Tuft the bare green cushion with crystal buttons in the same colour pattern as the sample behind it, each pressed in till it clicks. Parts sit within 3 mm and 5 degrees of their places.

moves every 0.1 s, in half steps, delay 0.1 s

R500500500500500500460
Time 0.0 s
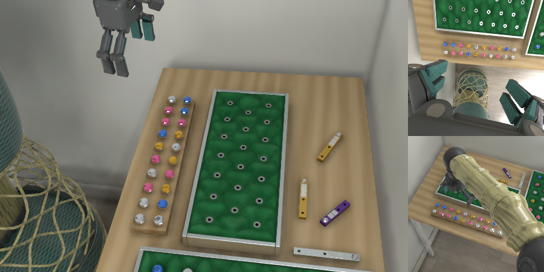C548 R451650442500600500464500407112e362558370

R501502502500500500460
R501504504500500500460
R503510509500498500460
R506516517500496500460
R512528528500496500473
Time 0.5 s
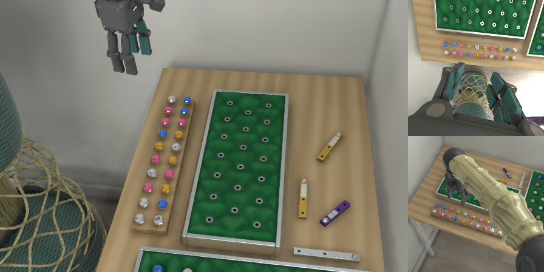C548 R452651443500600500465500406048e362558371

R517538536500494500500
R522548545500492500500
R525556553500492500500e555522536
R529564558500492500500e562528540
R530568562502490499500e562528544
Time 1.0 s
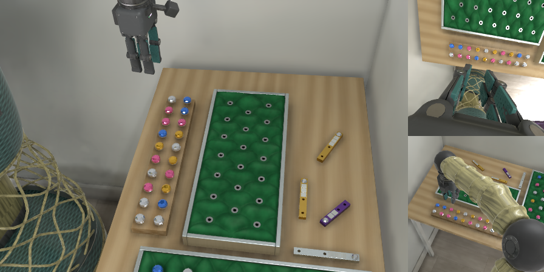C548 R457664455500600499471499404030e373562379

R529566564502490499500e559530547
R528566562501490497500e558534550
R527566560499490498500e555536549
R527564560502490499500
R523558555502492499500
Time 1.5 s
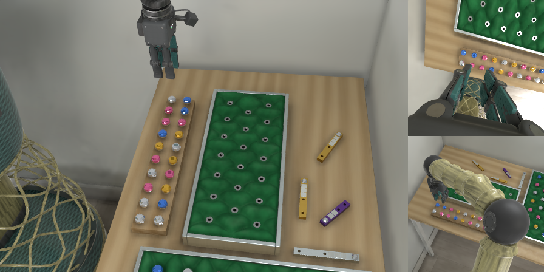C548 R465682471500600499480499402030e390571393

R522550545501492497500
R517538536499494498500
R512528528500496500500
R507518519
R505510509502498499500
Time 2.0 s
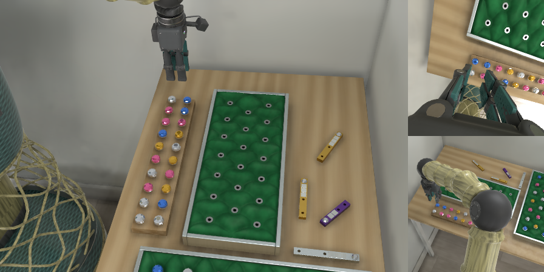C548 R470693482499600500486499401030e399578403

R501504504
hold
hold
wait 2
R502502499
R502506499
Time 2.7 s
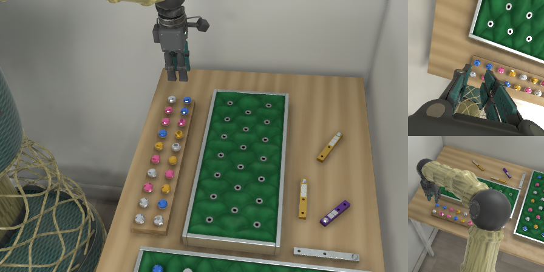C548 R471694483500600500487500401030e400579404

R503516501
R504526501e513512502
R506538500e518518504
R508544499e520520508
R508548499499502498500e518522511
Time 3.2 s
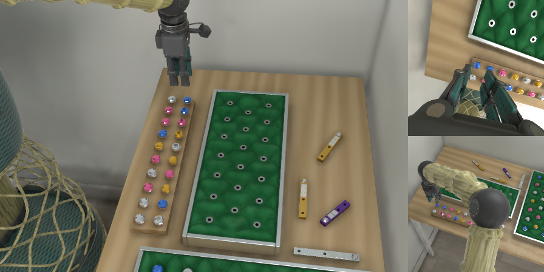C548 R472700483500600500487500401030e403582405

R508546499
R506540500
R504528501
R502518499
R502510499
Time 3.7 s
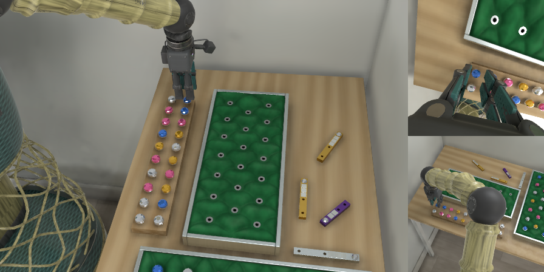C548 R474711483500600500486500401030e408587408

hold
hold
hold
hold
R500510500
R498520501
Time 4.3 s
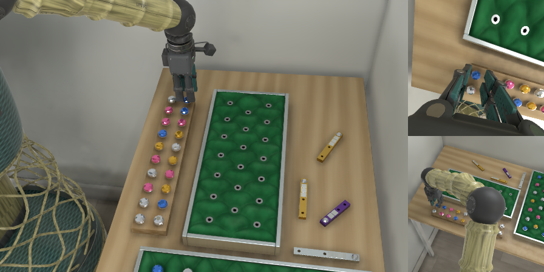C548 R474713482501600500486500401030e408588408

R498524501
R500522500
R500514500
R500508500
hold
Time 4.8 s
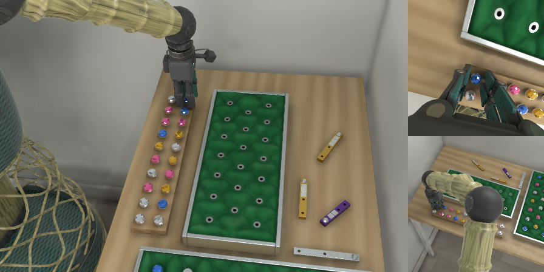C548 R474718483500600500486500401030e410590409

hold
R500498500500500500470
hold
hold
hold
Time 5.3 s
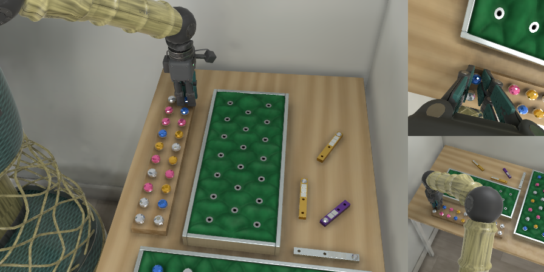C548 R474718482500600500486500401018e410590410

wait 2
R500490500
R500478500e496494489
R500462500
R500452500
R502446499
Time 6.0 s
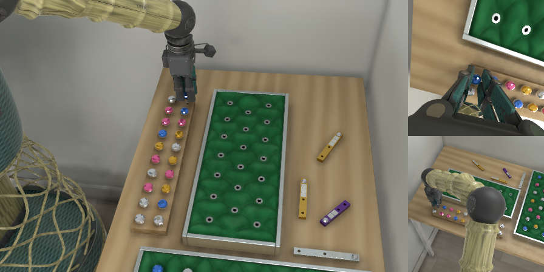C548 R474712482501600500486500401018e408588408

R508448499
R520460497501502502500
R532472495e507510491
R548486492e517522494
R563496491e526532502
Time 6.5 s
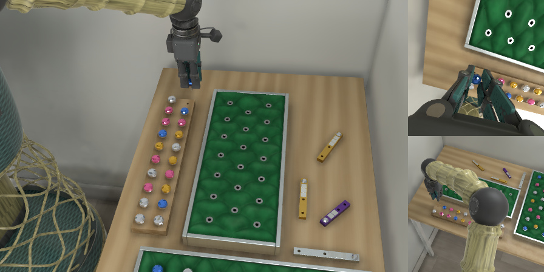C548 R479701482500600500485500401018e406586406

R579502489500502500500e532540508
R591502487e536548511
R597502485499502498500e538554512
R598504485e538560517
R597506485499502498500e538564523
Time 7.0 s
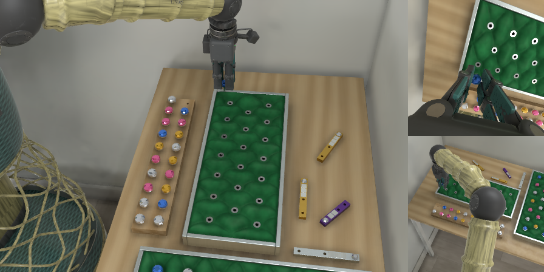C548 R502701478499600500484500401018e415598407

R595510486e536566525
R585512488499502498500e533562527
R570512488e528558524
R552510492
R539508495
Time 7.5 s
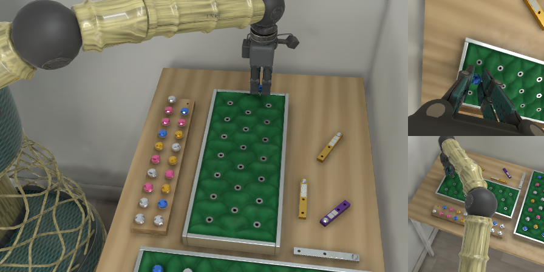C548 R525704475499600500482500402018e425616414

R524506496
R512504498499502498500
hold
hold
R500500500
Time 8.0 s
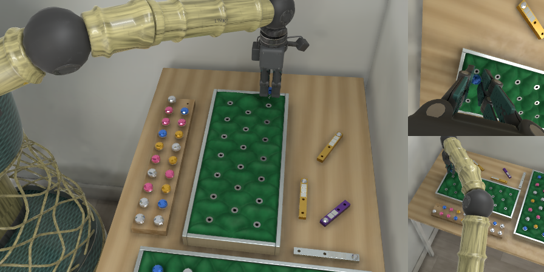C548 R529705474500600500482500402018e427621417

hold
hold
R497502499
R497508497
R499510496
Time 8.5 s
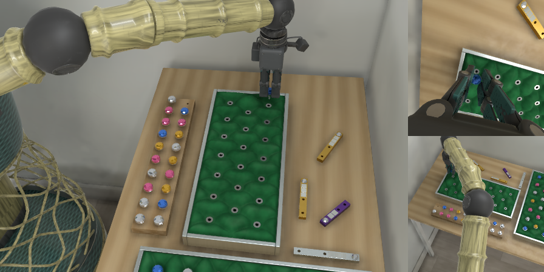C548 R529706474500600500482500402018e427621417

R499510498
R500510500
R498512501
R500512500
R500512500
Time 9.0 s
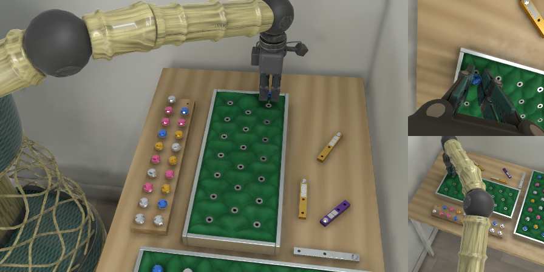C548 R529709474500600500482500402018e428622416

R500510500
R498510501
R498512501
R500512500
R500512500
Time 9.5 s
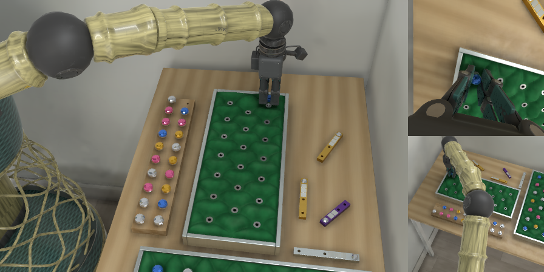C548 R529712474500600500482500402018e428623416

R500508500
R500504500
hold
hold
R500500500500500500510
R500500500500500500508
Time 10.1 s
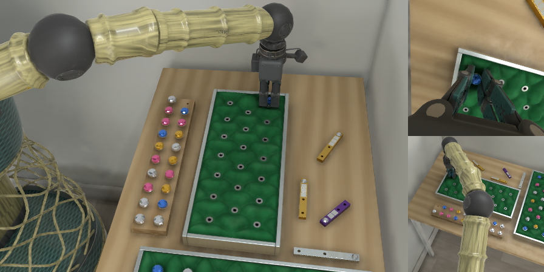C548 R529713474500600500482500402018e428624417

hold
hold
R498496501
R498490501
R500488500500500500474
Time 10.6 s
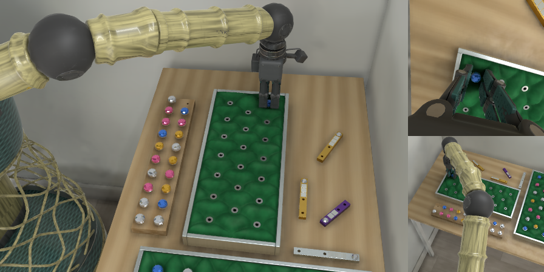C548 R529713474500600500482500402026e428624417

hold
hold
hold
R500502500
R500508500
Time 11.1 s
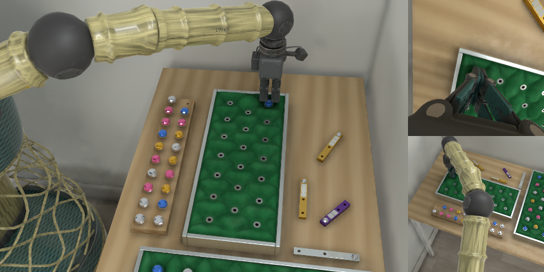C548 R529712474500600500482500402000e428623417

R500514500
R498516501
R498516501e504510492
R500522500
R500526500
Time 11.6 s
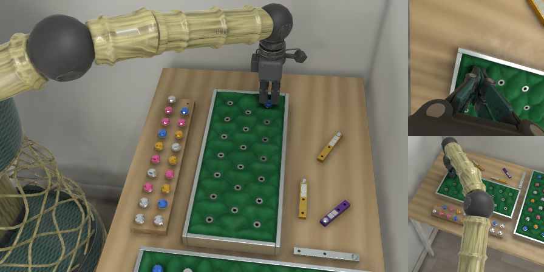C548 R529714474500600500481500402000e429625416

R500526500
hold
hold
R500518500
R500510500
R500498500
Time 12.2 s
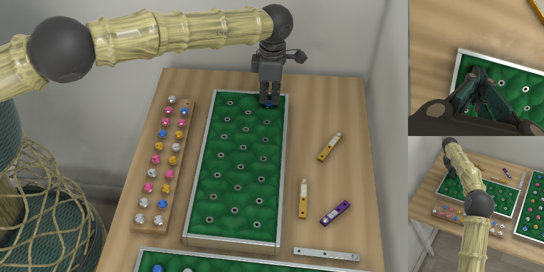C548 R529714474500600500481500402000e429625416

R498482501
R496468499
R489462500500500500530
R478472499
R468482500500498500500
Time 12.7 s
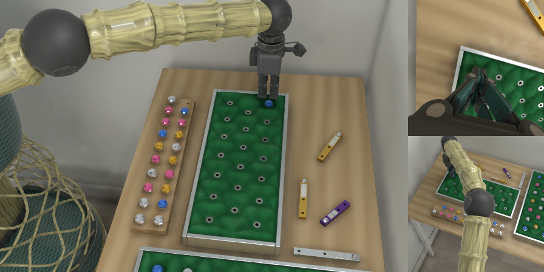C548 R527708474500600500482500402003e427621416

R451488500
R436494499e475448464
R420498496e470442457
R408500496501498502500
R400500499
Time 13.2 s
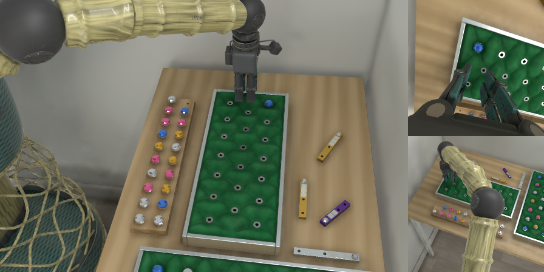C548 R511706473500600500483500402030e421608408

R398504499500498500500
R399510497e461446473
R405512495501498502500e467458473
R415516498e473466482
R426516500501498502500e478472491
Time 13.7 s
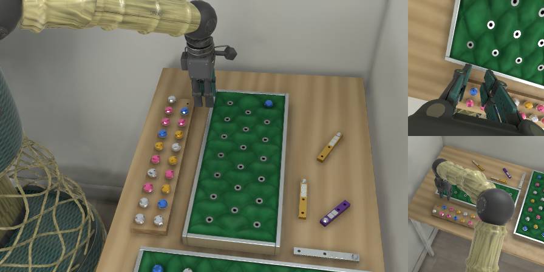C548 R484709472501600500484500401030e410591401

R443516501e483482495
R461514499e490490497
R476510498
R487506500
R494504500
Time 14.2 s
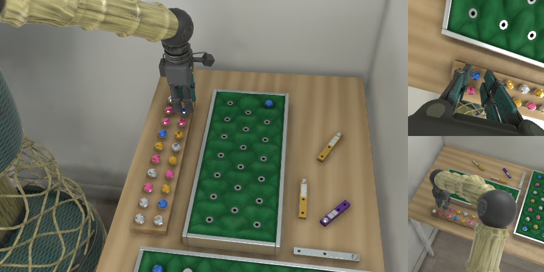C548 R473712472501600500485500401030e406586400

hold
hold
hold
R503510501
R503520501
R502526499
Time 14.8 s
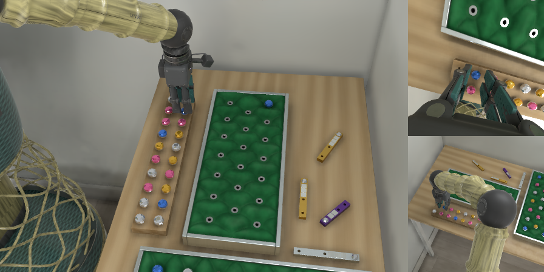C548 R472713472500600500485500401030e406586400

R500522500
R500514500
R500508500
hold
hold
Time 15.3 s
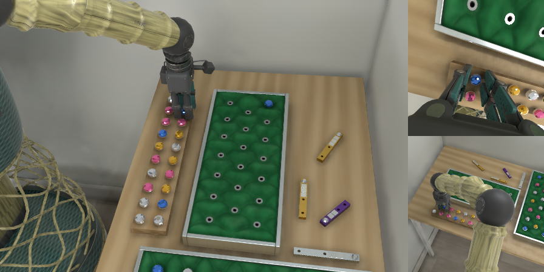C548 R473718472500600500485500401030e408588401

R500498500500500500470
hold
hold
hold
hold
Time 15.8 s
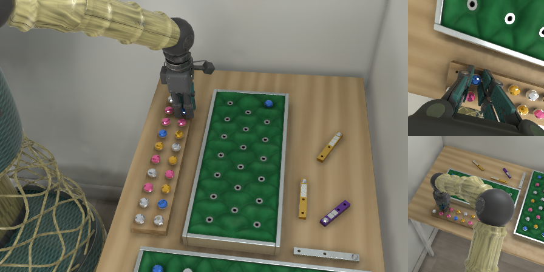C548 R473718472500600500485500401019e408588401

hold
R500490500
R498478501
R498462501e488486489
R500452500e485484486
R504446501e485482486
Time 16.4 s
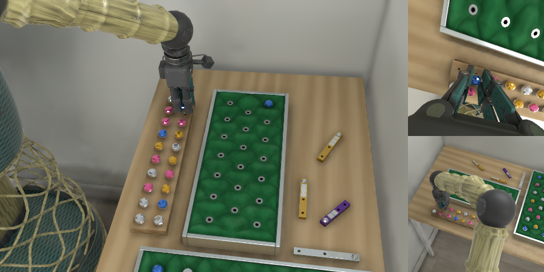C548 R472712472500600500485500401019e406586400

R507448502e486484490
R518458504e495494498
R530472507e506506504
R546488510e519520512
R559502511e528532520
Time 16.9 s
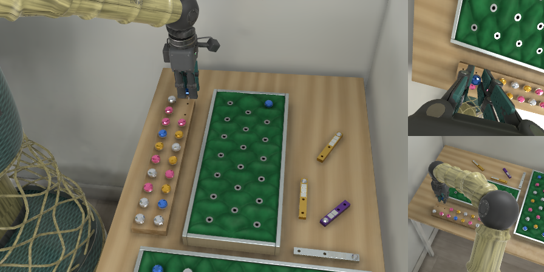C548 R478701473500600500485500401019e404584398

R570510514500502500500e536542524
R575512516e539548527
R573514515499502498500e537548527
R563516512
R550514510
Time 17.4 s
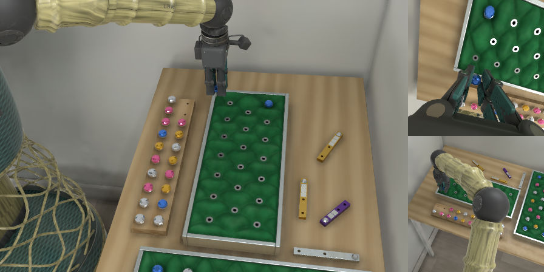C548 R496704477499600500484500401019e414595404

R536512506
R520510504
R511506502
R504502501
hold
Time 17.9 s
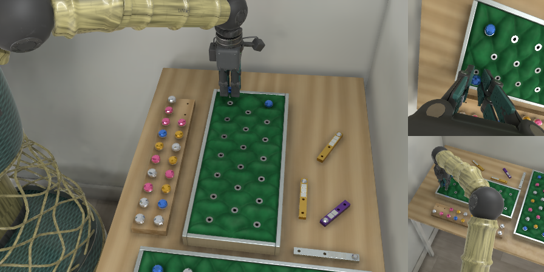C548 R504707478500600500484500401019e418602409

hold
R500498500
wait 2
R500502500
R500506500
R499510498
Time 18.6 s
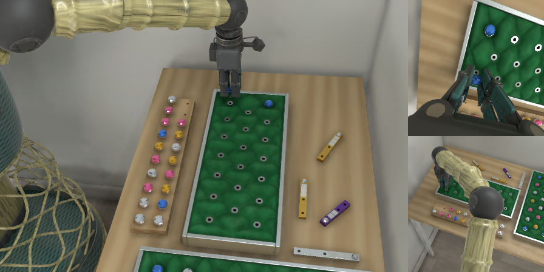C548 R504707478500600500484500401019e418602409

R499512498
R498512501
R498510501
R500510500
R500512500
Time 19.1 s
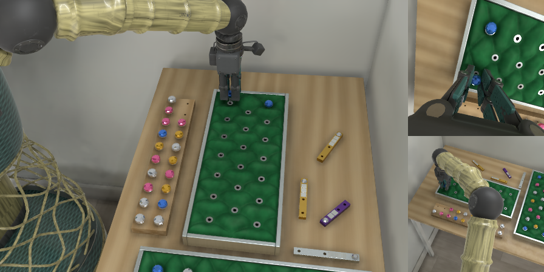C548 R504710478500600500484500401019e419603409

R500512500
R500512500
R500510500
R500508500
hold
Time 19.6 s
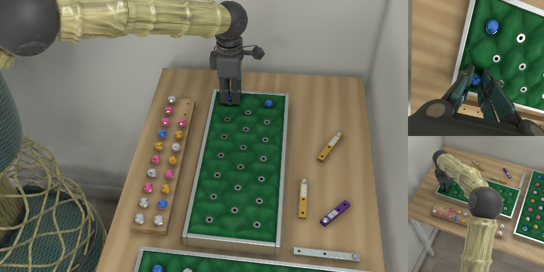C548 R504713478500600500484500401019e419604409

hold
hold
R500498500500502500510
R500498500500502500507
R498500501500500500500
hold
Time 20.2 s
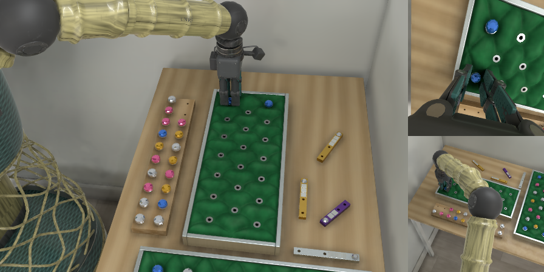C548 R504713478500600500483500401026e419604410

R500498500
R500492500
R500490500500500500474
hold
R500498500
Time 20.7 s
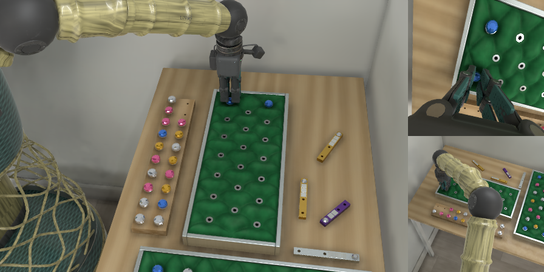C548 R504712478500600500483500401003e419604409

hold
R500502500
R500508500e504508494
R500514500
R500516500
R500516500
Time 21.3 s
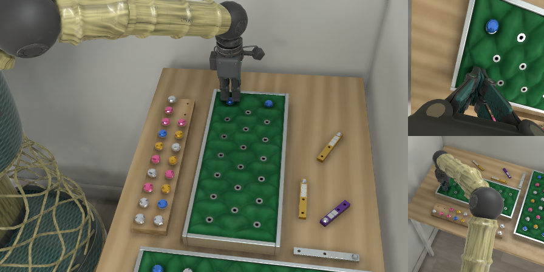C548 R504714478500600500483500401000e420605409

R500524500
R500528500
hold
hold
R500520500
R500512500
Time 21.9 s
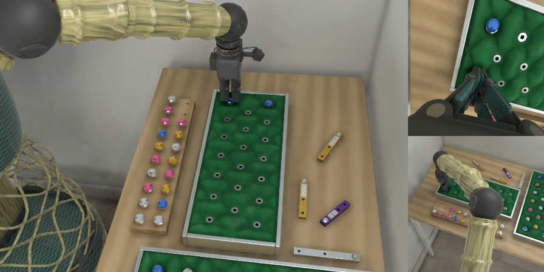C548 R504714478500600500483500401000e420606409

R500498500
R500484500
R497468499
R492462494500500500530
R485472488e487480481
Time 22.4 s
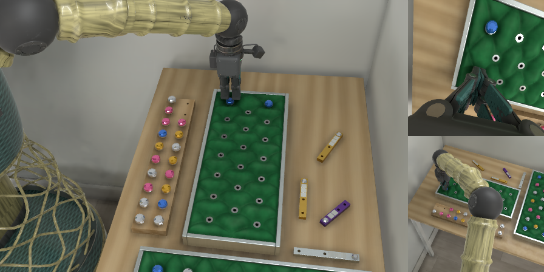C548 R503711478500600500483500401000e419603409

R476482481e486478473
R462490471e479470465
R451496462500498500500
R439500451
R432504445
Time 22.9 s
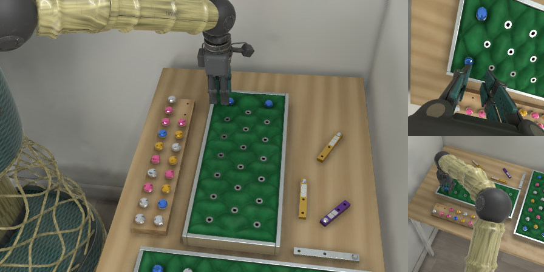C548 R495706471500600500484500401030e413595401

R428508445e465462447
R427512443e466468446
R435516448501498502500e470474455
R447516457e476480466
R460516470e483488476
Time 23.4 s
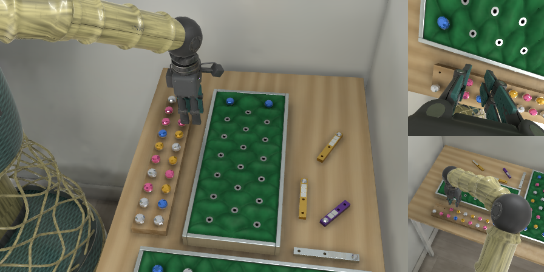C548 R477709456501600501485501401030e404585388

R471514476e488494485
R482512485498500501500e495498491
R489506493e499498496
hold
R500500500
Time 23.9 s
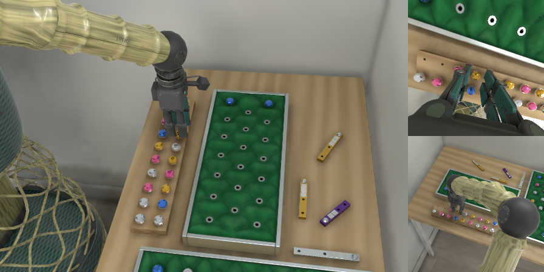C548 R469712451500600500485500401030e401583384

hold
R500500500
R500502500
R500510500
R500518500
R500524500
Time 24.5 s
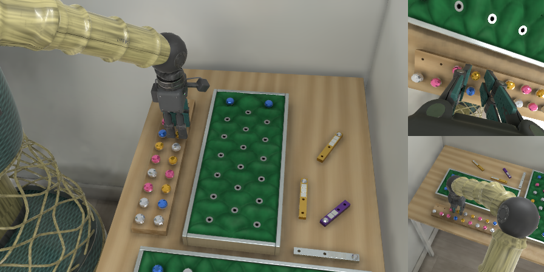C548 R469714450500600500485500401030e401583384

R500524500
R500516500
R498508501
hold
hold
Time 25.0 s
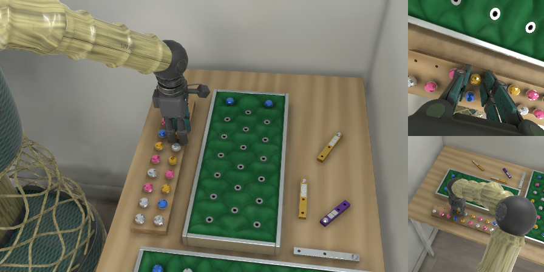C548 R469718450500600500485500401030e403585386

R500500500500500500470
hold
hold
hold
hold
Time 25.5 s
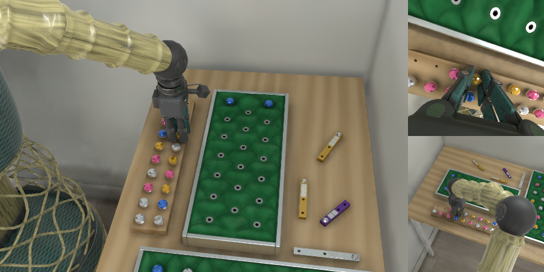C548 R469718450500600500485500401018e403585386

hold
R500488500
R500476500
R500462500
R500452500e482486485
R505446502
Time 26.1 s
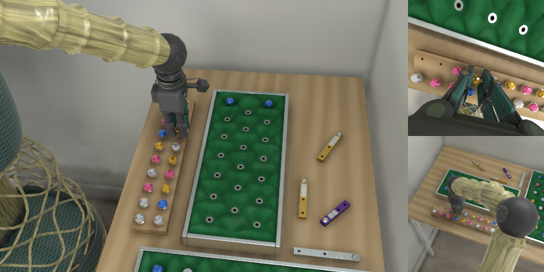C548 R469712450500600500485500401018e401583385

R510448503
R520460508
R532472514
R550486521
R564498526
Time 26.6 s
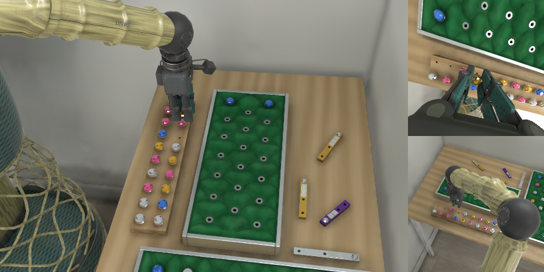C548 R475701453500600500485500401018e398581384

R580504529500502500500e547546530
R592506534e553554537
R595510535e554558545
R593512537e549558549
R584514534501502497500e544558546
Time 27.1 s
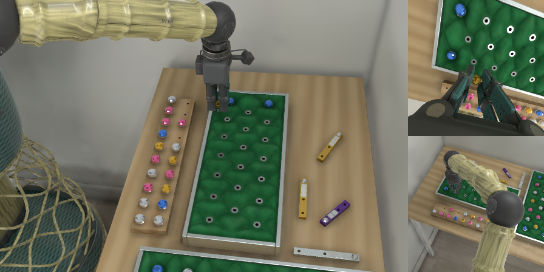C548 R498703461499600500484500401018e411593393

R573514528e538552542
R556514521e529544534
R539512514e521532524
R524510509e512520515
R514506504e507510508
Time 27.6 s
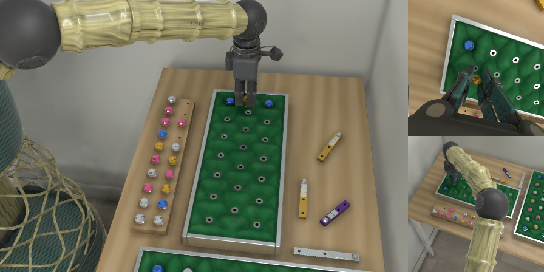C548 R514706468499600500483500401018e420607404

Re503504503
hold
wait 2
R500500500
R500504500
R500508500
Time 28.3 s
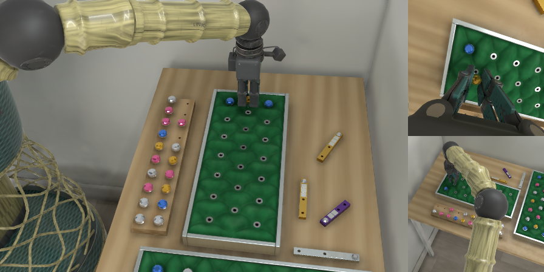C548 R515707468500600500483500401018e421608405

R498512501
R499512503
R501510502
R500510500
R500512500
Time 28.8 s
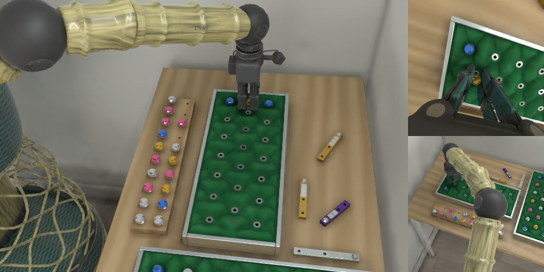C548 R515710468500600500483500401018e422609405

R500512500
R500510500
R498510501
R498510501
hold
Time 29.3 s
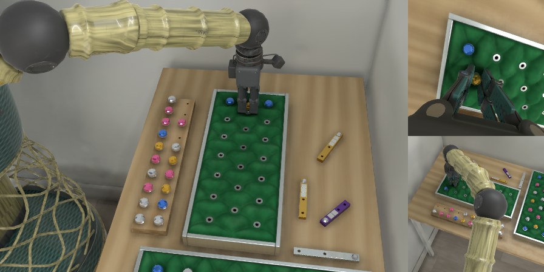C548 R515713468500600500483500401018e423610405

hold
hold
R499498498500500500510
R500500500500500500508
R500500500
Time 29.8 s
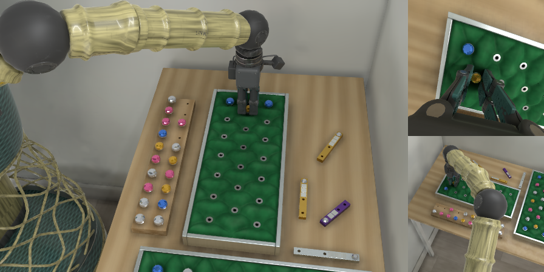C548 R515713468500600500483500401027e423611405

hold
R500496500
R500492500
R500490500500500500474
hold
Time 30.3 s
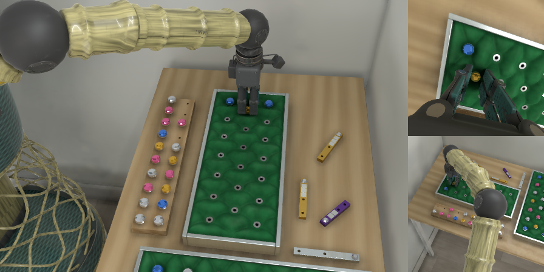C548 R515712468500600500483500401023e423610406

hold
hold
R500502500
R500508500
R500514500e504510499
R498516501e506512498
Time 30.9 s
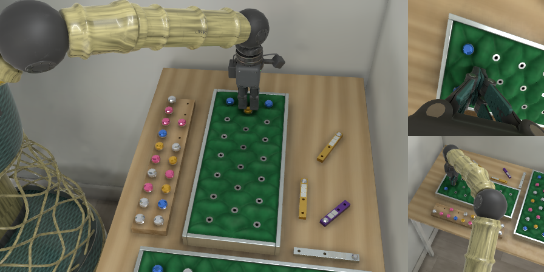C548 R515713468500600500483500401000e423610406

R500516500e504508499
R500524500e507510502
R500528500e505510502
R498526501498500501500e505510502
hold
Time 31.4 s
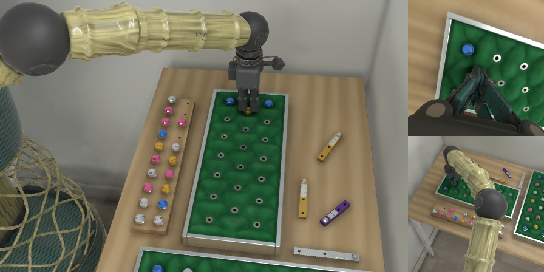C548 R515714468500600501483501401000e423612405

hold
hold
R500520500
R500512500
R498498501
R498484501
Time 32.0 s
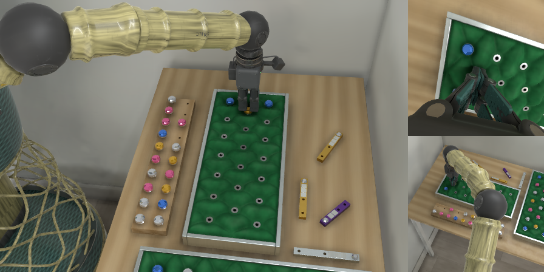C548 R515714468500600500483500401000e423612405

R496470499
R492464496500500500530
R484472491
R473482484
R460490476e479470463
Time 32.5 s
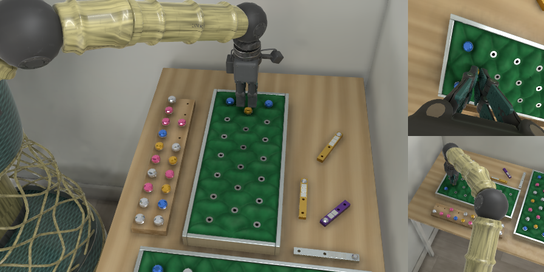C548 R513708467500600500483500401017e421607404

R446496468
R433498460
R425498454500498500500
R418500452e458452445
R415504451e458456445
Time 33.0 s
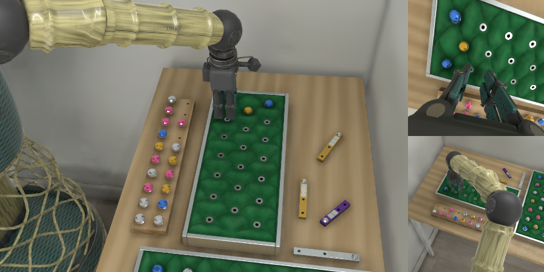C548 R498707458501600500484500401030e412595393

R417510450e457460449
R420512454e460466457
R431516459
R441516463499498503500
R455516473
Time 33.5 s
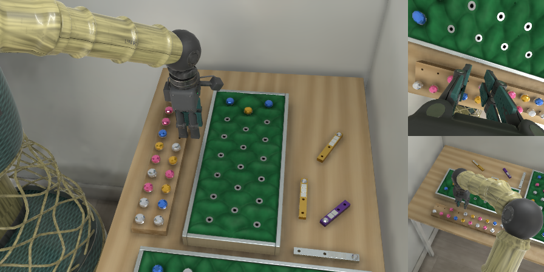C548 R476709445501600500484500401030e401584380

R467514480
R482510489
R490508495
R495504498500500500500
hold
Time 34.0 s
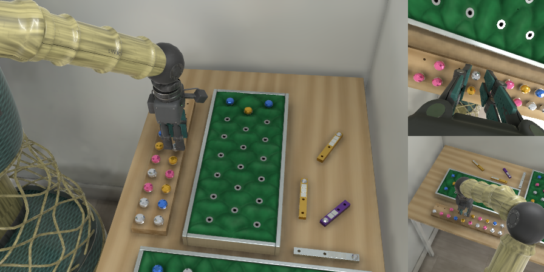C548 R468713440500600500485500401030e397582377

hold
hold
R501510502
R501520502
R501524502e513514500
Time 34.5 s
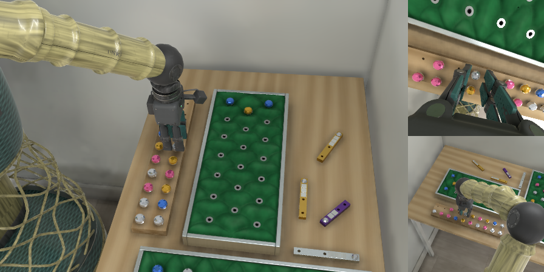C548 R468713440500600500485500401030e397582377

R500522500
R500514500
R500506500
R501502502
R500502500500500500470
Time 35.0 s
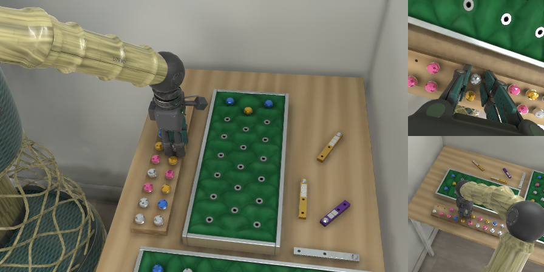C548 R468718440500600500485500401030e400584378

hold
hold
hold
hold
hold
R500488500
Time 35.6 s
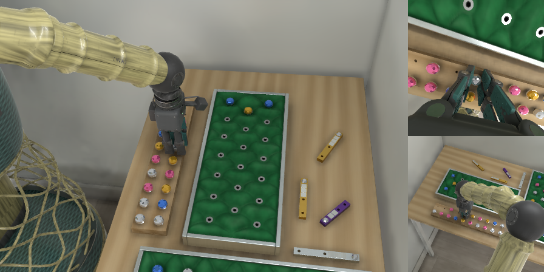C548 R468718440500600500485500401019e400584378

R500476500
R500462500
R500452500
R503446501e478484486
R508448504
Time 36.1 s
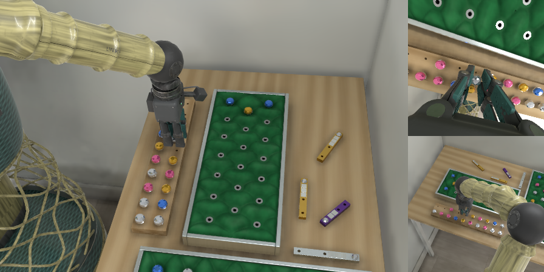C548 R468709440500600500485500401019e396581377

R519458506
R529472509
R541488515
R555496519
R569500521e541534522
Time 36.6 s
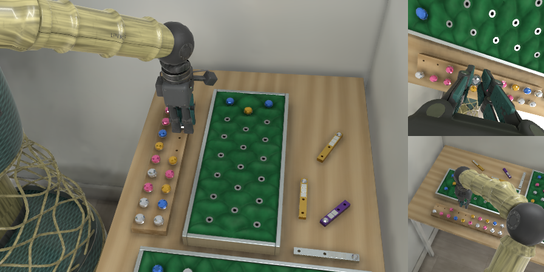C548 R476701443500600500485500401019e396581377

R578502524e547542526
R585502525500502500500e548544534
R588502529e547546539
R590502528501502497500e546550541
R590506528e547554543
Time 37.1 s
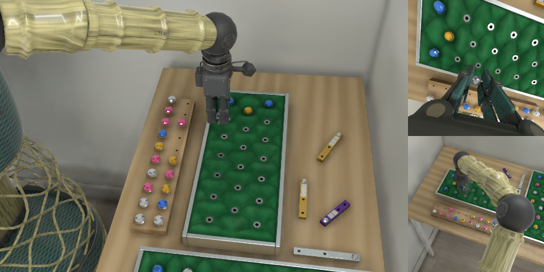C548 R498701449499600500484500401019e409592385

R586510527e545556546
R583512526e544558548
R572514524e539556544
R562514519e533552539
R548512515499502498500e524542532
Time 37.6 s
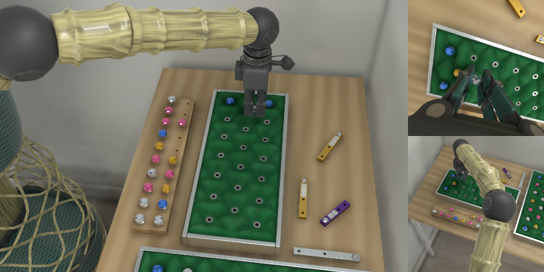C548 R520704456499600500484500401019e421608398

R534512512e517532524
R521508505e509520514
R511506502
hold
hold
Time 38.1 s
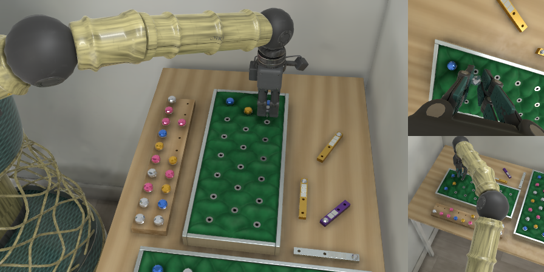C548 R527707458499600500483500401019e425616403

hold
R500502500
R501508502
R501510502
R500510500
R498510501
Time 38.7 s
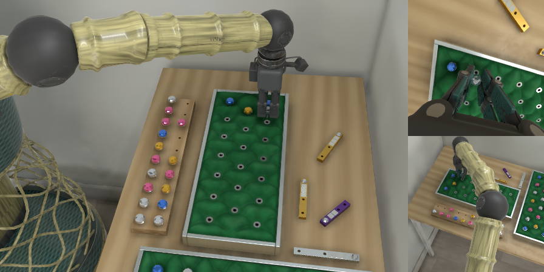C548 R527708459500600500483500401019e426617404

R498512501
R500512500
R500512500
R500512500
R500510500
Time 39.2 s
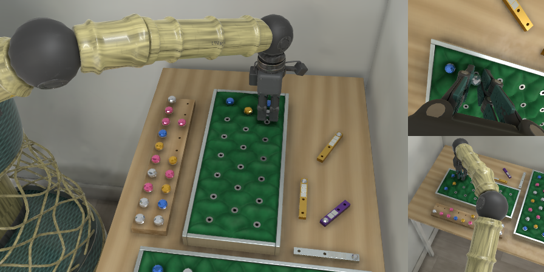C548 R527711459500600500483500401019e426618404

R500510500
R498506501
R498502501
hold
hold
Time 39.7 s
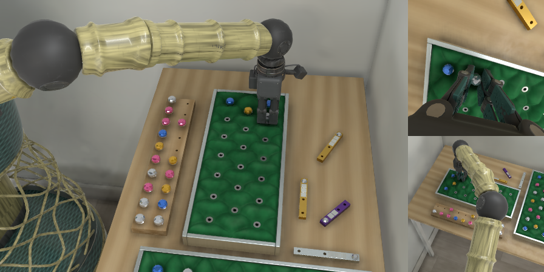C548 R527713458500600500483500401019e426619404

R500500500500500500510
R500500500500500500507
hold
hold
hold
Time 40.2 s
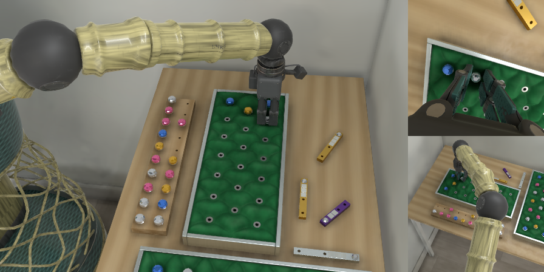C548 R527713458500600500483500401026e426619404

R500496500
R500490500500500500474
R500490500
hold
hold
hold
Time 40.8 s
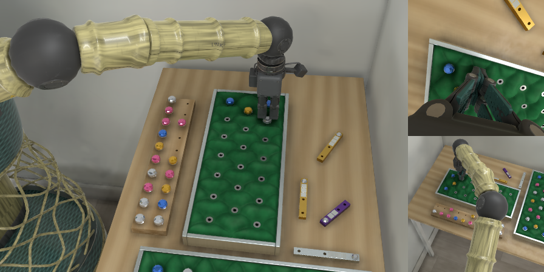C548 R527712458500600500483500401000e426618404

R500504500
R500510500
R500516500
R498516501
R498520501
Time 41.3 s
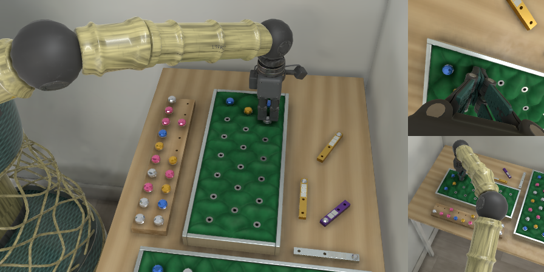C548 R527714458500600500483500401000e426619404

R501526502
R501528502
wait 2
R500520500
R500512500e502506493
R500500500
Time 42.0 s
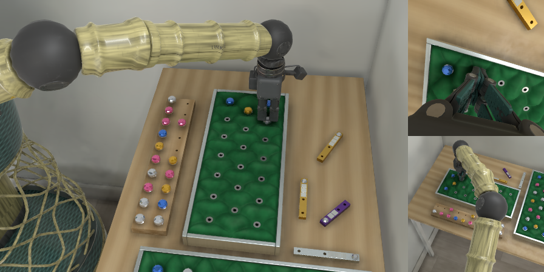C548 R527714458500600500483500401000e427619404

R498484501
R496470501
R490462501499500498530
R479472501
R469482502
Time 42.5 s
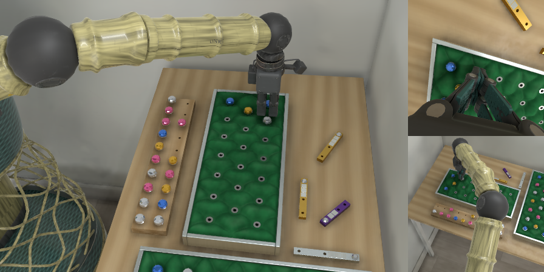C548 R526709459500600500483500401000e425616403

R453490504
R437496503501498502500e476456472
R421498504e469450466
R410500504e464444470
R403502506e459442474
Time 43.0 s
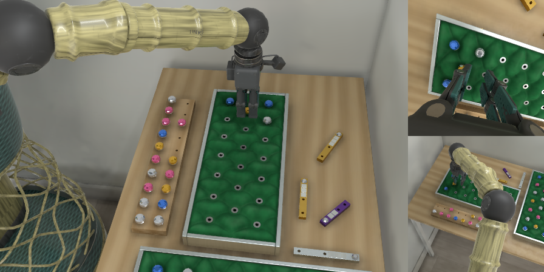C548 R511706459500600500484500401030e419604398

R399504508500498500500e459444478
R401508507e462450482
R405512506e466458487
R417514504
R429516503
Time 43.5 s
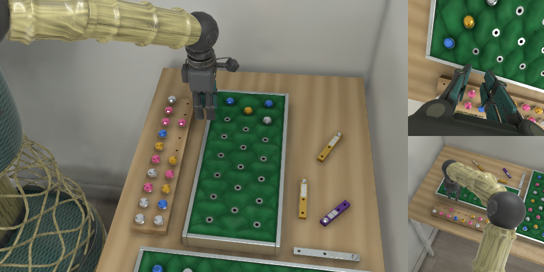C548 R485708461501600500484500401030e408589392

R446516504
R461514503501498502500
R477512502
R490508501
hold
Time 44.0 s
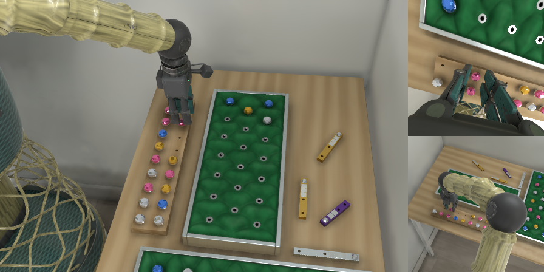C548 R472712461501600500485500401030e403584393

R498500501
hold
hold
R498510501
R498520501e509510501
R498524501e511512500
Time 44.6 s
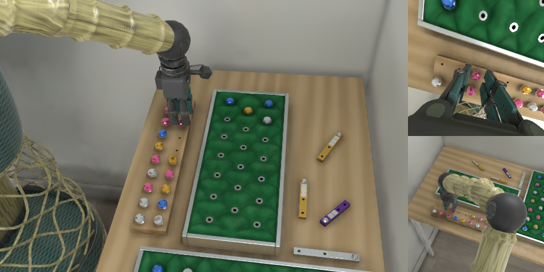C548 R471714461500600500485500401030e403584393

R500522500e510510503
R500514500e508506504
R500506500e503504503
Re501502502
hold
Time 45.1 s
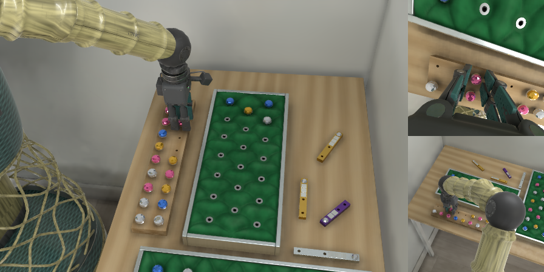C548 R471718461500600500485500401030e406586393

R500500500500500500470
hold
hold
hold
hold
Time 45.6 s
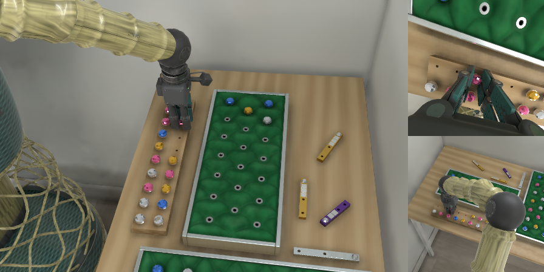C548 R471718461500600500485500401018e406586393

hold
R500488500
R500476500
R498462501
R500452500
R504446501e483482487
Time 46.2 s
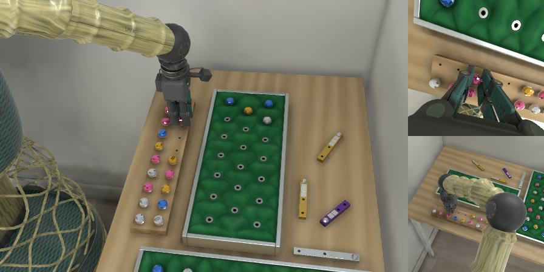C548 R471714461500600500485500401018e403584393

R509446501e487486486
R517460500e494494494
R528474501e504504501
R544490504e517518507
R556500504500502500500e527530512
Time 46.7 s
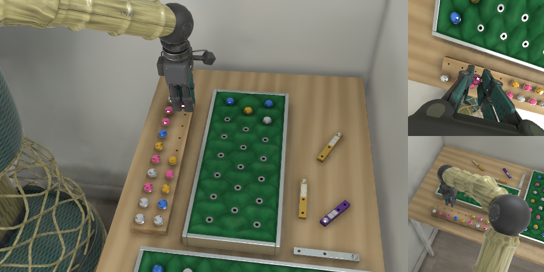C548 R474702461500600500485500401018e401581390

R567510504e535538515
R573512504499502498500e538542518
R572514505
R563516504
R549514502
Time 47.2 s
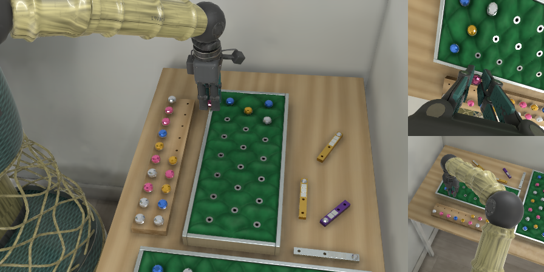C548 R492704463499600500484500401018e410592395

R534512501499502498500
R520510502
R511506500
R504502501
hold
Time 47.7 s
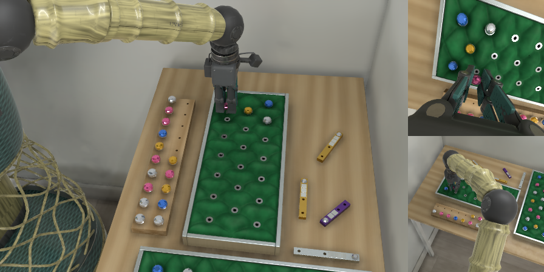C548 R501707463500600500483500401018e414597398

hold
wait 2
R499504498
R497508499
R497512499
R499512498
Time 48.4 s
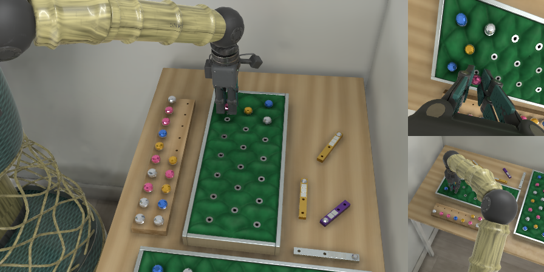C548 R501708463500600500483500401018e415598398

R500512500
R500510500e506510494
R500512500e506510494
R500512500
R498510501
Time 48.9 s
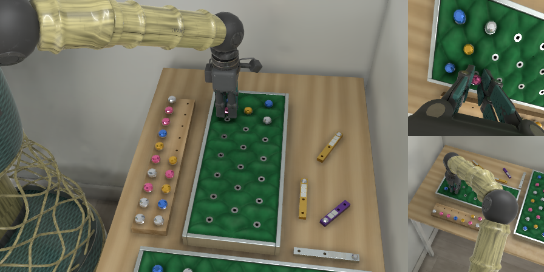C548 R501711462500600500483500401018e416600397

R498510501
R500508500
R500504500
hold
hold
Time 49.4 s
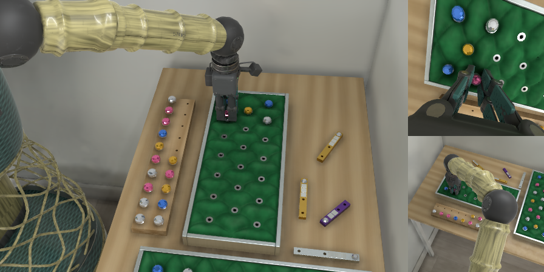C548 R501713463500600500483500401018e416600398

hold
R500500500500500500510
R500500500500500500508
hold
hold
hold
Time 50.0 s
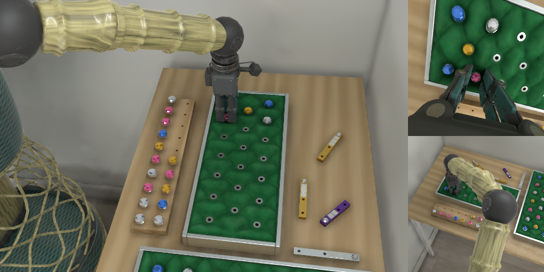C548 R501713462500600500483500401026e416600398

R500494500
R500490500500500500474
R498490501
hold
hold
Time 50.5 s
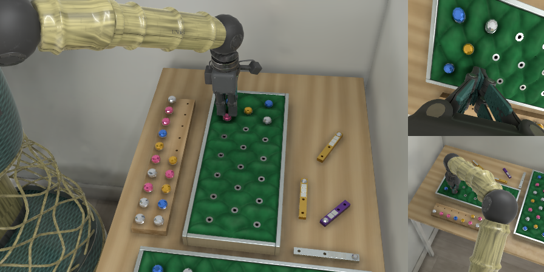C548 R501712462500600500483500401000e416600397

R500502500
R500508500
R500514500
R501516502
R500516500
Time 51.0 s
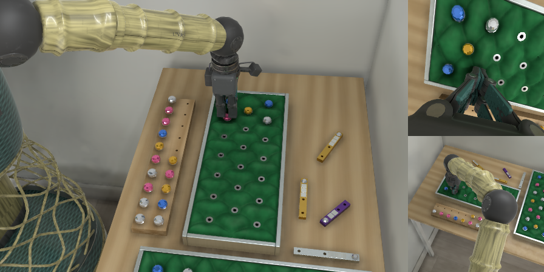C548 R501714463500600500483500401000e416600398

R500520500
R500526500
hold
hold
R500520500
R500512500
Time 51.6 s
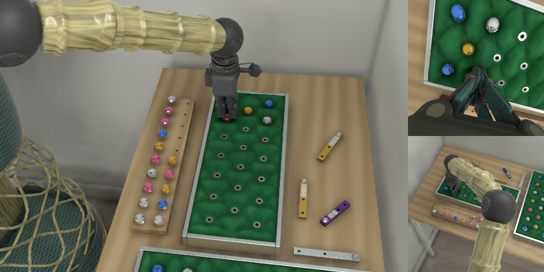C548 R501714462500600500483500401000e417601398

R500498500
R500484500
R496468501e491488493
R492462501500500500530
R483472500
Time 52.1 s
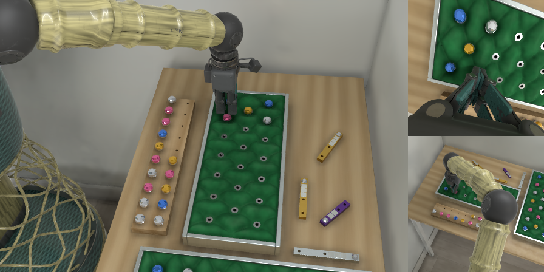C548 R500710463500600500483500401000e415599398

R471482502
R456490501
R442496499500498500500
R428502500e471464483
R418504503e469464483
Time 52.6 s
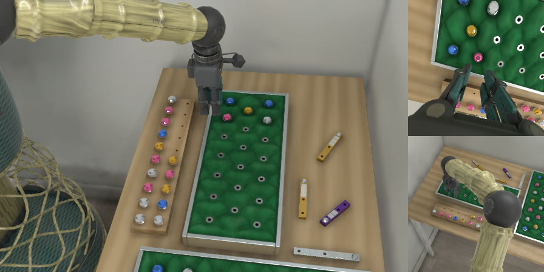C548 R489706462501600500484500401030e410591395

R416508502
R416512502501498502500
R424516501
R437516501e482480496
R449516501e489488498
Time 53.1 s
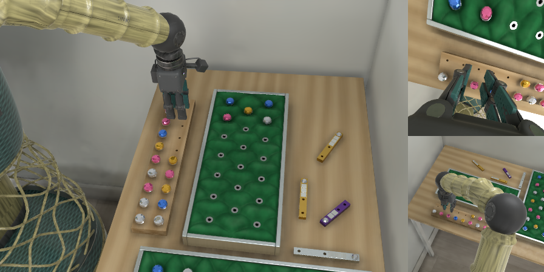C548 R467710463501600500485500401030e401581393

R464514500e494492500
R478512499
R489508500
R496504501
hold
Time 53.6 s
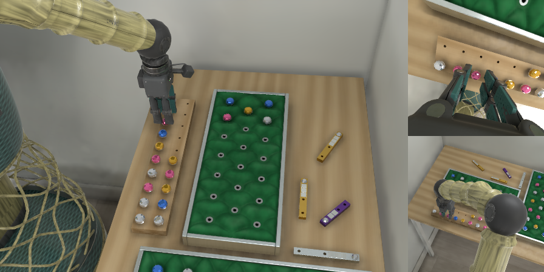C548 R460713463500600500485500401030e399579393

hold
R500500500
R500502500
R500510500
R500518500
R500522500
R500522500
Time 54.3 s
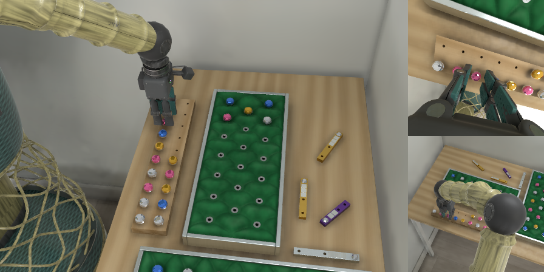C548 R460715463500600500485500401030e400580394

R498516501
R500508500
hold
hold
R500500500500500500470
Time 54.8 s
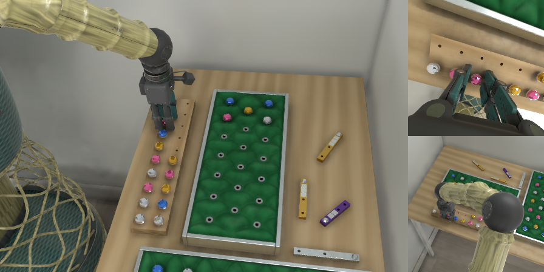C548 R460718463500600500485500401030e401581395

hold
hold
hold
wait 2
R498490501
R498476501
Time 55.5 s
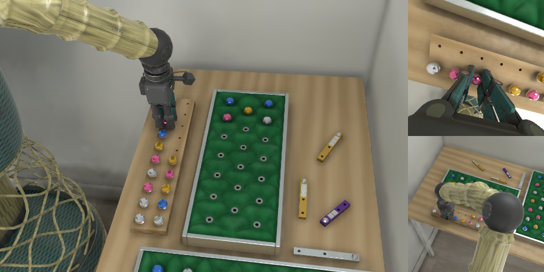C548 R460718463500600500485500401018e401581395

R500460500e485488486
R500450500e481486481
R504446499e481484483
R508448497e482486485
R518460498e492494488
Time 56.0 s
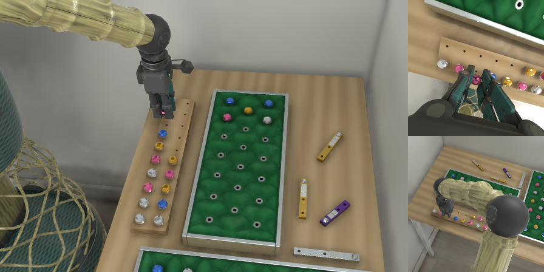C548 R460708463500600500485500401018e397577392

R530472494e502504493
R545486491e515514495
R559496488e525526498
R574502487e532534500
R584502486e537538502
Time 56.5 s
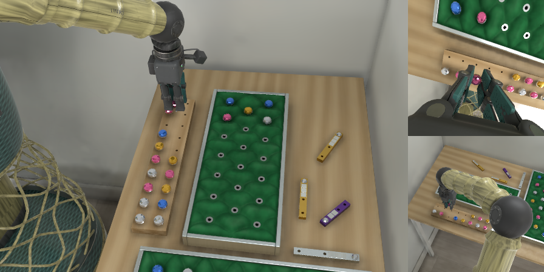C548 R470701461500600500485500401018e399579389

R591502483499502498500e539542503
R593506482e541548507
R591510481e541550509
R587512482e540550511
R577514484e536548513
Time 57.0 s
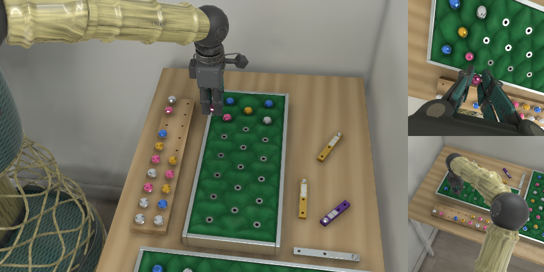C548 R494702456499600500484500401018e409592390

R566516488499502498500e532544514
R550514491
R536512494
R520510497
R512506498
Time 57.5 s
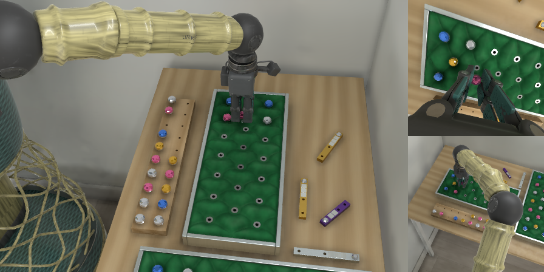C548 R511706453500600500483500401018e417603393

hold
hold
hold
R500502500
R501508502
R501510502
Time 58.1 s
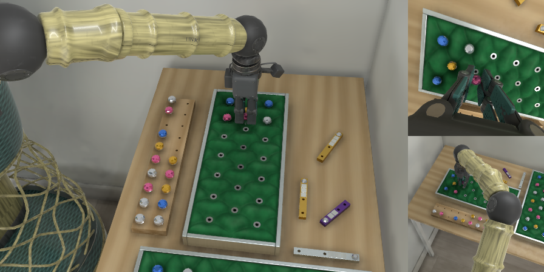C548 R512707453500600500483500401018e418604394

R500510500
R500510500
R500512500
R500512500
R500512500
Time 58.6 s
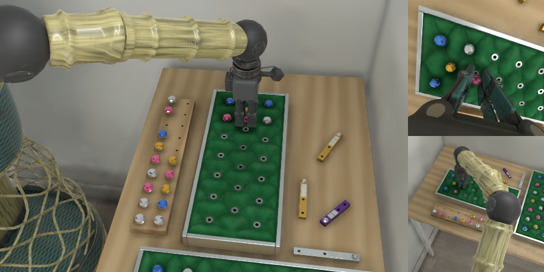C548 R512710453500600500483500401018e419605394

R500510500
R500510500
R498512501
hold
R500504500
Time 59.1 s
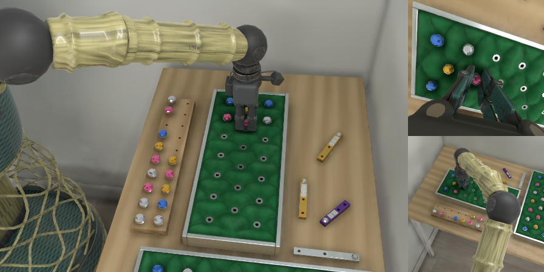C548 R512713453500600500483500401018e420607394

hold
hold
R500498500500500500510
R500498500500500500508
hold
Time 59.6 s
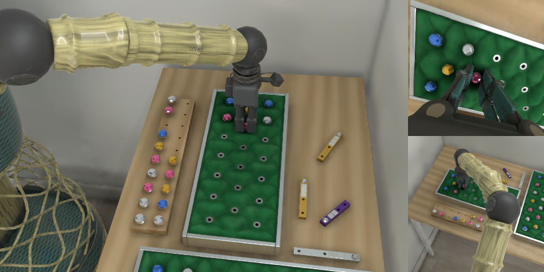C548 R513714453500600500483500401028e420607394

R500496500
R500492500500500500474
R498490501
hold
hold
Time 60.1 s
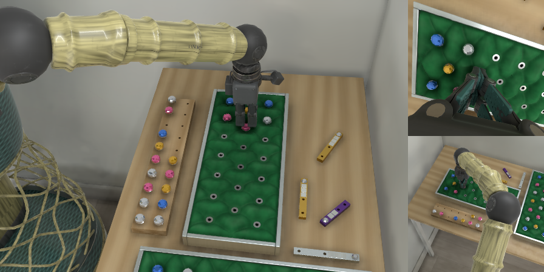C548 R512712453500600500483500401000e419606394

hold
R500504500
R500510500
R501516502e507514495
R501518502e507514495
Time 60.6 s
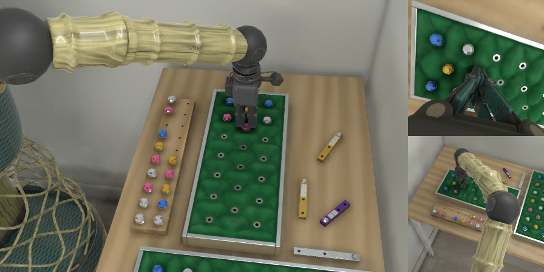C548 R512714453500600500483500401000e420607394

R500520500
R500526500
R500530500
hold
hold
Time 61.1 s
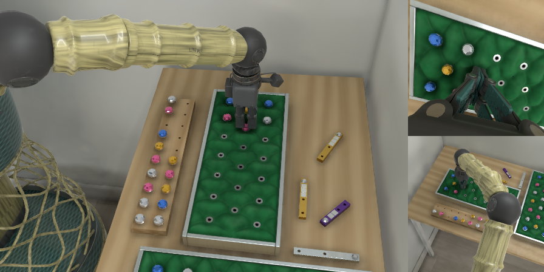C548 R512714453500600500483500401000e420608394

R501522502
R501514502
R500500500
R500484500
R497470499
R492462494500500500530
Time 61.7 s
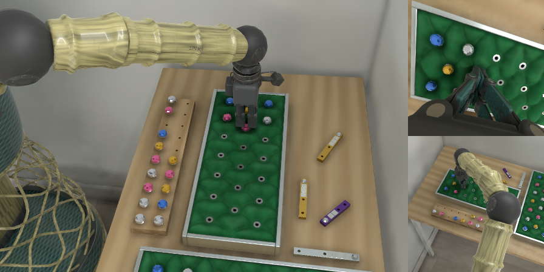C548 R512712453500600500483500401000e420607394

R483472489
R473482482
R459490472e474470462
R444496462e468466452
R432498450500498500500e460460446
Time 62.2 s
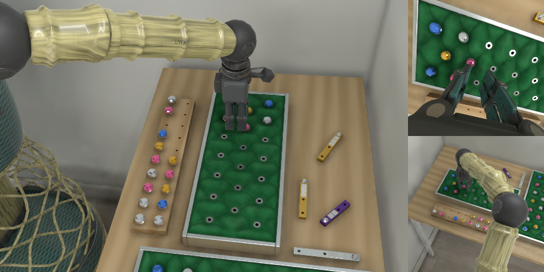C548 R505706448500600500483500401030e415600389

R423500444e452456442
R416500442e448456442
R413504439e448460442
R415508438e449464444
R418512442e451470449
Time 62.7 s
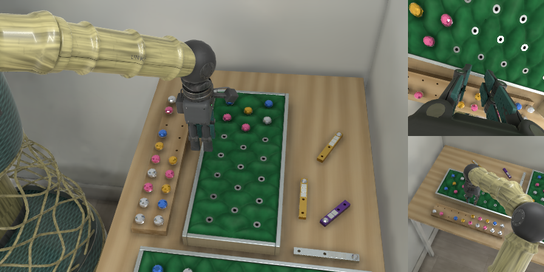C548 R483707432501600500484500401030e401588374

R427514449499498503500e458478458
R439516458
R455516469
R466514476
R480510486
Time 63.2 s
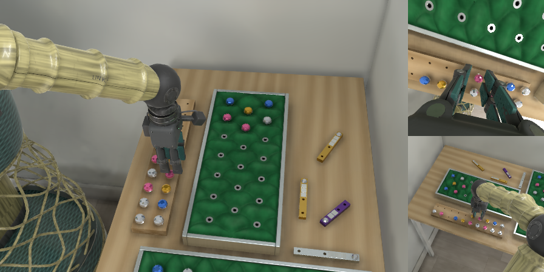C548 R466711420500600500485500401030e391582363

R489506493
R497504497500500500500
hold
hold
hold
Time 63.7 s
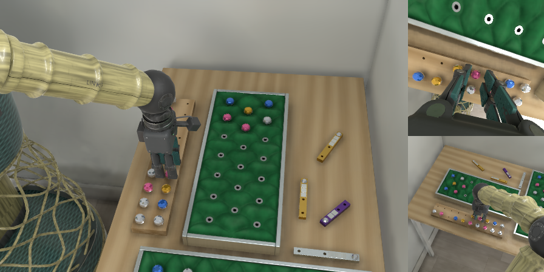C548 R464713419500600500485500401030e389581362

R501508502
R503518501
R503524501
R501524502e515514499
R499516503
R500508500
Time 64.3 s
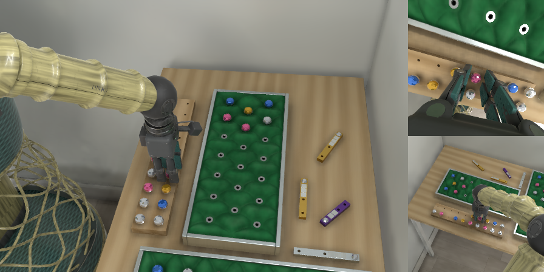C548 R465717419500600500485500401030e392583362

hold
hold
R500500500500500500470
hold
hold
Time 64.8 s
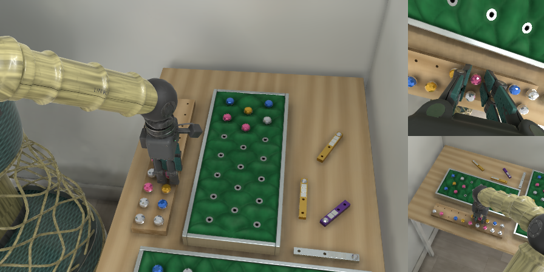C548 R465718419500600500485500401029e392584362

hold
hold
hold
R501488502
R501476502
R498462501
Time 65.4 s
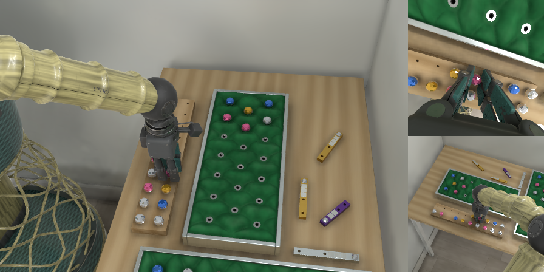C548 R465717419500600500485500401018e392583362

R500454500
R503448501
R507448502e482488491
R517460507e494498496
R529474511
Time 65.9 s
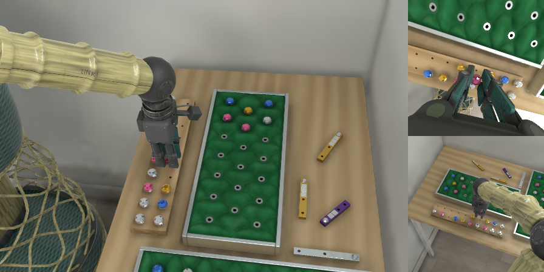C548 R466704419500600500485500401018e386579361

R543488519
R555496525
R569500529
R579500532e552536533
R586502536e555542536
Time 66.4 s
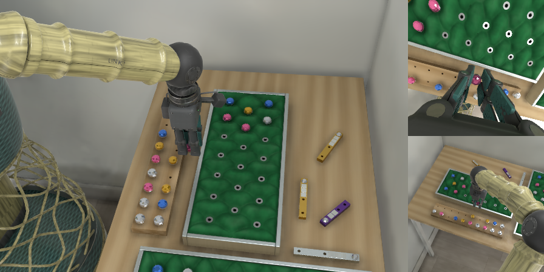C548 R481701425499600500485500401018e393583366

R589502537499502498500e555542542
R592502538
R592504538
R586510536
R581512533501502497500
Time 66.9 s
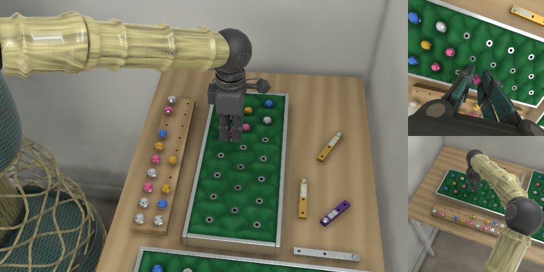C548 R505702435499600500484499401018e409595378

R574514529
R564514524e538552537
R547514520e528542526
R534512513
R520508508
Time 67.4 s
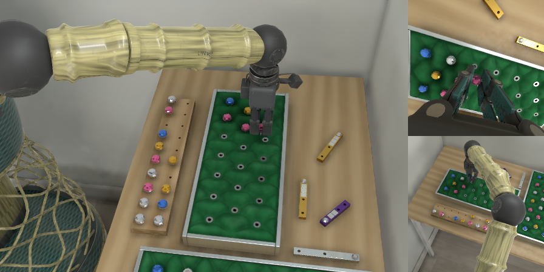C548 R522706442500600500483500401018e420609390

R510506505
hold
hold
R500500500
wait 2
R499504503
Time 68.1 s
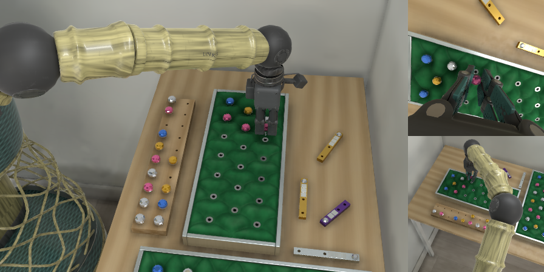C548 R524707443500600500483500401018e422612392

R499508503
R500512500
R500512500
R500512500
R500510500
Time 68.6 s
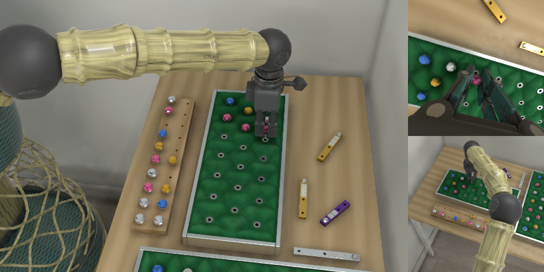C548 R524709443500600500483500401018e422613392

R500510500
R500512500
R500512500
R500510500
R498508501
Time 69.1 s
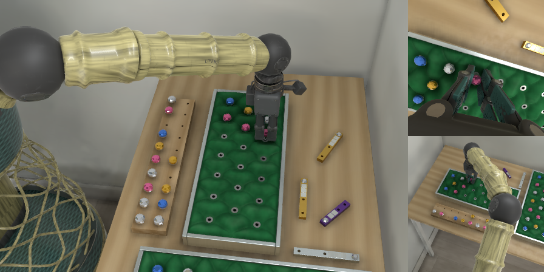C548 R524712443500600500483500401018e423614392

hold
R500500500
hold
hold
R500500500500500500510
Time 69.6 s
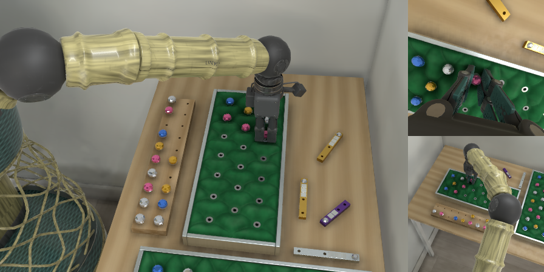C548 R524713443500600500483500401018e423614392

R500498500500500500508
hold
hold
R498498501
R500492500
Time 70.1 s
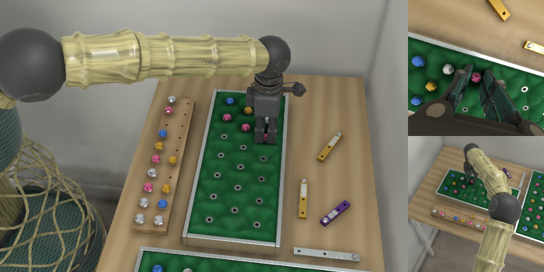C548 R524713443500600500483500401026e423614392

R500490500500500500474
hold
hold
R500500500
R500502500
R500508500
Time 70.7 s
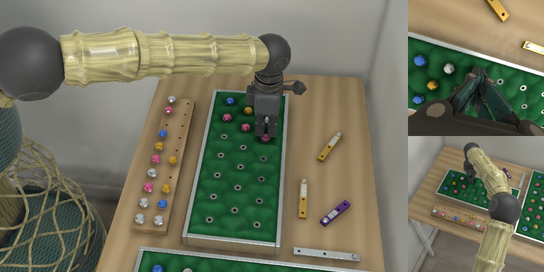C548 R524712443500600500483500401000e423614392

R500516500
R498518501
R498518501
R500524500e507516495
R500528500
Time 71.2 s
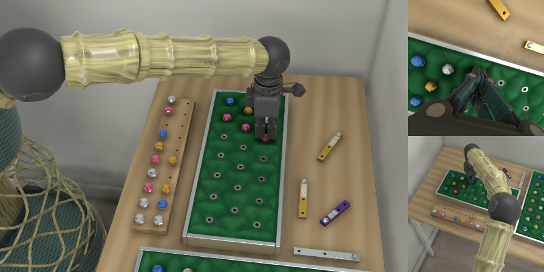C548 R524714443501600500483500401000e423614393

hold
hold
hold
R500520500
R500512500
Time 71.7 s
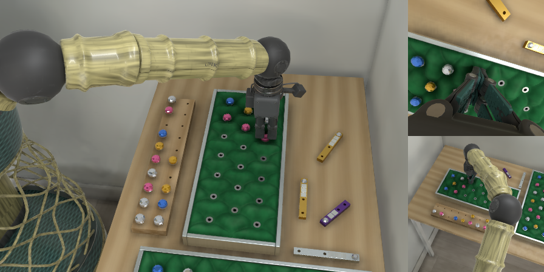C548 R524714443501600500483501401000e424615392

R500500500
R498486501
R495470504
R491462505500500500530
R483472512
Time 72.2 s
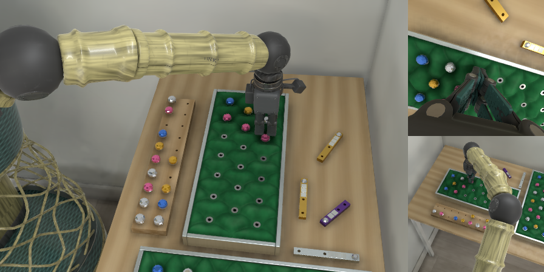C548 R523710444500600500483500401000e423613392

R473484520
R457490530e485470499
R442496539e481464500
R429498550e477458506
R419500558500498500500e474454511
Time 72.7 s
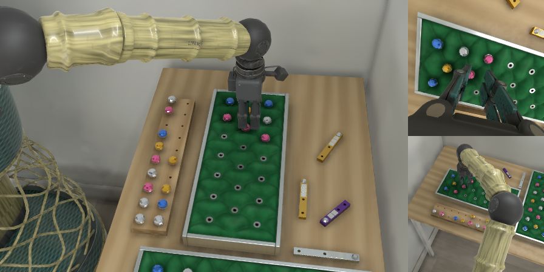C548 R512707451500600500483500401030e418605392

R412498562e472452516
R409498561e471454521
R408502564e472458524
R408506564501498502500e476462528
R411508561e478466529
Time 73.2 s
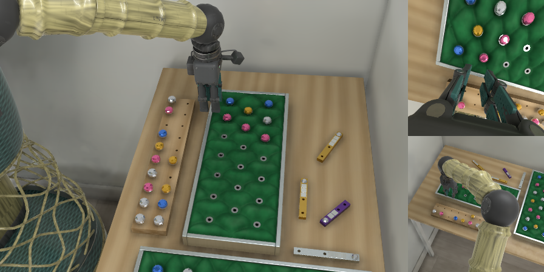C548 R488707468501600500484500401030e410592397

R417512559e481472532
R423516552e484478533
R437518543e489484529
R452516534
R466514524
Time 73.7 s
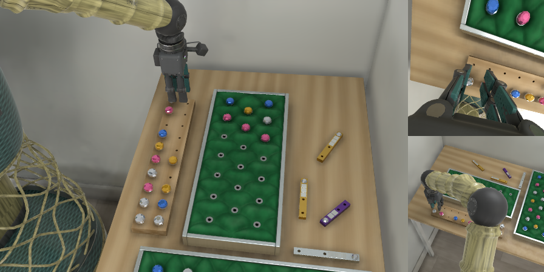C548 R468711481501600500485500401030e405584406

R478510516
R488508508
hold
hold
hold
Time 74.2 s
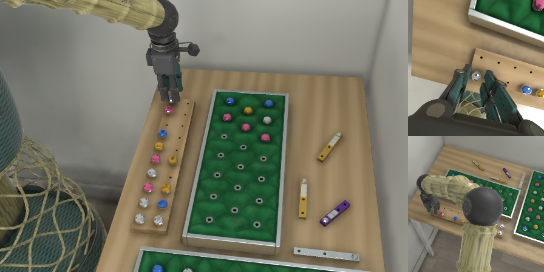C548 R464713484500600500485500401030e404583410

hold
R497508499
R497518499
R497522499
R498520501
R498514501
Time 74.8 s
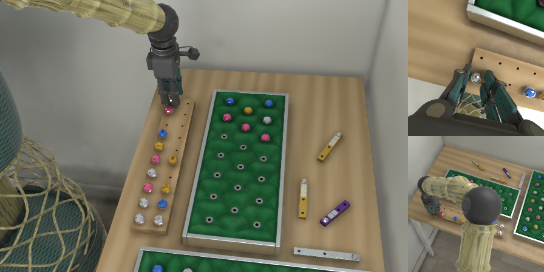C548 R463717484500600500485500401030e405584410

R500508500
hold
hold
R500500500500500500470
hold
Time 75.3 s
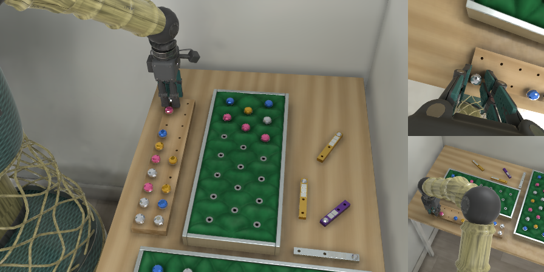C548 R463718484500600500485500401030e406585411

hold
hold
hold
hold
R500488500
R500476500
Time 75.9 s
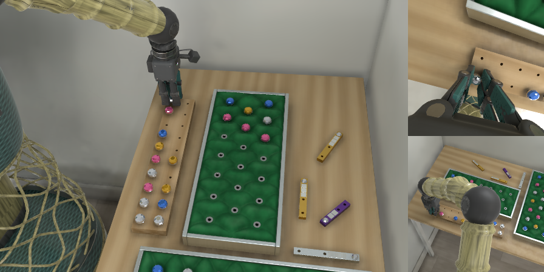C548 R463718484500600500485500401018e406585411

R500462500e488488483
R500452500e486486479
R501446497
R504446494
R511458488
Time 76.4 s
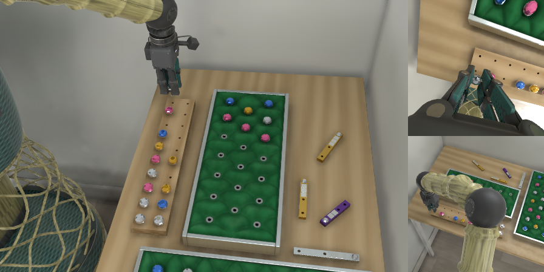C548 R464706484500600500485500401018e402581407

R520472478
R531486468
R541496458e513516470
R550500449e517522464
R557502440e515522463
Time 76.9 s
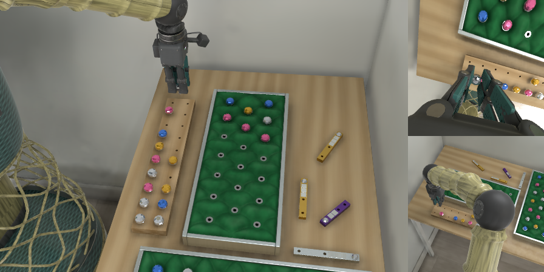C548 R471701476500600500485500401018e402581401

R561502437500502500500e515524465
R562506436e518526466
R562508434e519528468
R559512437e517530471
R551514446e517528477
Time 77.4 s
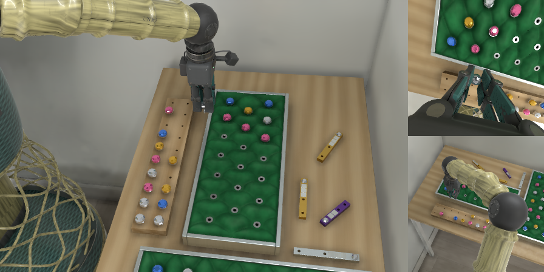C548 R488703458499600500484500401018e406588391

R546514455499502498500e515524482
R534514465e512520487
R523512475e509516490
R514508485e507510495
R508506493e504506499
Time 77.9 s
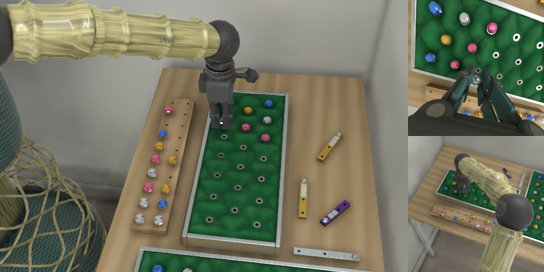C548 R498706448500600500483500401018e410594386

Re503502501
hold
hold
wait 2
R497504499
R497508499
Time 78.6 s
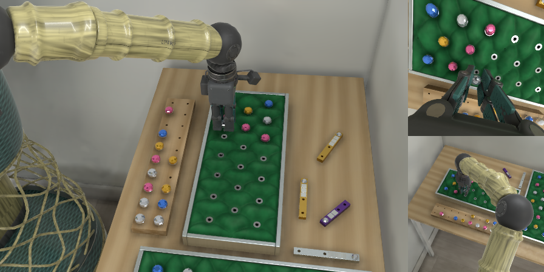C548 R498707448500600500483500401018e411595386

R499512498
R500512500
R500510500
R498510501
R498512501
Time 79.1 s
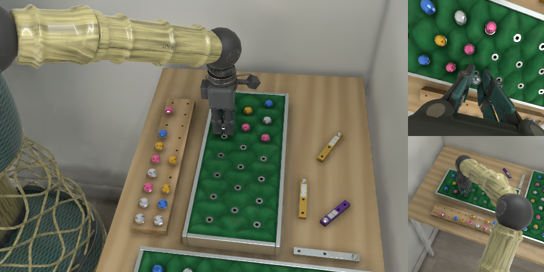C548 R498710447500600500483500401018e412596386

R500512500
R502510499
R500510500
R500510500
hold
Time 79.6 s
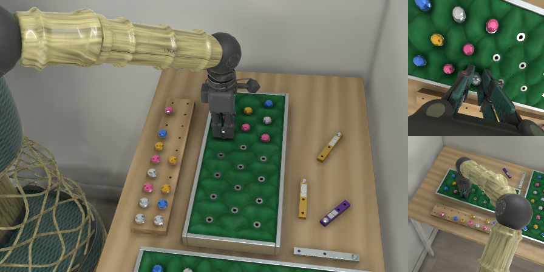C548 R498713447500600500483500401018e412597386

hold
hold
R498498501500500500510
R498500501500500500508
R500500500
hold
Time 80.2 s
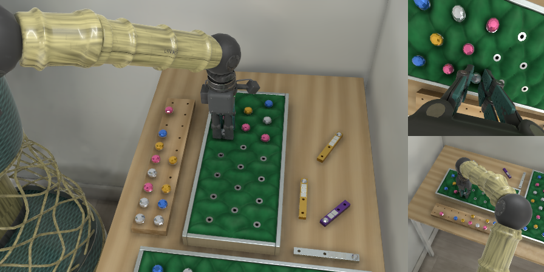C548 R498713447500600500483500401026e413597387

R500498500
R500492500
R500488500500500500474e499500496
Re501502496
hold
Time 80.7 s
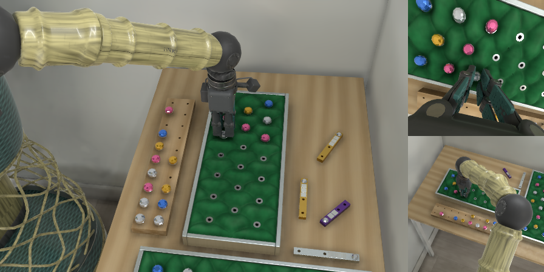C548 R498712447500600500483500401003e412597386

hold
R499502503
R498508501
R500514500
R500518500
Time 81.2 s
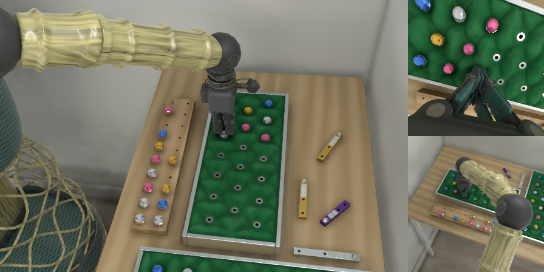C548 R498713447500600500483500401000e413597386

R500516500
R500522500
R500526500
hold
hold
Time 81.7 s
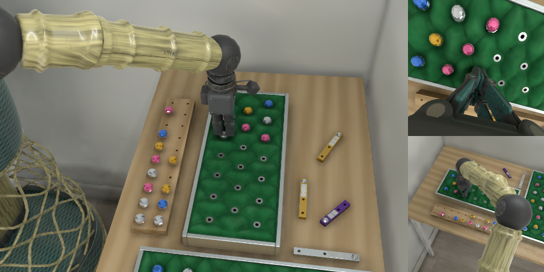C548 R498714447500600500483501401000e413598386

R500520500
R500512500
R500498500
R500482500e494492496
R497468499e489486493
R492464496500500500530e487482492
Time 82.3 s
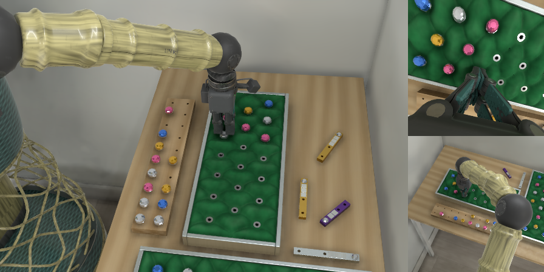C548 R498712447500600500483500401000e412597386

R484472491e483480489
R476480485e479478482
R460490476e474474475
R449496469e470470468
R436498463500498500500e463468460
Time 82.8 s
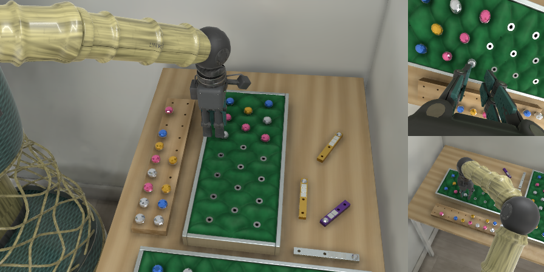C548 R491706443500600500483500401030e407592382

R428500457e455466456
R422502453e451466456
R420504452e451468456
R422508453498498501500e453472457
R425512454
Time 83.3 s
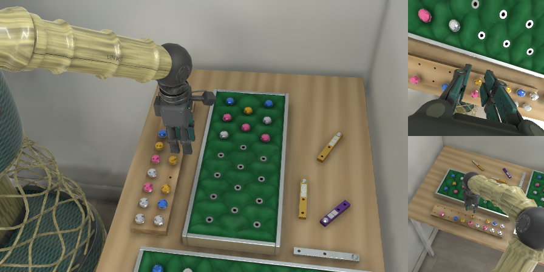C548 R471707431501600500484500401030e395582370

R433516460
R444516467
R459514474
R470512481
R482510489
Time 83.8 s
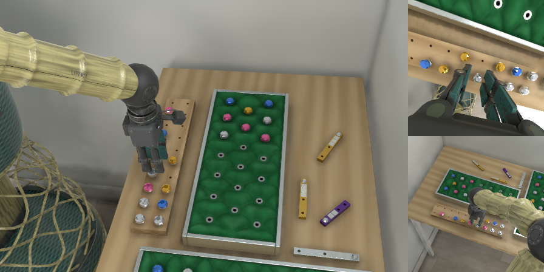C548 R456711421501600500485500401030e385577363

R490508495
hold
hold
hold
R500510500
R500520500e513514495
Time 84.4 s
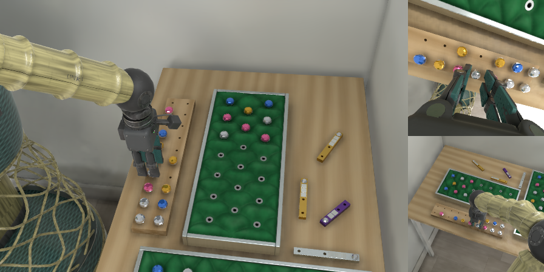C548 R454712420500600500485500401030e384576362

R501526502e516516497
R500524500e515512501
R500516500e510506503
Re505502502
R500502500
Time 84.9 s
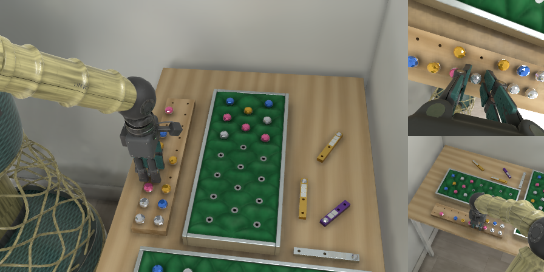C548 R454718420500600500485500401030e388579362

R500500500500498500470
hold
hold
hold
hold
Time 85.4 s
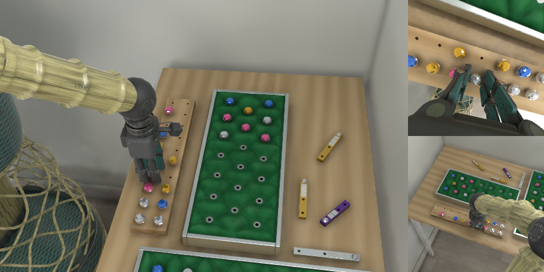C548 R454718420500600500486500401030e388579362

hold
hold
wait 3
R500490500
R500478500
R501462502
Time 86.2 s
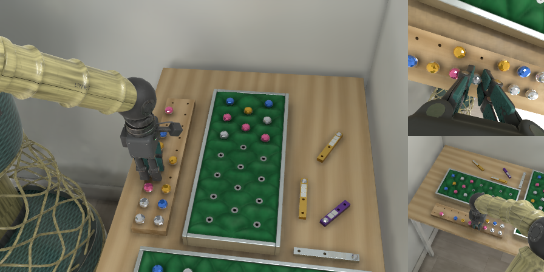C548 R454718420500600500486500401018e387579362

R501452502
R503448501
R507450502
R519460506
R534472512e509508501
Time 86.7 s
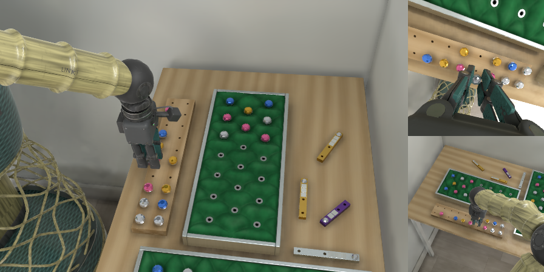C548 R455705420500600500486500401018e381574361

R550486516501502502500
R563498518
R578500524
R588502529e556536533
R598504532e561542536
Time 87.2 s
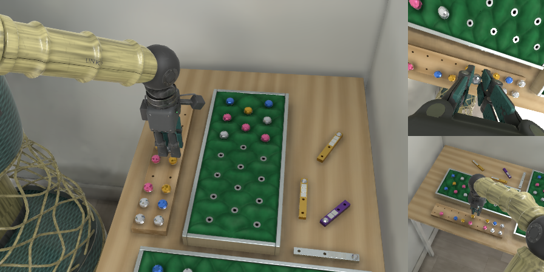C548 R469701425499600500485500401018e389579365

R602506530499502498500e562546540
R598508532e559548541
R593510531e557550542
R583512526
R570514520
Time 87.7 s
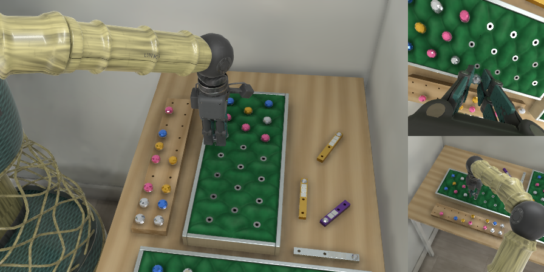C548 R496703433499600500484500401018e406592376

R552514516
R538512512
R523508507499502498500
R514506504
hold
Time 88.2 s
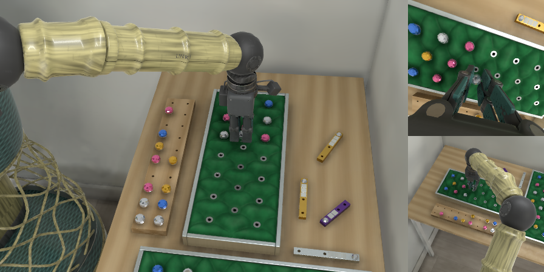C548 R509706437499600500484500401018e414601383

hold
hold
hold
R500504500
R500510500
R500512500
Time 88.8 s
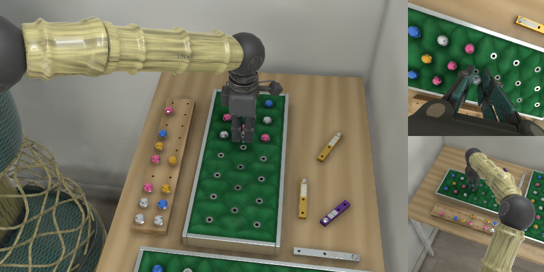C548 R510707437500600500483500401018e414601383

R500510500
R500510500
R500512500
R498512501
R498510501e504508492
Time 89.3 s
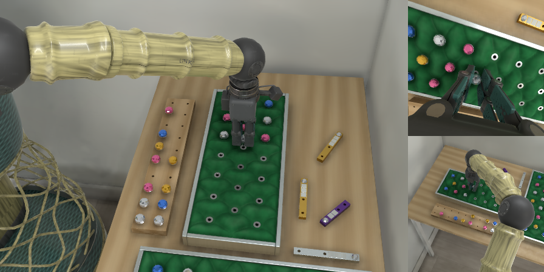C548 R510710437500600500483500401018e415603384

R501510502e504510492
R500510500e503508497
R500510500e502504499
Re500502500
hold
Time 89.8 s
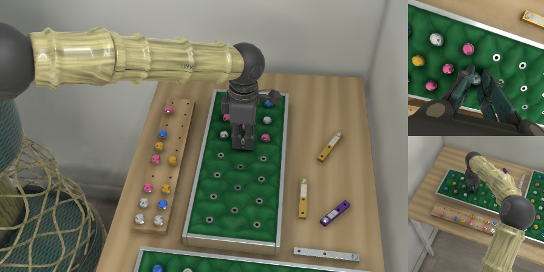C548 R510713437500600500483500401018e416605383

hold
hold
R500500500500500500510
R500500500500500500508
hold
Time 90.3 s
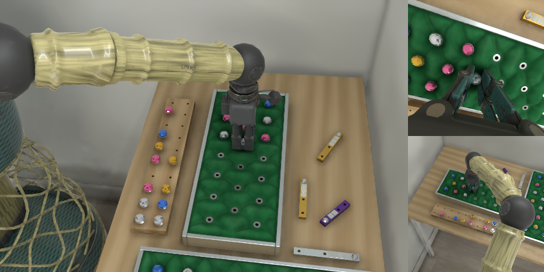C548 R510713437500600500483500401024e416605383

hold
R498496501
R498492501
R500490500500500500474
hold
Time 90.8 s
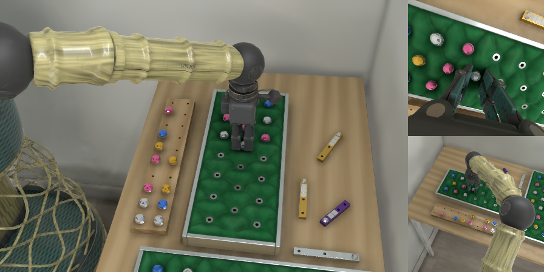C548 R510712437500600500483500401023e416604383

hold
hold
R500502500
R500508500
R500514500
R499516503
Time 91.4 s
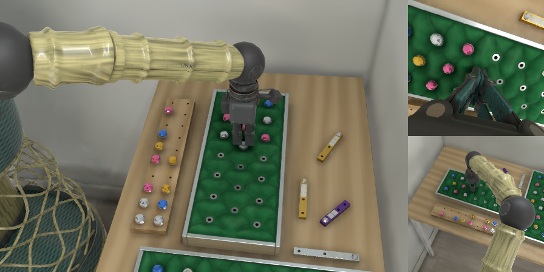C548 R510713437500600500483500401000e416604383

R499518503
R499524503
R500528500
hold
hold
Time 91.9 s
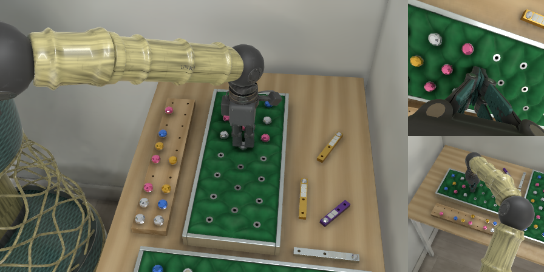C548 R510714437500600500483500401000e416605383

R501520502
R501512502
R501498502
R498484501
R496470499
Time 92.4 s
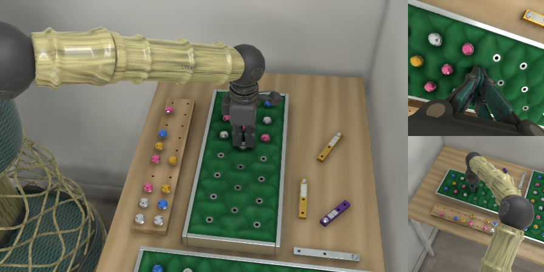C548 R510714437500600500483500401000e416605383

R491464499500500500530
R482472498e484480484
R471482495
R452492489
R437496488500498500500
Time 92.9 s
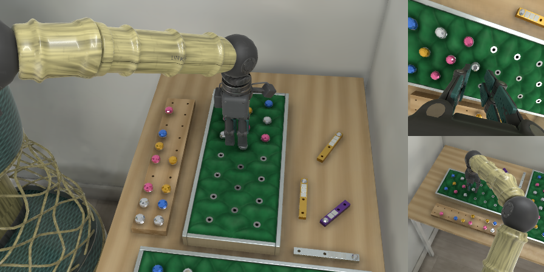C548 R505707436500600500483500401030e412599381

R423500486
R414504485e457458466
R410508485e456462465
R410512485501498502500e458464470
R418514484e462470475
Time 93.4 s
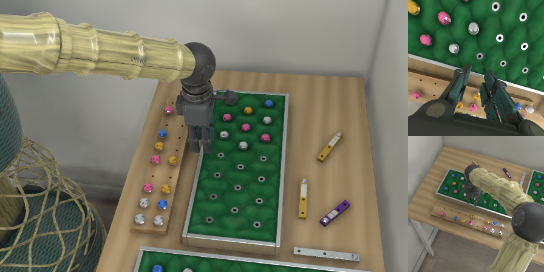C548 R483708432500600500484500401030e402588373

R430516488e470476481
R448516491e479484488
R462514494e487490492
R478510497
R489506498
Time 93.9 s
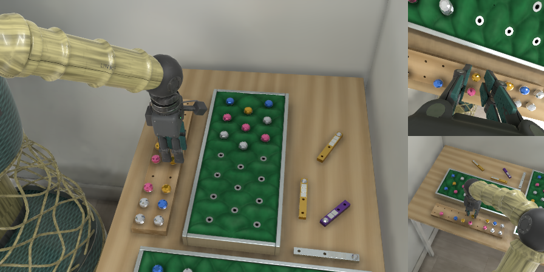C548 R467712430500600500485500401030e394582369

R496504499500500500500
hold
hold
hold
R500510500
R500518500
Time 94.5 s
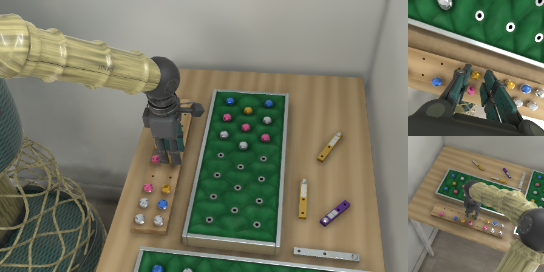C548 R466713429500600500485500401030e394581369

R500524500
R500522500
R500514500
R501506502
hold
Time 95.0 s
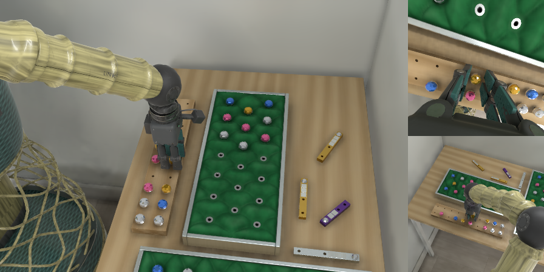C548 R466718429500600500485500401030e396583370

hold
R500500500500500500470
hold
hold
hold
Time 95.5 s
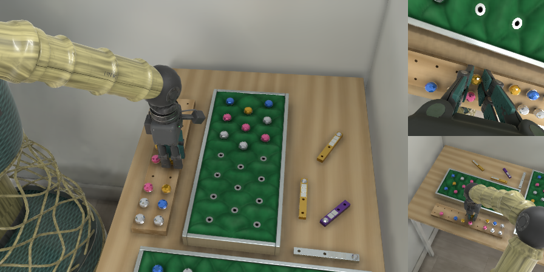C548 R466718429500600500485500401019e396584370

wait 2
R498490501
R498476501
R500462500e483488489
R500452500e480486486
R504448499e479484488
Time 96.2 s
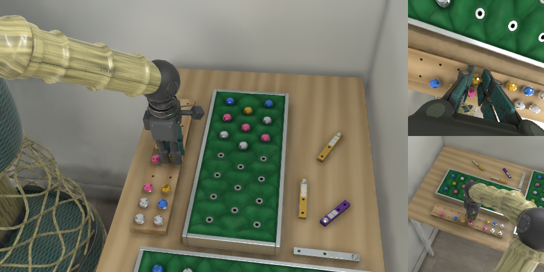C548 R466714429500600500485500401018e394582369

R508448499e480486492
R519460500
R532472500
R549488500
R563498499
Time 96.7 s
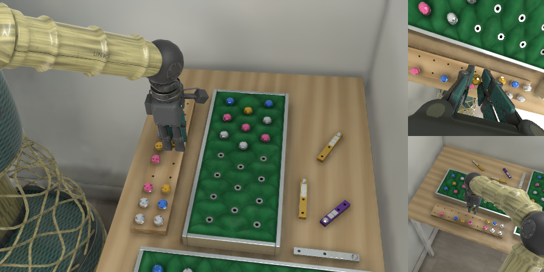C548 R470702429500600500485500401018e391579368

R580502498e542536511
R590500496e546544511
R596502496499502498500e549548519
R599506499e551552525
R597508500
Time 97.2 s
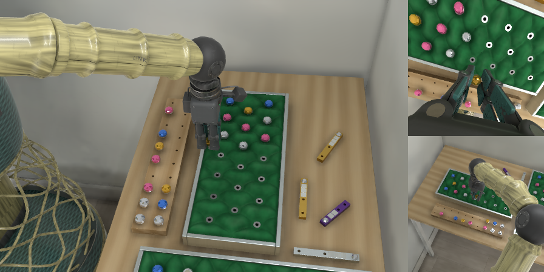C548 R492702428499600500484500401018e402590371

R594512497
R583514496
R571514497499502498500
R552514499e529540515
R538512500
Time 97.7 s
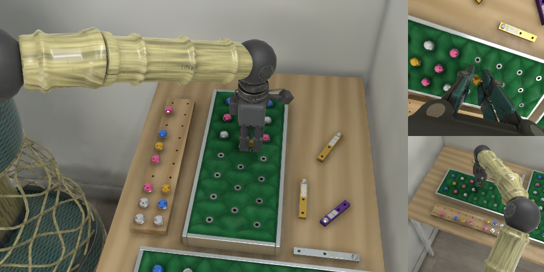C548 R516705428499600500483500401018e415604380

R523508500
R513504500
R504502499
hold
hold
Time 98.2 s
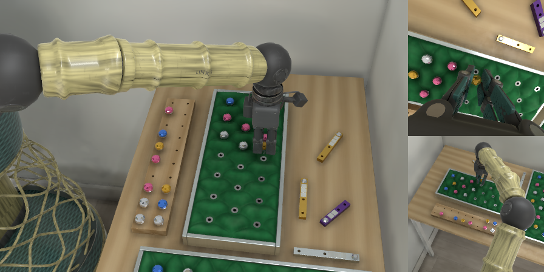C548 R522707428500600500483500401018e418609381

hold
R499500503
R499504503
R501510502
R500512500
R500510500
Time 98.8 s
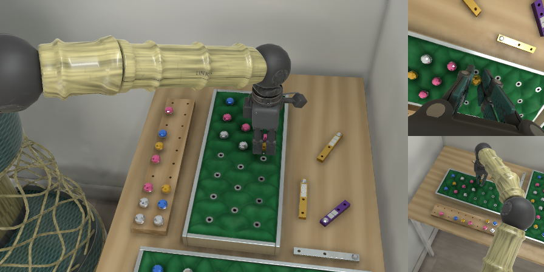C548 R522708428500600500483500401018e419610382

R500510500
R498510501
R498512501
R500510500
R501510502
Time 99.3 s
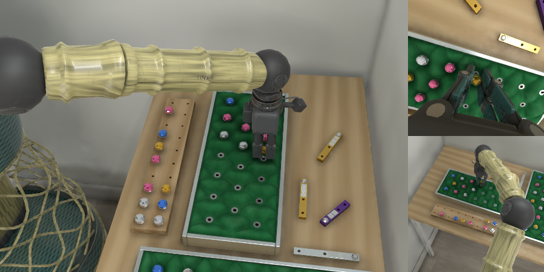C548 R521711428500600500483500401018e419611382

R501512502
R498510501
hold
R500500500
hold
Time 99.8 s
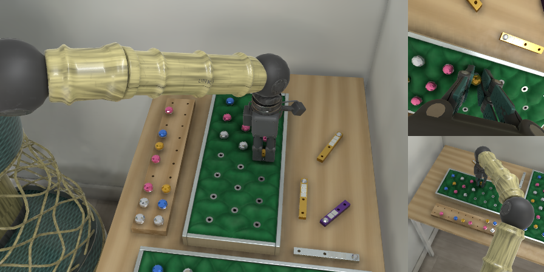C548 R521713428500600500483500401018e420612382

hold
R500500500500500500510
R500500500500500500507
hold
hold
R498496501
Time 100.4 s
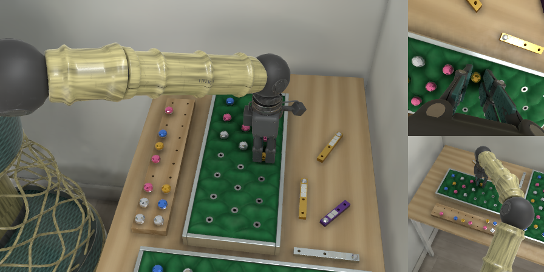C548 R522713428500600500483500401025e420612382

R498490501
R500490500500500500475
hold
hold
hold
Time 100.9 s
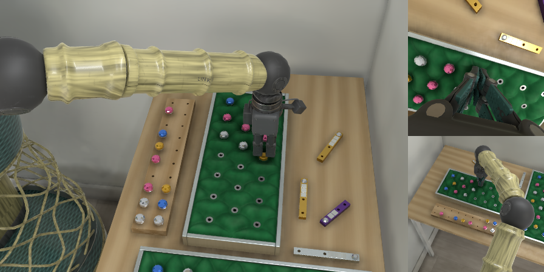C548 R522712428500600500483500401000e420611382

R500502500
R500508500
R500514500
R498518501
R498518501
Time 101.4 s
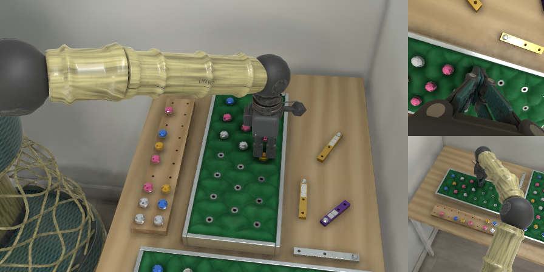C548 R522713428500600500483500401000e420612382

R500524500
R500528500e506516494
hold
hold
hold
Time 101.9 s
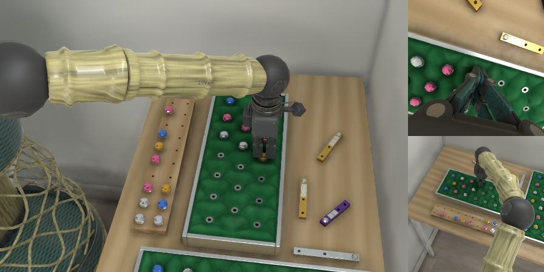C548 R522714428500600500483500401000e420613381

R500520500
R500512500
R500500500
R498486501
R496470501
R491464503500500500530
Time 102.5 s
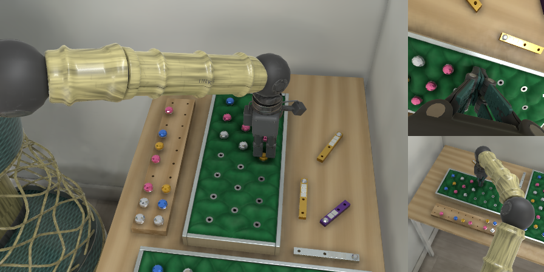C548 R521712428500600500483500401000e420612382

R480472505
R470482506
R455490509e477470483
R439494513
R424498518
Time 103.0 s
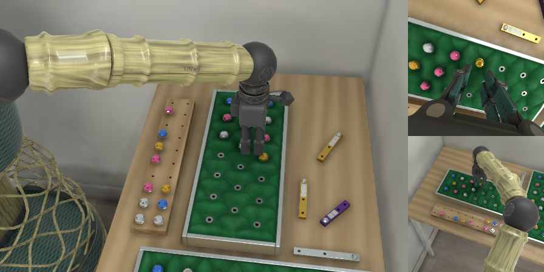C548 R513707430500600500483500401030e415604380

R414498519500498500500
R406498522e460450482
R403500521e460454482
R402502522e460454489
R402504523
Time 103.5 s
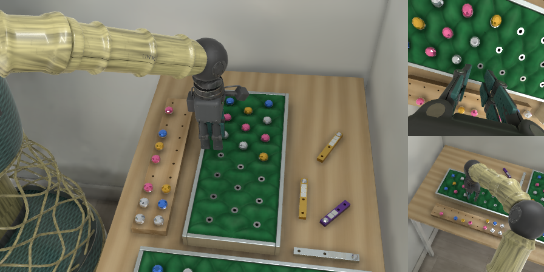C548 R489707435501600500484500401030e405590376

R404508523501498502500
R409512519
R421516517e475476500
R433516515e481484500
R449516511e488488502
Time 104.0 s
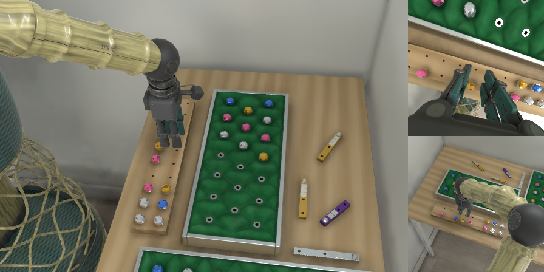C548 R465710440501600500485500401030e395579376

R463514509
R477510506
R489506504
hold
hold
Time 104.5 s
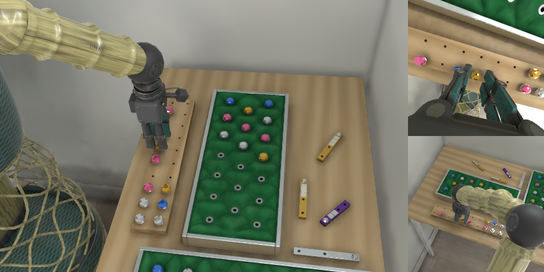C548 R457713442500600500485500401030e393577378

R500500500
hold
R500502500
R500510500
R499518498
R499522498
R500522500
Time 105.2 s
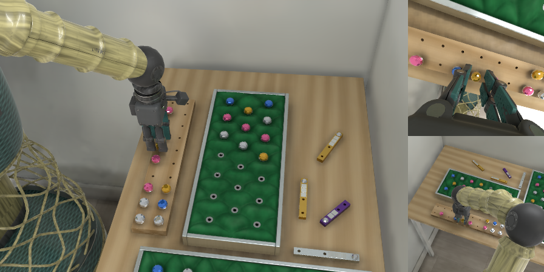C548 R457715441500600500485500401030e394578378

R500516500
R498508501
hold
R501500502
R501500502500500500470
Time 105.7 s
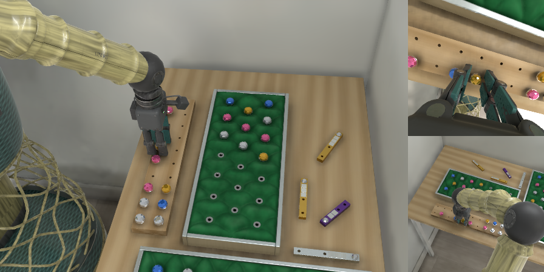C548 R457718441500600500485500401030e395579379

hold
hold
hold
hold
hold
R500490500
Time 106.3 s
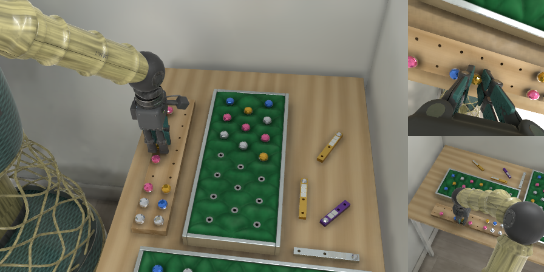C548 R457718442500600500485500401018e395579380

R500478500
R500462500e481490483
R500452500
R504446499
R508446497
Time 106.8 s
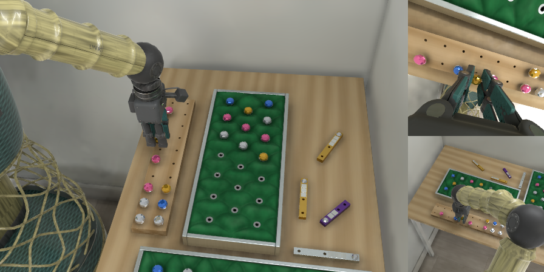C548 R457711442500600500485500401018e392577377

R516460497
R530474494
R543486489e515516488
R555496487
R568504483
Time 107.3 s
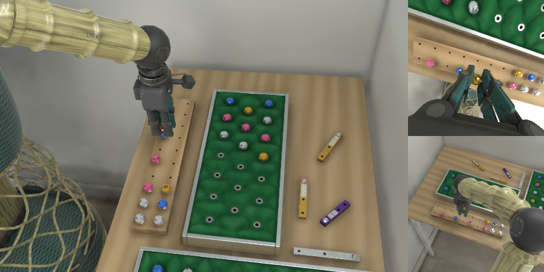C548 R463701440500600500485500401018e390576374

R576506482500502500500
R581508483e538540500
R580510481e540542499
R572514481e535538503
R561514485499502498500e530532507
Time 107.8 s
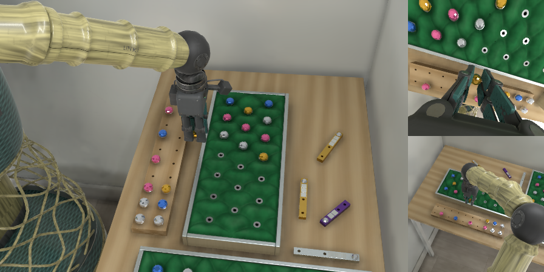C548 R484703435499600500484500401018e400586374

R545514491e523526507
R533512493e517520505
R518510496
R510504499
hold
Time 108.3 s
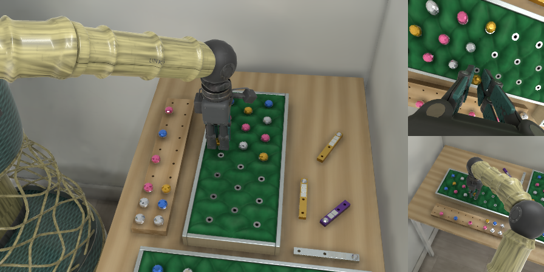C548 R495707432499600500483500401018e406593375

hold
R500502500
hold
hold
R498504501
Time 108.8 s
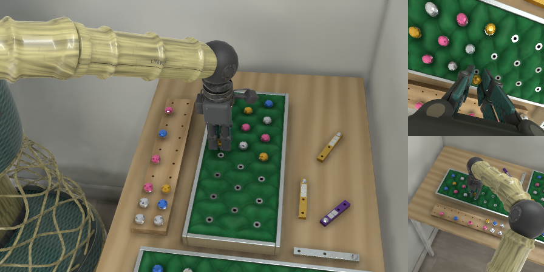C548 R496707432500600500483500401018e406593376

R497508499
R499510498
R499510498
R500512500
R500512500
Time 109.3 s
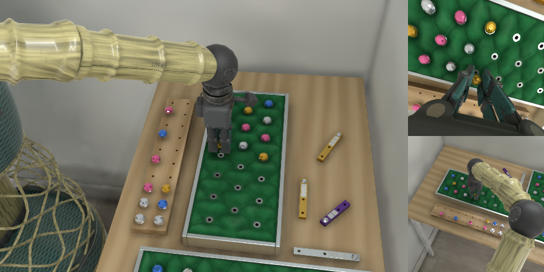C548 R496709432500600500483500401018e407594375

R500512500
R500510500
R498510501
R500510500
R500510500
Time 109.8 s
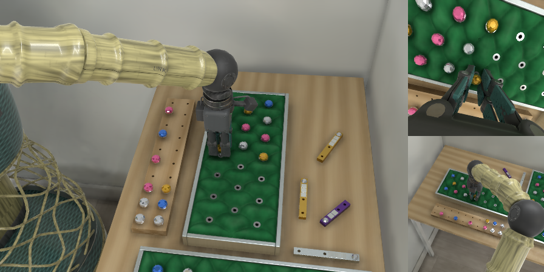C548 R495712432500600500483500401018e408595376

R500506500
hold
hold
R500498500500500500510
R500500500500500500508
hold
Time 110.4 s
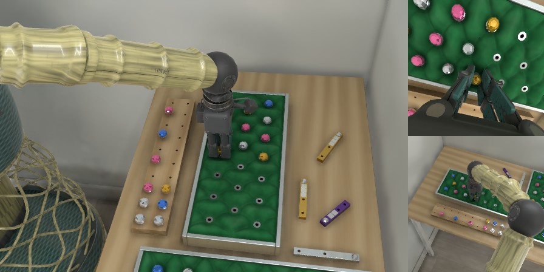C548 R496713432500600500483500401019e408596376

hold
R500496500
R500492500
R500488500500500500474
hold
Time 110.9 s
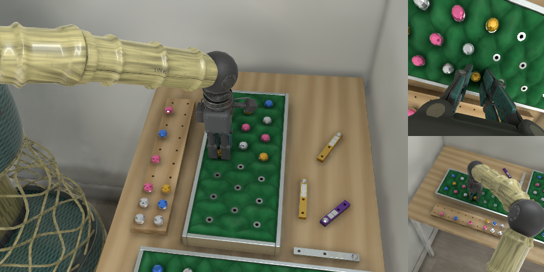C548 R496713432500600500483500401026e408595376

hold
hold
R498502501
R498508501
R501514502e505508496
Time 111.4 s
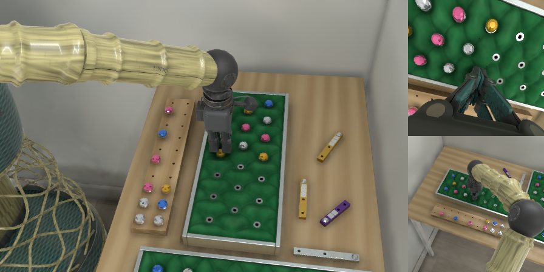C548 R495712432499600500483500401000e408595376

R501516502e507510495
R500516500
R500522500
R500526500500500500500
R500526500
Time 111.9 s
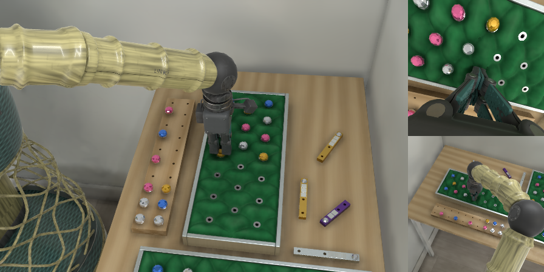C548 R495714432500600500483500401000e409596376

hold
hold
R500520500
R500512500
R500498500
R500484500
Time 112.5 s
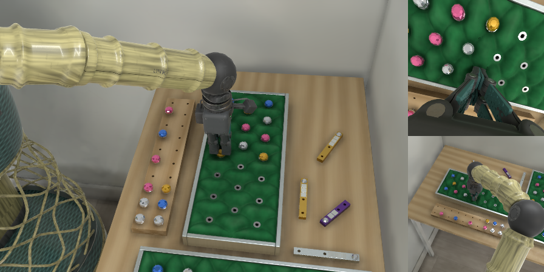C548 R495714432500600500483500401000e409596376

R499470498
R494464494500500500530e485486488
R486472484
R480482473
R470490462
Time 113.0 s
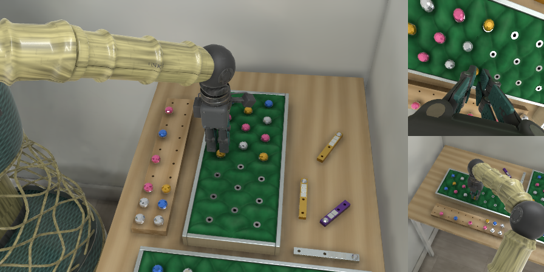C548 R494708430500600500483500401024e405593374

R460496451
R450500435500498500500e459480444
R443500427e452480436
R436502420e446482436
R434504419e442484437
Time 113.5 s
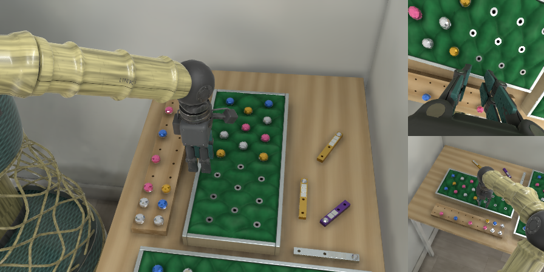C548 R482707415500600500484501401030e395587361

R437508422e445486441
R440512424498498501500e449490446
R447514434e456494452
R455514444
R466514457
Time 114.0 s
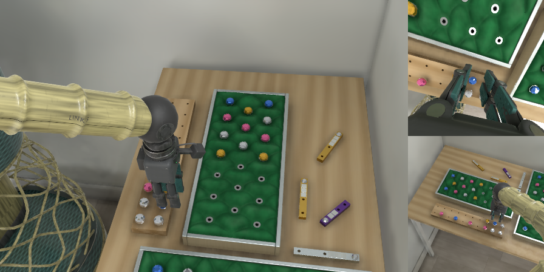C548 R466709395501600500485500401030e380584345

R474512469
R485510482
R493506492
hold
R500500500
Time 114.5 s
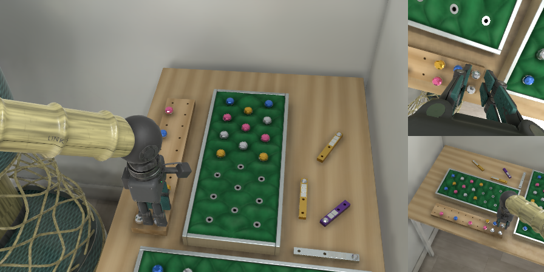C548 R460712387500600500485500401030e375583341

R500500500
hold
R500502500
R501510502
R503518501
R503524501e513516495
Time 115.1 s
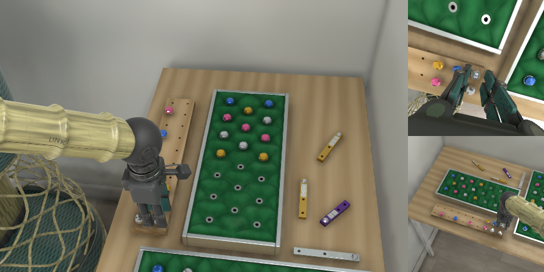C548 R460714387500600500485500401030e376583341

R500524500e511516494
R499516498e508508499
R500506500e504502501
Re503500501
hold
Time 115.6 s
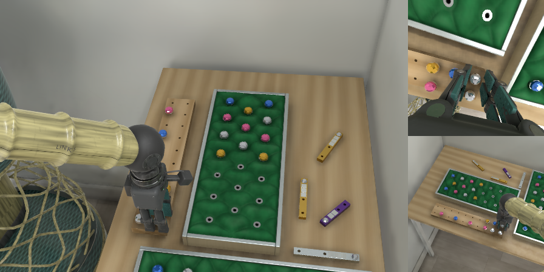C548 R460718387500600500485500401030e379586340

hold
R499500503500500500470
hold
hold
hold
hold
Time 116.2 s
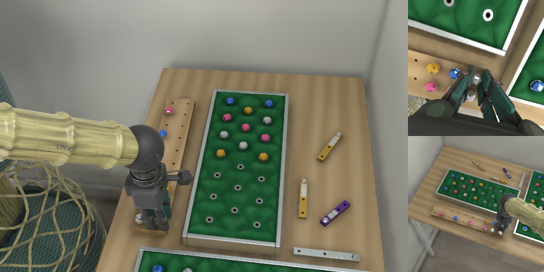C548 R460718387500600500485500401018e379586340

hold
R500490500
R500478500
R500462500
R500452500
R503448503
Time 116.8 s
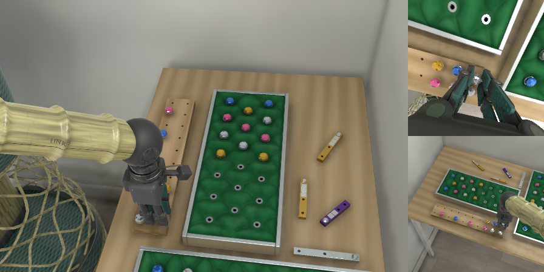C548 R460712387500600500485500401018e376584340

R508450506e482490498
R517460513
R526474521
R541486532
R554496540
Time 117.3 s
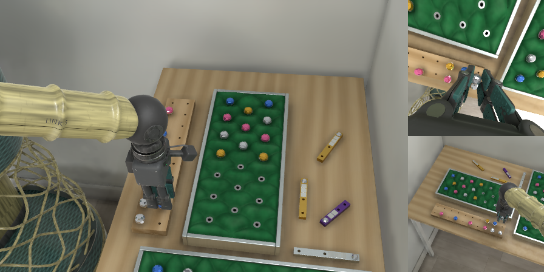C548 R465702390500600500485500401018e374581342

R566502551e559520541
R577502558e564526545
R583502562500502500500e569528552
R584504566
R583508562
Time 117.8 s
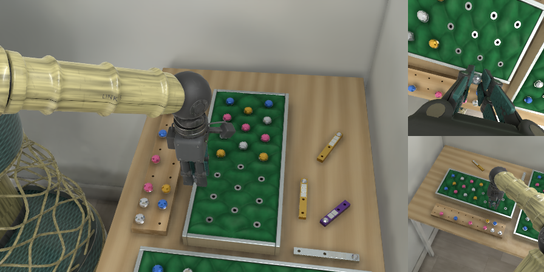C548 R484702405499600500484500401018e390586354

R578510560
R569512552501502497500e552538546
R560514545e545538537
R545514533
R532510525
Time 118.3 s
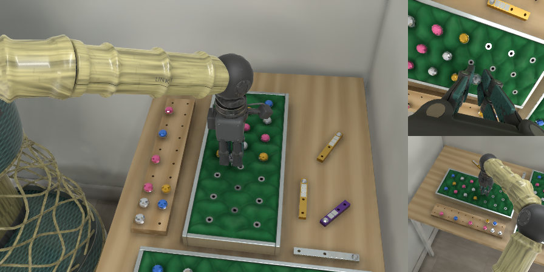C548 R503705419499600500483500401018e406596369

R518508515
R511506507
hold
hold
hold
hold
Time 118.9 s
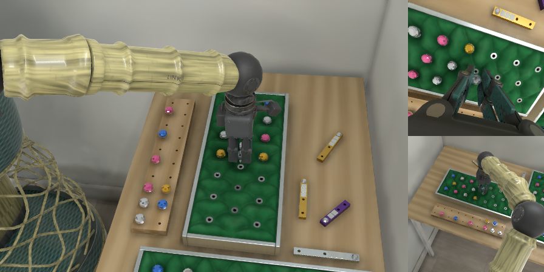C548 R507707422500600500483500401018e410599373

hold
R500504500
R501508502
R501512502
R501512502
R500512500
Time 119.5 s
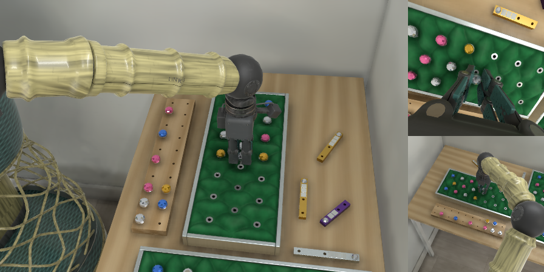C548 R507709422500600500483500401018e410600373

R500510500
R498510501
R499512503
R501512502
R500512500
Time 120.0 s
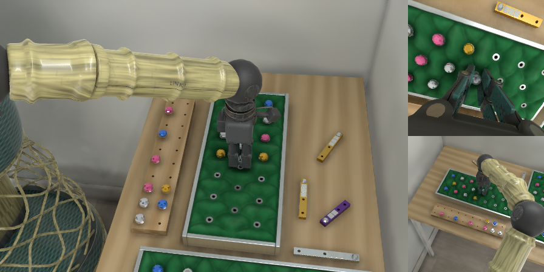C548 R507712422500600500483500401018e411601373

R500508500
hold
hold
R498500501500500500510
R498500501500500500508
hold
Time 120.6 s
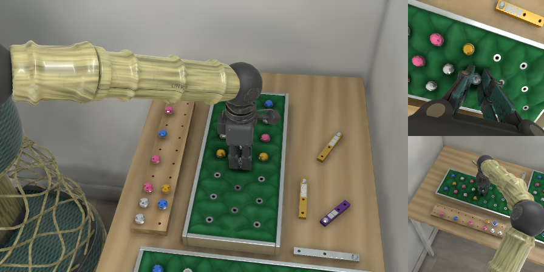C548 R507713422500600500483500401019e412602374

hold
R500498500
R500494500
R500490500500500500474
R500492500
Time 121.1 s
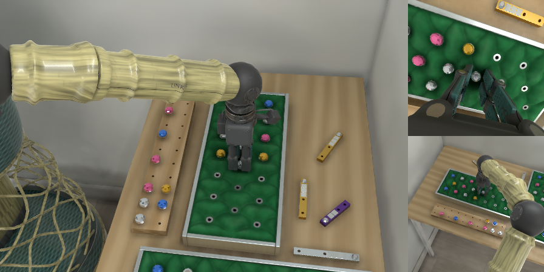C548 R507713422500600500483500401026e412602374

R500496500
hold
hold
R500506500e502506495
R500514500e504510494
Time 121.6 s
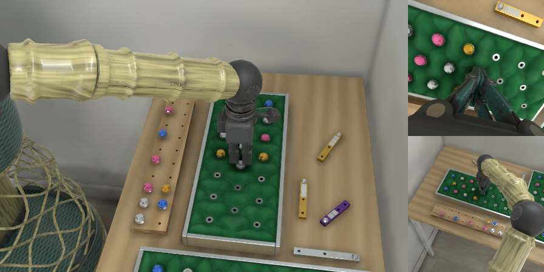C548 R507712422500600500483500401000e411601373

R500518500e506510498
R500516500e504506501
R499520503e506508500
R501524502
R501526502
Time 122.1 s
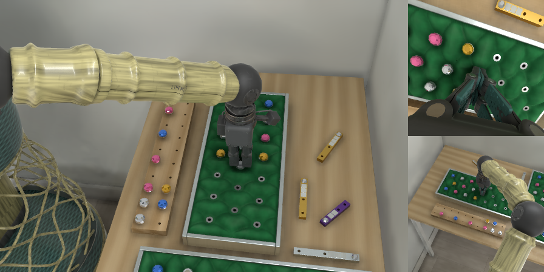C548 R507714422500600500483500401000e412603373

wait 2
R500518500
R501512502
R501498502
R498484501
R496472499
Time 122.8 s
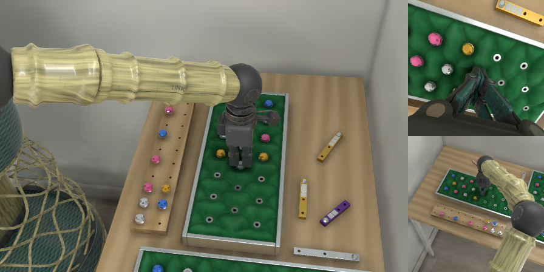C548 R507714422500600500483500401000e412603373

R490466497500500500530
R480472492
R470482487
R453490480e468474469
R434496474e458470459
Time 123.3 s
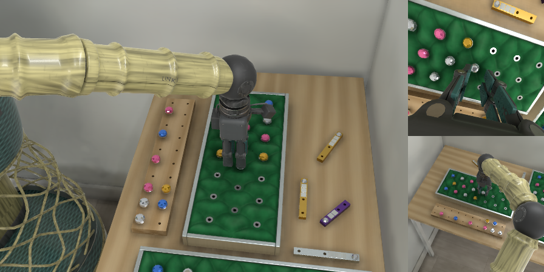C548 R503707421500600500483500401030e408597371

R421498468500498500500e449462456
R411498463e442458455
R403500460e437458454
R398504457e435462453
R401508458e438466456
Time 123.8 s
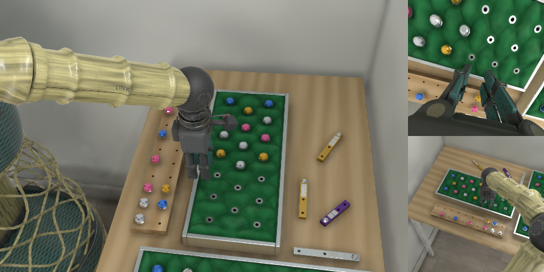C548 R481707412501600500484500401030e393586359

R404512461e442472461
R417514468501498502500e450478466
R429516472e459484472
R445514477e470490481
R461514484498500501500e481494488
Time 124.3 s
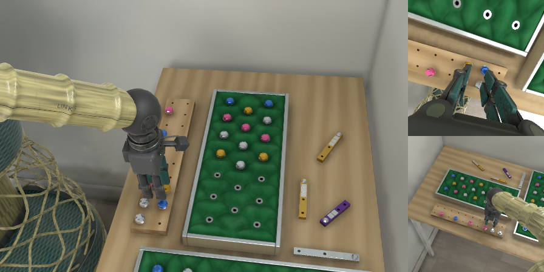C548 R457710402500600501485501401030e378579349

R478510491
R490506495
R495502498
hold
hold
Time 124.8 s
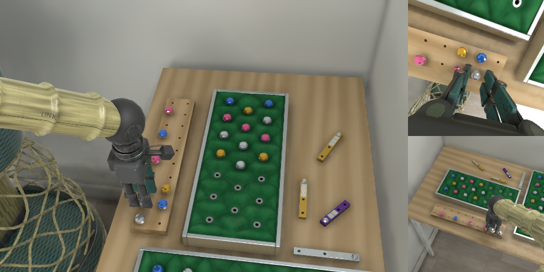C548 R451713399500600500485500401030e375578347

hold
R501510502
R500520500
R500524500
R500522500
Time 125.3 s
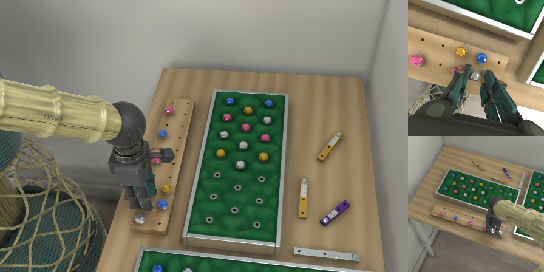C548 R451715399500600500485500401030e376579348

R498514501
R500508500
hold
hold
R499498503500500500470
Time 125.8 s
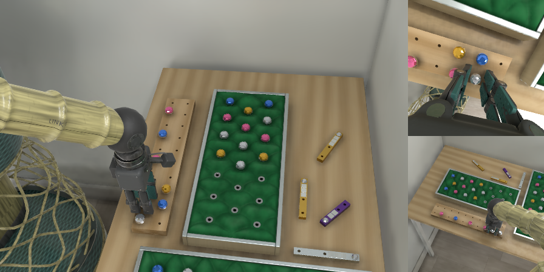C548 R451718399500600500485500401030e378580348

hold
R500500500
hold
hold
hold
R500490500
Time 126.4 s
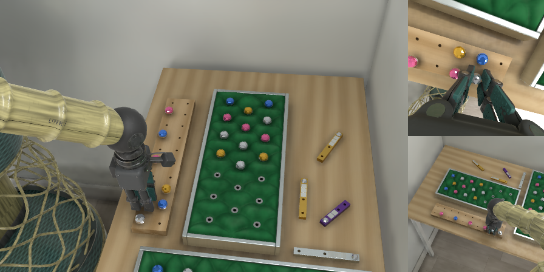C548 R451718399500600500485500401018e378580348

R500478500
R500464500e480492490
R501452502e475488488
R503448501
R508450504
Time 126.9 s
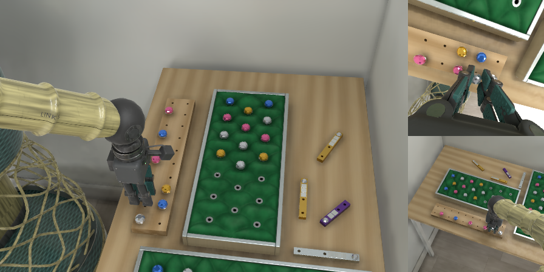C548 R451711399500600500485500401018e374578347

R521460505
R534472505
R549488508
R564496514e543522515
R581500519e556530521
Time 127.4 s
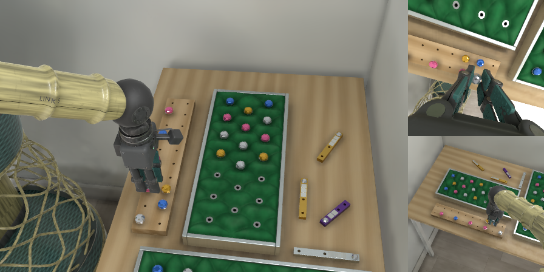C548 R458702400500600500485500401018e374576348

R593502518e560534528
R600502520e564538533
R603500521499502498500e565540535
R603502521
R603504521
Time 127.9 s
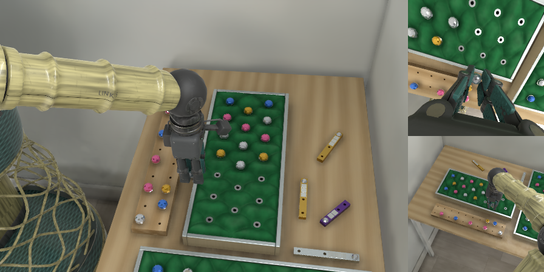C548 R483702405499600500484500401018e391586356

R600508520
R595512518e562554538
R586514517501502497500
R573514515
R555512513
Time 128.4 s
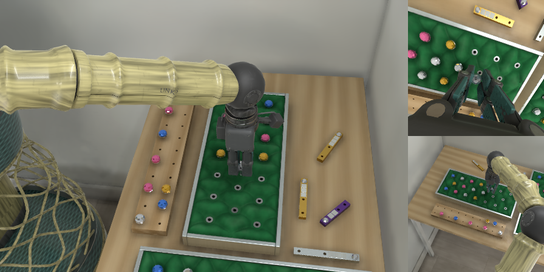C548 R509704410499600500484500401018e408600366

R539512508
R525508504
R513506502
hold
hold
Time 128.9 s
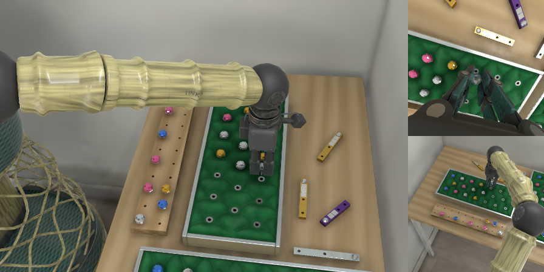C548 R519707412500600500483500401018e414607372

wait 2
R500500500
R500504500
R500508500
R501512502
R501512502
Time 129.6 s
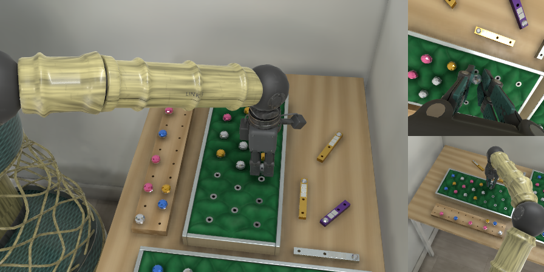C548 R519708412500600500483500401018e414607372

R500512500
R500510500
R498512501
R498512501
R500512500e505510496
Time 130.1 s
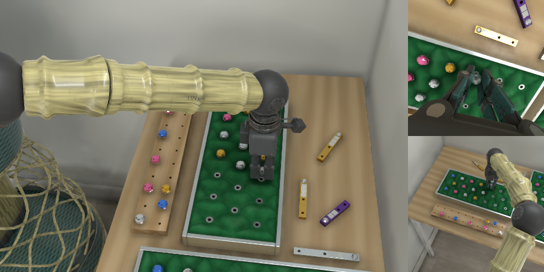C548 R519711413500600500483500401018e415608372

R500510500e505510496
R500508500e504506499
Re502502499
R500500500
hold
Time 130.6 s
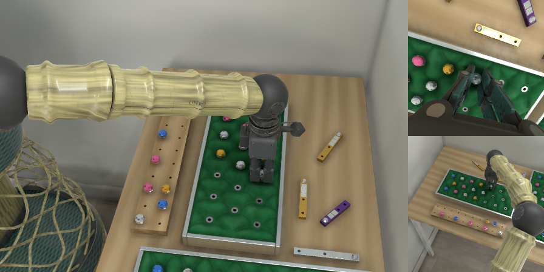C548 R519713413500600500483500401018e416610371

hold
R500500500498500501510
R500500500498500501508
R501500502500500500500
R500498500
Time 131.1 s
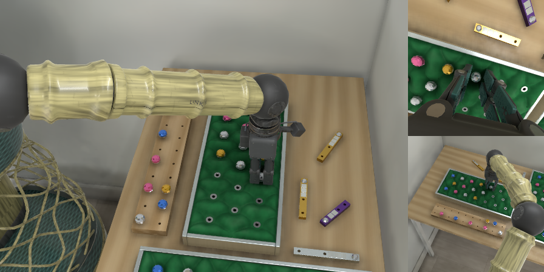C548 R519713413500600500483500401026e416610372

R500496500
R500490500
R498490501500500500474
R498494501
hold
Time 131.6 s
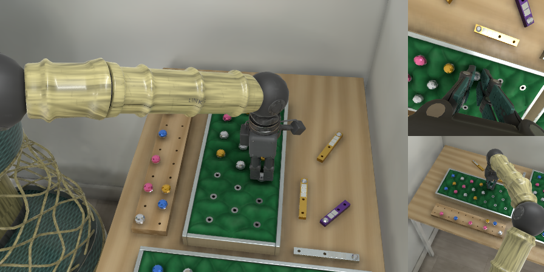C548 R519712412500600500483500401003e416609372

hold
R500504500
R500510500
R500514500
R500516500
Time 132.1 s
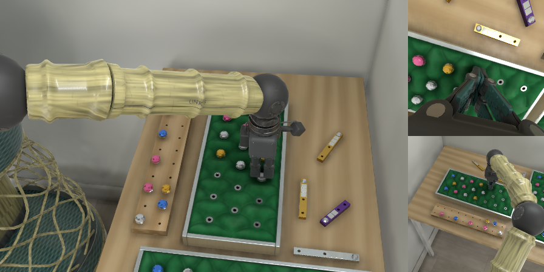C548 R519713412500600500483500401000e416610372

R500518500
R500524500
R500528500
hold
hold
R500520500
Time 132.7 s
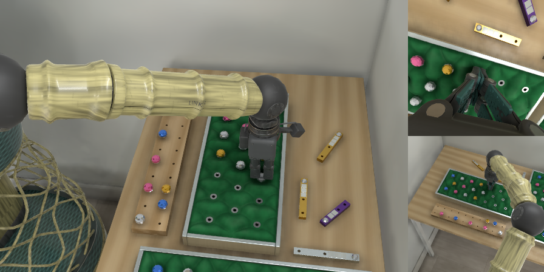C548 R519714413500600500483500401000e416610372

R500512500
R500498500
R500484500
R498470501e492488494
R492466503500500500530
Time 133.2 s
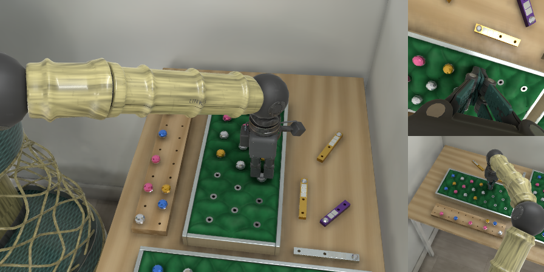C548 R519712413500600500483500401000e416609372

R480474505
R470482511
R455488516
R439496519
R425498522e464458483
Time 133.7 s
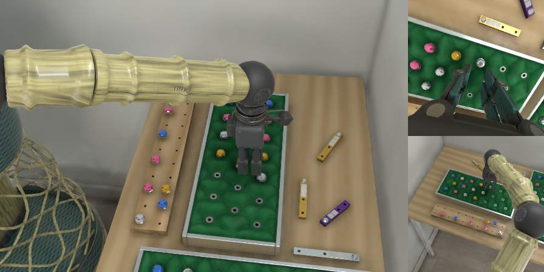C548 R510707415500600500483500401030e411602370

R415500523e462456482
R407498526500498500500e457452487
R406498528e458452494
R404502529e459454497
R404504529e461458499
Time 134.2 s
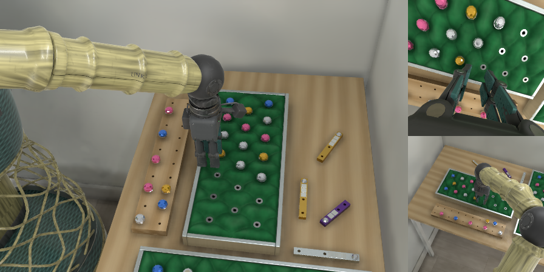C548 R486707422501600500484500401030e400589367

R406508528501498502500
R412512526
R421514523
R433516519e482482504
R448516516
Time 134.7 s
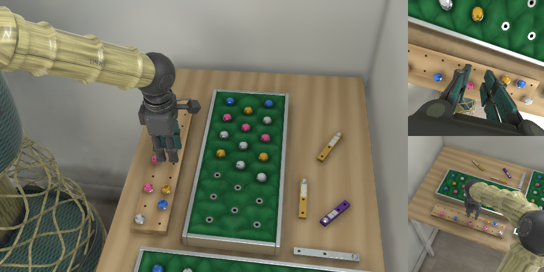C548 R463710429501600500485500401030e390578369

R463514511
R479510507
R489508504
hold
hold
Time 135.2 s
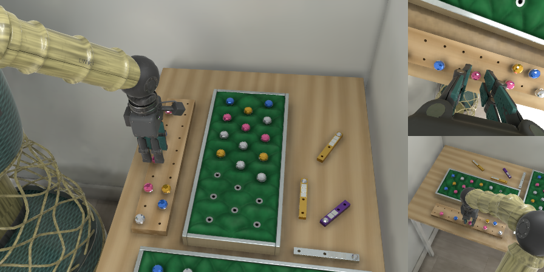C548 R456713431500600500485500401030e389576371

hold
R500508500
R500518500
R500524500
R500522500
R500514500
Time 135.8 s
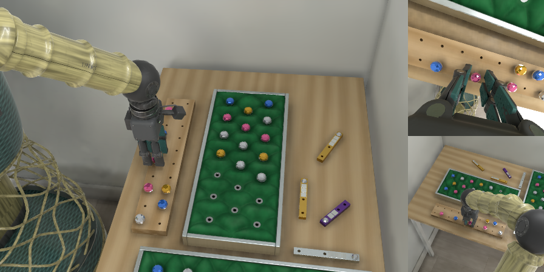C548 R456716431500600500485500401030e390577371

R501506502
R501502502
hold
R500500500500500500470
hold
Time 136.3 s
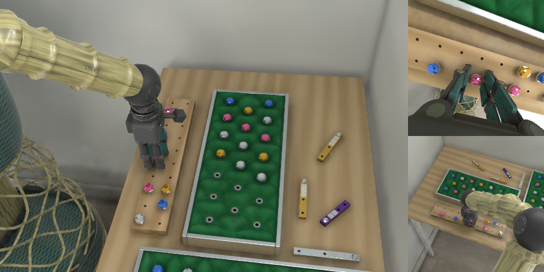C548 R456718431500600500485500401030e391578372

hold
hold
hold
hold
R500490500
R500478500
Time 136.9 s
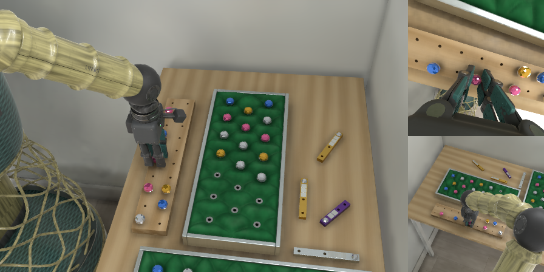C548 R456718431500600500485500401018e391578372

R498462501e482490485
R500452500
R504448499
R508450497
R515460495
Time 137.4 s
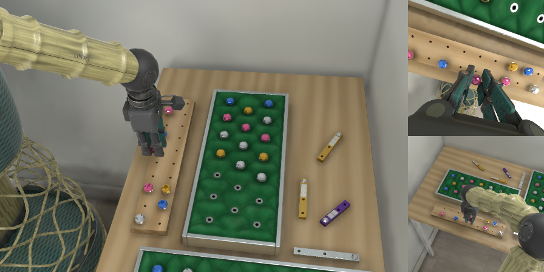C548 R456707431500600500485500401018e386575369

R526472491
R542486486e512516487
R554496479e523526488
R567502474500502500500e531530491
R575506472e536534494
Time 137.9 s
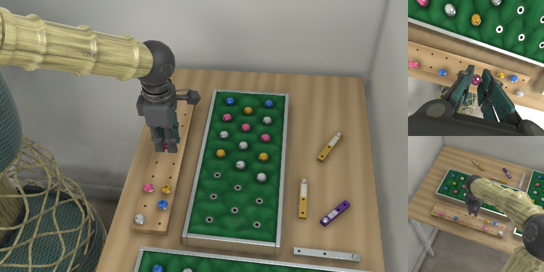C548 R467701427500600500485500401018e387576366

R579510471e537538498
R577512471e538540500
R570512476e534536501
R560512479499502498500e530532502
R545512484
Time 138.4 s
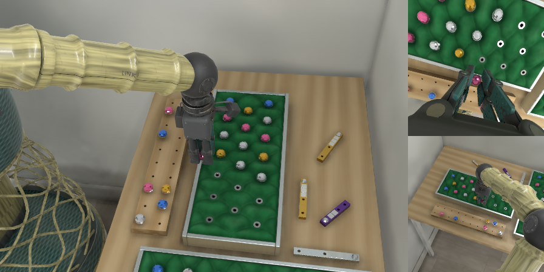C548 R487704419499600500484500401018e397587365

R532512489
R519508493
R509506497
hold
hold
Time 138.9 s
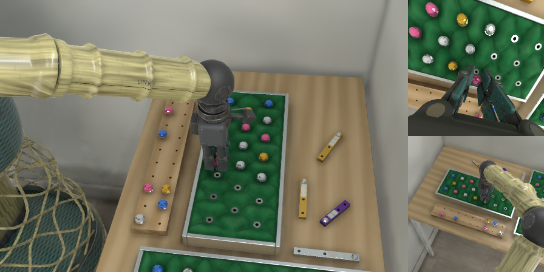C548 R493707417500600500483500401018e401592366

hold
R500502500
R500506500
R499510498
R500512500
R500512500
R500510500
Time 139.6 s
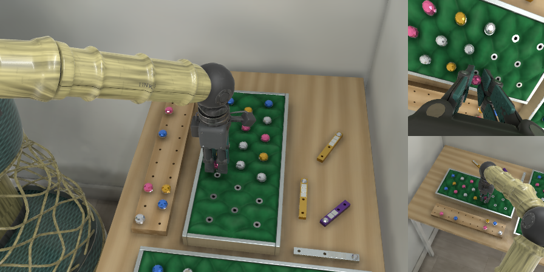C548 R493709417500600500483500401018e402592366

R498510501
R498510501
R501510502
R501510502
R500512500
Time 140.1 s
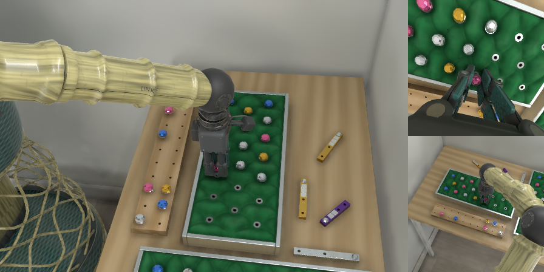C548 R493712417500600500483500401018e403594366

R498508501
hold
R500500500
hold
R500500500500500500510
R500500500500500500507
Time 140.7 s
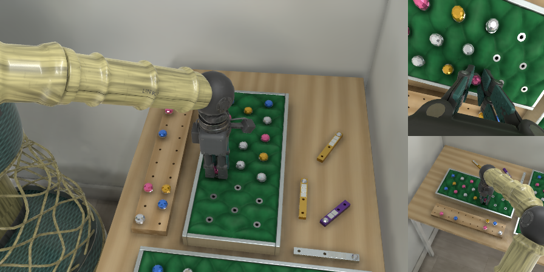C548 R493713417500600500483500401018e404594366

hold
hold
hold
R501496502
R501490502500500500474
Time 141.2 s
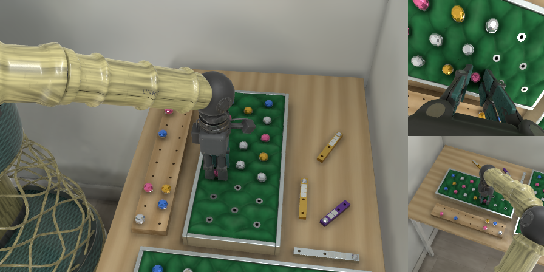C548 R493713417500600500483500401026e404594366

R500490500e498500494
hold
hold
hold
R499504503
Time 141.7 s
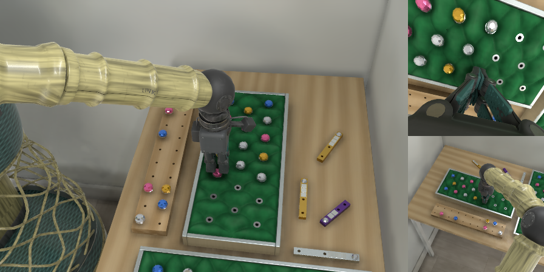C548 R493712417500600500483500401000e403594366

R498510501
R500516500
R500516500
R500520500
R500526500
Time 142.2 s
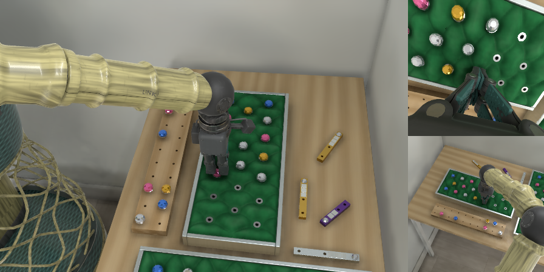C548 R493714417500600500483500401000e404595366

R500528500
hold
hold
R501520502
R501512502
R501498502
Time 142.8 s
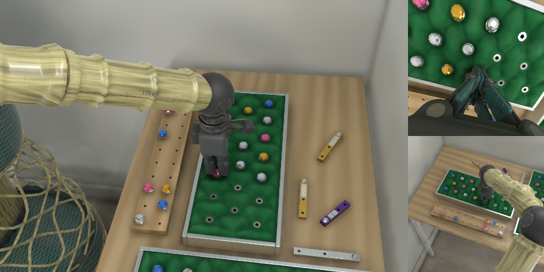C548 R493714417500600500483500401000e404595366

R500484500e494494496
R498470501e489488493
R491464499500500500530e485484493
R482472498
R471482495
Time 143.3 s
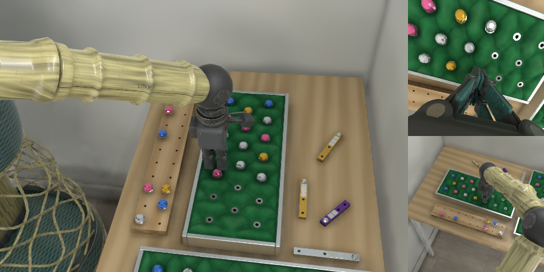C548 R492708417500600500483500401003e402592365

R455492492
R441496489
R428500487500498500500e459470474
R419504486e454470471
R414510485e453470474
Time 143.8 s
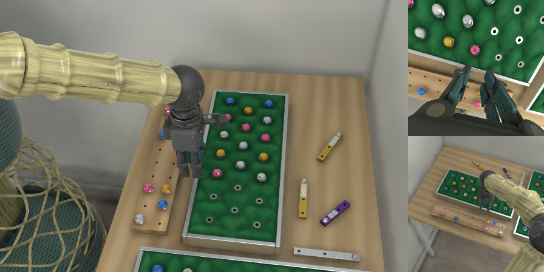C548 R477707414500600500484500401030e393585361

R414512485e456474477
R424514488
R435514489501498502500
R451514492
R466514495
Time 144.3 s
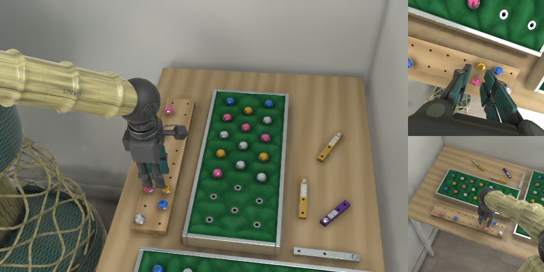C548 R457710410500600500485500401030e382578356

R480512496
R489508498
R496502499
hold
hold
R500500500
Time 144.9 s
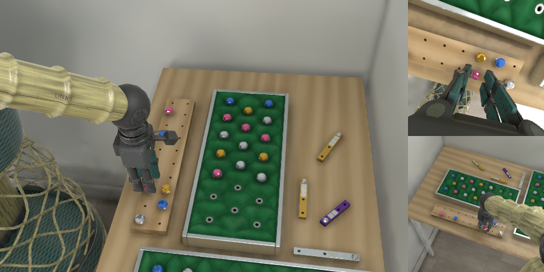C548 R452713409500600500485500401030e380577355

R500502500
R500510500
R501518502e511508502
R501524502e515510501
R501524502e514510504
R500516500e510506503
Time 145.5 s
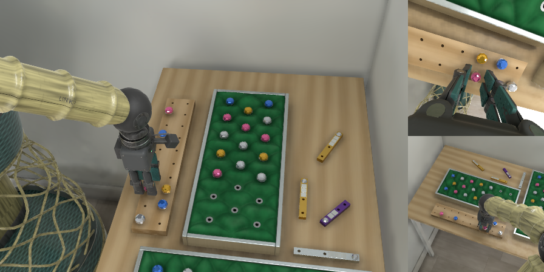C548 R453716410500600500485500401030e382578355

R500506500e503502501
Re501500502
R501500502499500498470
hold
hold
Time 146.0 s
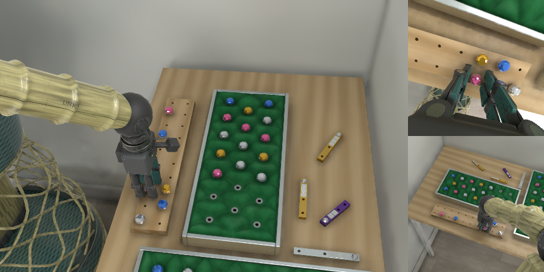C548 R453718409500600500485500401029e383579356

R498500501
hold
hold
R500490500
R500478500
R500462500e481492488
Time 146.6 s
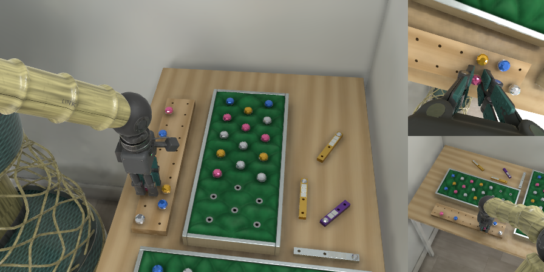C548 R453718410500600500485500401019e383578356

R500452500
R504448499
R509448501
R518460502
R529474498
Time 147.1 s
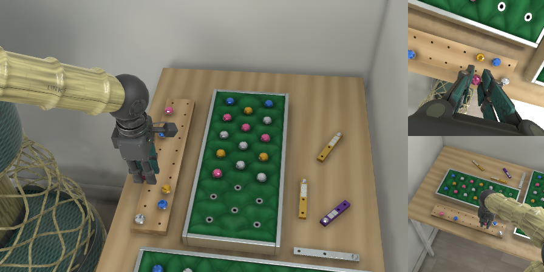C548 R453705410501600500485500401019e376574354

R546488497e520518497
R560496496e534526501
R573500496e544530510
R583500496e550532515
R590504496500502500500e555538517
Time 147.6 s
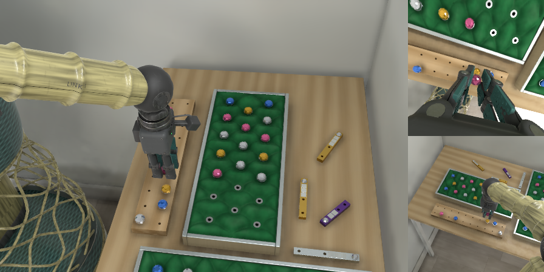C548 R467701409500600500485500401019e382579355

R595506494e555542519
R594510495e554544521
R588510497e551542520
R578512498e547540520
R567512498499502498500e540536518
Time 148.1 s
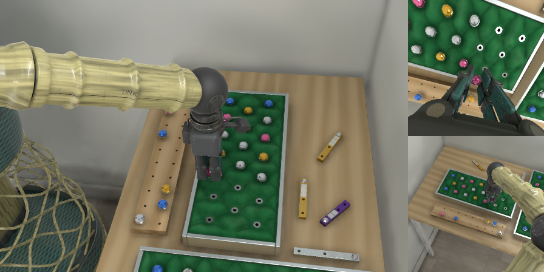C548 R492703408499600501484500401019e397591359

R550512497e531530515
R535510498e520522510
R521508499
R510506499
R504504499
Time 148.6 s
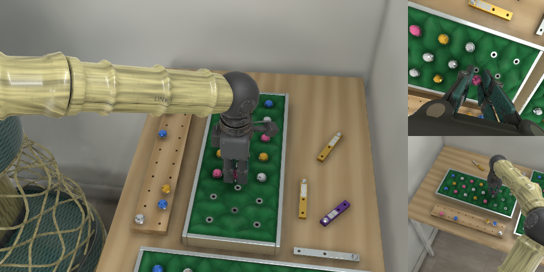C548 R504706407499600500483500401019e405598363

hold
hold
hold
R499502503
R499506503
R501510502
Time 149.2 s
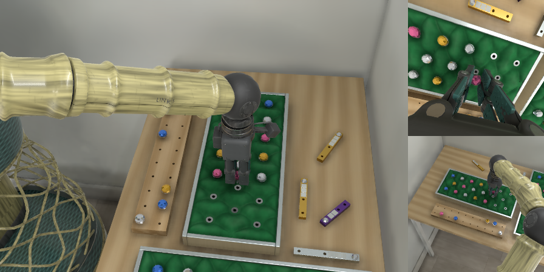C548 R505707407500600500483500401019e405599363

R500512500
R500512500
R500510500
R500510500
R500510500
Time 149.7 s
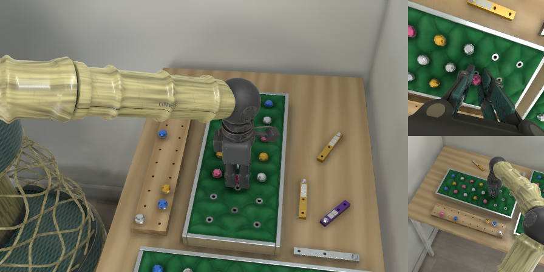C548 R505710407500600500483500401019e406600363

R499510503
R499510503
R500512500
hold
hold
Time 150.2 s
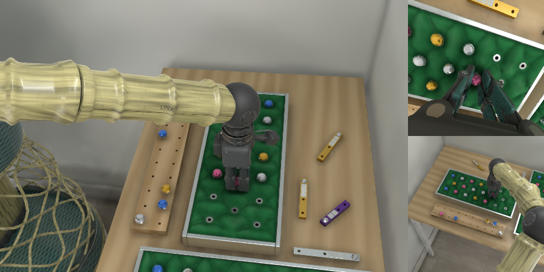C548 R505713407500600500483500401019e407601364

hold
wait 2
R500500500500500500510
R498500501500500500507
hold
hold
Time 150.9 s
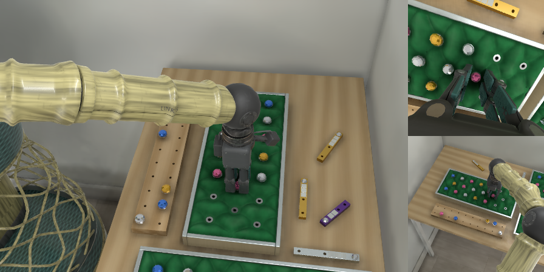C548 R505713407500600500483500401026e407601364

R501496502
R501492502
R500490500499500498474
hold
R500498500500500500500
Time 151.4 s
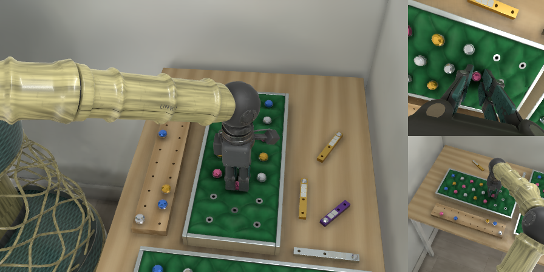C548 R505712407500600500483500401014e407600364

hold
R500502500
R500508500
R500514500e505510496
R500516500e507512495
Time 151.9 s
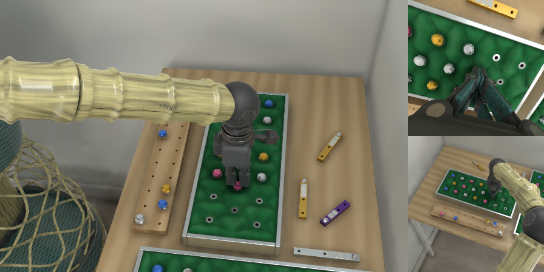C548 R505713407500600500483500401000e407601364

R498516501
R498524501
R500528500
R500526500
hold
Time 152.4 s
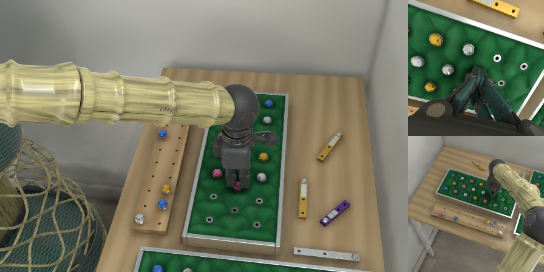C548 R505714407500600500483500401000e408602363

hold
R500520500
R500512500
R500498500
R498484501
R497472503
R494466508500500500530
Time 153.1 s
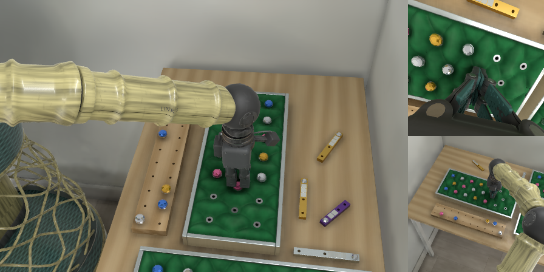C548 R505713407500600500483500401000e407601364

R489472518e492486503
R485482529
R474490541
R466496554
R456498568
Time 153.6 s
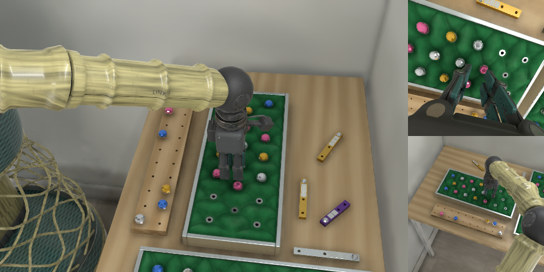C548 R501707413500600500483500401030e405596366

R451500578500498500500e494474532
R447500584e493474534
R445500587e493474541
R444500587e492474545
R444498589e493474547
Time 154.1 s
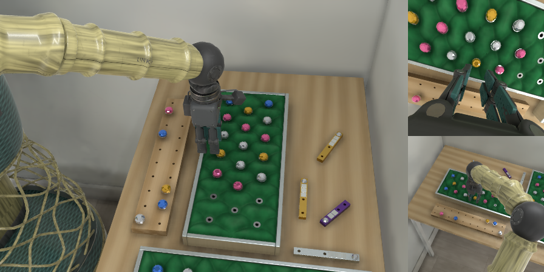C548 R488707434500600500484500401030e402588376

R444502587e496476550
R445504587501498502500e497480552
R445510585e499484553
R448514582e499488553
R455516571e500492549
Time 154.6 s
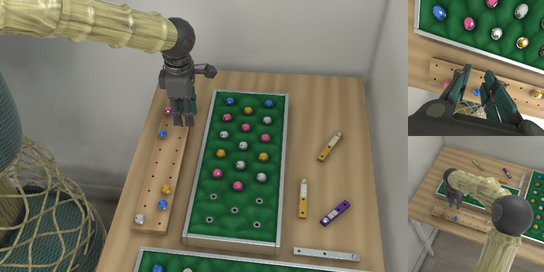C548 R473708457500600500485500401030e401582390

R460516561e502496542
R471514546e503498533
R480514533e504500524
R486512520e503502514
R493508511
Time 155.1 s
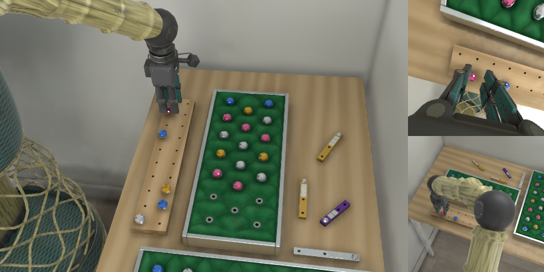C548 R463712472500600500485500401030e401580401

hold
hold
hold
R497508499
R496518499
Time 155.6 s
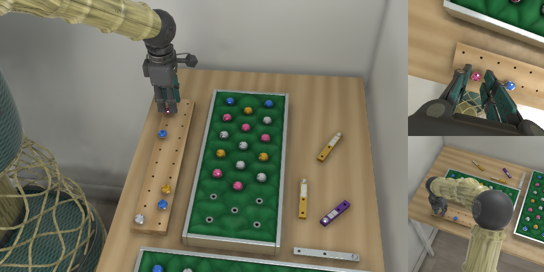C548 R462713473500600500485500401030e402581402

R497522499
R500520500
R500514500
R500508500
hold
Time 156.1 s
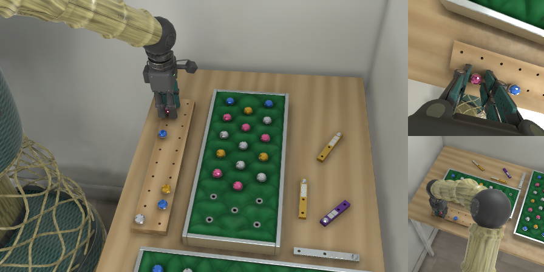C548 R462718473500600500485500401030e403582404

hold
R500498500500500500470
hold
hold
hold
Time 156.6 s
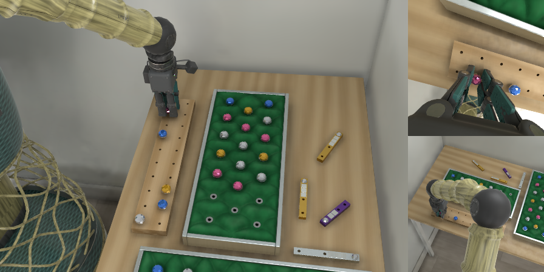C548 R462718473500600500485500401018e403582404

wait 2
R500490500
R500478500
R500462500e487486486
R500452500e483482481
R501446497e479480482
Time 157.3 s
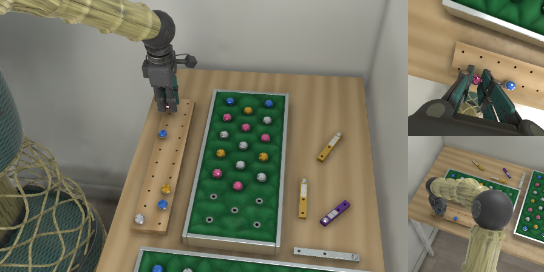C548 R462712473500600500485500401018e401580402

R504448492e480482479
R511460483500500500500
R521472474
R530486460
R539496446
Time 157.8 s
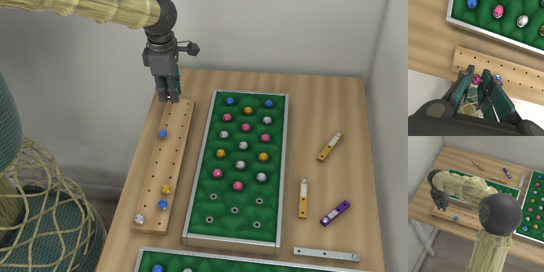C548 R465701469500600500485500401018e397577397

R548500432e510518454
R553500422e511522447
R560502416e511526447
R561500413e509526452
R561500413499502498500e510526454
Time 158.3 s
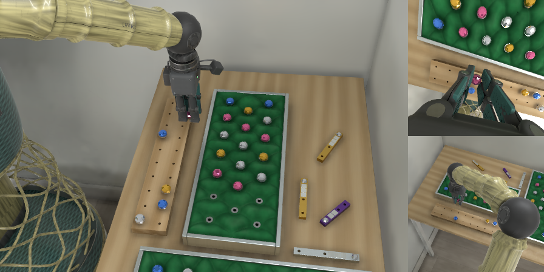C548 R479701449499600500485500401018e400582384

R563500413e511528458
R563500413e513530459
R563500414e512532462
R563502413e515534465
R562506415e517538469
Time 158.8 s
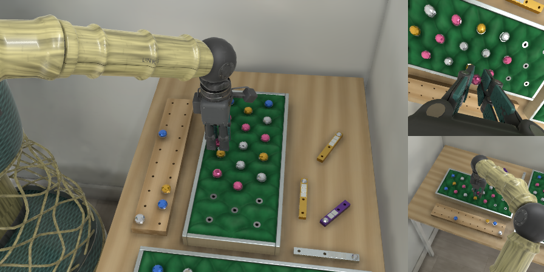C548 R496701425500600501484501401018e403590372

R560508416498502501500e517540471
R555512421e517540475
R550512430e516536480
R543514441499500498500
R533514455
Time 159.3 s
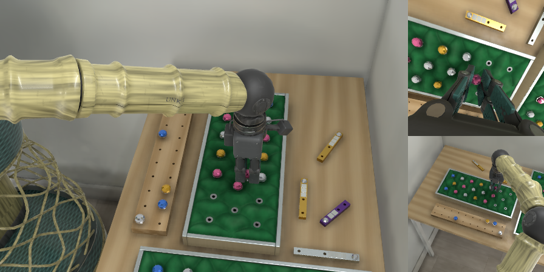C548 R512704404499600500483500401018e408601364

R523512469
R514508480
R507506491
R503502497
hold
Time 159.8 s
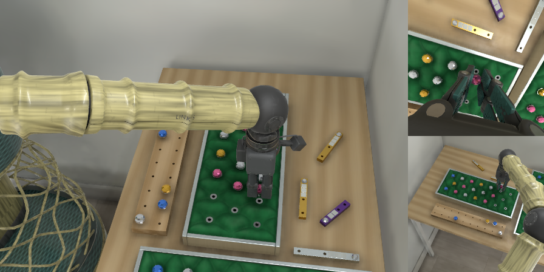C548 R516707397500600500483500401018e410606362

hold
hold
R500500500
R500504500
R501510502
R499512503
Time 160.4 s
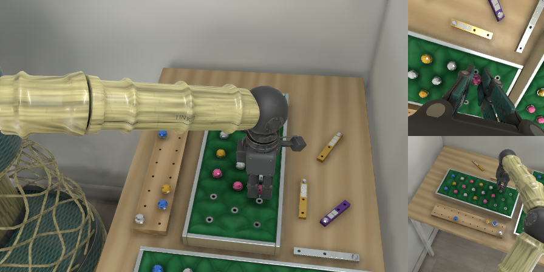C548 R516707397500600500483500401018e410606362

R499510503
R500510500
R500512500
R500512500
R500510500
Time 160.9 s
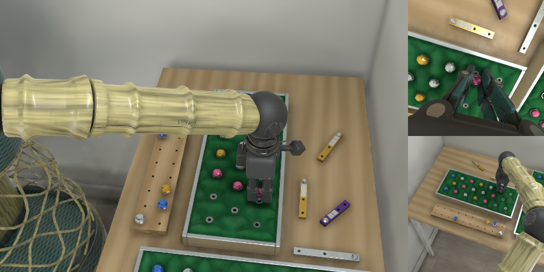C548 R516711397500600500483500401018e411608362

R498510501
R499512503
R501510502
R500504500
hold
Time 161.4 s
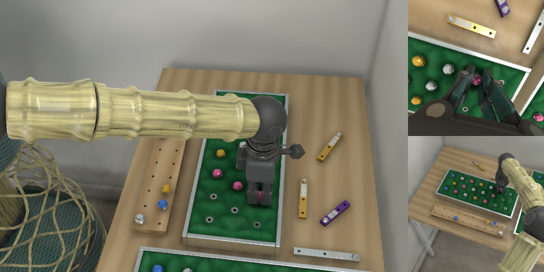C548 R516713397500600500483500401018e412609363

hold
hold
R501500502500500500510
R500500500500500500508
hold
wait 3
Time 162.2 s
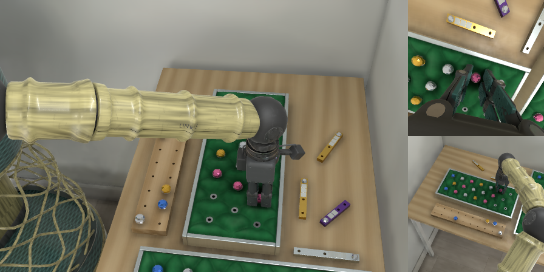C548 R516713397500600500483500401026e412609362

R501496502
R501490502e496500495
R500488500500500500474
hold
hold
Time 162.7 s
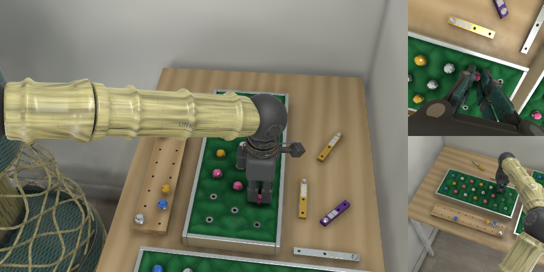C548 R516712397500600500483500401003e411609362

hold
R498504501
R498510501
R500514500
R501516502
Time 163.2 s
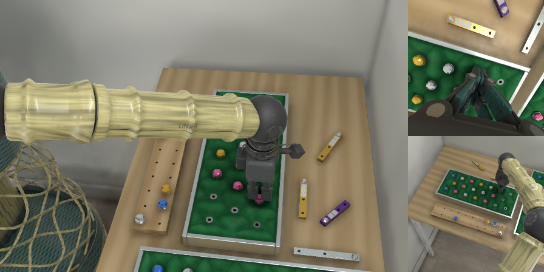C548 R516713397500600500483500401000e411609362

R501516502
R500524500
R500526500
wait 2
R501518502
R501510502
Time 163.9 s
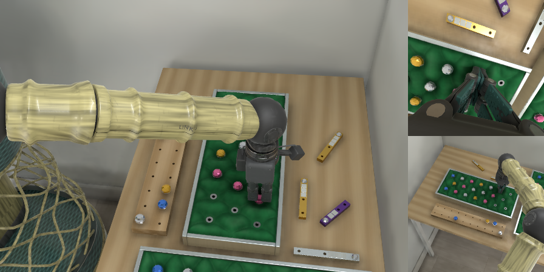C548 R516714397500600500483500401000e412610362

R501498502
R499484503
R496470501
R491462499500500500530e487482492
R480472496e482480485
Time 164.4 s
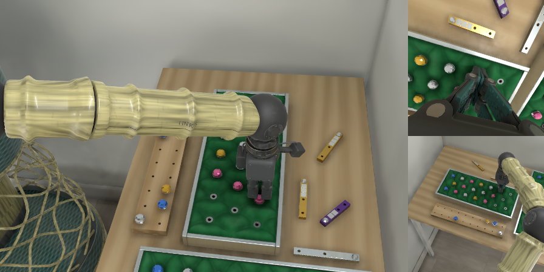C548 R516711397500600500483500401000e411608362

R468482494e475474483
R451490494e467468478
R436496493e460464471
R422498489e450458466
R409498489500498500500e443454465
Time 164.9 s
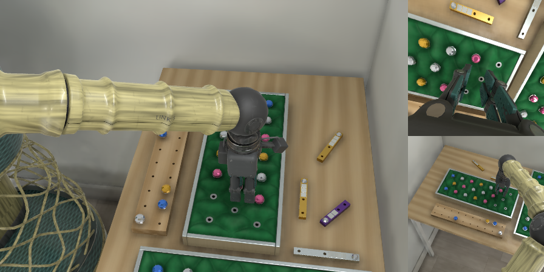C548 R505706396500600500483500401030e403600357

R402498487e438456462
R398498487e436458463
R398502487e437460465
R398504487e438464469
R400508486e441470472
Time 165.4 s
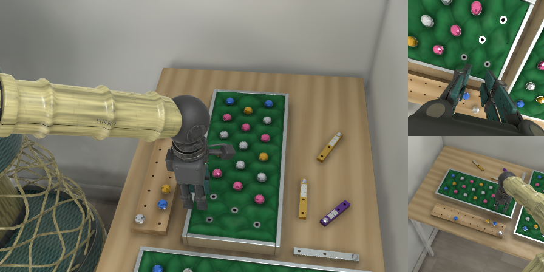C548 R479707392501600500484500401030e386588347

R404512487499498503500e445474475
R418514488e454480478
R429516491
R447514493
R461514497
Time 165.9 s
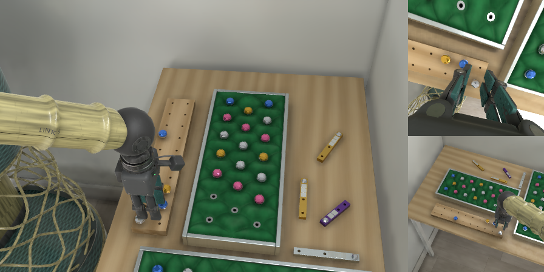C548 R455710389500600500485500401030e372580341

R476510498
R489506498
R496502499
hold
hold
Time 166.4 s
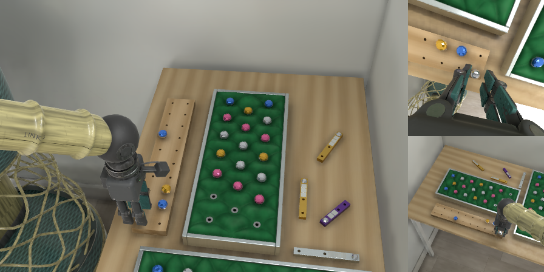C548 R449712388500600500485500401030e369579340

R503512501
R503522503
R501528504
R501524502
R500514500e508510493
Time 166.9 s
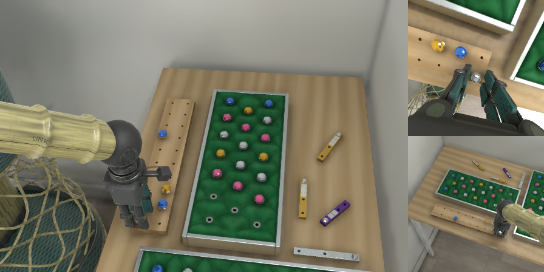C548 R449717389500600500485500401030e372580341

R499508498e503508490
Re501502496
hold
hold
R501500502500500500470
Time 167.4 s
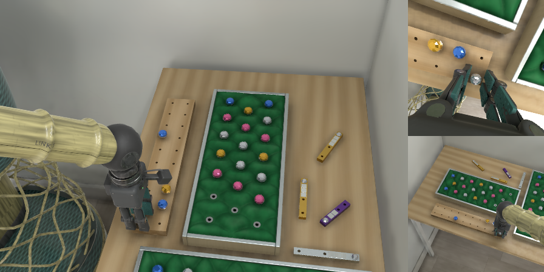C548 R449718388500600500485500401030e373582340

hold
hold
R500498500
hold
hold
hold
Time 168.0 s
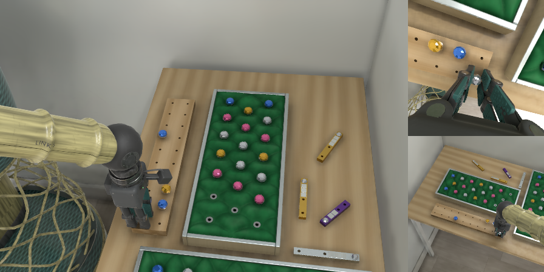C548 R449718388500600500485500401018e374582340

hold
R500490500
R498478501
R498462501
R501452502
R505448502
R508450504e479490495
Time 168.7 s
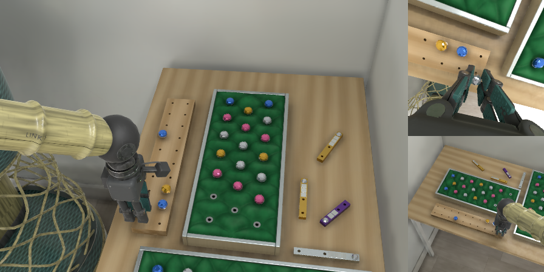C548 R449711388500600500485500401018e369579340

R517460507
R530472508
R548488515
R560498521
R572502526
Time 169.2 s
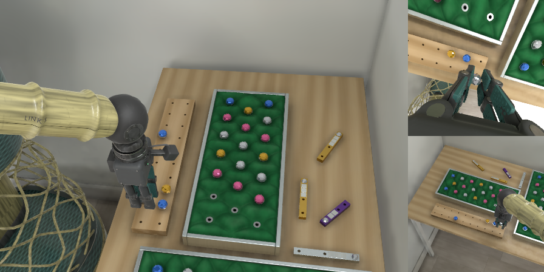C548 R456702390500600500485500401018e370578341

R581504527e560528528
R586508527501502497500e562534527
R586512527e564534531
R579512526499502498500e558532533
R567512521
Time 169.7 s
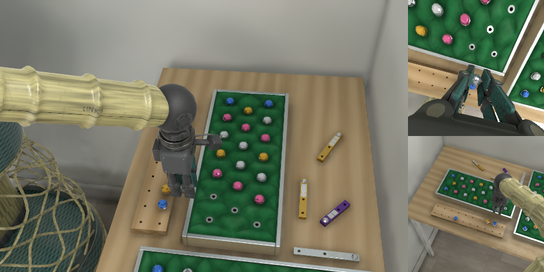C548 R478703397499600500484500401018e386585350

R548512517
R536510511
R522508507
R512504504
hold
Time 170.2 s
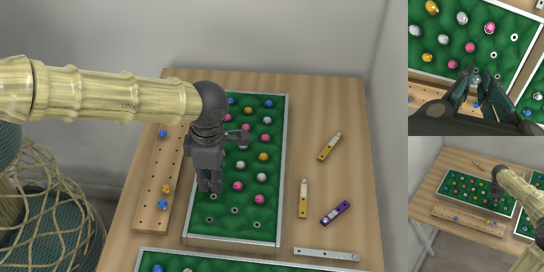C548 R490706402500600500484500401018e396591356

hold
hold
R500504500
R499508498
R499510498
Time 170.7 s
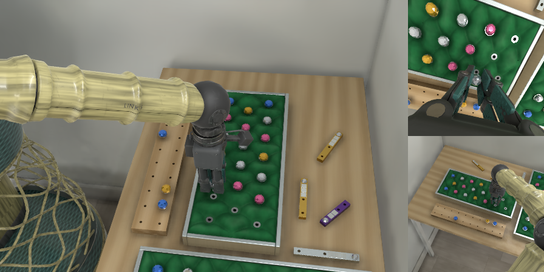C548 R491707402500600500484500401018e396592356

R497510499
R498510501
R501512502
R501512502
R500510500
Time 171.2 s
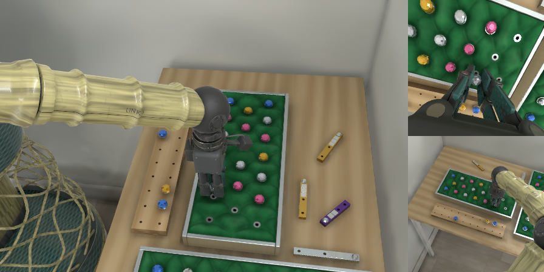C548 R491710401500600500484500401018e397593356

R498510501
R498510501
R500510500
R500508500
hold
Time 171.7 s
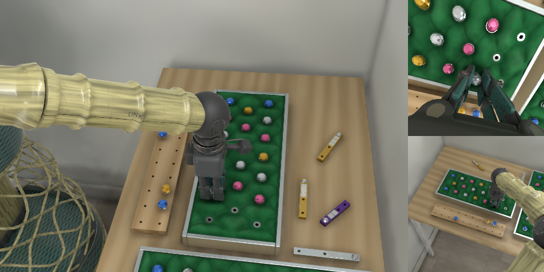C548 R491713401500600500484500401018e398594357

hold
R500498500500500500510
R500498500500500500508
hold
hold
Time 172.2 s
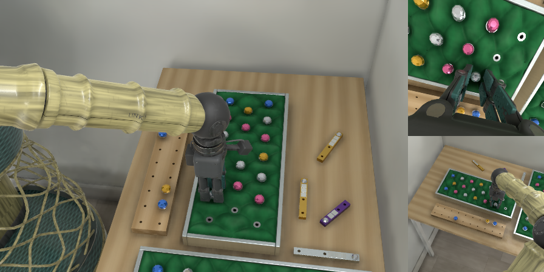C548 R491713401500600500484500401026e398594357

hold
R500496500
R500492500500500500474
R501490502e497502492
Re499504492
hold
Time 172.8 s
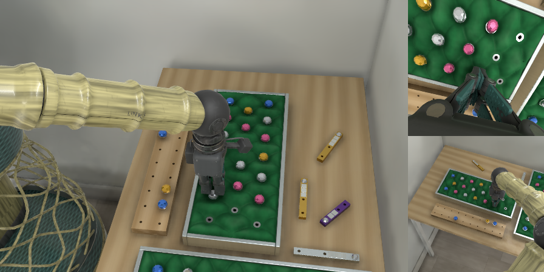C548 R491712402500600500484500401000e398594356

R500500500
R500504500
R500510500
R500516500
R501516502
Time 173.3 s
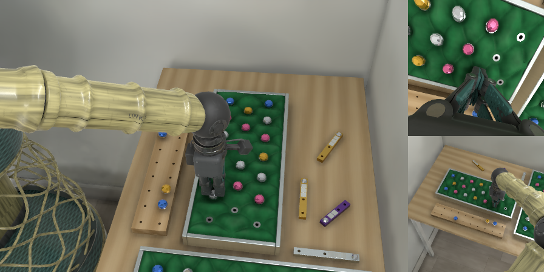C548 R491713401500600500484500401000e398594356

R498518501
R500526500
R500528500
hold
hold
R500520500
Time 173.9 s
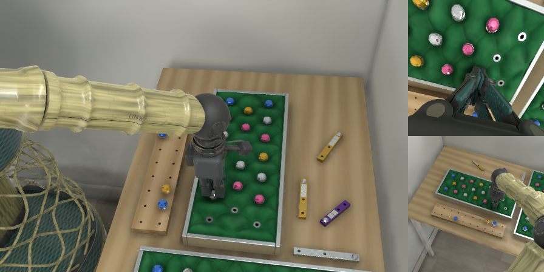C548 R491714401500600500484500401000e399595356

R500512500
R500500500
R498486501
R496472501
R492466503500500500530
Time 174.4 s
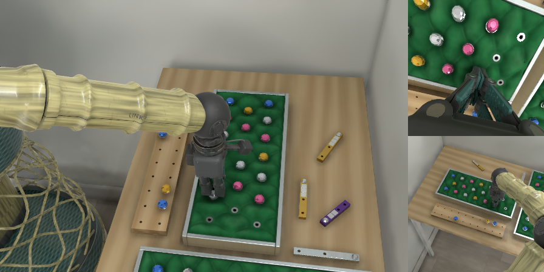C548 R491712401500600500484500401000e398594356

R485474505
R475484507e482486491
R459492510
R448500514
R438508517
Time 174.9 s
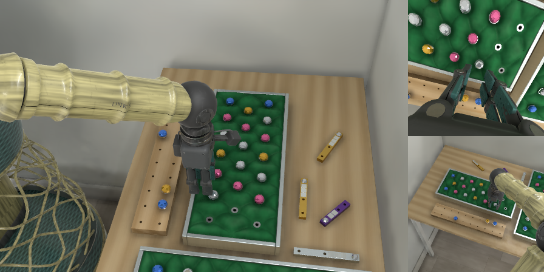C548 R483707403500600500484500401030e393589355

R434512517500498500500e474478492
R436514516
R443516513
R455516511501498502500
R469514509
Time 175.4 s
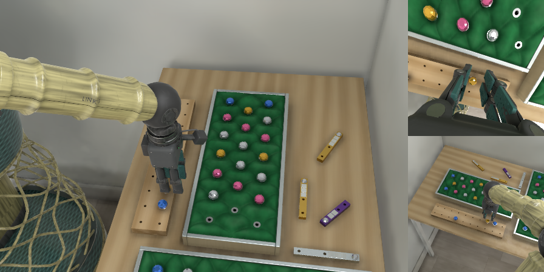C548 R467711407501600500485500401030e386582355

R480510505
R491506503
hold
hold
R500500500
R498500501
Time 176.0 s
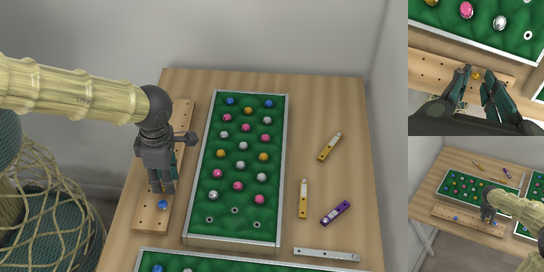C548 R463713408500600500485500401030e386581355

R498502501
R500508500
R500518500
R500522500e510512499
R498522501e509512497
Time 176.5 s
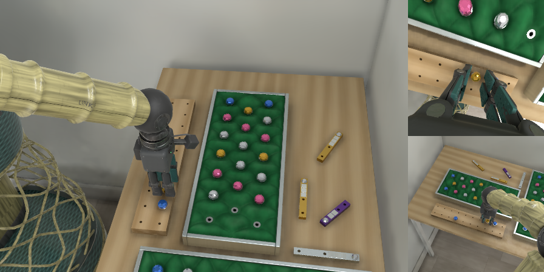C548 R463716408500600500485500401030e386582355

R500514500
R501506502
R501502502
R500502500500500500470
R500500500
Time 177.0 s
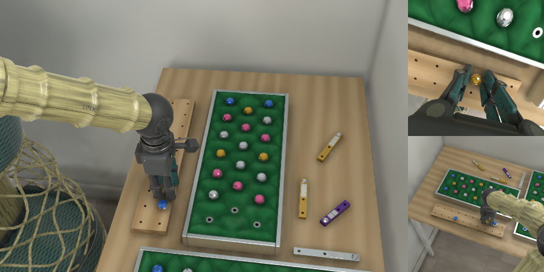C548 R463718408500600500486500401030e388584355

hold
hold
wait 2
R500490500
R500478500
R498462501
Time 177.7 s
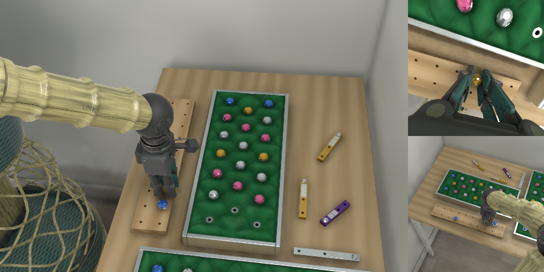C548 R463718408500600500486500401018e388583355

R500452500
R504448499e475484490
R508450497e479490488
R516462492
R528472488
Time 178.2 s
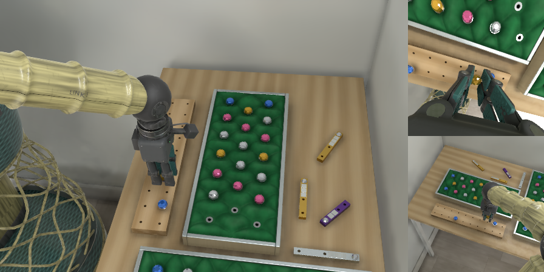C548 R464706408500600500485500401018e382579353

R543486483500502500500
R556496478
R569504472e534532494
R577506467e540540493
R583508465e542542498
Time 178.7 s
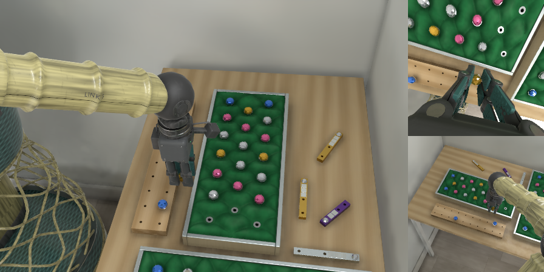C548 R476702403499600500485500401018e386584353

R581510465499502498500e542542505
R572512471e538540506
R561514475e534536505
R546514480
R533510486
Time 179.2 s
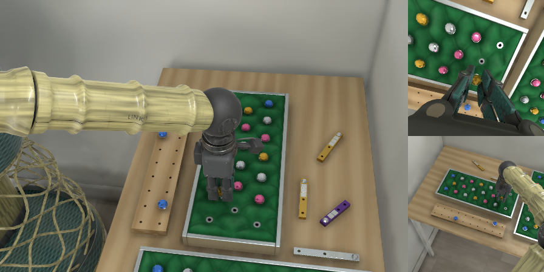C548 R497705394499600500484500401018e397595353

R519508493
R511504496
hold
hold
hold
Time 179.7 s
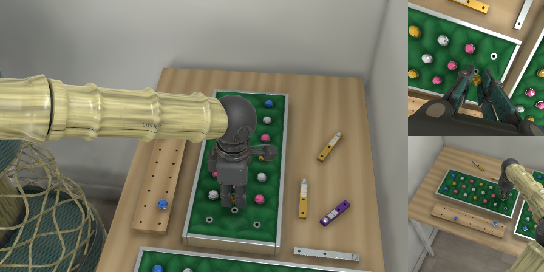C548 R502707392500600500484500401018e400598354

R500502500
R500508500
R501512502
R501512502
R501510502
R498510501
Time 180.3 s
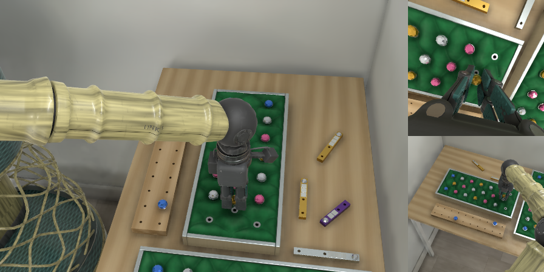C548 R502709392500600500484500401018e401599354

R498510501
R500510500
R500510500
R500510500
R501510502
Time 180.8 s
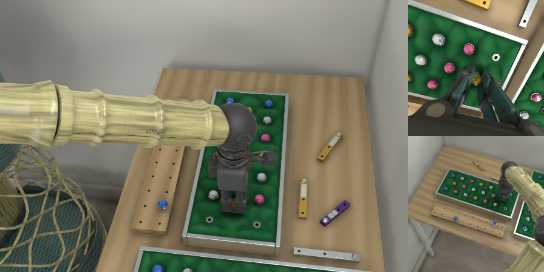C548 R502712392500600500484500401018e402600354

R501508502
hold
hold
hold
R498498501500500500510
R500498500500500500508
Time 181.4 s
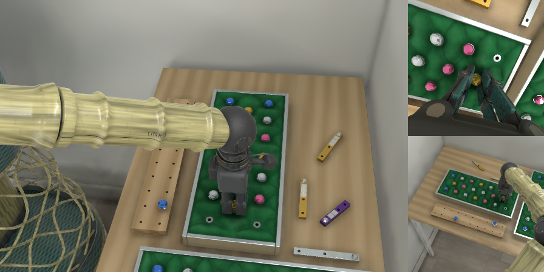C548 R502713392500600500484500401018e402601354

R500500500
hold
R500498500
R500492500
R500488500500500500474e496500495
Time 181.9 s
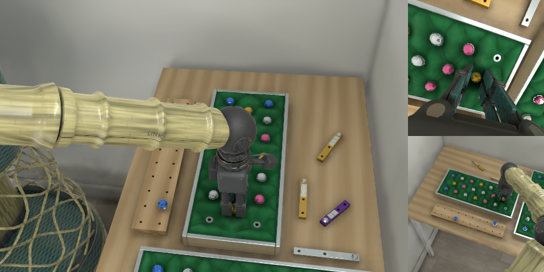C548 R502713392500600500484500401026e402601354

Re498502494
hold
hold
R499502503
R499508503
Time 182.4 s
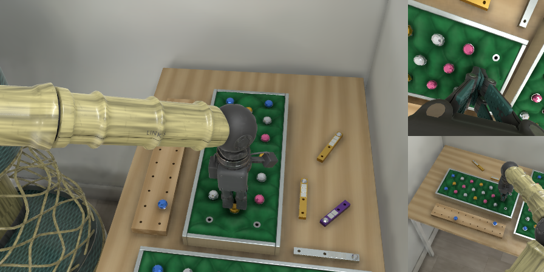C548 R502712392500600500484500401000e402601354

R500514500
R500516500
R500516500
R500524500
R500528500
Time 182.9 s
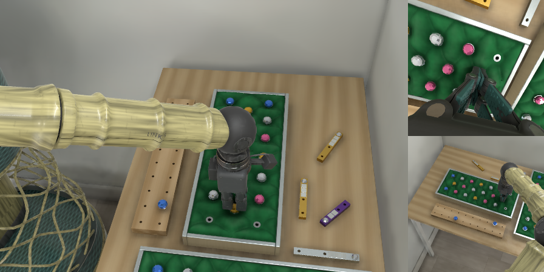C548 R502714392500600500484500401000e403602354

hold
hold
R500520500
R500512500
R500500500
R498486501
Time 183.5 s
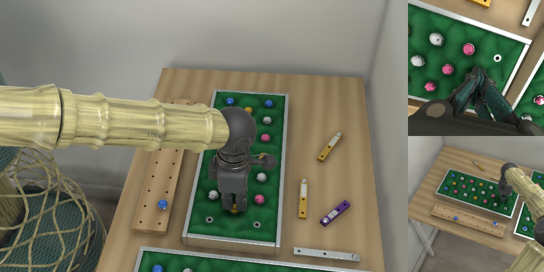C548 R502714392500600500484500401000e403602354

R496472501e490488495
R492464501500500500530
R482472502
R472484504
R456492507
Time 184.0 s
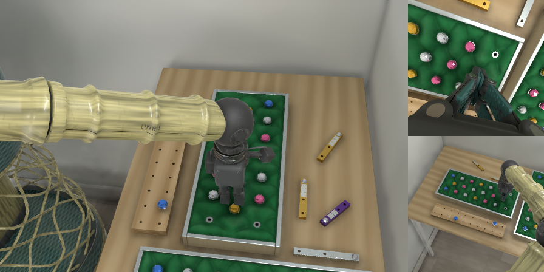C548 R500708392500600500484500401000e400598353

R441496508e467472484
R427500510e462470482
R420504513e456466483
R415508512500498500500e457466485
R415512512e460468489
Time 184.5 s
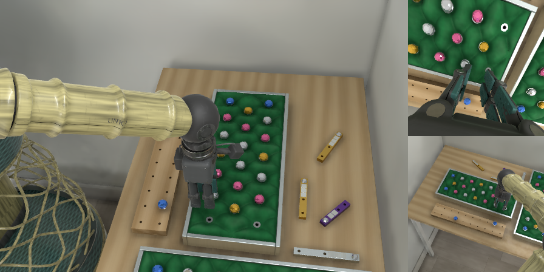C548 R484707394500600500484500401030e390590350

R424514512e467474490
R436516510e474482492
R451514506
R464514506
R480510505
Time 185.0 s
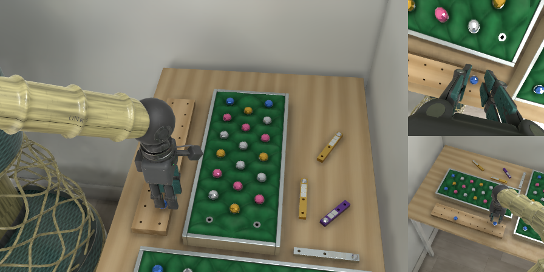C548 R465711397501600500485500401030e381583347

R488508502
hold
hold
hold
hold
R501508502
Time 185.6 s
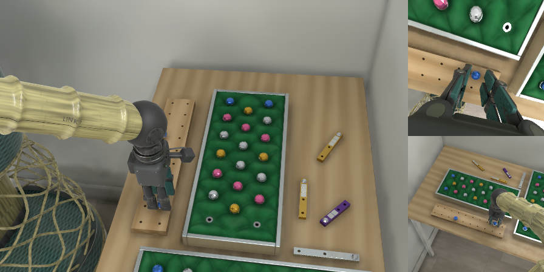C548 R461713397500600500485500401030e381582348

R501518502
R503524501
R502522499
R500514500
R498506501
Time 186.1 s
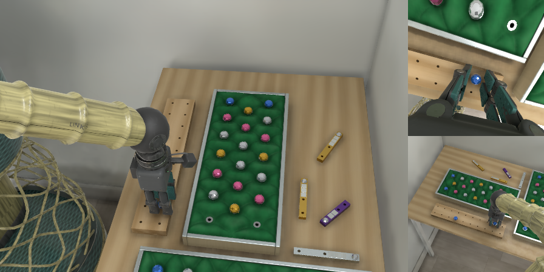C548 R462718397500600500485500401030e383584348

hold
R500500500
R500500500500500500470
hold
hold
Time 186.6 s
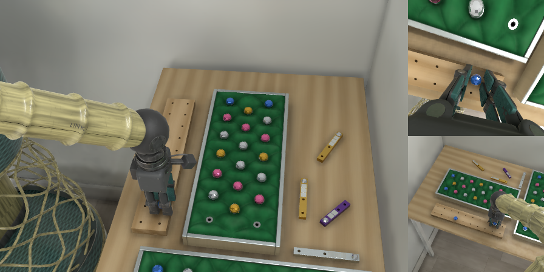C548 R462718398500600500485500401020e384584349

hold
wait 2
R500490500
R500478500e489496491
R501462502
R500452500
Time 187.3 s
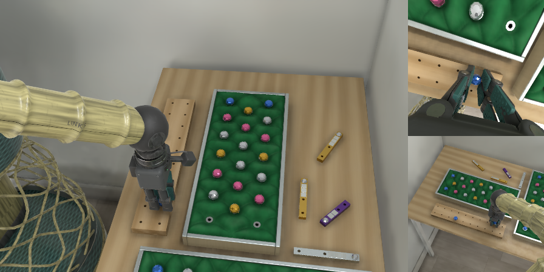C548 R462715397500600500485500401018e382583348

R504446501
R508450499
R519460493e491498493
R528474490e504508492
R544488487e518518498
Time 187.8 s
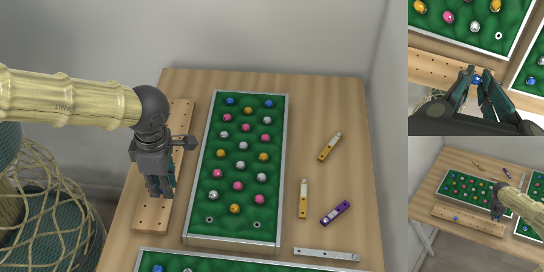C548 R465703397500600500485500401018e377580347

R561496485e530524502
R574500481e540530505
R584502475e545536508
R591504470e550542510
R594506472499502498500e551544512
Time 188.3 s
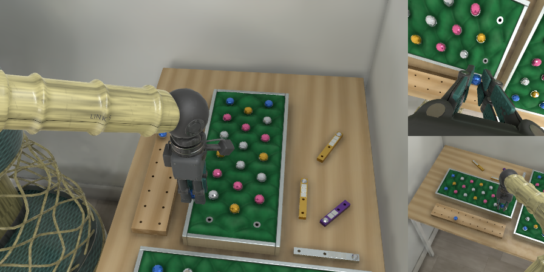C548 R483702391499600500485500401018e386587347

R593508474e553548513
R586510474
R577512477
R566514481499502498500
R550514487
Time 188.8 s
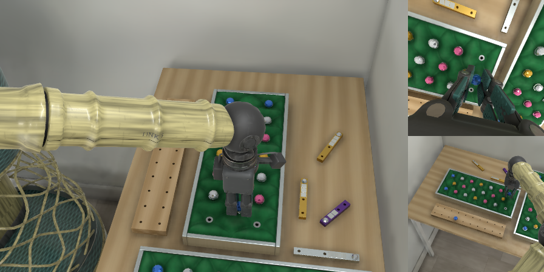C548 R506704384499600500484500401018e400600351

R537512489
R521508493
R512504498
hold
hold
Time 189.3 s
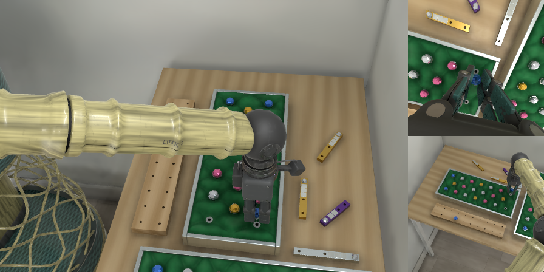C548 R514707382500600500483500401018e405606354

hold
hold
R500502500
R500508500e502508493
R500512500
R498512501
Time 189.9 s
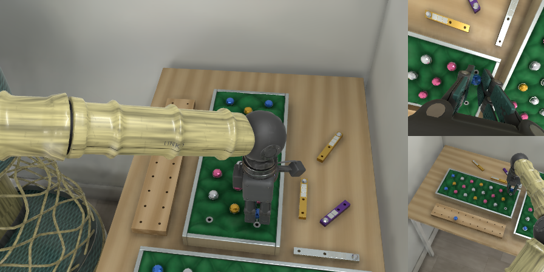C548 R514708382500600500483500401018e406606354

R498510501
R501510502
R500510500
R500510500
R500510500
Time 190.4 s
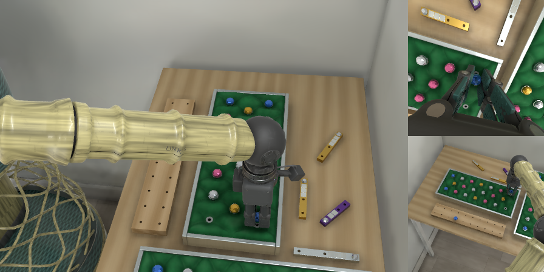C548 R514711382500600500483500401018e407608353

R500510500
R500512500
hold
hold
hold
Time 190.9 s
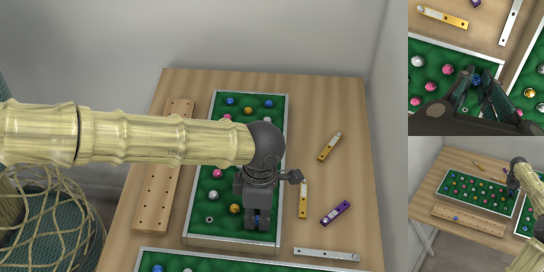C548 R514713382500600500483500401018e407609353

R499500503500500500510
R501500502500500500508
hold
hold
R498496501
R498492501
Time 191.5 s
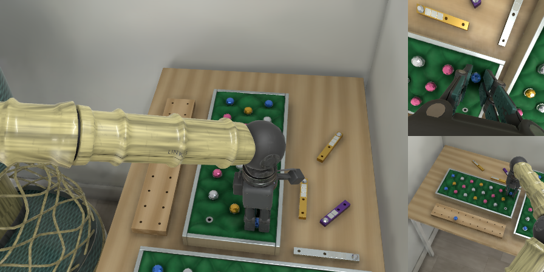C548 R514714382500600500483500401026e407609353

R500490500500500500474
hold
R500498500
hold
R498502501
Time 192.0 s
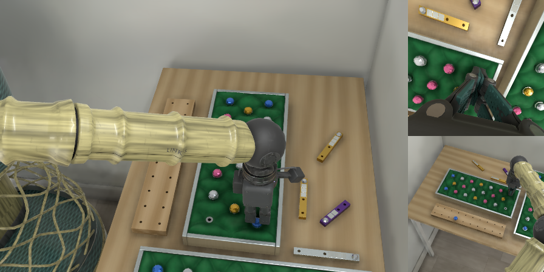C548 R514712382500600500483500401000e407608353

R500508500
R500514500
R500516500
R500518500
R501526502
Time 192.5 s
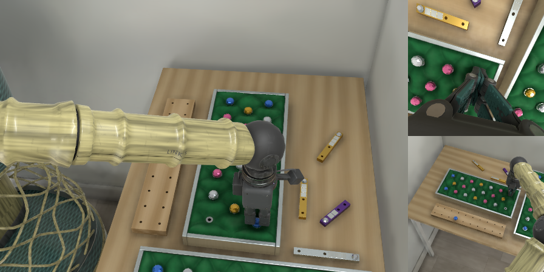C548 R514714382500600500483500401000e407609354

R500530500
hold
hold
R500522500e502512495
R500514500e501508496
R500500500e499500496
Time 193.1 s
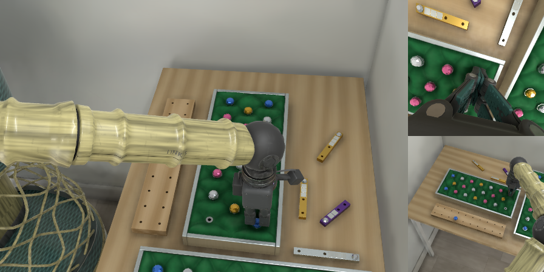C548 R514714382500600500483500401000e408609353

R499486503e496492499
R498472505e492486501
R494464508500500500530
R488472515
R481482524
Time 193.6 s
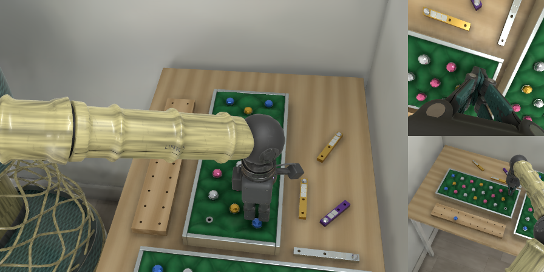C548 R513709383500600500483500401000e406607353

R469490538
R461496552
R452498563e486468513
R445500572e484466514
R440498578500498500500e484464520
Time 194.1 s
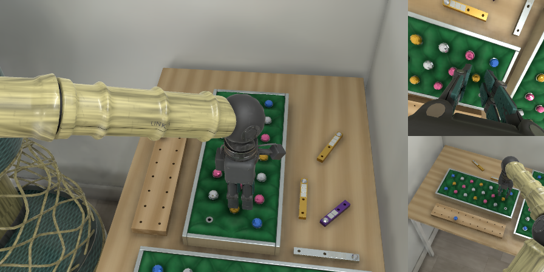C548 R504707394500600500483500401030e402599356

R437498581e486464526
R437500581
R437500581
R437500581e488468534
R438498583e490472533
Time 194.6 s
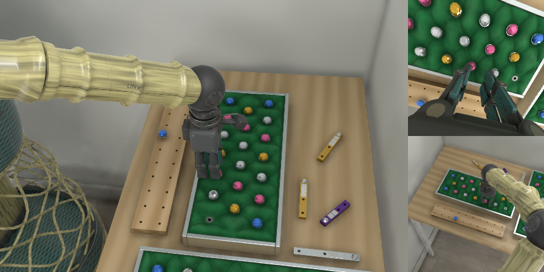C548 R487707416501600500484500401030e398588364

R437502581501498502500
R439504580
R439508580
R443512575e497482541
R448516565
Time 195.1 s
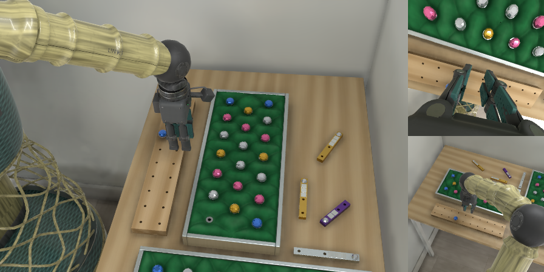C548 R471708438500600499485500401030e395580376

R456516556
R466514543
R477514531
R485512518
R493506509
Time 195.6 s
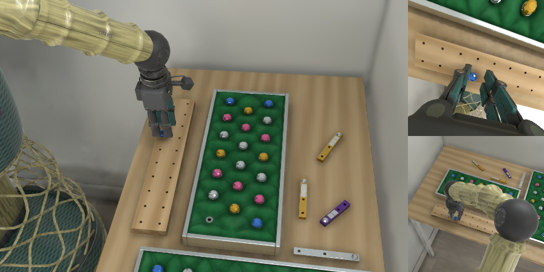C548 R460712451500600499485499401030e395577386

R497502503
hold
hold
hold
R498508501
R497518499
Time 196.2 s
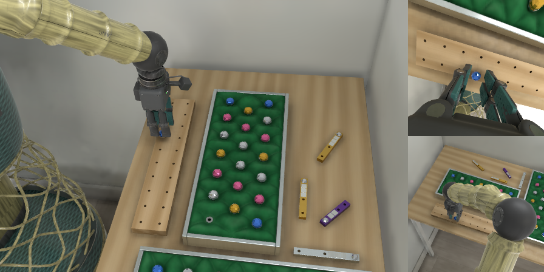C548 R459713452500600500485500401030e396577387

R499524498e514512497
R500522500e514512497
R500516500e509508501
Re503504501
hold
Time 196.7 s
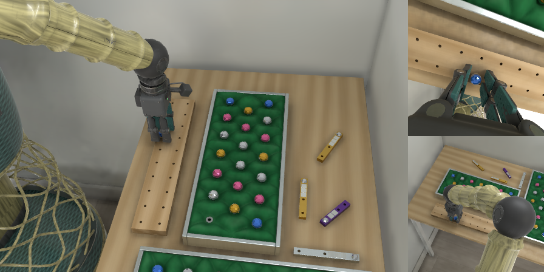C548 R459718452500600500485500401030e398580387

R500500500500498500470
hold
R500500500500500500500
hold
hold
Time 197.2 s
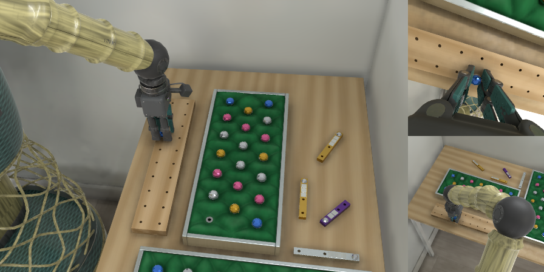C548 R459718452500600500485500401018e399580387

hold
R498490501
R498478501
R500462500
R500452500
R501446497
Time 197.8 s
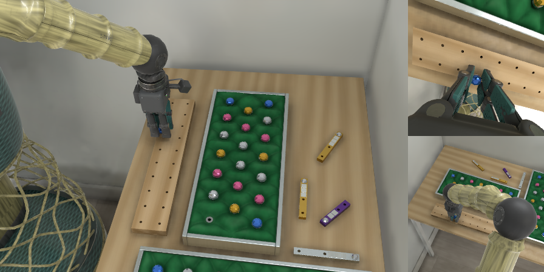C548 R459714452500600500485500401018e396578386

R504448492
R511460482
R517472469e488500466
R522486452e494508458
R527496438e497512454
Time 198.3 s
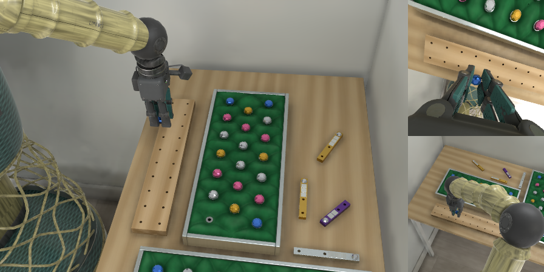C548 R461702448500600500485500401018e391574381

R534500422500502500500
R539502412
R543500405
R544500402e495524443
R546502399e497528442
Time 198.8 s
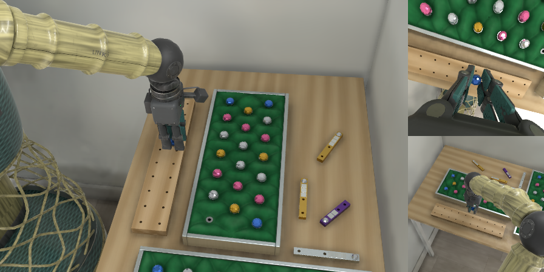C548 R470702427500600501484501401018e389578367

R546506399e499528448
R542508403497502499500e501528453
R541510410
R538512419
R531514430500502500500
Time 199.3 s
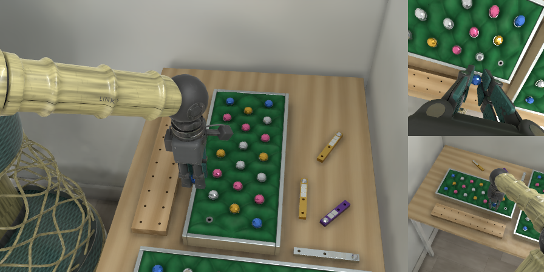C548 R482703400500600500484500401018e389587352

R525512449
R517512464
R509510478
R504506488
hold
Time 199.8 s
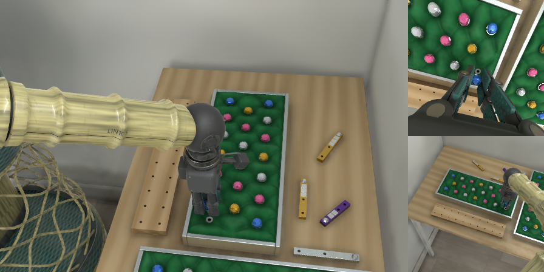C548 R488707387500600500483500401018e391592347

hold
R501498502
hold
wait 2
R500502500
R500506500
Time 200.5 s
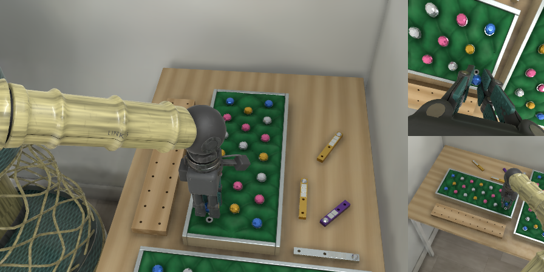C548 R488707386500600500483500401018e391592347

R500510500
R500512500e502510495
R500512500
R498512501
R498510501
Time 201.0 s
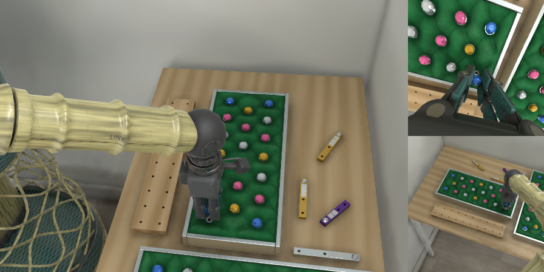C548 R488709386500600500483500401018e391594347

R500512500
R500512500
R500512500
R500508500
R500504500
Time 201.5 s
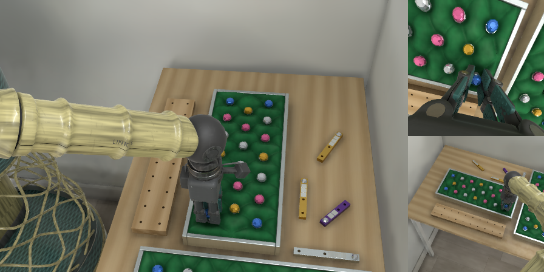C548 R488713386500600500483500401018e393595347

R500502500
hold
hold
R499498503500500500510
R499498503500500500508
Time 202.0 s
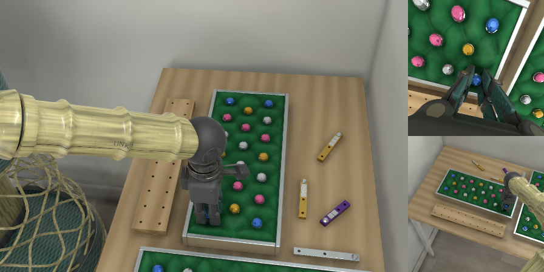C548 R488713386500600500483500401018e393595347

hold
R500500500
hold
R500494500
R500490500500500500474
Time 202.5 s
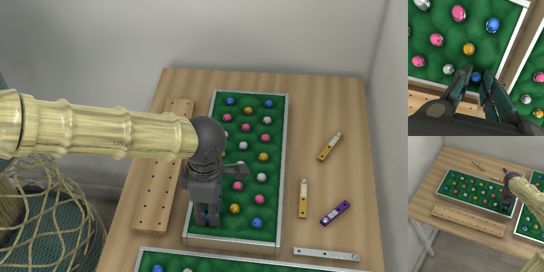C548 R488713386500600500483500401026e393595347

R500490500
hold
hold
R500502500
R500508500
R501514502
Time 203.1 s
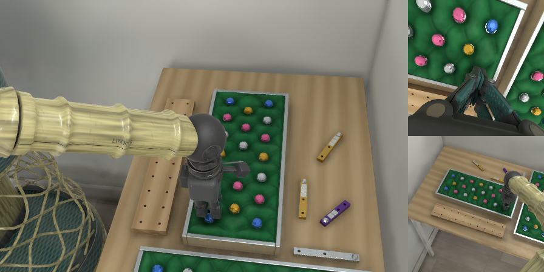C548 R488712386500600500483500401000e392594347

R501516502
R500516500
R500522500
R500526500e509512495
R500526500e509514495
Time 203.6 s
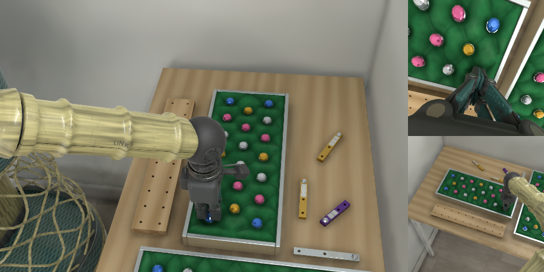C548 R488714386500600500483500401000e393595347

hold
hold
hold
R500516500
R500502500
R500480500
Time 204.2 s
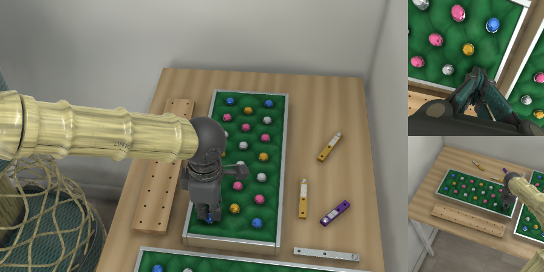C548 R488714386500600500483500401000e393596347

R498452501
R497428503e474472498
R495420504500500500540e472470497
R491422503500500500540e468468499
R486422507500500500540e466466501
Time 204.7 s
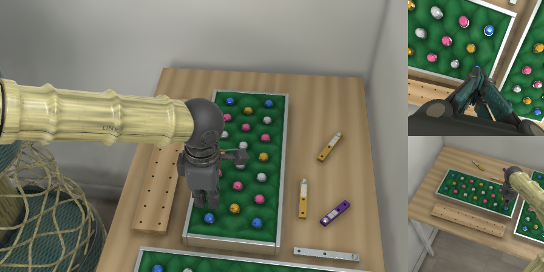C548 R488701387500600500483500401000e388590347

R479428512500500500540e465466502
R471436514500500500540e465468502
R469456515
R471470514
R475486513
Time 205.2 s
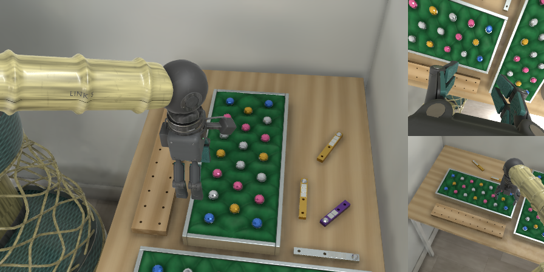C548 R481683389501600500483500401080e378581347

R482496508
R489502504
R494500502
hold
R499498503
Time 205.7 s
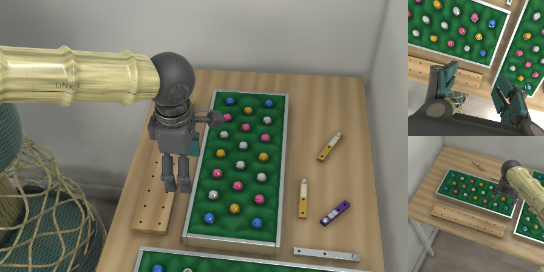C548 R477681391500600500483500401080e375578347

hold
hold
hold
hold
hold
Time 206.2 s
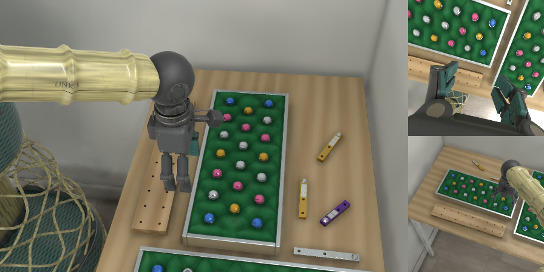C548 R477681392500600500483500401080e375578347

hold
hold
hold
hold
hold
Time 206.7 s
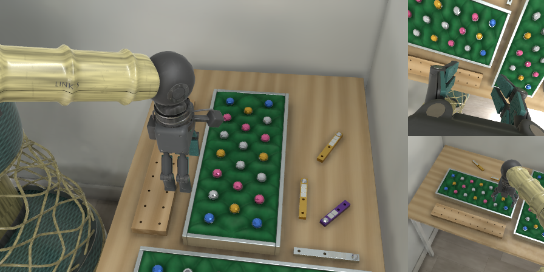C548 R477681392500600500483500401080e375578347

done
